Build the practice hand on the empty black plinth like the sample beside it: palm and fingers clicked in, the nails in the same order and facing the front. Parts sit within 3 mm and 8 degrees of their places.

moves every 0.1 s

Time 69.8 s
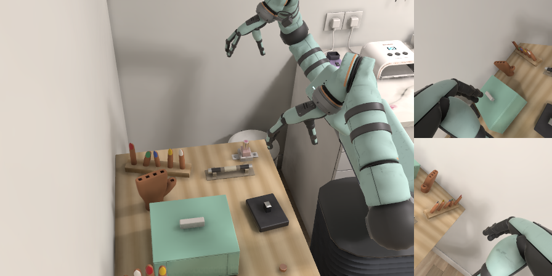C540 R525656533500600500400500495081t513490603i518589604m503590605e570663583 L544656431500600500600500505081t513510603i518411604m503410605e580647368

R501498500 L501499500
R502496500 L502496500
R504490499500500501500e505491500 L504490500500500501500e504492500
R505483499e510481501 L505484499e510483498
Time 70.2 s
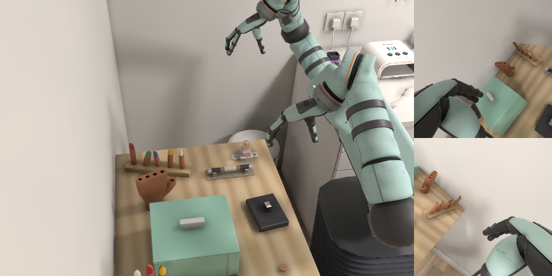C540 R525654533500600500400500495081t513490603i518589604m503590605e571662583 L545653431499600500600501505081t513510603i518411604m503410605e581646368

R507477500e512475502 L506478499500500501500e513475498
R505474500500500501500e511472501 L505475500e513472499
R502472500e510470499 L503472500e512471501
R500472499e508471497 L500473499e510472501
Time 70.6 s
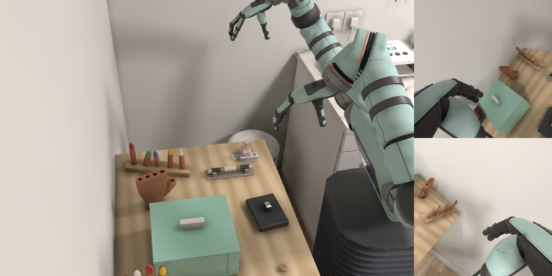C540 R527642533499600500400499495081t513490603i518589604m503590605e577649583 L547641431499600500600501505081t513510603i518411604m503410605e588633368

R500476499e507473498 L499477499e509474500
R501479499e508475500 L500478500500500501500e508475500
R501478500e508475500 L502478500e507476500
R501478500e507475499 L502478500e507476500
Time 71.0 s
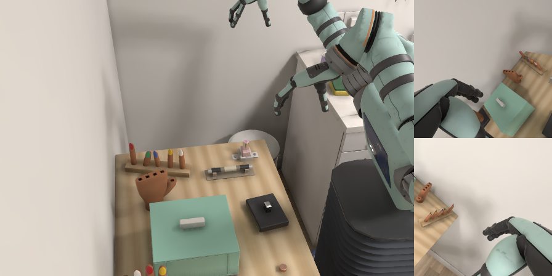C540 R527632533499600500400499495081t513490603i518589604m503590605e581637583 L547632431498600500600502505081t513510603i518411604m503410605e592621368

R501480500e506477500 L501480499e506477500
R501480499e506477499 L500480499e506477500
R500479499e505476498 L500479500e506477501
R500479499e505476498 L500479500e505477502
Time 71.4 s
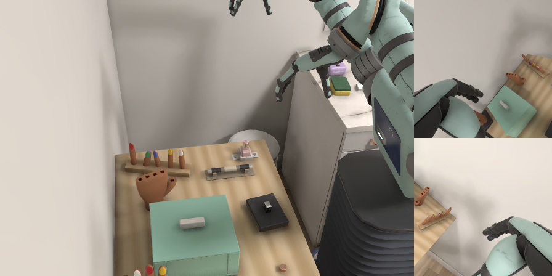C540 R527624533499600500400499495081t513490603i518589604m503590605e585626583 L546623431498600500600502505081t513510603i518411604m503410605e596610368

R500480500e505477498 L500480500e505478501
R500481500e504478499 L500481499e505479501
R500481500500500500500e504478498 L500481499500500500500e504479501
R500480499e503478497 L500480499e504478502
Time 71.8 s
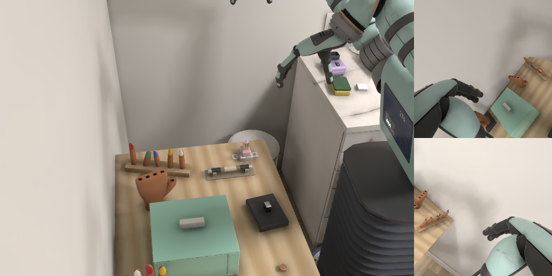C540 R526617533499600500400499495081t513490603i518589604m503590605e587616582 L546616431499600500600501505081t513510603i518411604m503410605e599600369

R500481499e503478498 L500481499e504479502
R500482499500500500500e503479498 L500483500501500499500e503480502
R499485500e502481499 L499485500e502481501
R499490500e502485500 L498490499500500500500e501485500
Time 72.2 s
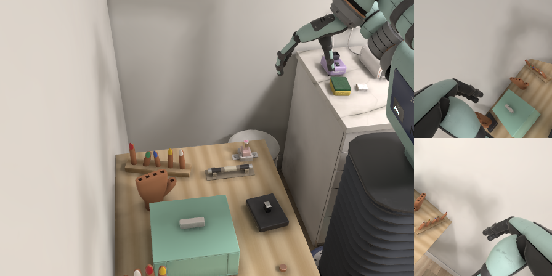C540 R526609533499600500400499495081t513490603i518589604m503590605e589607582 L545608431500600500600500505081t513510603i518411604m503410605e601591369

R499496500500500500500
R500499499500500499500 L500499500500500500500
hold
hold
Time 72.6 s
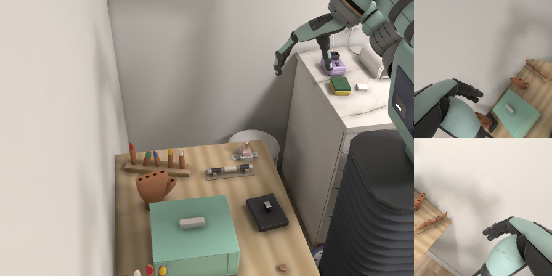C540 R525609533501600500400501495081t513490603i518589604m503590605e589605582 L544609431500600500600500505081t513510603i518411604m503410605e601590369

hold
hold
R503497500 B502499506
B506497517
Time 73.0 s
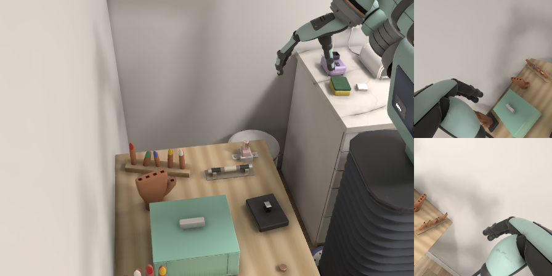C540 R524609532500600500400500494081t513490603i518589604m503590605e588605581 L545608430500600500600500506081t513510603i518411604m503410605e601589369

B511495531
B516493544
B521491556
B524490564
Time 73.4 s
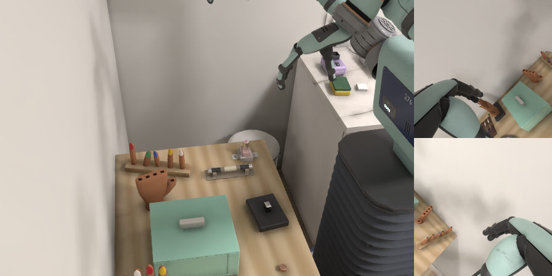C540 R508609515501600500402501479081t513490603i518589604m503590605e568605575 L543608417500600500598500521081t513510603i518411604m503410605e607590366

B526490569
B527490572
B527490572
B525490569
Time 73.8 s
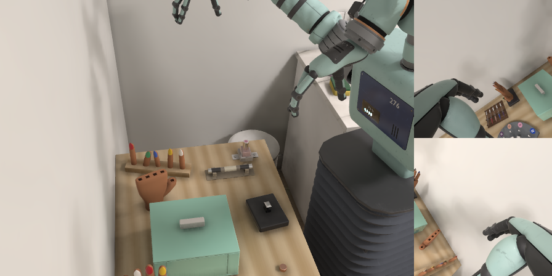C540 R490609487500600500409501458081t513490603i518589604m503590605e536605558 L546608399500600500591500542081t513510603i518411604m503410605e620589363

B523491563
B519492554
B515493542
B511495529
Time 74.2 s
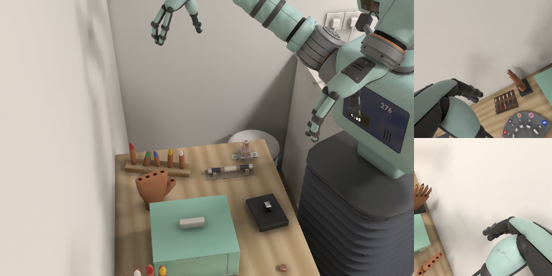C540 R482609465501600500416501445081t513490603i518589604m503590605e514605541 L550608386500600500584500555081t513510603i518411604m503410605e630589362

B506498515
hold
hold
hold
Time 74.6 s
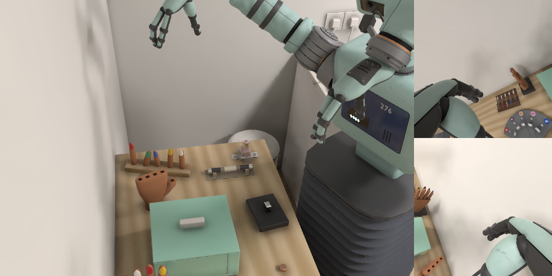C540 R482609462500600500417500444081t513490603i518589604m503590605e511605537 L551608385500600500583500556081t513510603i518411604m503410605e631589362

hold
hold
hold
R501499499499501500500
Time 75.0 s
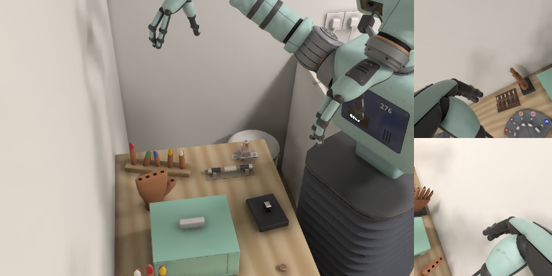C540 R481609462501600500417500444081t513490603i518589604m503590605e511605537 L550608385500600500583500556081t513510603i518411604m503410605e631589362

R500499497497502501500
R497499493494503502500
R493500488490505503500
R490501484487506504500
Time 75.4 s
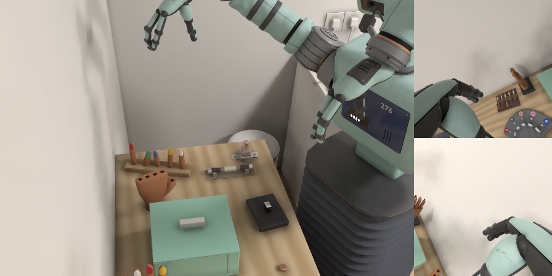C540 R478610458497599489414492450081t513490603i518589604m503590605e510606537 L551608385500600500583500556081t513510603i518411604m503410605e631589362

R489501481484506505500
R488498478480506507500
R489495475477504509500e497509504
R491492473475501510500
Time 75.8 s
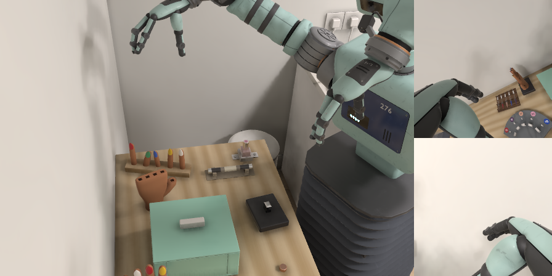C540 R472609446485590460413469462081t513490603i518589604m503590605e509610539 L551608385500600500583500556081t513510603i518411604m503410605e631589362

R496489472473497511500
R502485471472492513500
R509481474473488515500e497514507
R515476482475486519500e500510509
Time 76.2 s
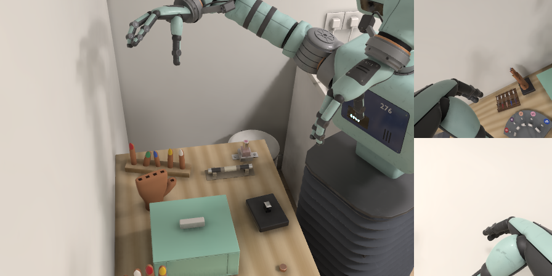C540 R473601433477563426427439470081t513490603i518589604m503590605e507616541 L551608385500600500583500556081t513510603i518411604m503410605e631589362

R522475488479485522500e501509510
R532480491484481523500e501509509
R542489493489477524500e501510509
R550501495495474524500e502509511
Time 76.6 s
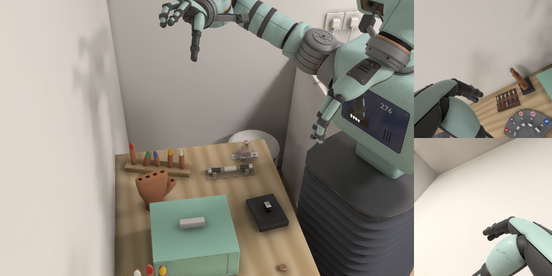C540 R488594429485538409463412469081t513490603i518589604m503590605e508619546 L551608385500600500583500556081t513510603i518411604m503410605e631589362

R555515498501472522500e503507510
R556529502508471521500
R553542507514472520500e503507509
R548552512519475519500e503506508
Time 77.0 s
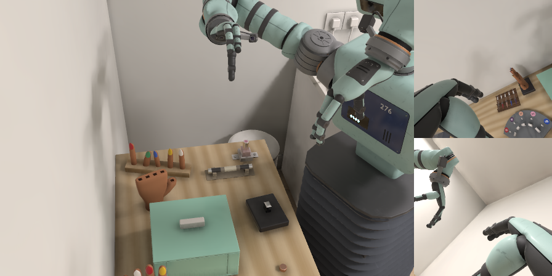C540 R512609431509550414507413450081t513490603i518589604m503590605e510622550 L551608385500600500583500556081t513510603i518411604m503410605e631590362

R540560517524478518500e503505508
R530563522527482517500e503504507
R519562526528486515500e503503505
R511559528529491514500e503502505
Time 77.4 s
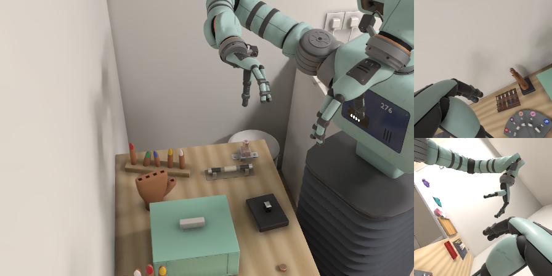C540 R523635440512578438537439430081t513490603i518589604m503590605e512624554 L551608385500600500583500556081t513510603i518411604m503410605e631589362

R504553530528494513500e503501505
R498545530526497512500e502502505
R495537528523500511500e501502503
R494530525519501509500e501502502
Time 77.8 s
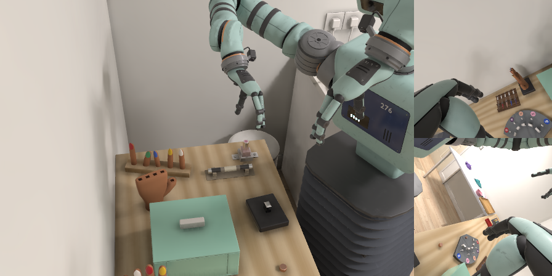C540 R522657454498596472548477416081t513490603i518589604m503590605e513625557 L551608385500600500583500556081t513510603i518411604m503410605e631589362

R494523522516502508500e501501501
R494516517513502507500e499502499
R496510512509502505500
R499505507505501503500
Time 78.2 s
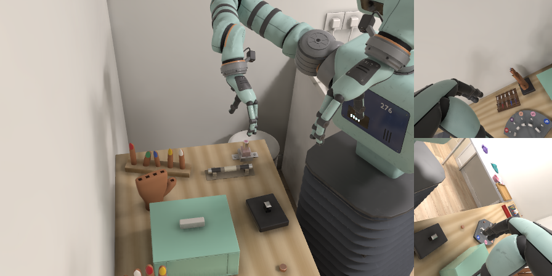C540 R519666463487599492547499412081t513490603i518589604m503590605e514625558 L551608385500600500583500556081t513510603i518411604m503410605e631589362

R500500503
hold
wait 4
R502498500
R503497500
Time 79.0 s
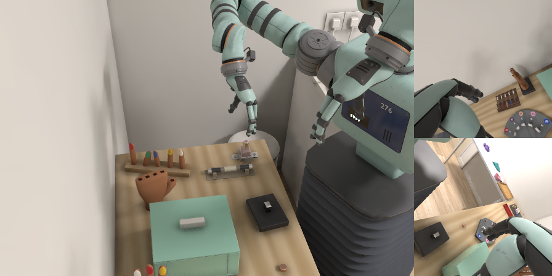C540 R518666463487599493547500412081t513490603i518589604m503590605e514625558 L551608385500600500583500556081t513510603i518411604m503410605e631589362

hold
hold
hold
R495502499t500505501i500495501m500495500
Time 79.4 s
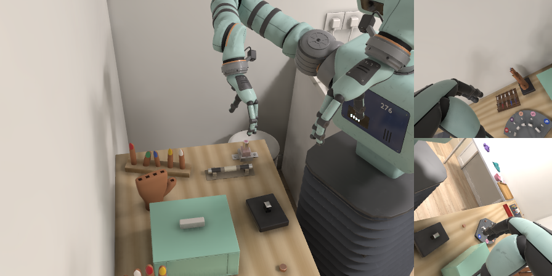C540 R518665463487599493547500412081t513490603i518589604m503590605e514625558 L551608385500600500583500556081t513510603i518411604m503410605e631589362

R488506498t500510501i500490501m500489500
R480511497t500511501i500488501m500488500
R472515496t500512500i500488500m500488500
R464519495t500512500i500489500m500488500
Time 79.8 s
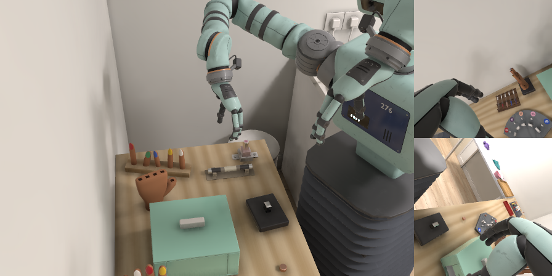C540 R510670462487599493547500412062t513502605i518576606m503577605e512628556 L551608385500600500583500556081t513510603i518411604m503410605e631589362

R458522494t500505500i500498500m500498500
R455523493t501522498i500487499m500492499
R455524493t500503500i500497500m500496500
R456524493500501501500t501516498i500489499m500492499
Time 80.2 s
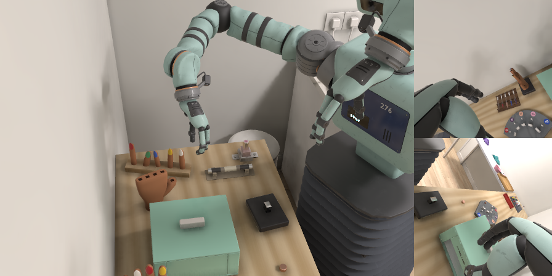C540 R488682458488599493547499412037t513517604i518565605m504567605e506635550 L551608385500600500583500556081t513510603i518411604m503410605e631589362

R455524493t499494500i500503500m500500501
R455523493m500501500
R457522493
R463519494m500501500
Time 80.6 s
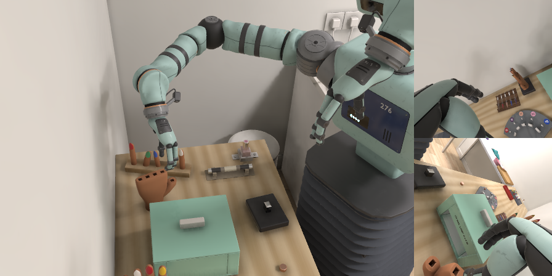C540 R468693455488599493547499412042t512512604i518567605m504567605e501643539 L551608385500600500583500556081t513510603i518411604m503410605e631589362

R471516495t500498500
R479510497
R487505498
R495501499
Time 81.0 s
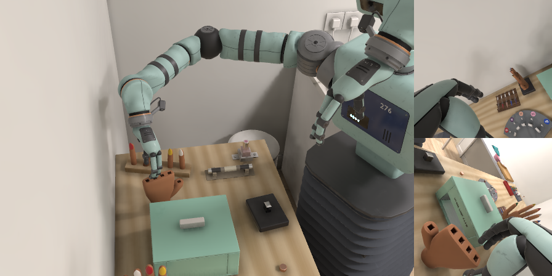C540 R460698454487599493547500412044t512511604i518567605m504568605e498647532 L551608385500600500583500556081t513510603i518411604m503410605e631589362

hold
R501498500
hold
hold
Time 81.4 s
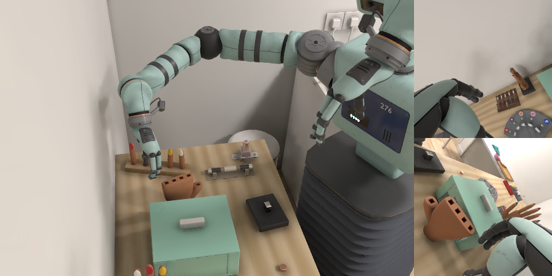C540 R459698454487599493547500412044t512511604i518567605m504568605e498647532 L551608385500600500583500556081t513510603i518411604m503410605e631589362

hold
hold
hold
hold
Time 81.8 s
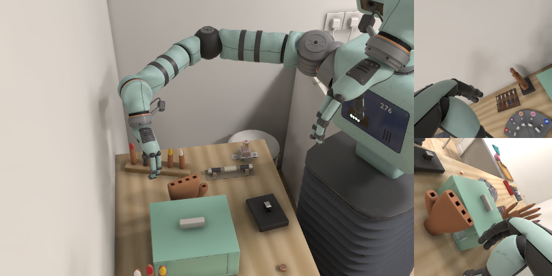C540 R459698454487599493547500412044t512511604i518567605m504568605e498647532 L551608385500600500583500556081t513510603i518411604m503410605e631589362

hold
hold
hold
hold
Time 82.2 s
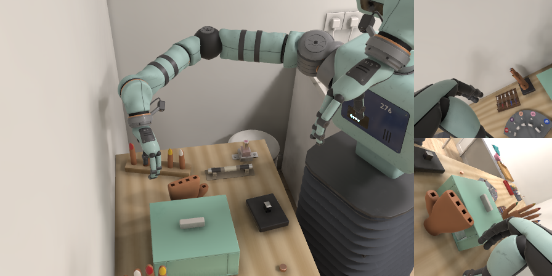C540 R459698454487599493547500412044t512511604i518567605m504568605e498647532 L551608385500600500583500556081t513510603i518411604m503410605e631589362

hold
R508498499
R516498497500501500500
R526498494
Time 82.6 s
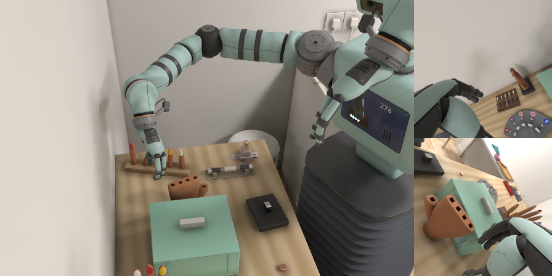C540 R463698453487599493546500411044t512511604i518567605m504568605e499647533 L551608385500600500583500556081t513510603i518411604m503410605e631589362

R534499493500502500500
R537498492
R535498492500502499500
R527499494
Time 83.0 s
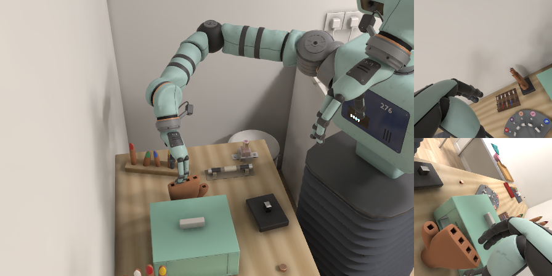C540 R479698449487599494543500410044t512511604i518567605m504568605e500645538 L551608385500600500583500556081t513510603i518411604m503410605e631589362

R518499496
R510498498500500500500
hold
hold
R501499500
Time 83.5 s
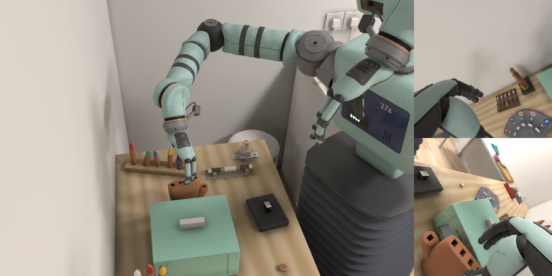C540 R482698449486599494543500410044t512511604i518567605m504568605e500645539 L551608385500600500583500556081t513510603i518411604m503410605e631589362

R501501500
R501503500
R501504500
R501504501
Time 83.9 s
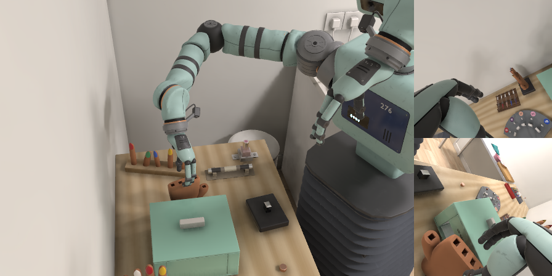C540 R482700448487599494543500410044t512511604i518567605m504568605e500646539 L551608385500600500583500556081t513510603i518411604m503410605e631589362

R501504501
R501503500
R501503500
R501504500
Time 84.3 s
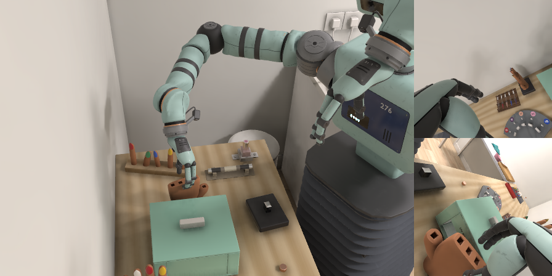C540 R482702449487599494543500410044t512511604i518567605m504568605e500647539 L551608385500600500583500556081t513510603i518411604m503410605e631589362

R501504500
R501504500
R501504501
R501503501
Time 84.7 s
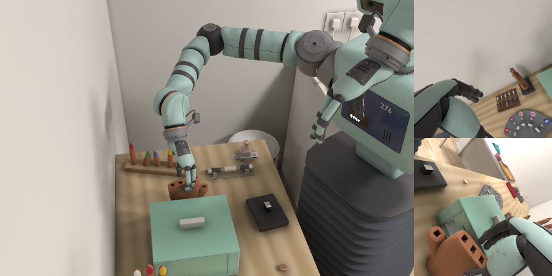C540 R482704449487599494543500410044t512511604i518567605m504568605e500648539 L551608385500600500583500556081t513510603i518411604m503410605e631589362

R502503500
R502504500
R501504500
R501503500
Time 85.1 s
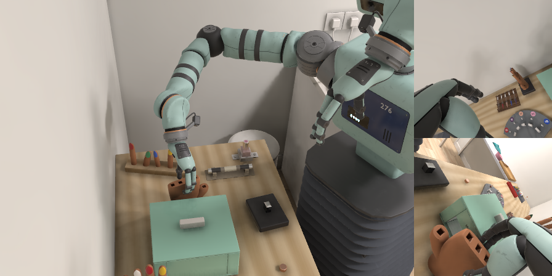C540 R482707449487599494543500410044t512511604i518567605m504568605e500649538 L551608385500600500583500556081t513510603i518411604m503410605e631589362

R501503500
R501504500
R501504500
R501503500
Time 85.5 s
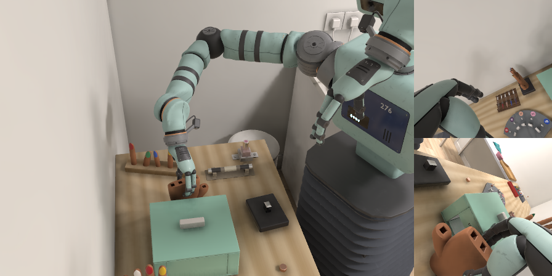C540 R482709448487599494543500410044t512511604i518567605m504568605e500650538 L551608385500600500583500556081t513510603i518411604m503410605e631589362

R501501500
hold
hold
Rt500503500i500497500m500497500
Rt500505500i500495500m500495500
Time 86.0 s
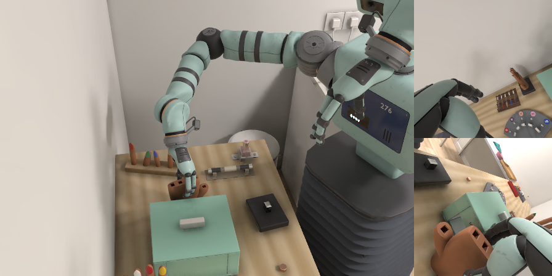C540 R482710448487599494543500410043t512512604i518567605m504567605e500651538 L551608385500600500583500556081t513510603i518411604m503410605e631589362

Ri500495500m500495500
Rt500505500i500495500m500495500
Ri500495500m500495500
Rt500504500i500495500m500495500
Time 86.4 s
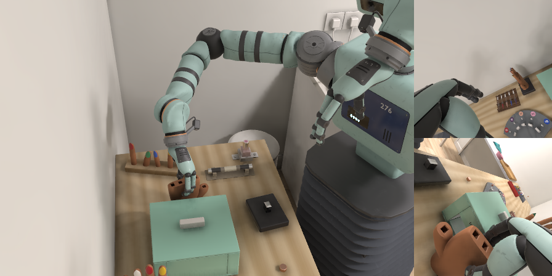C540 R482710448487599494543500410030t512518604i518560605m504560605e500651538 L551608385500600500583500556081t513510603i518411604m503410605e631589362

Rt500504500i500495500m500495500
Rt500504500i500495500m500495500
Rt500501500i500499500m500499500
Rt502519494i500488496m500494497
R501499501t504536484i499477490m500489495
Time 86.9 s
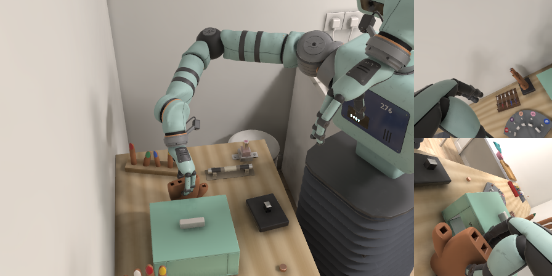C540 R482710448487599494543500410025t513520604i518557605m504557605e500651538 L551608385500600500583500556081t513510603i518411604m503410605e631589362

Rt507546473i499469484m500484492
R501497500t506544474
R502492500t507544473i499468483m501482492
R502485501500499500500
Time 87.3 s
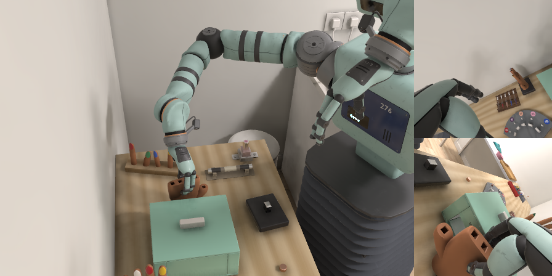C540 R482709448487599494543500410022t513522604i517556605m502556605e500650538 L551608385500600500583500556081t513510603i518411604m503410605e631589362

R505478502500497500500
R512473504500493500500
R523472510500484500500
R534473515500475500500
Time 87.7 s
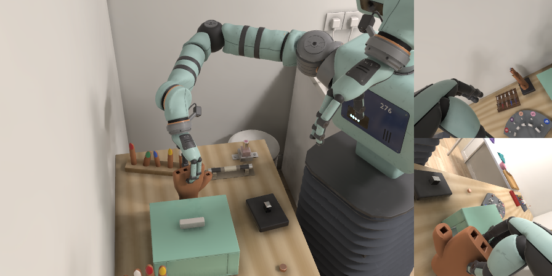C540 R487699451487599492554500416022t513522604i518556605m502556605e501645541 L551608385500600500583500556081t513510603i518411604m503410605e631589362

R541475516500470500500e503487507
R544478515500468499500e501487501
R546482509501467499500
R547485503501467500500
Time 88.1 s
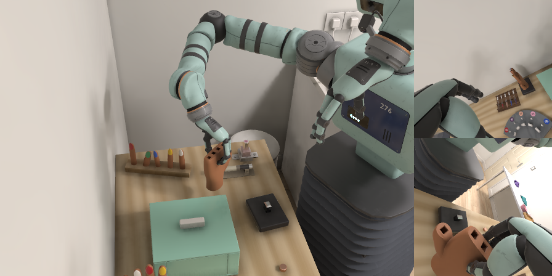C540 R503691457491599487583500444022t513522604i518556605m502556605e502640542 L551608385500600500583500556081t513510603i518411604m503410605e631589362

R549488496500467499500
R549492491500467499500
R548496486500468499500
R546498483500470499500
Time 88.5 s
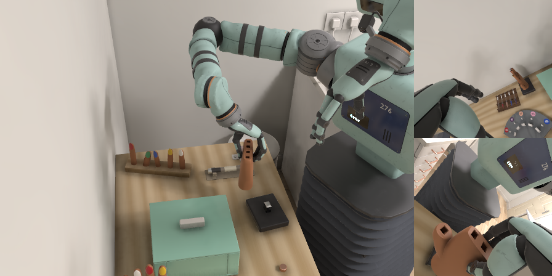C540 R526687453499599485600500496022t513522604i518556605m502556605e498641530 L551608385500600500583500556081t513510603i518411604m503410605e631589362

R539500483500474500500
R531501486500480500500
R522500490500487500500
R514499494500492500500
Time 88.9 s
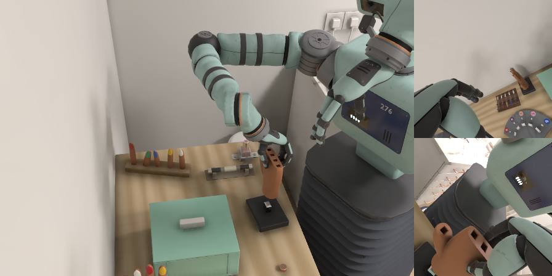C540 R540688447504599486596500527022t513522604i518556605m502556605e496642513 L551608385500600500583500556081t513510603i518411604m503410605e631589362

R507499498500496500500
hold
hold
hold
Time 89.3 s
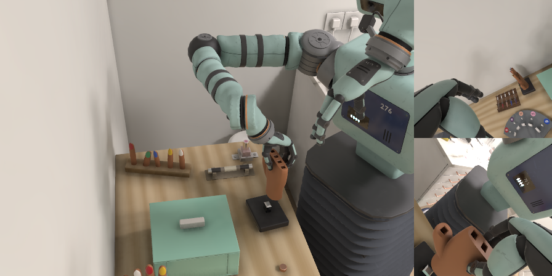C540 R541688446504599486595500531022t513522604i518556605m502556605e496643511 L551608385500600500583500556081t513510603i518411604m503410605e631589362

hold
R499501499
R497504499501499500500
R497506499
R497508499501500501500
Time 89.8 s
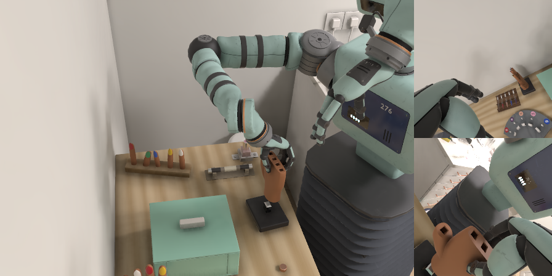C540 R540690446505599487595500531022t513522604i518556605m502556605e496643510 L551608385500600500583500556081t513510603i518411604m503410605e631589362

R497510499502500501500
R497510500t506544473i498468483m502482492
R498509500
R500508501
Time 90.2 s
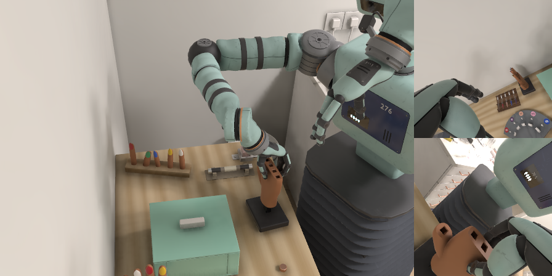C540 R538695445504599489595500531022t512522604i518556605m503556605e496645509 L551608385500600500583500556081t513510603i518411604m503410605e631589362

R501507501
R501506500
R501507500
R501508501
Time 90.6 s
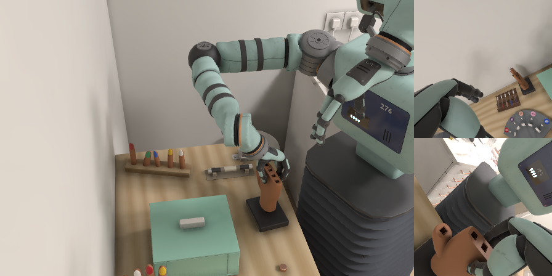C540 R538698445504599489595500531022t512522604i518556605m503556605e496647508 L551608385500600500583500556081t513510603i518411604m503410605e631589362

R501507501
R501506501
R501503501
hold
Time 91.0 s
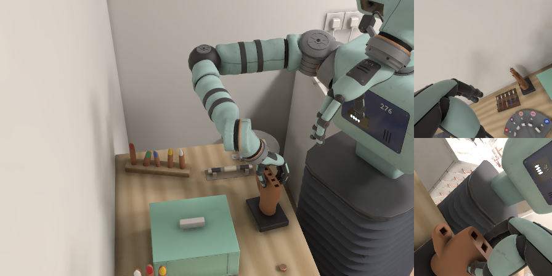C540 R538702445504599489595500532022t512522604i518556605m503556605e496649508 L551608385500600500583500556081t513510603i518411604m503410605e631589362

hold
R501502501500501500500
R501506501500502500500
R501508500
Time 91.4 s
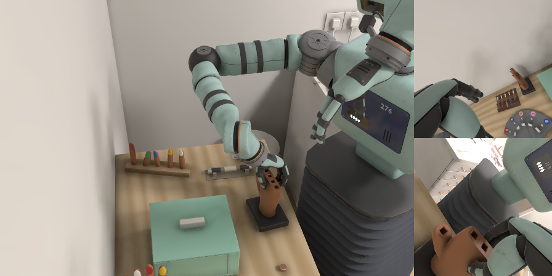C540 R539704445504599489595500530022t512522604i518556605m503556605e496650509 L551608385500600500583500556081t513510603i518411604m503410605e631589362

R500508500
R500510500
R500511500
R500511500
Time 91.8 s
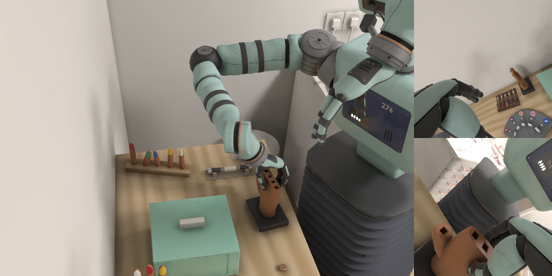C540 R539705445503599488595500530022t511521604i518556605m503556604e496651509 L551608385500600500583500556081t513510603i518411604m503410605e631589362

hold
hold
hold
R500504500
R500498500
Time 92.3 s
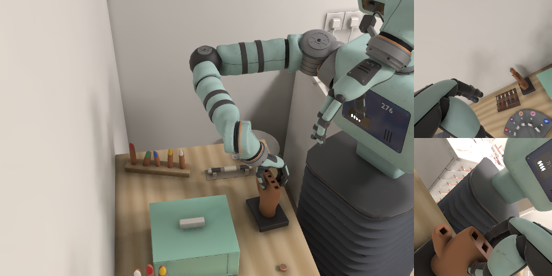C540 R539704445503599489595500530022t511521604i518556605m503556605e496651509 L551608385500600500583500556081t513510603i518411604m503410605e631590362

R500496500
R500495500
hold
hold
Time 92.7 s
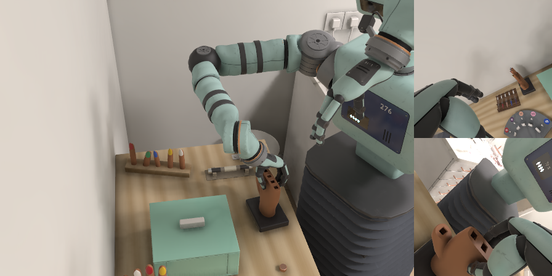C540 R538704445504599489595500530022t512522604i518556605m503556605e496650509 L551608385500600500583500556081t513510603i518411604m503410605e631589362

hold
hold
R501497500t505537483i499475490m501486495
R501498500t501513497i499491498m500495499
Rt500499500i501500500m499500500
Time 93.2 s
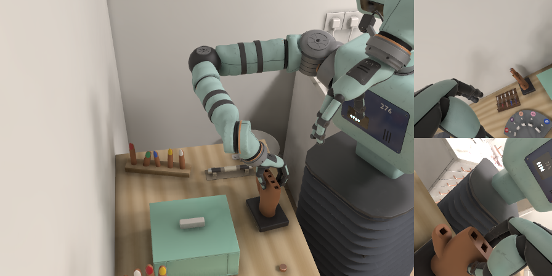C540 R538704445504599489595500530022t512522604i516556605m504557605e496650509 L551608385500600500583500556081t513510603i518411604m503410605e631589362

Rt500499500i501501500m500501500
Rt500499499i501501499m500502499
R500497500t500499499i500501499m500502499
R500492500t500494500i501505500m500505500
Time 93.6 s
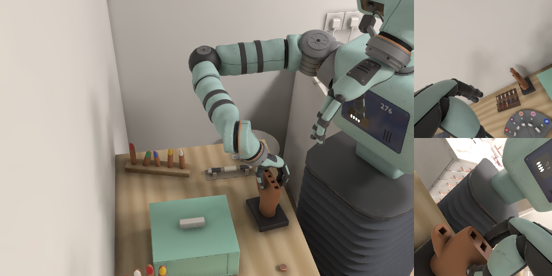C540 R538704445504599489595500530028t512519604i518559605m503559605e496650509 L551608385500600500583500556081t513510603i518411604m503410605e631589362

R500486501t501493500i500509500m500507500
R499478503500502500500t501495501i500507500m500505500
R494472505500505500500t501498501i500502500m500502500
R480476512500514500500t500500501
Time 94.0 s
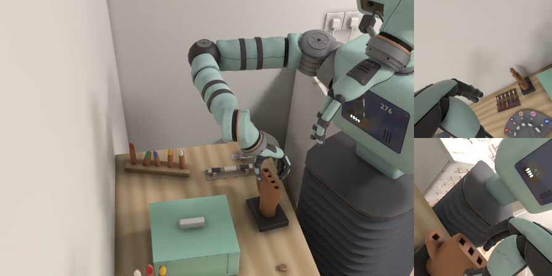C540 R537695446503599489596500526041t512513604i518566605m503565605e496646511 L551608385500600500583500556081t513510603i518411604m503410605e631589362

R466485520499522500500t500501500i500498500
R459491524498527501500
R457494525498529501500
R456495525499529500500
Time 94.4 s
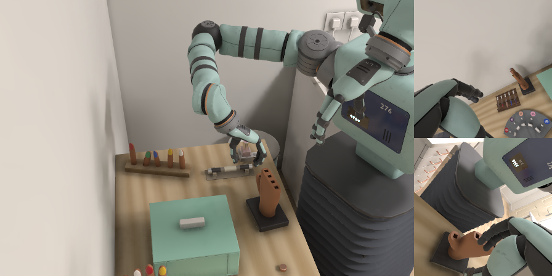C540 R519690455498599486599501488039t513514604i518565605m503565605e498642533 L551608385500600500583500556081t513510603i518411604m503410605e631589362

R456495524499529500500
R457498524499530501500
R457500524499530501500
R457503524498529501500
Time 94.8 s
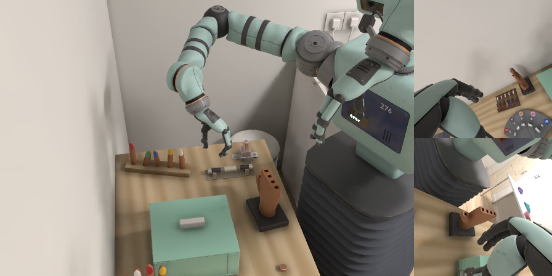C540 R502690464492599487587500450039t513514604i518565605m503565605e506638550 L551608385500600500583500556081t513510603i518411604m503410605e631589362

R457505524499529502500
R458507523500529502500
R458508522499529502500
R458510522499529503500
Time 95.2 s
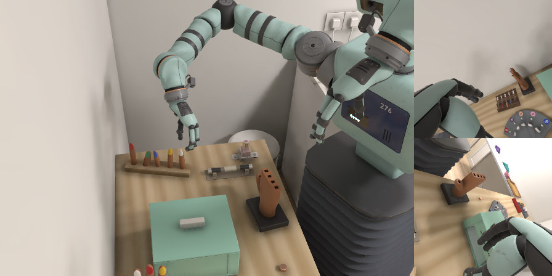C540 R480693476485598490552500415039t513514604i518565605m503565605e511636558 L551608385500600500583500556081t513510603i518411604m503410605e631589362

R459511522500529503500e505496505
R460511522500529502500
R461511520499527502500
R467511517500523502500
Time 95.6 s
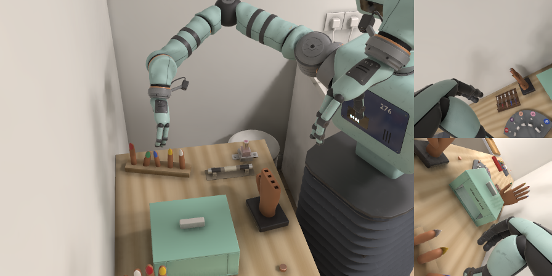C540 R463698485480598497516500401039t513514604i518565605m503565605e513636560 L551608385500600500583500556081t513510603i518411604m503410605e631590362

R473509514500519502500
R481505509500514502500
R489503505500509501500
R496501502500504501500
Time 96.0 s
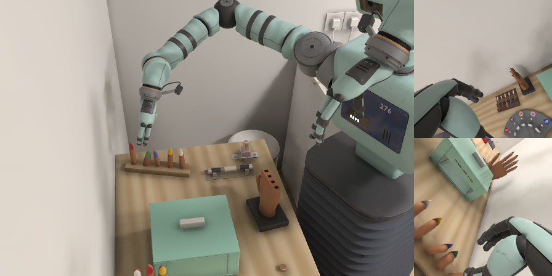C540 R451702491478598502489500401039t513514604i518565605m503565605e513637560 L551608385500600500583500556081t513510603i518411604m503410605e631590362

hold
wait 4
R502498499
hold
hold
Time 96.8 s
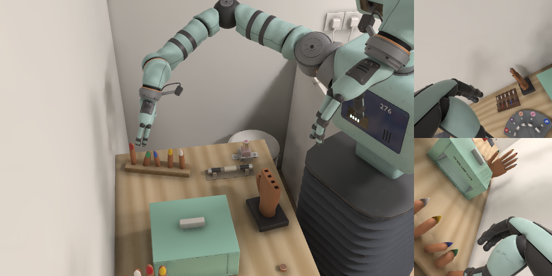C540 R451703491478597502488500401039t513514604i518565605m503565605e513637560 L551608385500600500583500556081t513510603i518411604m503410605e631590362

hold
R502504500
R502512500
R502521500
R502527499
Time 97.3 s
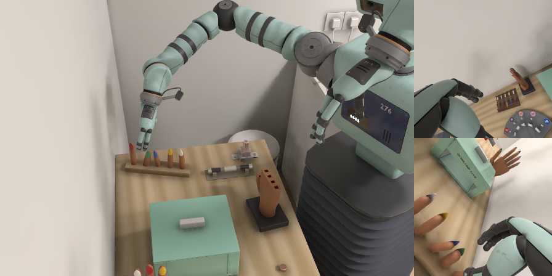C540 R451708491478597502488500401039t513514604i518565605m503565605e512639559 L551608385500600500583500556081t513510603i518411604m503410605e631590362

R502528500
R501524500
R502518500
R502512500
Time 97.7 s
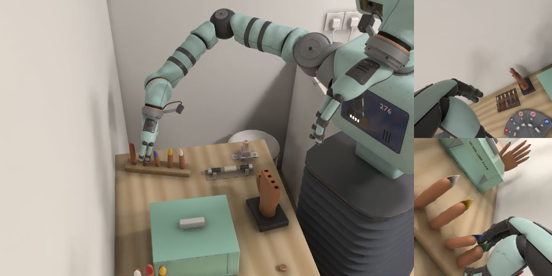C540 R451720491478597502488500401039t513514604i518565605m503565605e510645558 L550608385500600500583500556081t513510603i518411604m503410605e631590362

R502505500
hold
hold
hold
Rt500504500i500496500m500495500
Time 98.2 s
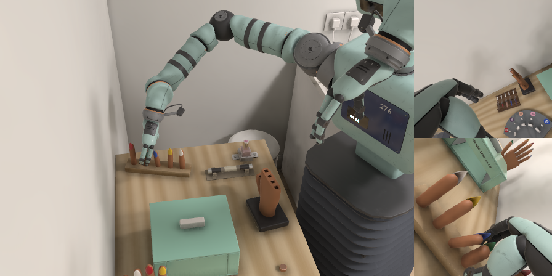C540 R452721491478597502488500401038t513514604i518565605m503565605e510646558 L551608385500600500583500556081t513510603i518411604m503410605e631590362

hold
Rt500504500i500496500m500495500
Rt500504500i500496500m500495500
Rt500504500i500496500m500495500
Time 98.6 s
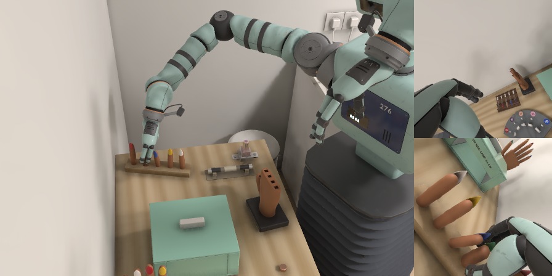C540 R452721491478597502488500401029t513518604i518560605m503559605e510646558 L551608385500600500583500556081t513510603i518411604m503410605e631590362

Rt500504500i500496500m500495500
Rt500504500i500496500m500495500
Rt500504500i500496500m500495500
Rt500504500i500496500m500495500
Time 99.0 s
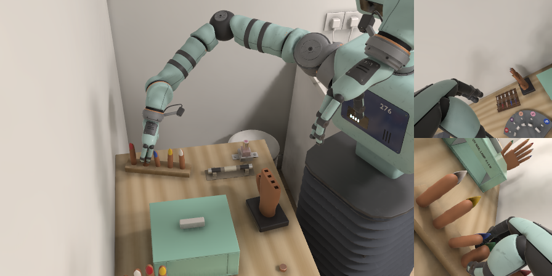C540 R452721491478597502488500401017t513523604i518554605m503552605e510646558 L551608385500600500583500556081t513510603i518411604m503410605e631590362

Rt500504500i500496500m500495500
Rt500504500i500496500m500495500
Rt500499500i500501500m500494500
Rt500504499i500498499m501499499
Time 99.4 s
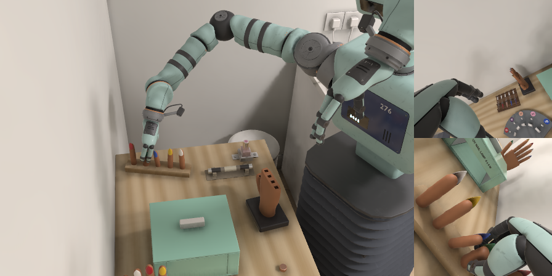C540 R452721491478597502488500401014t513524605i518552606m503548606e510646558 L551608385500600500583500556081t513510603i518411604m503410605e631590362

Rt501512497i499494498m501498498
Rt501515496i499492498m501497498
Rt501513496m500496498
R501495500i500491497m500495498
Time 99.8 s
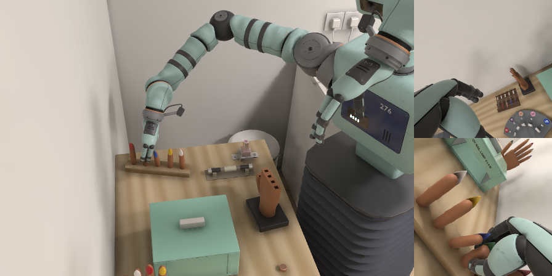C540 R452721491478597502488500401012t513526604i517552605m504549606e510646558 L551608385500600500583500556081t513510603i518411604m503410605e631590362

R501489500t501513496
R501482499
R501477500500498500500i499491497m500495498
R503472497500493500500t501514496
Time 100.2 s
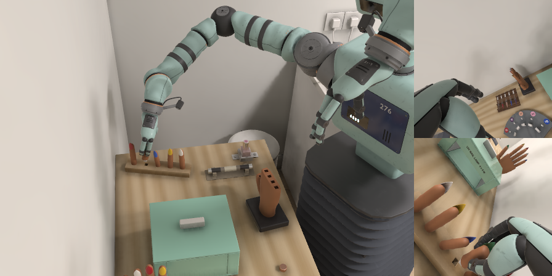C540 R452715491478597502489500401011t513526604i518552605m503548605e511643559 L551608385500600500583500556081t513510603i518411604m503410605e631590362

R507467492500486500500
R514470483500479500500
R522479471500473500500t501516494i499489496m501494497
R529488465500469500500t501517494
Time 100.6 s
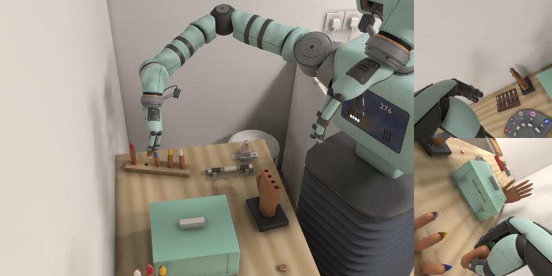C540 R459703481478597494525500403011t513526604i517552605m503548605e510641557 L551608385500600500583500556081t513510603i518411604m503410605e631590362

R535492467500469500500
R541493472500470500500
R545492479500470499500
R548490484500470499500
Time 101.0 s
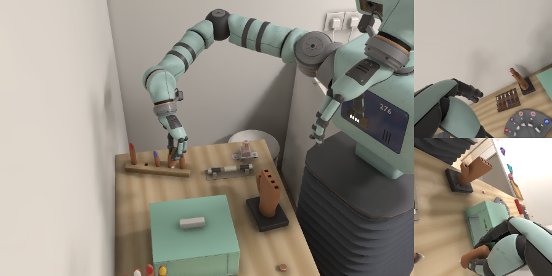C540 R474701471482597486562500421011t513527604i517552605m504548605e506643552 L550608385500600500583500556081t513510603i518411604m503410605e631590362

R549489487500470500500
R548489490500471500500
R548488491500471499500
R549487492500472499500
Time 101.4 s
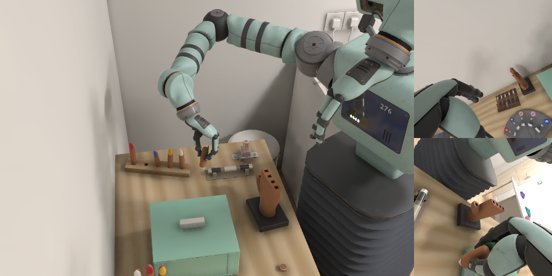C540 R498696465491597479592500461011t513527604i517552605m504548605e505642549 L551608385500600500583500556081t513510603i518411604m503410605e631590362

R550488494500472499500
R550487494500472499500e492496482
R549487493501472499500
R548488494501473500500
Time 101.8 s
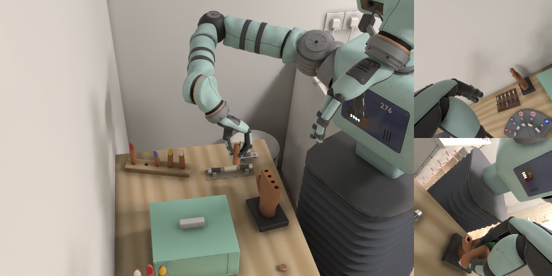C540 R519691463500597478600500502011t513527604i517552605m504548605e502640542 L551608385500600500583500556081t513510603i518411604m503410605e631589362

R546490494500474500500
R537498495500479499500
R523510497500487499500
R512516499500494499500
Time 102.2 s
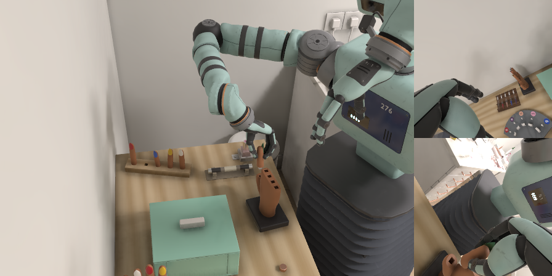C540 R532692461506597478596500528011t513527604i517552605m504548605e498642532 L551608385500600500583500556081t513510603i518411604m503410605e631589362

R505514500
R502509501
hold
hold
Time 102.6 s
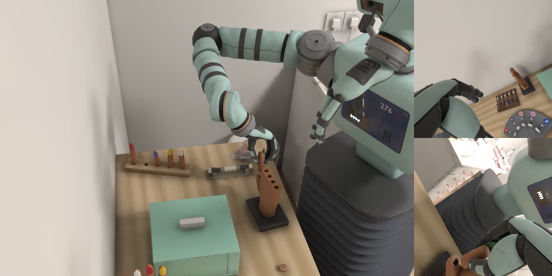C540 R533696461507597479596499529011t513527604i517552605m504548605e498645531 L551608385500600500583500556081t513510603i518411604m503410605e631589362

hold
hold
R500499500
R500499501
R500499501
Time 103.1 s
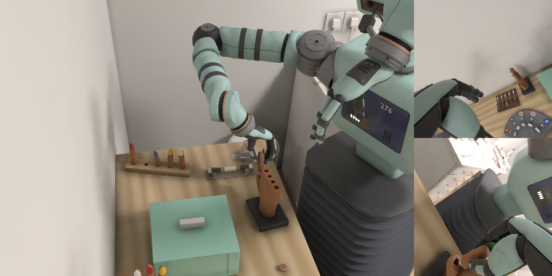C540 R533696461507597479596499529011t513527604i517552605m504548605e498645531 L551608385500600500583500556081t513510603i518411604m503410605e631589362

hold
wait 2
R501500501500499500500
R501501500500498499500
R501502500501498499500
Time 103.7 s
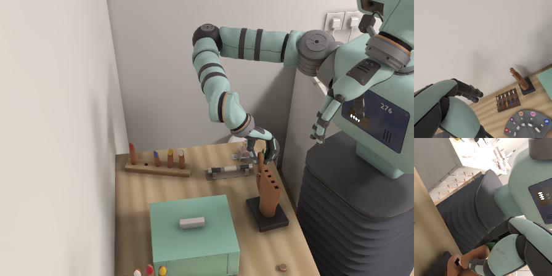C540 R533697461508597479595498530011t513527604i517552605m504548605e498645531 L551608385500600500583500556081t513510603i518411604m503410605e631589362

R501503500501499499500
R501504500500499499500
R501504500
R501505500
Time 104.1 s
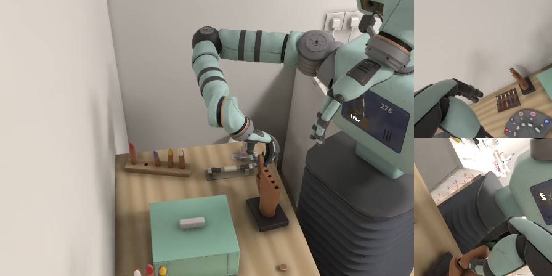C540 R533699461510597480595497532011t513527604i517552605m504548605e498646530 L551608385500600500583500556081t513510603i518411604m503410605e631589362

R501505501
hold
R501500500
hold
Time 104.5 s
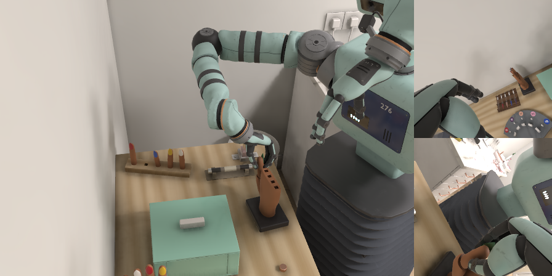C540 R533701461510597480595497532011t513527604i517552605m504548605e498647530 L551608385500600500583500556081t513510603i518411604m503410605e631589362

hold
R502502500
R502506500
R501507499
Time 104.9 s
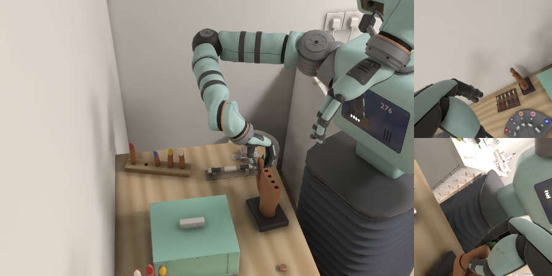C540 R533702461510597480595497532011t513526604i517551605m504548605e498648530 L551608385500600500583500556081t513510603i518411604m503410605e631589362

R501508498
R501510498
R501511497
R501510497
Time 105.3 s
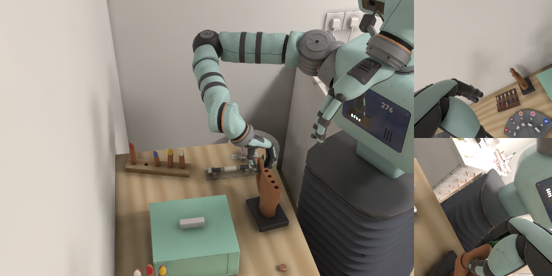C540 R534703460510597480595497532011t513526604i517551605m504548604e498649529 L551608385500600500583500556081t513510603i518411604m503410605e631589362

hold
hold
hold
R501508499t503525490i500484494m500492497
R501509498t503528488i500482493m500491496
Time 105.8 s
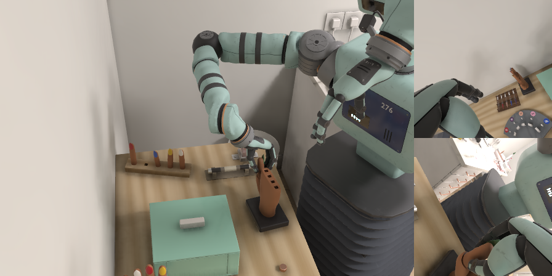C540 R534704460510597479595497532010t513526604i518551605m503547604e497649529 L551608385500600500583500556081t513510603i518411604m503410605e631589362

R501510498t503529487
R501510498
hold
hold
R501503501
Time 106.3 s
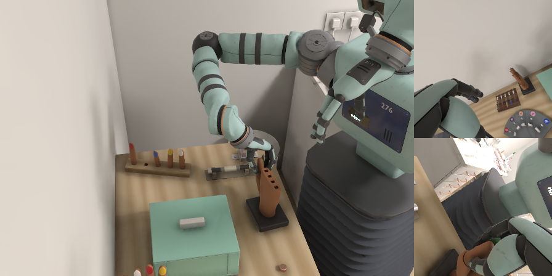C540 R533704460510597480595497532008t513528604i520552605m503545603e497650528 L551608385500600500583500556081t513510603i518411604m503410605e631589362

R501498502
R501497502
R501496502
hold
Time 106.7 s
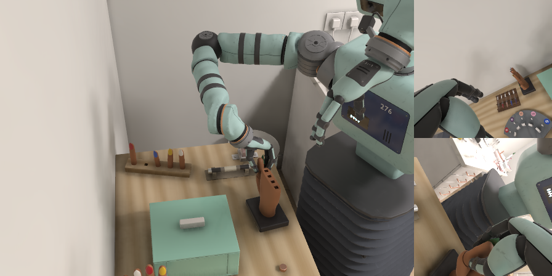C540 R533704460510597480595497532008t513528604i521552606m502546604e498649529 L551608385500600500583500556081t513510603i518411604m503410605e631589362

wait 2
R502498502t502520492i497485494m501494497
Rt501507498i499495498m501498499
Rt500499500i500501500m500501500
R501499502t500499500i500502500m500502500
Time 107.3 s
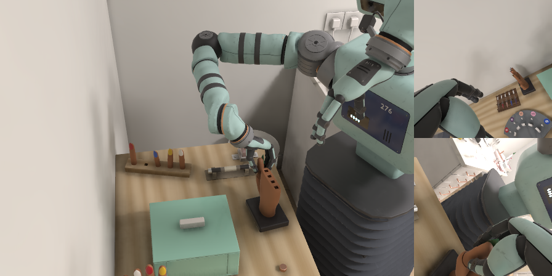C540 R533704460510597480595497532011t513526604i521553606m503546605e498649529 L551608385500600500583500556081t513510603i518411604m503410605e631589362

Rt500499500i500502500m500502500
R501497502t500499500i500502500m500503500
R501491501t500496500i500505500m500508500
R501484501500501500500t500491500i499508500m500515500
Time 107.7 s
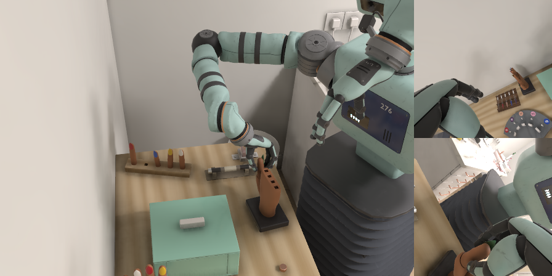C540 R533702460510597480595497531020t513523604i521557606m502552604e498648529 L551608385500600500583500556081t513510603i518411604m503410605e631589362

R500475501501504500500t500492500i498505500m501512500
R497469502502509501500t500496500m501507501
R487469506503519501500i498500500m501501501
R475474511504527500500t500501500
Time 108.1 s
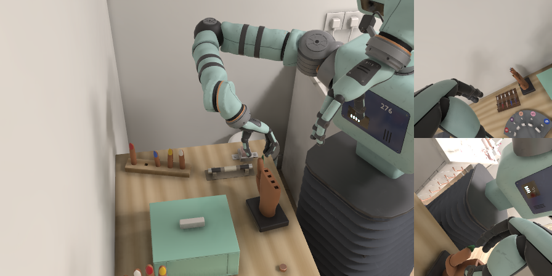C540 R529689462505598482599497510032t513517604i518561606m503562605e499642535 L551608385500600500583500556081t513510603i518411604m503410605e631589362

R463488516504531499500
R456500519504532499500
R454506520505532499500
R453507519506532499500
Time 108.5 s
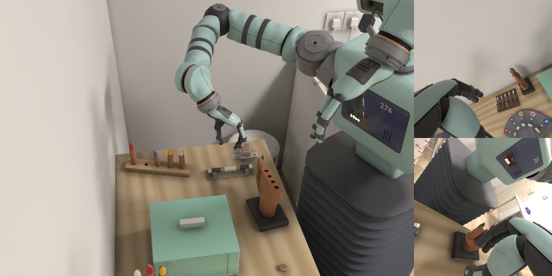C540 R512689469500599487595496468031t513518604i518561606m504561606e505638549 L551608385500600500583500556081t513510603i518411604m503410605e631589362

R453507519505531499500
R453506519505531500500
R453505519504532499500
R453505519503532497500
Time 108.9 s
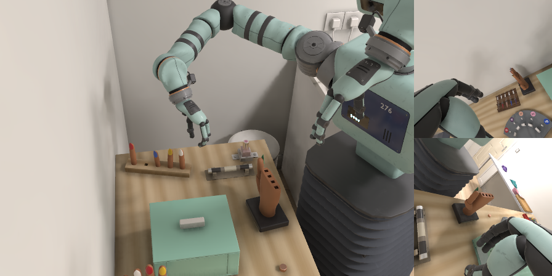C540 R488693479498600495564497423031t513518604i518561606m504561606e510636556 L551608385500600500583500556081t513510603i518411604m503410605e631589362

R453504519503531496500
R452503519503531497500
R453503518503532497500e498500499
R457505517503531497500
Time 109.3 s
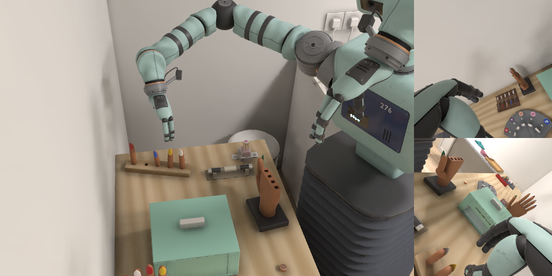C540 R466695487504600499521498402031t513518604i518561606m504561606e511637557 L550608385500600500583500556081t513510603i518411604m503410605e631589362

R468510513502527497500
R481516508502523498500
R491516503501516499500
R498512500500510499500
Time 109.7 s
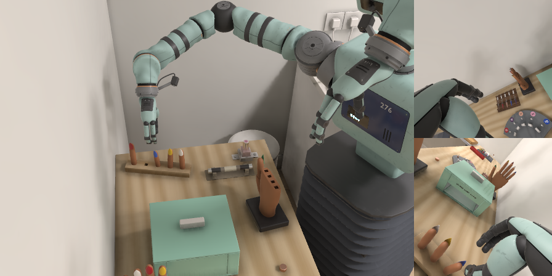C540 R458701491508600499491500400031t513518604i518561606m504561606e510638557 L551608385500600500583500556081t513510603i518411604m503410605e631589362

R501506499500505500500
hold
hold
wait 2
R502498499
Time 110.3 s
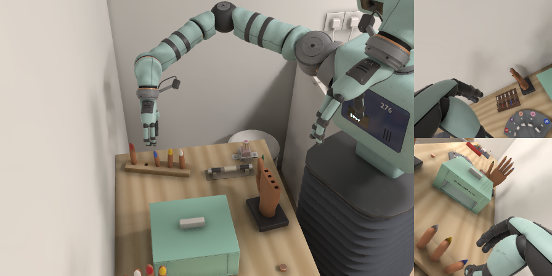C540 R458703490507600499488500401031t513518604i518561606m504561606e510639557 L551608385500600500583500556081t513510603i518411604m503410605e631589362

R503498499
hold
hold
hold
R501505499
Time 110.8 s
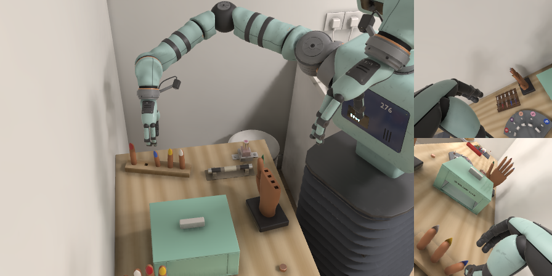C540 R459703490507600499489500401031t513518604i518561606m504561606e510639558 L551608385500600500583500556081t513510603i518411604m503410605e631589362

R501513499
R501522500500501500500
R501528500
R501528500
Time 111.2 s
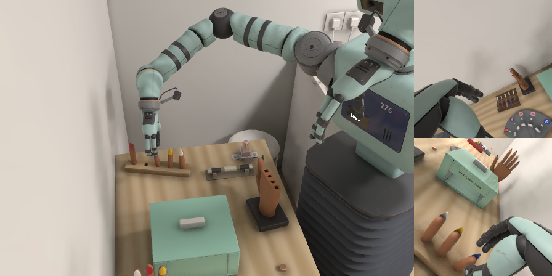C540 R459714490508600499488500401031t513518604i518561606m504561606e509643556 L551608385500600500583500556081t513510603i518411604m503410605e631589362

R501524500
R501518500
R502512499
R502505500
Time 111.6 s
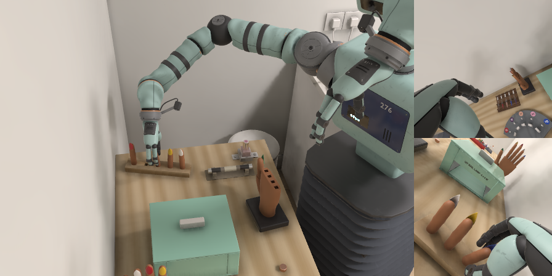C540 R459722490508600499488500401031t513518604i518561606m504561606e508648555 L551608385500600500583500556081t513510603i518411604m503410605e631589362

R501500500
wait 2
Rt500502500i500496500m500497500
Rt500504500i500494500m500494500
Rt500504500i500494500
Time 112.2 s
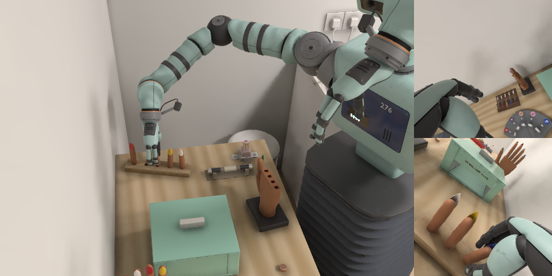C540 R458722490508600499488500401024t513520604i518557606m504557606e508649555 L551608385500600500583500556081t513510603i518411604m503410605e631589362

Rt499504500i500494500m500494500
Rt499504500i500494499m500494499
Rt500504500i500494499m500494499
Rt500504500i500494500m500495500
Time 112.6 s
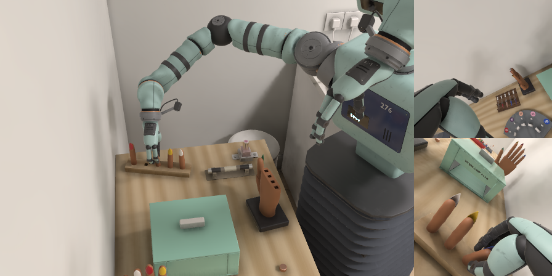C540 R458722490508600499488500401013t513525604i518550605m504550605e508649555 L551608385500600500583500556081t513510603i518411604m503410605e631589362

Rt500504500m500496500
Rt500499500i500501500m500495500
Rt500499500m500495500
Rt500501500i500499500m500499500
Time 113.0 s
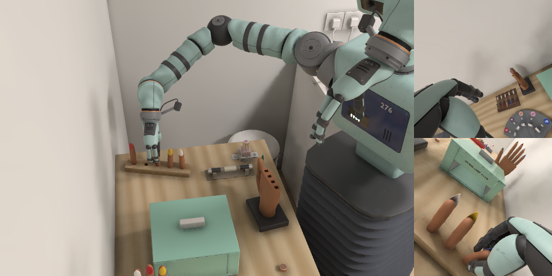C540 R458722490508600499488500401011t513524605i518550605m504546606e508649555 L551608385500600500583500556081t513510603i518411604m503410605e631589362

Rt501509498i500493499m500500499
Rt501513496i499491497m500499498
Rt500510497i499493497
R502497500t500511497i499492497m500497498
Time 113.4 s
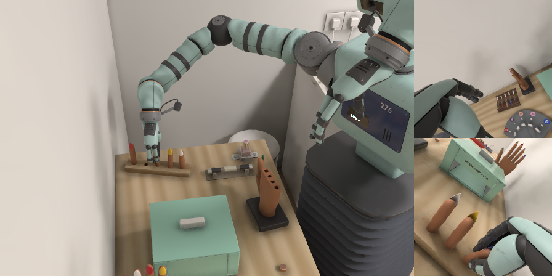C540 R458722490508600499488500401008t513527604i517548605m503547605e508649555 L551608385500600500583500556081t513510603i518411604m503410605e631589362

R501492500t501512497i500491497m500496499
R501485500
R501479500500498500500
R502474500500496500500
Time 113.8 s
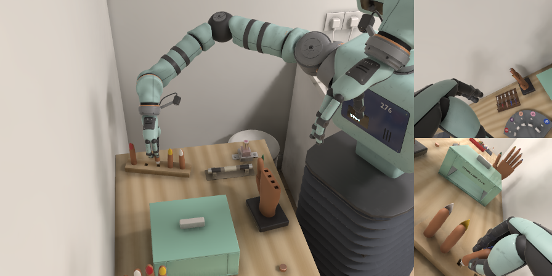C540 R458716490508600499490500401007t513527604i518548606m503547605e509646555 L551608385500600500583500556081t513510603i518411604m503410605e631589362

R502467499500491500500
R503460499500486500500
R505454497500482500500t501513495i499490496m501495497
R508450494500478500500t502515495i498489496
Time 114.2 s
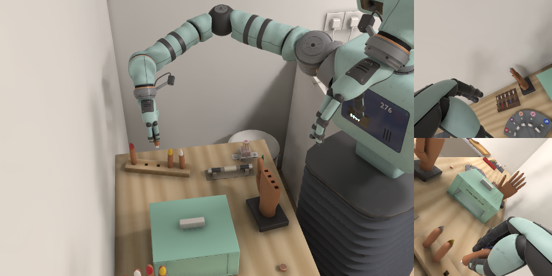C540 R460698489507600501513500401007t513527604i519547605m504546605e508640555 L551608385500600500583500556081t513510603i518411604m503410605e631589362

R514451491501476500500t502517494i498488495
R521455486501475499500
R530464481500474499500
R537474476500473500500
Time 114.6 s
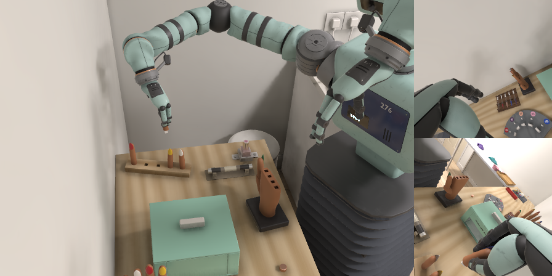C540 R470681483506600504549500413007t513527604i517548605m504546605e506635550 L551608385500600500583500556081t513510603i518411604m503410605e631589362

R542482473500474500500
R544488472500475499500
R545493471500475499500
R545495471500475500500e490499478
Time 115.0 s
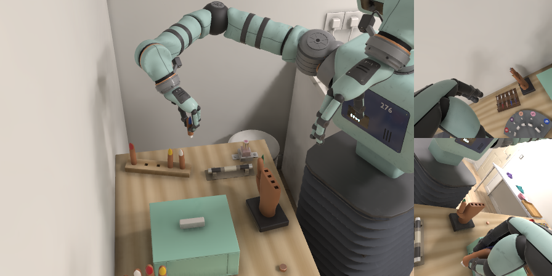C540 R486677472504600506575501434007t513527604i517548605m504546605e503634544 L551608385500600500583500556081t513510603i518411604m503410605e631589362

R545496471500476499500e489499473
R545497471500476499500
R545498472500476500500
R545499472500477500500
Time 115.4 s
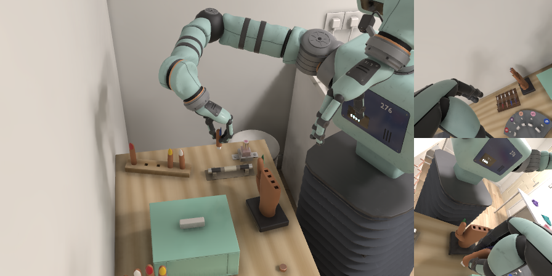C540 R507676458501600508595501470007t513527604i517548605m504546605e499634532 L551608385500600500583500556081t513510603i518411604m503410605e631589362

R545499472500477499500t501514495i500490496m500496498
R544500472499477499500t501516495i500489496m500495498
R544500472499477499500t501517494i500488495
R544500473500477500500i499488495
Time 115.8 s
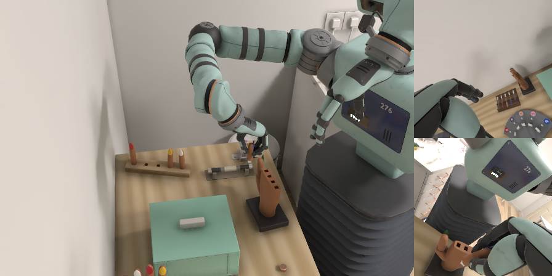C540 R526677446499600508600500505007t512528604i519547605m504547605e496635513 L551608385500600500583500556081t513510603i518411604m503410605e631589362

R542501474500478500500t502516494
R538503477499480499500
R527511484499486499500
R515518492499493500500
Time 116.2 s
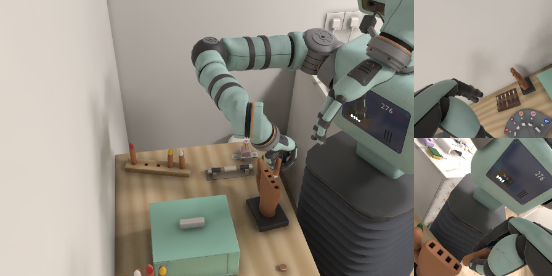C540 R540681437497600508595500530007t512528604i518547605m504547605e499636494 L551608385500600500583500556081t513510603i518411604m503410605e631589362

R506517498499497500500
R501512502t502513496i499490496
R500506502t502511497i499492497m500496498
hold
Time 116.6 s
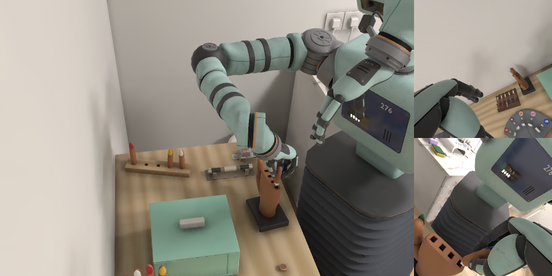C540 R541686437497600507595500532007t513527604i518547605m503546605e499640492 L551608385500600500583500556081t513510603i518411604m503410605e631589362

hold
hold
hold
hold
R500499502
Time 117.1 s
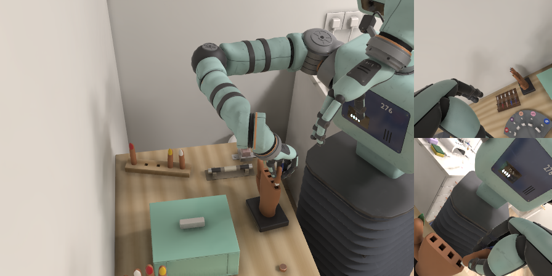C540 R541686437497600507595500532007t513527604i518547605m503546605e499640492 L551608385500600500583500556081t513510603i518411604m503410605e631589362

hold
R500499502
hold
hold
R501499501
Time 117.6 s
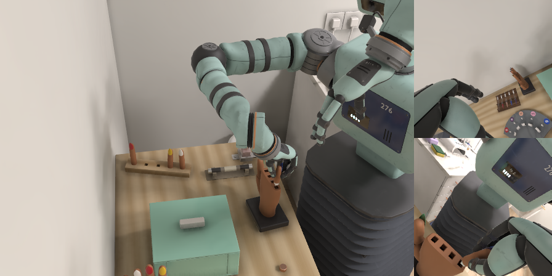C540 R541686437497600507595500532007t513527604i518547605m503546605e499640492 L551608385500600500583500556081t513510603i518411604m503410605e631589362

R502501501500500501500
R502502501
R502503502
R502504502
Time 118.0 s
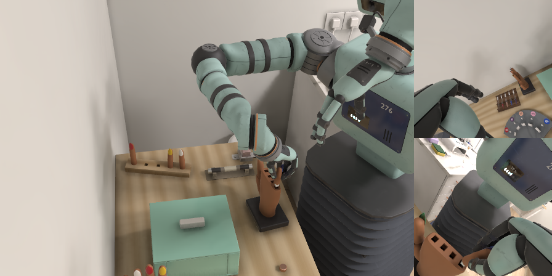C540 R541687437497600507595501532007t513527604i518547605m503546605e499640492 L551608385500600500583500556081t513510603i518411604m503410605e631589362

R501505501
R501506501
R501505501
R501502501
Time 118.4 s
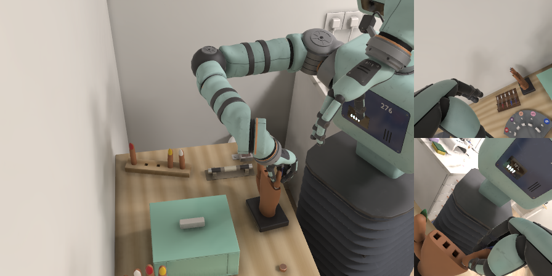C540 R541690437497600507595501532007t513527604i518547605m503546605e499642492 L551608385500600500583500556081t513510603i518411604m503410605e631589362

hold
R501499501
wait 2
R501503501
R501507501
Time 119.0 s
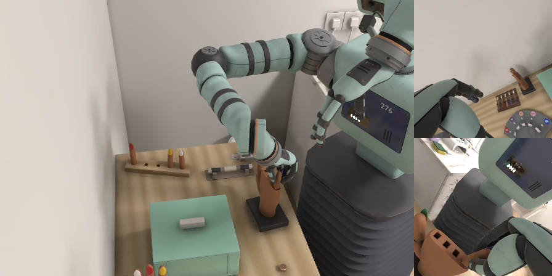C540 R541691437497600507595501532007t513527604i518547605m503546605e499643492 L551608385500600500583500556081t513510603i518411604m503410605e631589362

R500509501
R500511501t501514495i499490496
R500512501t501516495
R500511500t501518494i499489496
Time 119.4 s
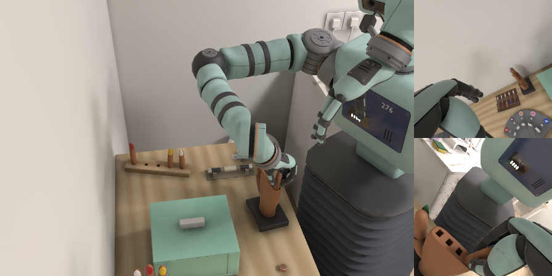C540 R542693438497600507595501532007t513526604i518547605m503545604e499644492 L551608385500600500583500556081t513510603i518411604m503410605e631589362

R500509500
Rm500496499
Rt502517494
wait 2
R500502501
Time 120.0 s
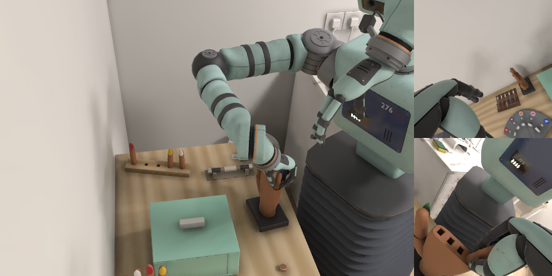C540 R541694438497600507595501532006t513527604i518547605m503545604e499645492 L551608385500600500583500556081t513510603i518411604m503410605e631589362

R500498501
R500497501
R500496501
R501496501t502514496i499490496
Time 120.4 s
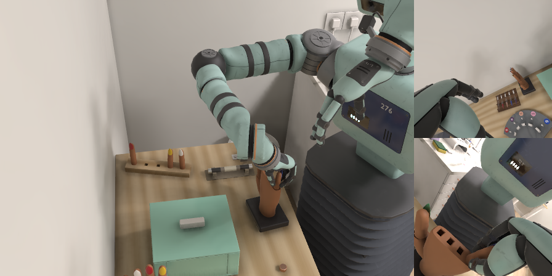C540 R541694438497600507595501532007t513527604i518547606m503546605e498644492 L551608385500600500583500556081t513510603i518411604m503410605e631589362

Rt501512496i499491496m501496497
Rt502514495i499490495
Rt502516494i499489495m501495497
Rt501513496i499491497m500496498
R501498501t500504499i499497499m500498499
Rt500499500i499500500m500501500
R501499501t500498500i500501500
Rt500498500i500502500m500502500
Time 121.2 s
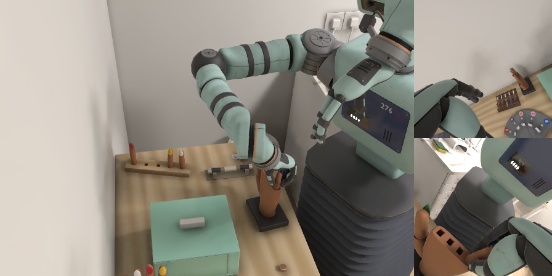C540 R541694438497600507595501532011t512525604i518549606m503547605e499644492 L551608385500600500583500556081t513510603i518411604m503410605e631589362

Rt500498500i500503500m500503500
R500497501t500495500i500508500m500508500
R501492501t500491500i500511500m500512500
R501485501500501500500t500494500
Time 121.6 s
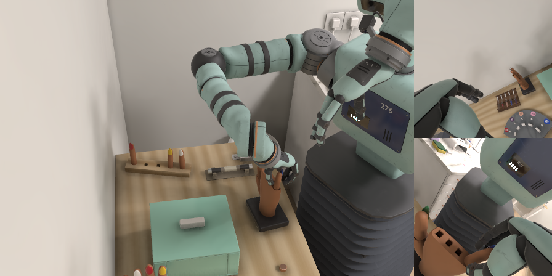C540 R541692438497600507595501532026t512519605i518558606m503557605e498643492 L551608385500600500583500556081t513510603i518411604m503410605e631589362

R500475501500504500500m500506500
R498467503500509500500
R490464510499518500500
R480466518499527500500
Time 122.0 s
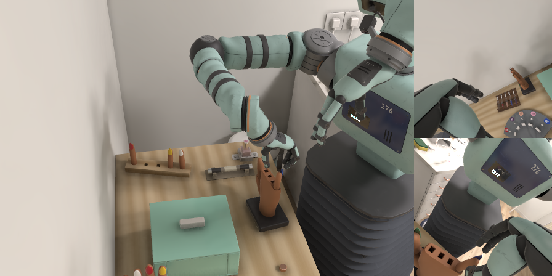C540 R538678440498600506599502511031t512517604i518561606m503561605e497638499 L551608385500600500583500556081t513510603i518411604m503410605e631589362

R470480526500532500500
R463495532500533499500
R460507534499533500500
R461513532499533501500
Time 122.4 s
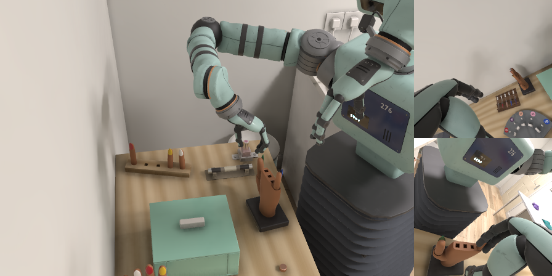C540 R521677453501600505592501461031t512517604i518561606m503561605e497638526 L551608385500600500583500556081t513510603i518411604m503410605e631589362

R462516531500533501500
R463518531500532500500
R463520530500532501500
R463521530500532501500
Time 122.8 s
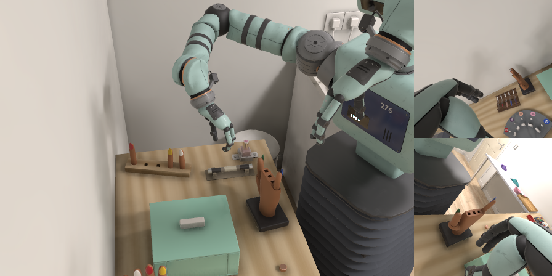C540 R504686467503600504562501422031t512517604i518561606m503561605e505638549 L551608385500600500583500556081t513510603i518411604m503410605e631589362

R464521530499531501500
R464521530499531501500
R465521530500531501500
R467520528500530501500
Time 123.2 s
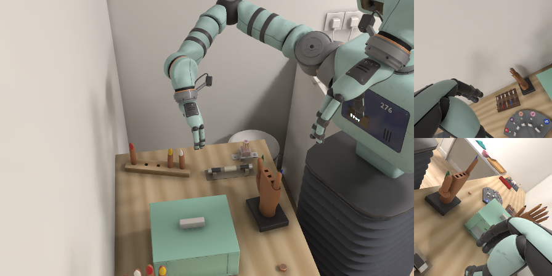C540 R488696480504600501520500402031t512517604i518561606m503561605e514635561 L551608385500600500583500556081t513510603i518411604m503410605e631589362

R471517524500526501500
R476514520500521501500
R484509514500515501500
R490505509500510501500
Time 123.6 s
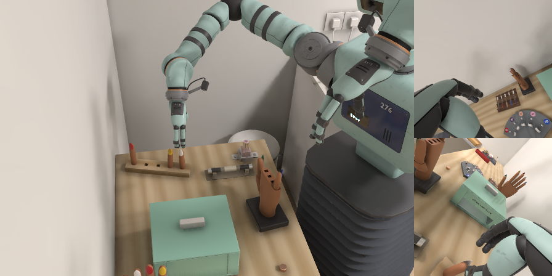C540 R478702488504600500491500400031t512517604i518561606m503561605e518633565 L551608385500600500583500556081t513510603i518411604m503410605e631589362

R496502504500505501500
hold
hold
hold
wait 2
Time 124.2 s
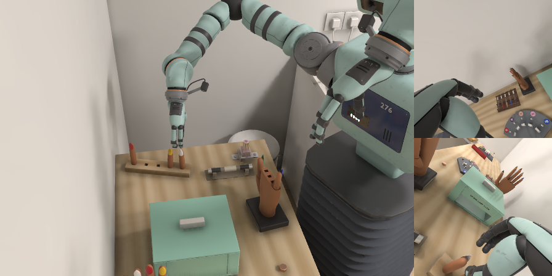C540 R477702488503600499488500401031t512517604i518561606m503561605e518633566 L551608385500600500583500556081t513510603i518411604m503410605e631589362

R502498498
hold
hold
hold
R502505500
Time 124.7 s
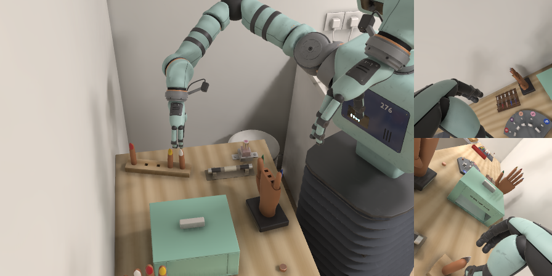C540 R478702488503600499488500401031t512517604i518561606m503561605e518633566 L551608385500600500583500556081t513510603i518411604m503410605e631589362

R502512500
R502520500
R501526500e493512495
R501526500e493513495
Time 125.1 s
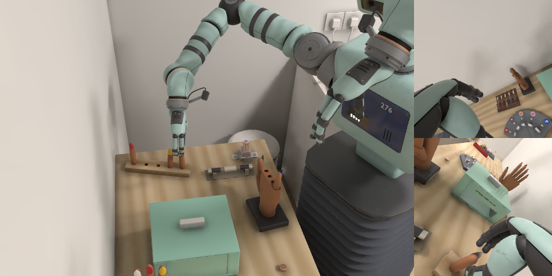C540 R478710488503600499488500401031t512517604i518561606m503561605e516637564 L551608385500600500583500556081t513510603i518411604m503410605e631589362

R501522500e494512495
R502517500
R501511500
R502505500
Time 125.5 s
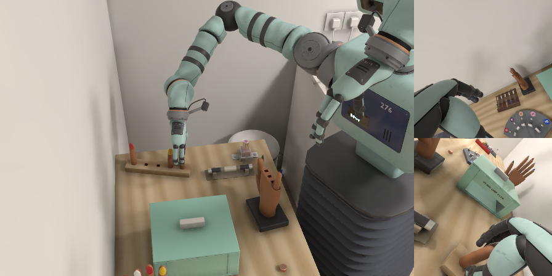C540 R478719488503600499488500401031t512517604i518561606m503561605e514641563 L551608385500600500583500556081t513510603i518411604m503410605e631589362

hold
R501498500
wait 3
Rt501506500i500494500m500495500
hold
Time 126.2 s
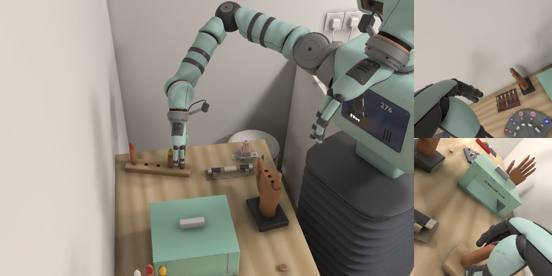C540 R478720488503600499488500401029t512518604i518560606m503560605e514641563 L551608385500600500583500556081t513510603i518411604m503410605e631589362

R500498500i500494500m500495500
Rt500505500i500493500m500495500
Ri500494500m500495500
Rt500504500i500493499m500495500
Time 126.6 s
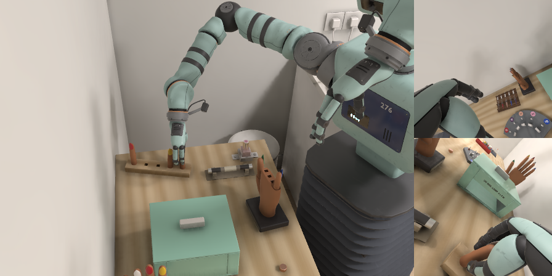C540 R478720488503600499488500401015t513524605i518551606m503553605e514641563 L551608385500600500583500556081t513510603i518411604m503410605e631589362

Rt500504500i500493499m500495500
Rt500499500i499499500m500495500
Rm500495500
Rt500500499m500495500
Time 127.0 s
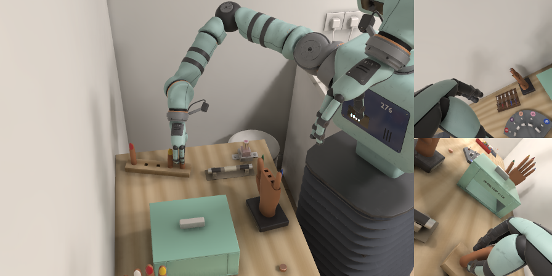C540 R478720488503600499488500401012t513524605i518550606m503547605e514641563 L551608385500600500583500556081t513510603i518411604m503410605e631589362

Rm500495500
Rt500509498i500494498m500499499
Rt501516496i500490496m501498498
Rt502521494i499487495m501496497
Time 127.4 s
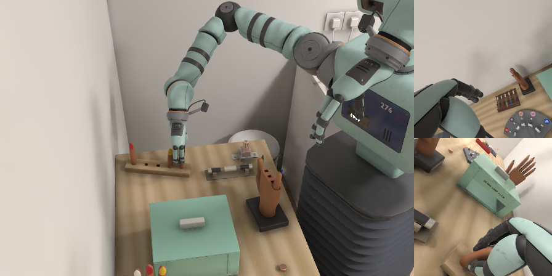C540 R478720488503600499488500401009t513525604i518548605m503546605e514641563 L551608385500600500583500556081t513510603i518411604m503410605e631589362

Rt501513496i499491497m501496498
hold
hold
hold
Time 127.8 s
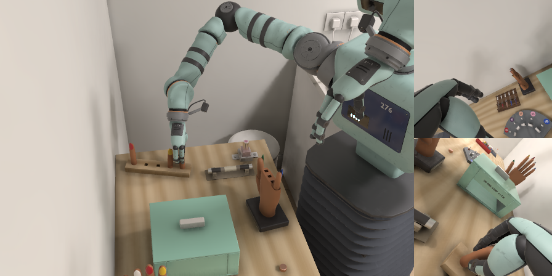C540 R478720488503600499488500401009t513526604i517549606m504546605e514641563 L551608385500600500583500556081t513510603i518411604m503410605e631589362

hold
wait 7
R502495500
R502489500
R501482500
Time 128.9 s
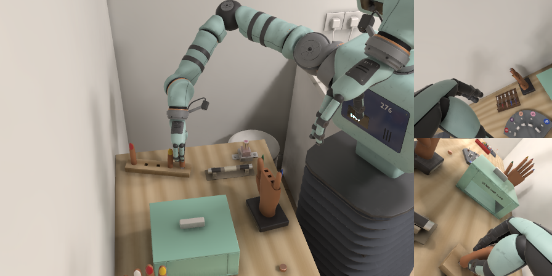C540 R478719488503600499488500401009t513526604i517549606m504546605e515640563 L550608385500600500583500556081t513510603i518411604m503410605e631589362

R502476499
R507473495500494500500
R516471489500486500500
R525471483500478500500
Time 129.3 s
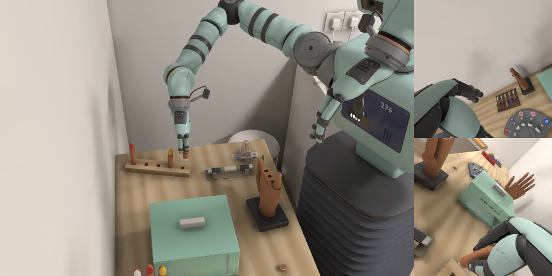C540 R482706484503600500502500400009t513526604i517549606m504546605e516636564 L551608385500600500583500556081t513510603i518411604m503410605e631589362

R531472477500470500500t502514496i500489496m500495497
R534474474500467500500t502516495i500488495
R536474473500466500500t502518494i499487495m500494496
R536474474500466499500i498488495m500494497
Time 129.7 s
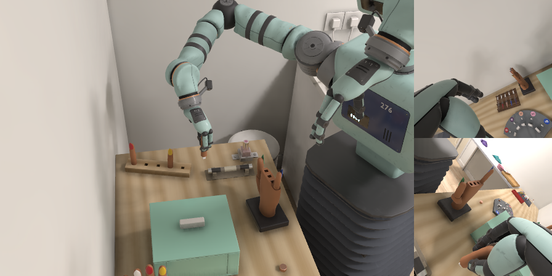C540 R497695474502600501549500413008t513526604i518548605m503546605e512637559 L551608385500600500583500556081t513510603i518411604m503410605e631589362

R536475474500465499500
R536475473500465500500
R536475473500466500500
R536476474500467499500t502515495i500489496m501496498
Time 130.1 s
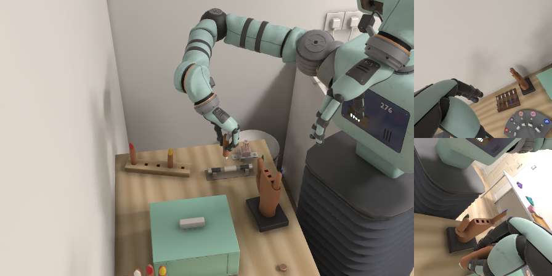C540 R510686464501600502583501444008t513526604i517548605m503545605e503639544 L551608385500600500583500556081t513510603i518411604m503410605e631589362

R536477474500467499500t502517495m501495498
R537479473500466500500t501512497i500491497m500497499
R538482473500466500500t501513496i500490496m500496498e489492442
R538486473500467500500t501515495i500489495m500495497
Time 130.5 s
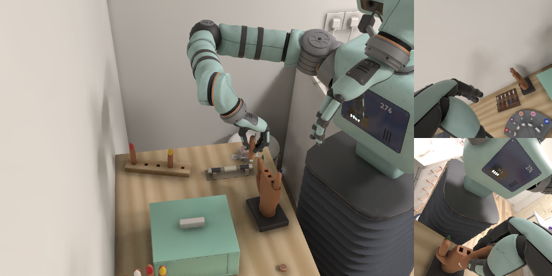C540 R528677451500600503600500499009t513526604i518548606m503546605e496638521 L551608385500600500583500556081t513510603i518411604m503410605e631589362

R537492473500469500500t501517495i499488495m501494497
R531502478500475499500t501517494
R520514487500484499500
R510519495499493500500i499488495
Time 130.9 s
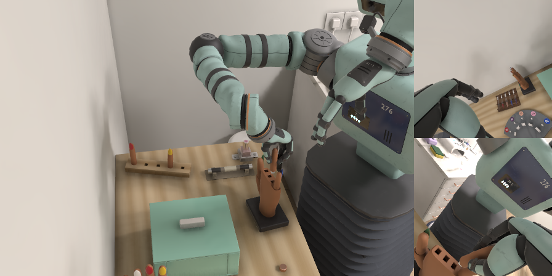C540 R539680442499600503595500531008t513526604i518548605m504546605e497637500 L551608385500600500583500556081t513510603i518411604m503410605e631589362

R504516500499498500500
R501510502t501512497i499491497m500496498
hold
hold
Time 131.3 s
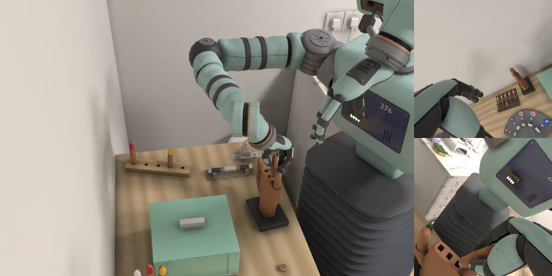C540 R539684442499600503595500532009t513526605i517548606m504546605e497640499 L551608385500600500583500556081t513510603i518411604m503410605e631589362

hold
hold
R500499501
R499499502
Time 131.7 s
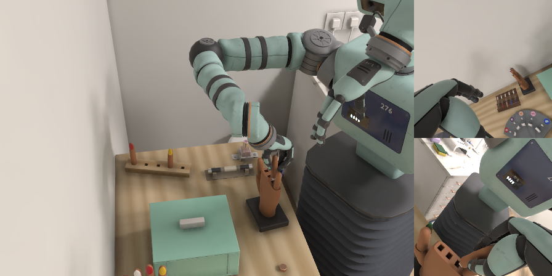C540 R539684442499600503595500532009t513526605i517548606m504546605e497640500 L551608385500600500583500556081t513510603i518411604m503410605e631589362

hold
hold
hold
R502500501500498501500
R502501501501497501500
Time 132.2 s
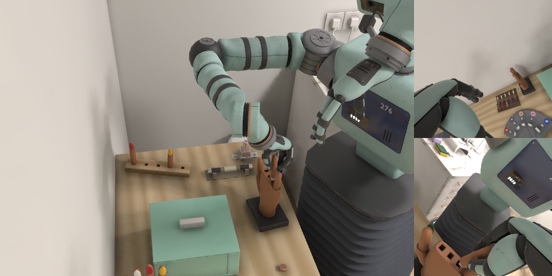C540 R539685443498600503594501533009t513526605i517548606m504546605e497640499 L551608385500600500583500556081t513510603i518411604m503410605e631589362

R503502501501496502500
R503502501500496502500
R502504501
R501505501
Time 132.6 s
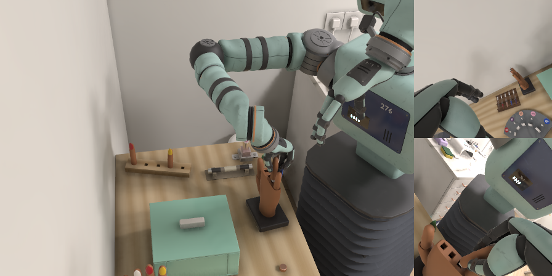C540 R540687443496600503593502537009t513526605i517548606m504546605e497640498 L551608385500600500583500556081t513510603i518411604m503410605e631589362

R500505501
R500505501
R501503501
hold
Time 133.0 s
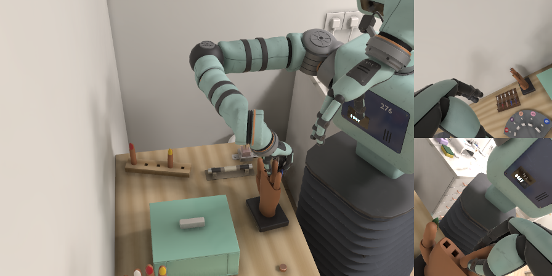C540 R540689443496600503593502537009t513526605i517548606m504546605e497641498 L551608385500600500583500556081t513510603i518411604m503410605e631589362

hold
R501503501
R501507501
R501509501
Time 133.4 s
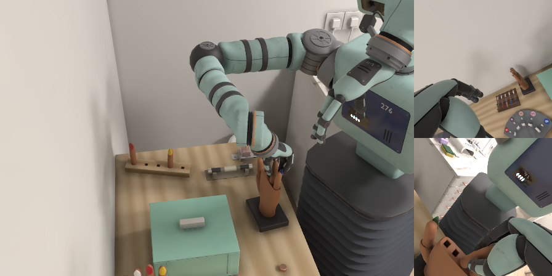C540 R540690443496600503593502537009t513526605i517548606m504545605e497642498 L551608385500600500583500556081t513510603i518411604m503410605e631589362

R500512501t500514495i500490496
R499513501t500517494i500489496m500496498
R499511500t501519493
R500509500i499489496
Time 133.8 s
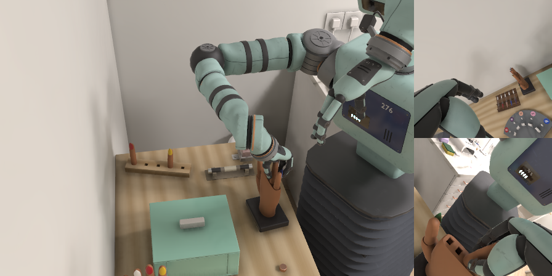C540 R540693443496600503593502537008t513526604i519547605m503545604e497643498 L551608385500600500583500556081t513510603i518411604m503410605e631589362

Rt501518494
hold
hold
R500502501
R500498501
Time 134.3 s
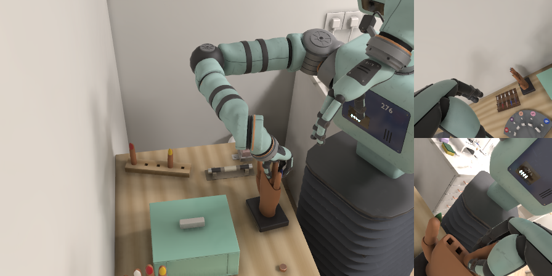C540 R540692443496600503593502537008t513526604i519548606m503546604e497643498 L551608385500600500583500556081t513510603i518411604m503410605e631589362

R500497501
R501496501
hold
Rt501515495
Rt501517494i498487494m501494497
R501497501
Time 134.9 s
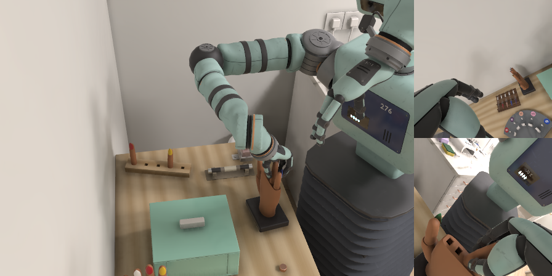C540 R540692443497600503593502537008t513526604i519548606m504546605e497643498 L551608385500600500583500556081t513510603i518411604m503410605e631589362

Rt501513496i498490496m500495498
R501498501t500504499i500497499m500498499
R501499501t500499500i501500500m500501500
Rt500499500i501501500m500502500
Rt500499500i500502500m500502500
Rt500498500i500503500m500503500
R500498501t500495500i500507500m500507500
R501492501t500491500i499511500m500512500
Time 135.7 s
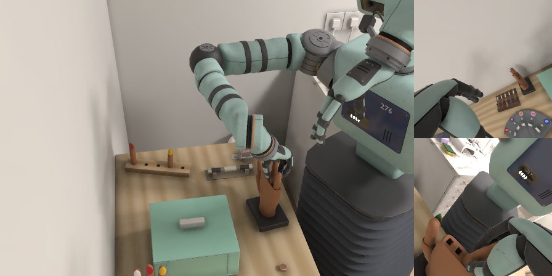C540 R540692443496600503593502537017t513522605i519553606m503551605e497643498 L551608385500600500583500556081t513510603i518411604m503410605e631589362

R501485501t500494500
R499476504500502500500t500498500
R497471511500507500500
R490477526499518500500
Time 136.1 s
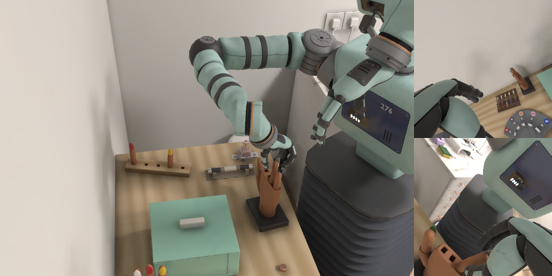C540 R539683445496600503595502532031t513517605i518562606m503560605e497638501 L551608385500600500583500556081t513510603i518411604m503410605e631589362

R482487539499528499500
R475496542499533499500i500499500
R470502539499534499500
R466506535499534500500
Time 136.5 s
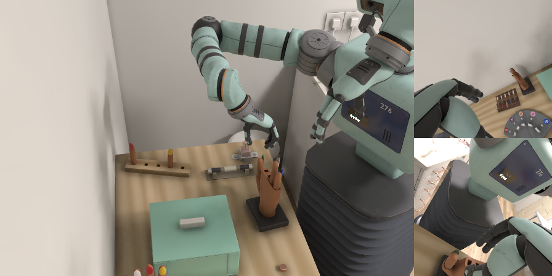C540 R530680459498600502600502492031t513517605i518561606m503561605e499638532 L551608385500600500583500556081t513510603i518411604m503410605e631589362

R464509530499534501500
R461511526499534501500
R458513524500534501500
R456515522500534502500
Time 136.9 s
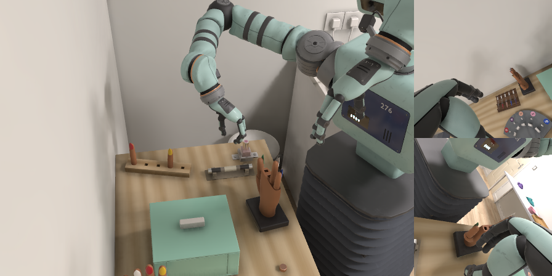C540 R510686473499600501579501438031t513517605i518561606m503561605e509635555 L551608385500600500583500556081t513510603i518411604m503410605e631589362

R455517520499534502500
R455518518499533502500
R455518517499533502500
R456517516499532502500
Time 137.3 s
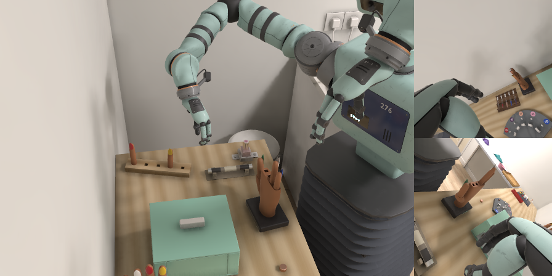C540 R490694482498600501538501407031t513517605i518561606m503561605e516633563 L551608385500600500583500556081t513510603i518411604m503410605e631589362

R457517516499531502500
R462515514499527502500
R470512511499522502500
R479508507500516502500
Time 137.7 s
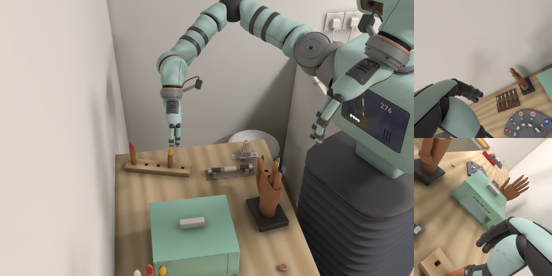C540 R473701488496600500497500400031t513517605i518561606m503561605e517634564 L551608385500600500583500556081t513510603i518411604m503410605e631589362

R487504503500510501500
R495501501500505501500
hold
hold
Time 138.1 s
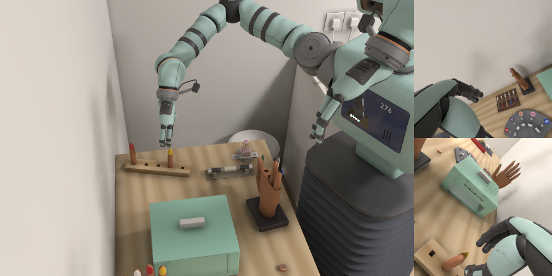C540 R469703489496600501487500401031t513517605i518561606m503561605e517634564 L551608385500600500583500556081t513510603i518411604m503410605e631589362

hold
hold
R502498498
hold
hold
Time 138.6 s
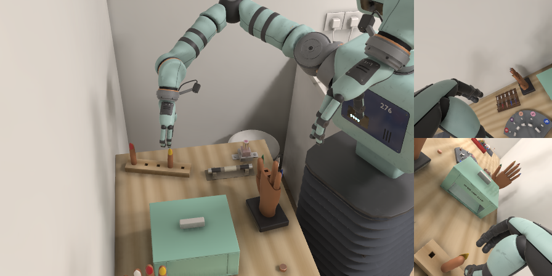C540 R469703489495600501488500401031t513517605i518561606m503561605e516634564 L551608385500600500583500556081t513510603i518411604m503410605e631589362

hold
R501505499
R501512499
R501520500
R501526500
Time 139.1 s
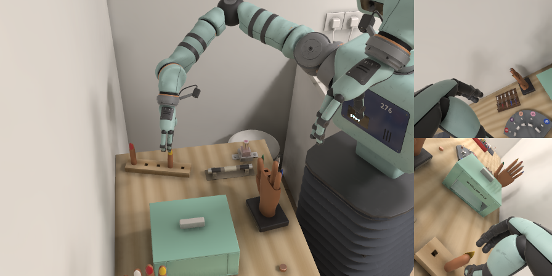C540 R469708489496600501488500401031t513517605i518561606m503561605e515637563 L551608385500600500583500556081t513510603i518411604m503410605e631589362

R501526500
R502523500e495510496
R502516500e496507496
R501510500e497508497
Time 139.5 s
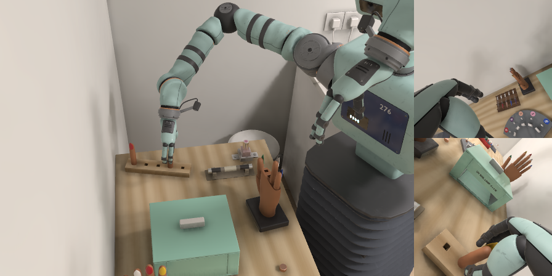C540 R469719489495600501488500401031t513517605i518561606m503561605e513642562 L550608385500600500583500556081t513510603i518411604m503410605e631590362

R501504500e499504499
Re499502499
hold
hold
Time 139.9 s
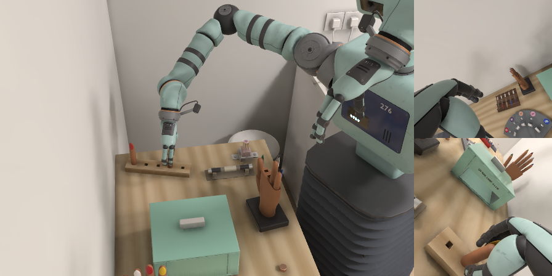C540 R469721489495600501488500401031t513517605i518561606m503561605e513643561 L551608385500600500583500556081t513510603i518411604m503410605e631590362

R501498500
hold
hold
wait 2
Rt500503500i500496500m500498501
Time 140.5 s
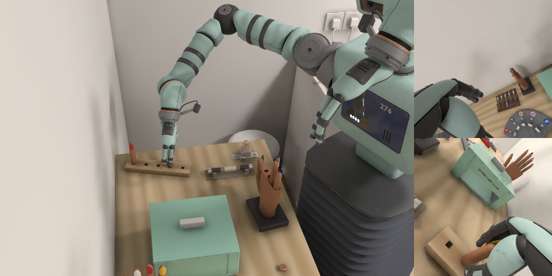C540 R469721489495600501488500401031t513518605i518561606m503561605e513643561 L551608385500600500583500556081t513510603i518411604m503410605e631590362

R501498500t500506500i500493500m500496501
Rm500495500
Rt499505500i500493500m500494500
Rt499505500i500493500m500494500
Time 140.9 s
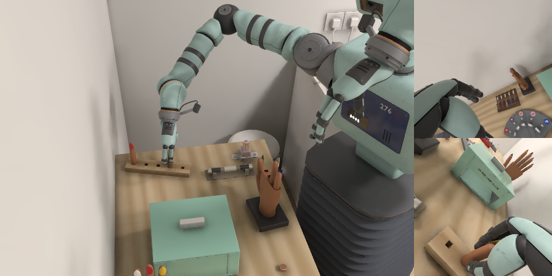C540 R469721489495600501488500401019t513523605i518554606m503556606e513643561 L551608385500600500583500556081t513510603i518411604m503410605e631590362

Rt500504500i500493500m500494500
Rt500505500i500494500m500494500
Rt500500499i500498499m500494500
Rm500494499
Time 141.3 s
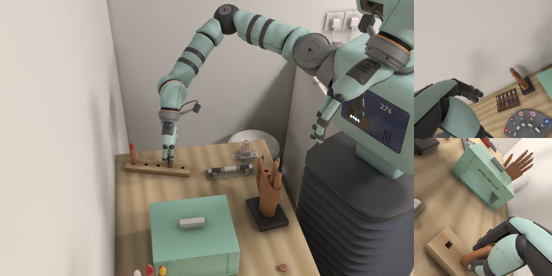C540 R469720489495600501488500401012t512524605i518550606m503548606e513643561 L551608385500600500583500556081t513510603i518411604m503410605e631590362

Rt500500499m500493499
Rt501510498i499492498m500499499
Rt501516496i499489497m500499498
Rt501517496i499489497m501499498
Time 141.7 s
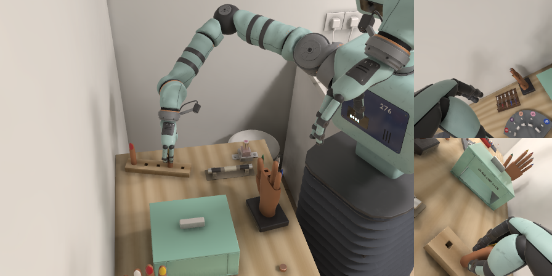C540 R469721489495600501488500401009t512526604i518548606m503547605e513643561 L551608385500600500583500556081t513510603i518411604m503410605e631590362

R501492500i499489496m501497498
R501485500m501495498
R502479500i498488496m500495498
R504475499500498500500
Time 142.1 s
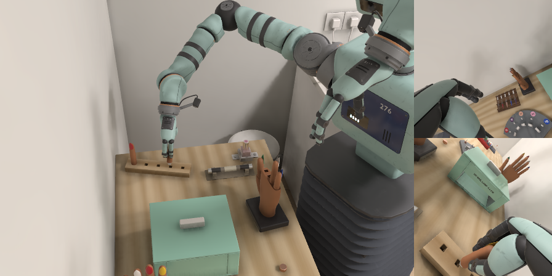C540 R469714489495600501488500401009t512526605i518548606m503547605e514640562 L551608385500600500583500556081t513510603i518411604m503410605e631590362

R513474494500489500500t503516495i499488495
R523476488500480500500i499487495
R532480483500474500500t503517495
R537484480500469499500t503519493i498486494m501495497
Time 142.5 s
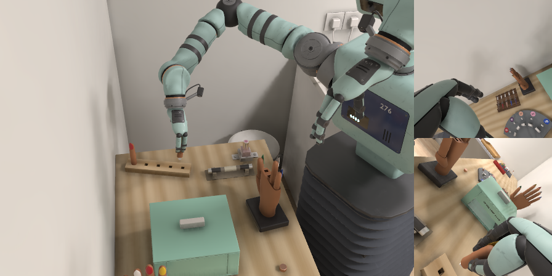C540 R480705483495600500520501402009t512526605i517548606m503547605e515637562 L551608385500600500583500556081t513510603i518411604m503410605e631590362

R539485479500466499500
R540484479500466500500
R540483479500466500500i500485494
R540482478500466499500
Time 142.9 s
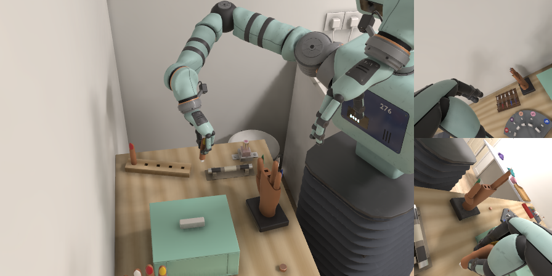C540 R497699474496600497565501424009t513526604i516549606m504547605e510639557 L551608385500600500583500556081t513510603i518411604m503410605e631590362

R540480478500466499500e483503475
R540479479500466499500
R540477479500466499500
R539476479500466500500
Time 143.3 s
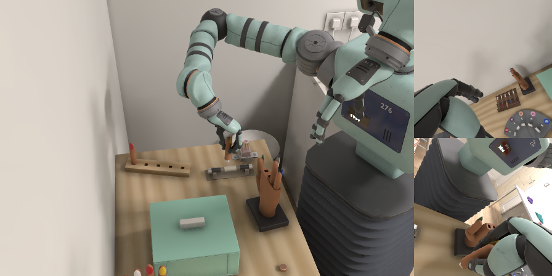C540 R512691466498600496592500460009t513527604i517549606m504547605e503640545 L551608385500600500583500556081t513510603i518411604m503410605e631589362

R539475479500467500500
R539475479500467499500t501519494i500484494
R538476480500468499500
R535479482500471500500
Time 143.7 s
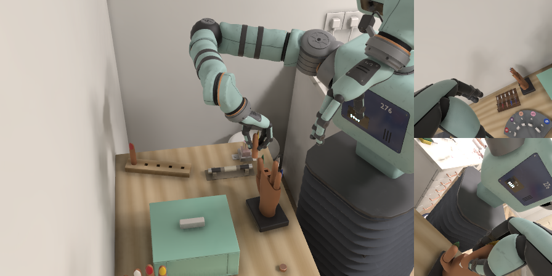C540 R530679456500600496599500515009t512526605i519548606m504547605e497638525 L551608385500600500583500556081t513510603i518411604m503410605e631589362

R525494487500479500500
R515510493500488499500
R507514498500495499500t503519493i498487494
R502512500
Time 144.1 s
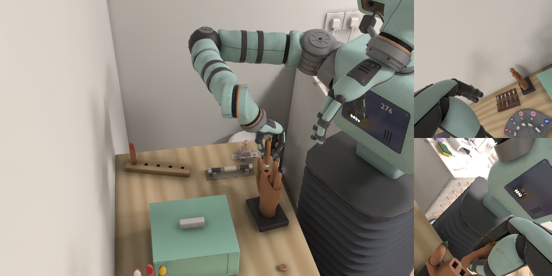C540 R536683453502600496595500531009t511526605i519548606m504547605e496639514 L551608385500600500583500556081t513510603i518411604m503410605e631589362

R501507501499500500500
R501501501
hold
hold
R501500500501502501500
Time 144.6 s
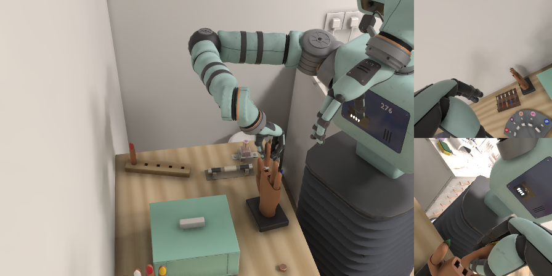C540 R536684453502600495595500531009t511527605i519548606m504548605e496641515 L551608385500600500583500556081t513510603i518411604m503410605e631589362

R501501500502505501500
R502502501502506501500
R502503501502505501500t504519493i498486494
R501504501501503500500
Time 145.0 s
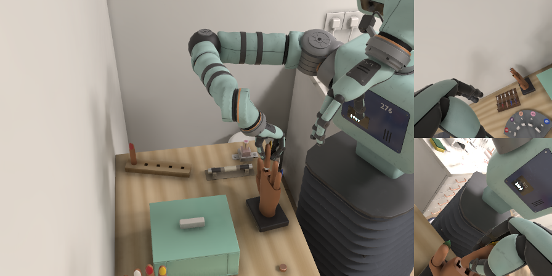C540 R536686453500600498597501524009t511527605i518548606m504547605e496641515 L551608385500600500583500556081t513510603i518411604m503410605e631589362

R501505500
R501505500
R501505501
hold
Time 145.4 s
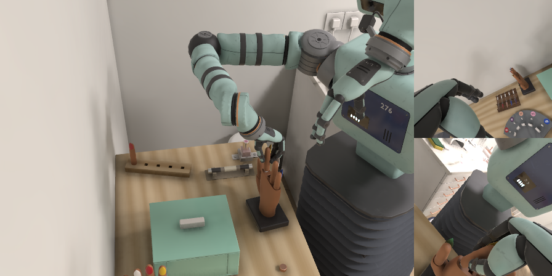C540 R536688453500600499597500523009t512527605i518549606m504547605e496643515 L551608385500600500583500556081t513510603i518411604m503410605e631589362

hold
hold
R501503500
R501508500
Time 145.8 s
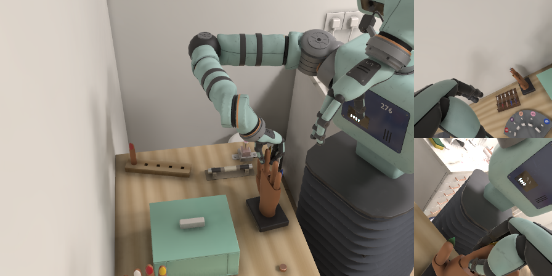C540 R536690453500600499597500523009t512527604i518549606m504547605e496644515 L551608385500600500583500556081t513510603i518411604m503410605e631589362

R501509501
R501511501
R500513500
R499514500
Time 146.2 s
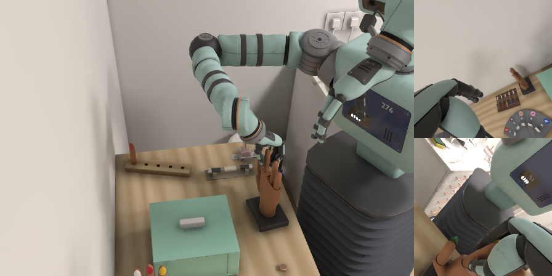C540 R536692453500600498597500523009t512526604i518547605m504547604e496645515 L551608385500600500583500556081t513510603i518411604m503410605e631589362

R499511500
hold
hold
R500503499
R500498499
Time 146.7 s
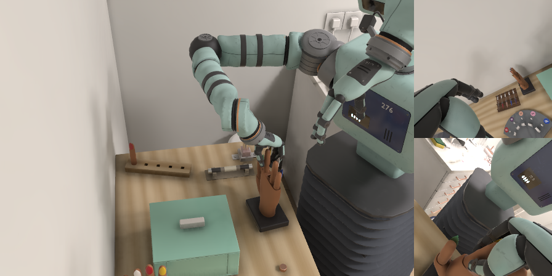C540 R536692453500600499597500523009t512526604i518547605m504547604e496645515 L551608385500600500583500556081t513510603i518411604m503410605e631589362

R500497499
R500496499
Rt502519494i499485495m500493498
hold
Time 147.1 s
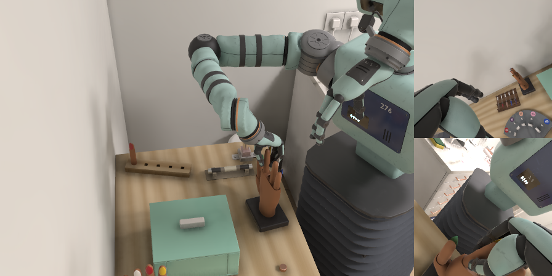C540 R536692453500600499597500523009t512526604i518548606m504547605e496645515 L551608385500600500583500556081t513510603i518411604m503410605e631589362

R501497500
hold
Rt502515495i499489495m500495497
R501498499t501505499i500496499m500498499
R501499499t500499500i500501500m500501500
Rt500499500i500501500m500502500
Rt500499500i499502500m500502500
Rt500498500i499502500m500503500
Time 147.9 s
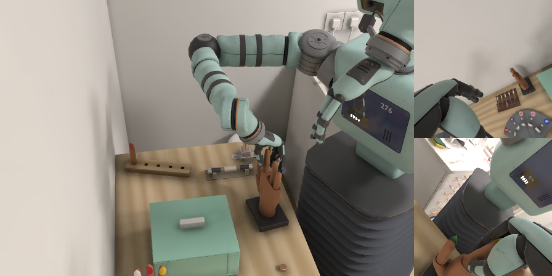C540 R536692453500600499597500523013t513524605i518550607m504549606e496645515 L551608385500600500583500556081t513510603i518411604m503410605e631589362

R501498500t500495499i499507499m500507500
R501492501t500491499i500513498m500511500
R501485502t500493500i500511499m500510500
R499478506500503500500t500497500i500506500
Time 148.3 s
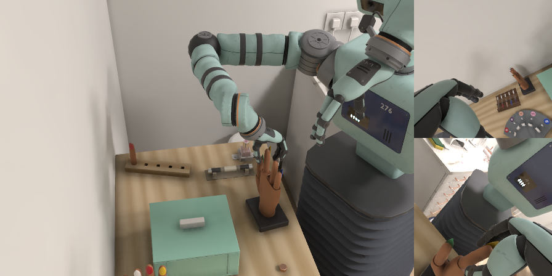C540 R536687453500600499597500523032t512516605i518562605m504560606e496643515 L551608385500600500583500556081t513510603i518411604m503410605e631589362

R497475512500506500500i500501500
R492486527501513500500t500501500i500499500
R487500542501519500500t500501500
R482508548500523500500
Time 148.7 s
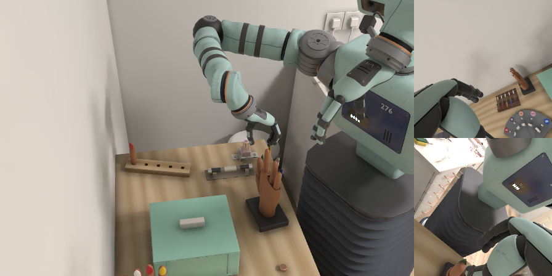C540 R531684467500600499600500500032t513517605i517562605m504561606e498639532 L551608385500600500583500556081t513510603i518411604m503410605e631589362

R478511547500525500500
R472512542501526500500
R466511535501527500500
R460511528501528500500
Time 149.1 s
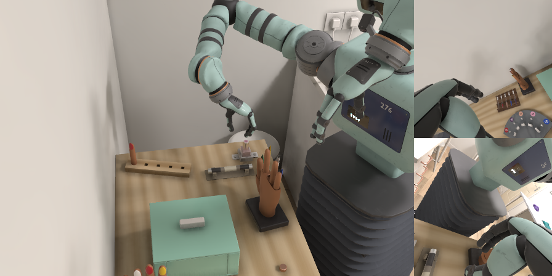C540 R517689484500600499592500460032t513517605i517561605m504561606e512633558 L551608385500600500583500556081t513510603i518411604m503410605e631589362

R455510522501528500500
R452509516501527500500
R450509512500526501500
R449508508500525501500
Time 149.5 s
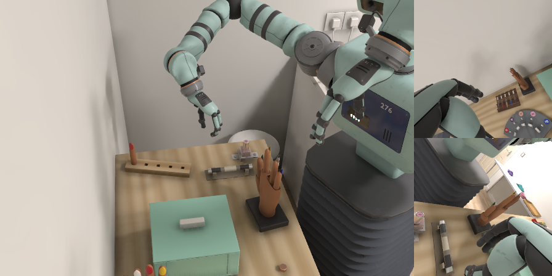C540 R498694490500600499572499430032t513517605i517561605m504561606e517631564 L551608385500600500583500556081t513510603i518411604m503410605e631589362

R449507504500524501500
R449507502501524501500e489510490
R449507500501524501500e488509488
R449506499500524501500
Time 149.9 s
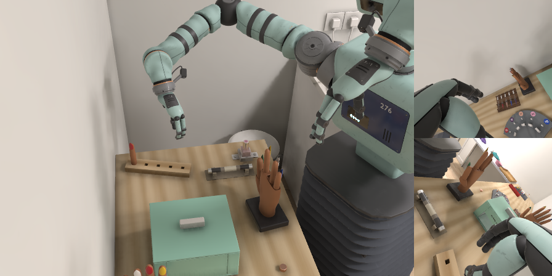C540 R472698492501600500537500407032t513517605i517561605m504561606e513635561 L551608385500600500583500556081t513510603i518411604m503410605e631589362

R449506499500524501500
R450507499500523501500
R452506499500522501500
R458505499500520501500
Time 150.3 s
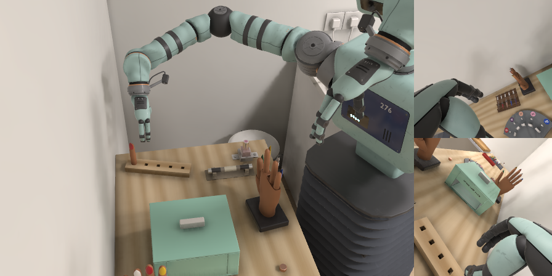C540 R453701493501600500508500400032t513517605i517561605m504561606e508641554 L551608385500600500583500556081t513510603i518411604m503410605e631589362

R466504498500516501500
R477502497500511501500
R486500497500507501500
R494499497500504501500
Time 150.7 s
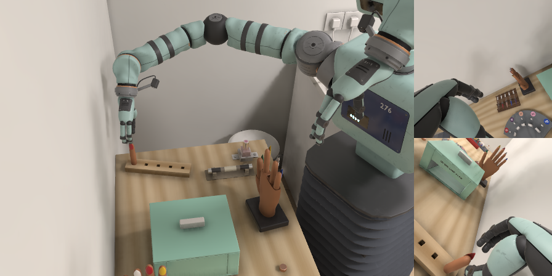C540 R440703493501600500488500401032t513517605i517561605m504561606e504644548 L551608385500600500583500556081t513510603i518411604m503410605e631589362

R499499498
hold
hold
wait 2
R502497498
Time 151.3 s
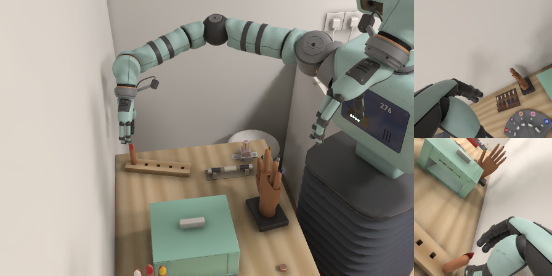C540 R440703493500600500488500401032t513517605i517561605m504561606e504645548 L551608385500600500583500556081t513510603i518411604m503410605e631589362

hold
hold
hold
R501504500
R501511500
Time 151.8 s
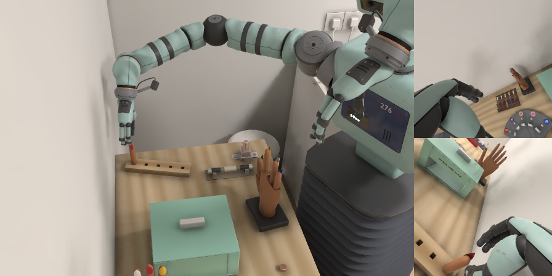C540 R440705492500600500488500401032t513517605i517561605m504561606e504645548 L551608385500600500583500556081t513510603i518411604m503410605e631589362

R501518499
R501523499
R502524500
R502520500
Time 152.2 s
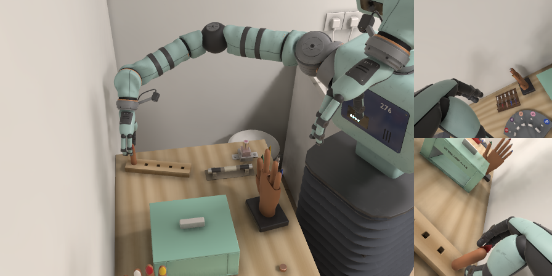C540 R440714492500600500488500401032t513517605i517561605m504561606e503650546 L550608385500600500583500556081t513510603i518411604m503410605e631589362

R502514500
R502510500
hold
R501500500
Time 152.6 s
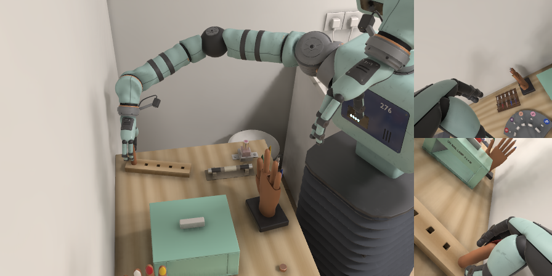C540 R440719492500600500488500401032t513517605i517561605m504561606e503653545 L551608385500600500583500556081t513510603i518411604m503410605e631589362

hold
hold
Rt500503500i500497500m500496500
Rt500505500i500495500m500494500
Rt500505500i500495500m500494500
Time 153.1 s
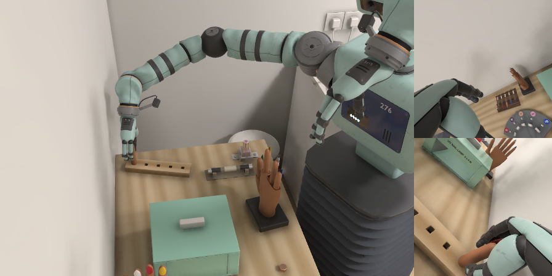C540 R440719492500600500488500401025t513520605i517558605m504557606e503653545 L551608385500600500583500556081t513510603i518411604m503410605e631589362

Rt500505500i500495500m500494499
Rt500505500i500495500m500494499
Rt500504500i500495500m500494500
Rt500505500i500495500m500495500
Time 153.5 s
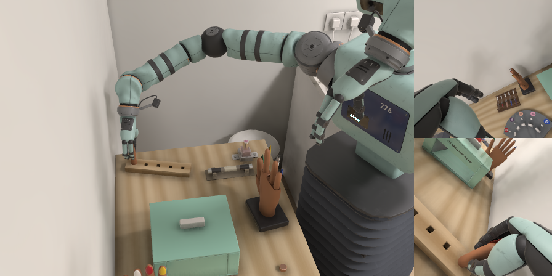C540 R440719492500600500488500401013t513525605i517553606m504550605e503653545 L551608385500600500583500556081t513510603i518411604m503410605e631589362

Rt500505500i500494500m500495500
Rt500500499i500499500m500494500
Rt500505498i500496498m500499499
Rt501513496i500492497m500498498
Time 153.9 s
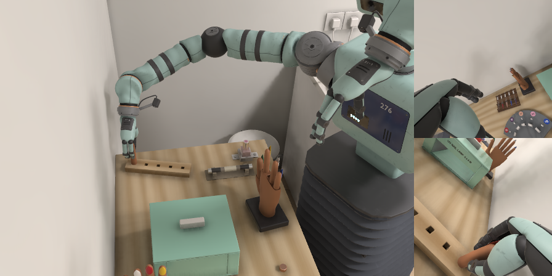C540 R440719492500600500488500401011t513525605i518550605m504548606e503653545 L551608385500600500583500556081t513510603i518411604m503410605e631589362

Rt502518494i500490496m500497497
R502496500
R502491500i499489496m500496498
R502484499
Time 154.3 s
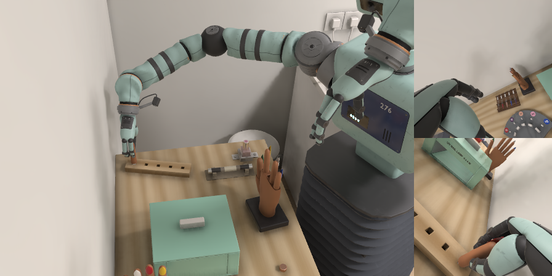C540 R440717492500600500488500401008t512528604i519551605m503547604e503652546 L550608385500600500583500556081t513510603i518411604m503410605e631589362

R502478499i498488496
R505475497500498500500t503515495
R515475490500491500500i499487495
R526477482500484500500t503516495
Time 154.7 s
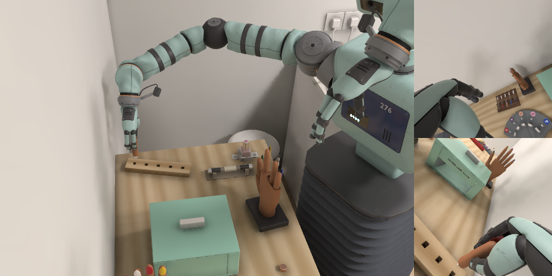C540 R444707489500600500497500400008t512528604i518551606m503547604e504647547 L551608385500600500583500556081t513510603i518411604m503410605e631589362

R535481476500479500500
R541484471500475500500
R543485470500473500500
R544486470500473499500
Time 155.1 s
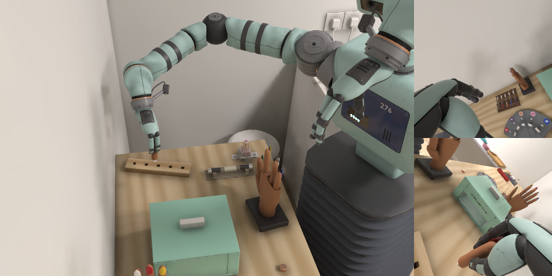C540 R461701477499600500533500406008t512528604i519551606m503547604e504643547 L551608385500600500583500556081t513510603i518411604m503410605e631589362

R544486470500473499500
R543485469500473499500
R544485469500473499500
R544486470500473499500
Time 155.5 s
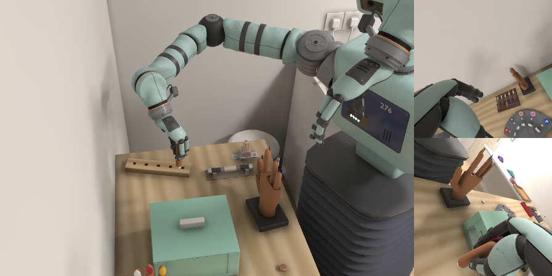C540 R480695464500600501568501427008t512528604i519551606m503547604e501642541 L551608385500600500583500556081t513510603i518411604m503410605e631589362

R544486471500473500500
R545485472500473500500
R546484475500473499500
R546483477500473499500t504516494i498486495
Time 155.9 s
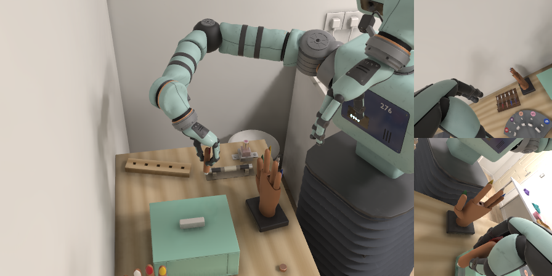C540 R499689453499600501592501460008t512528604i519551606m503547604e498641530 L551608385500600500583500556081t513510603i518411604m503410605e631589362

R547482480500473499500
R548482483500473499500
R549481489500474499500
R549480495500474500500e500486473
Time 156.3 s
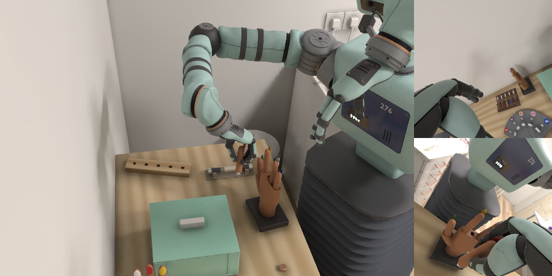C540 R520682446499600501600501500008t513529604i517552606m503547604e496638517 L551608385500600500583500556081t513510603i518411604m503410605e631589362

R548479500499475500500e501486475
R544482503500478499500
R533496503500484499500
R520510502500490499500
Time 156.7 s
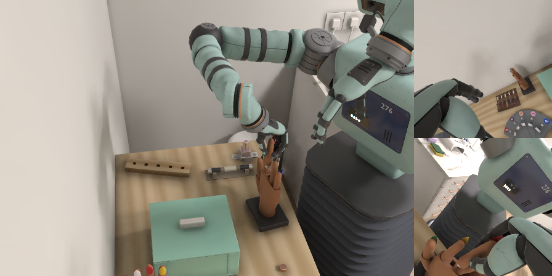C540 R536677447499600500596501527008t513529604i517552606m503547604e497633508 L551608385500600500583500556081t513510603i518411604m503410605e631589362

R509515502
R503512501
R501506501
hold
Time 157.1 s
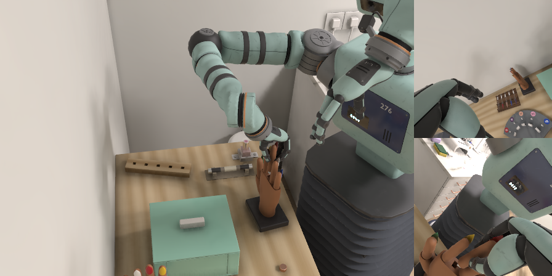C540 R538683447500600500595500531008t513529604i517552606m503547604e496637506 L551608385500600500583500556081t513510603i518411604m503410605e631589362

hold
hold
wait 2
R500500501
R500500502t502516495i500485494m501498500
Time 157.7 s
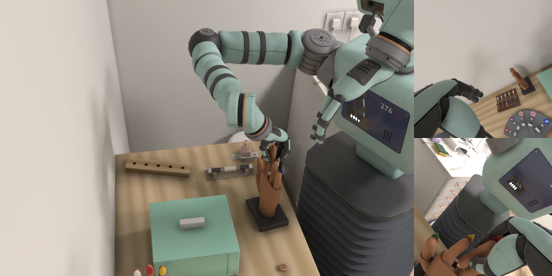C540 R538683447500600500595500531008t513529604i517552606m503547604e496637506 L551608385500600500583500556081t513510603i518411604m503410605e631589362

R500499502
hold
R501498501500499500500
hold
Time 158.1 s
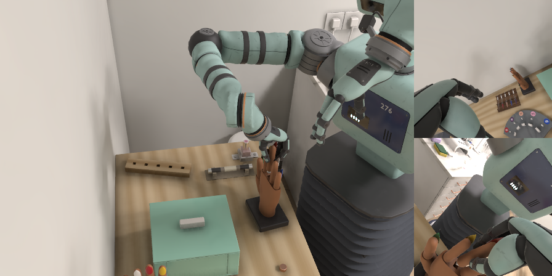C540 R537683448500600500595500531008t512528604i519551606m504547605e496637507 L551608385500600500583500556081t513510603i518411604m503410605e631589362

R501499500500502500500
R500500500500507499500
R500501500499509498500
R500501500499509499500t504516494m500497498
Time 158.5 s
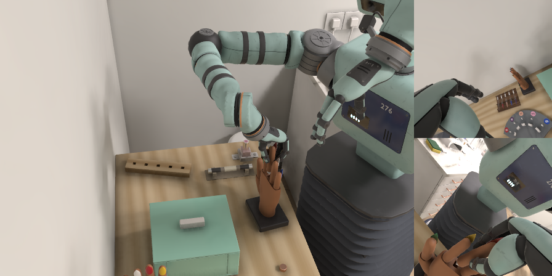C540 R537683447502600500597498523008t512528604i519551606m504547605e496638509 L551608385500600500583500556081t513510603i518411604m503410605e631589362

R500501500500510499500
R501501500500510498500
R501502500499507498500
R500504500
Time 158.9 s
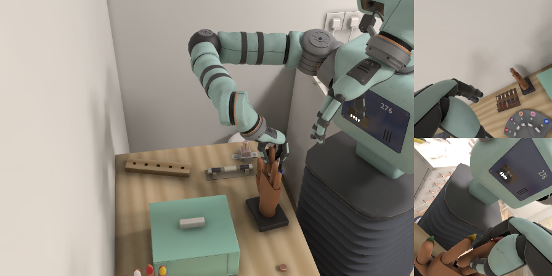C540 R537684447504600499599496511008t512529604i519551606m504547605e496640512 L551608385500600500583500556081t513510603i518411604m503410605e631589362

R500506500500501500500t505516494i497485494
R501506500
R501504500
R501502499
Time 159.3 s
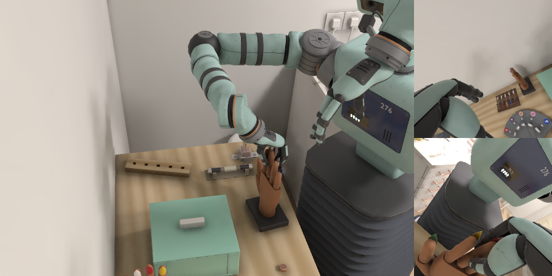C540 R537687448504600499599496509008t513528604i517551605m504547604e496642513 L551608385500600500583500556081t513510603i518411604m503410605e631589362

hold
hold
hold
R501505499
R501510499i500486494m500499500
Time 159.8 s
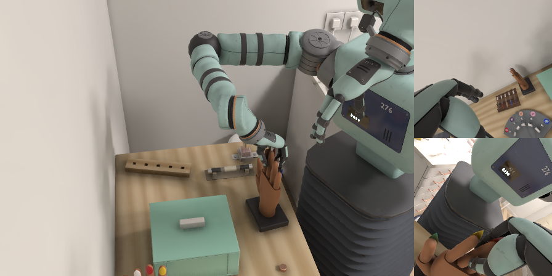C540 R537688448504600499599496509008t513528604i517551605m504547604e496642512 L551608385500600500583500556081t513510603i518411604m503410605e631589362

R501512499
R501512499
R500514499t502517494i500488496m500496499
R500516499
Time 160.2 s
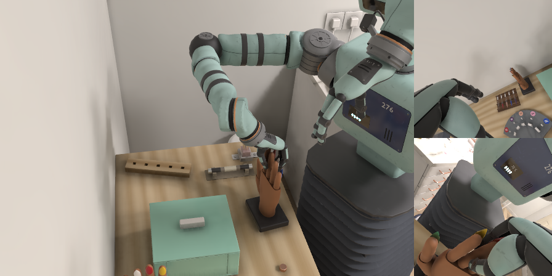C540 R538689448504600499599496510008t512527604i517549605m504546602e496643513 L551608385500600500583500556081t513510603i518411604m503410605e631589362

hold
hold
R498514499
hold
R498512499
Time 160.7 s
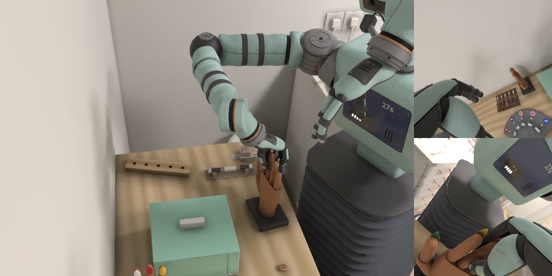C540 R538690448504600498599496510009t512526604i517549605m504546601e496644513 L551608385500600500583500556081t513510603i518411604m503410605e630590362

R498505499
R498498499
R499496499
R501495499
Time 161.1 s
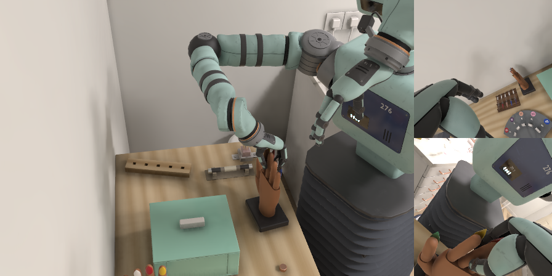C540 R537689447504600499599496509009t512527604i517550605m504547604e496643513 L550608385500600500583500556081t513510603i518411604m503410605e631590362

hold
hold
hold
hold
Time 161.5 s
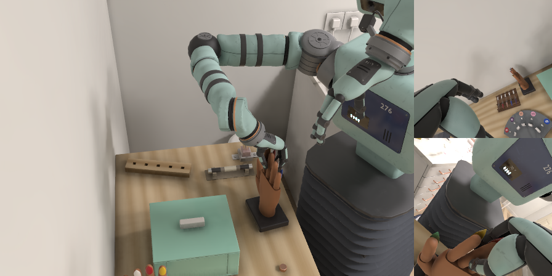C540 R537689447504600499599496509009t512527604i517550605m504547604e496643512 L551608385500600500583500556081t513510603i518411604m503410605e631589362

hold
Rm500504500
Rm501504500
Ri500487495m501504500
Rt502515495m501504500
Rm501504500
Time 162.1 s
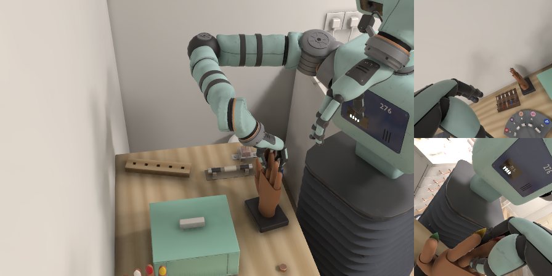C540 R537689447504600499600496509009t512529604i519552606m504549604e496643512 L550608385500600500583500556081t513510603i518411604m503410605e631589362

Rm501505500
hold
hold
Rm498504499
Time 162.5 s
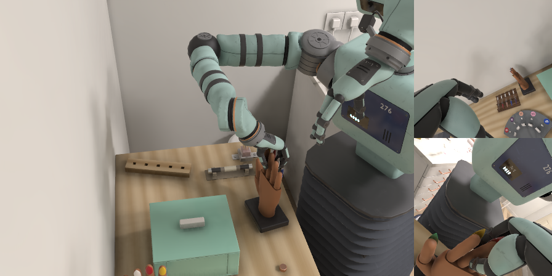C540 R537689447504600499600496509011t512528604i519551606m505553604e496643512 L551608385500600500583500556081t513510603i518411604m503410605e631589362

Rm498504499
Rm499505500
Rm500507501
Rt502512496i499491497m500504501
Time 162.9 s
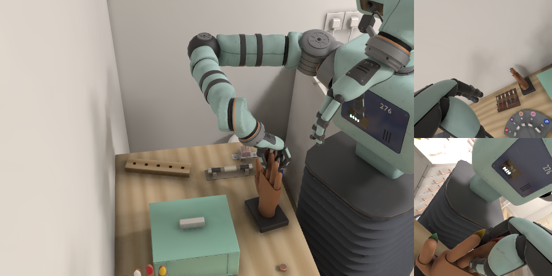C540 R537689447504600499599496509015t512528605i519551606m504560603e496643512 L551608385500600500583500556081t513510603i518411604m503410605e631589362

R501498501t501504499i500497499m500499500
Rt500499500i500501500m500496499
R502499501t500499500i500502500m500498499
Rt500499500i500502500
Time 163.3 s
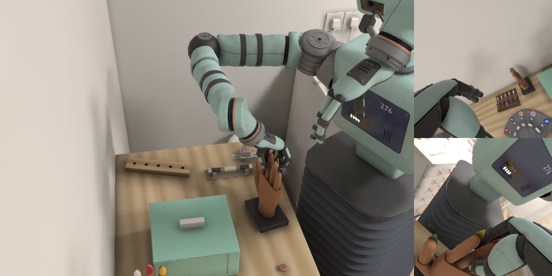C540 R537689447504600499599496509017t511525605i519552606m504557603e496643512 L551608385500600500583500556081t513510603i518411604m503410605e631589362

R501499501t500499499i500503500m500502500
R501497501t501494499i500507500m500506501
R501492501t501487499i500512500m500513502
R501485501t501486500i499513500m500514502
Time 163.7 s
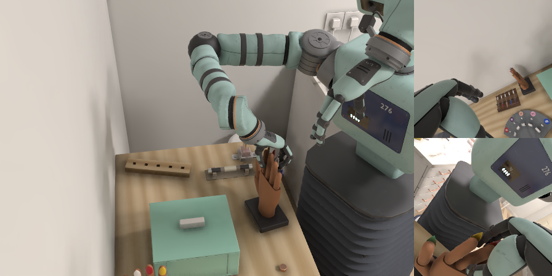C540 R537687447504600499599496509030t512519604i519559606m504564604e496642512 L551608385500600500583500556081t513510603i518411604m503410605e631589362

R501475501t501491500
R502466501m500503500
R508459505m500499500
R515455510m500497500
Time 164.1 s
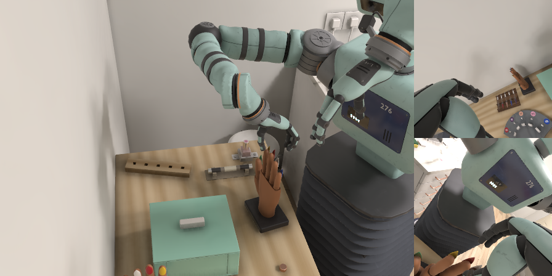C540 R539671449504600499600496509047t513510604i518568606m504572605e496635513 L551608385500600500583500556081t513510603i518411604m503410605e631589362

R523458515m500496500
R529465519
R530475520
R527484519
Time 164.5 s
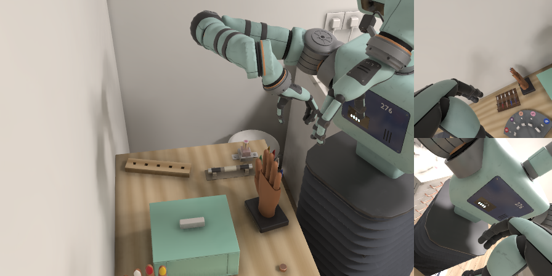C540 R551658456503600499600497509046t513510604i518568606m504569605e497629516 L551608385500600500583500556081t513510603i518411604m503410605e631589362

R521490514
R514494509
R507497505
hold
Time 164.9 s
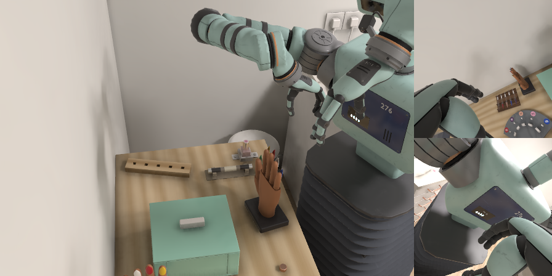C540 R556656460504600499599497509046t513510604i518568606m504569605e498627517 L551608385500600500583500556081t513510603i518411604m503410605e631589362

hold
hold
hold
hold
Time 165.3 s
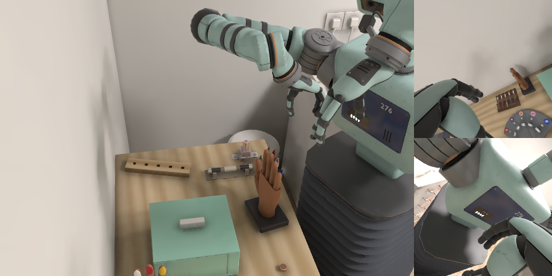C540 R556656460504600499599496509046t513510604i518568606m504569605e498627517 L551608385500600500583500556081t513510603i518411604m503410605e631589362

hold
hold
hold
hold
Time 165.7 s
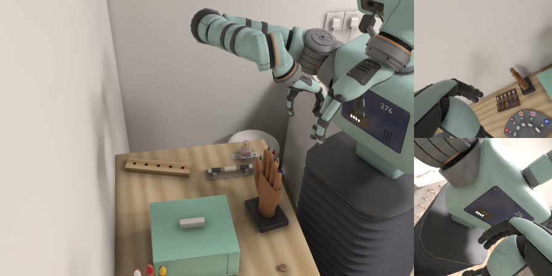C540 R556656460504600499599496509046t513510604i518568606m504569605e498627517 L551608385500600500583500556081t513510603i518411604m503410605e631589362

done
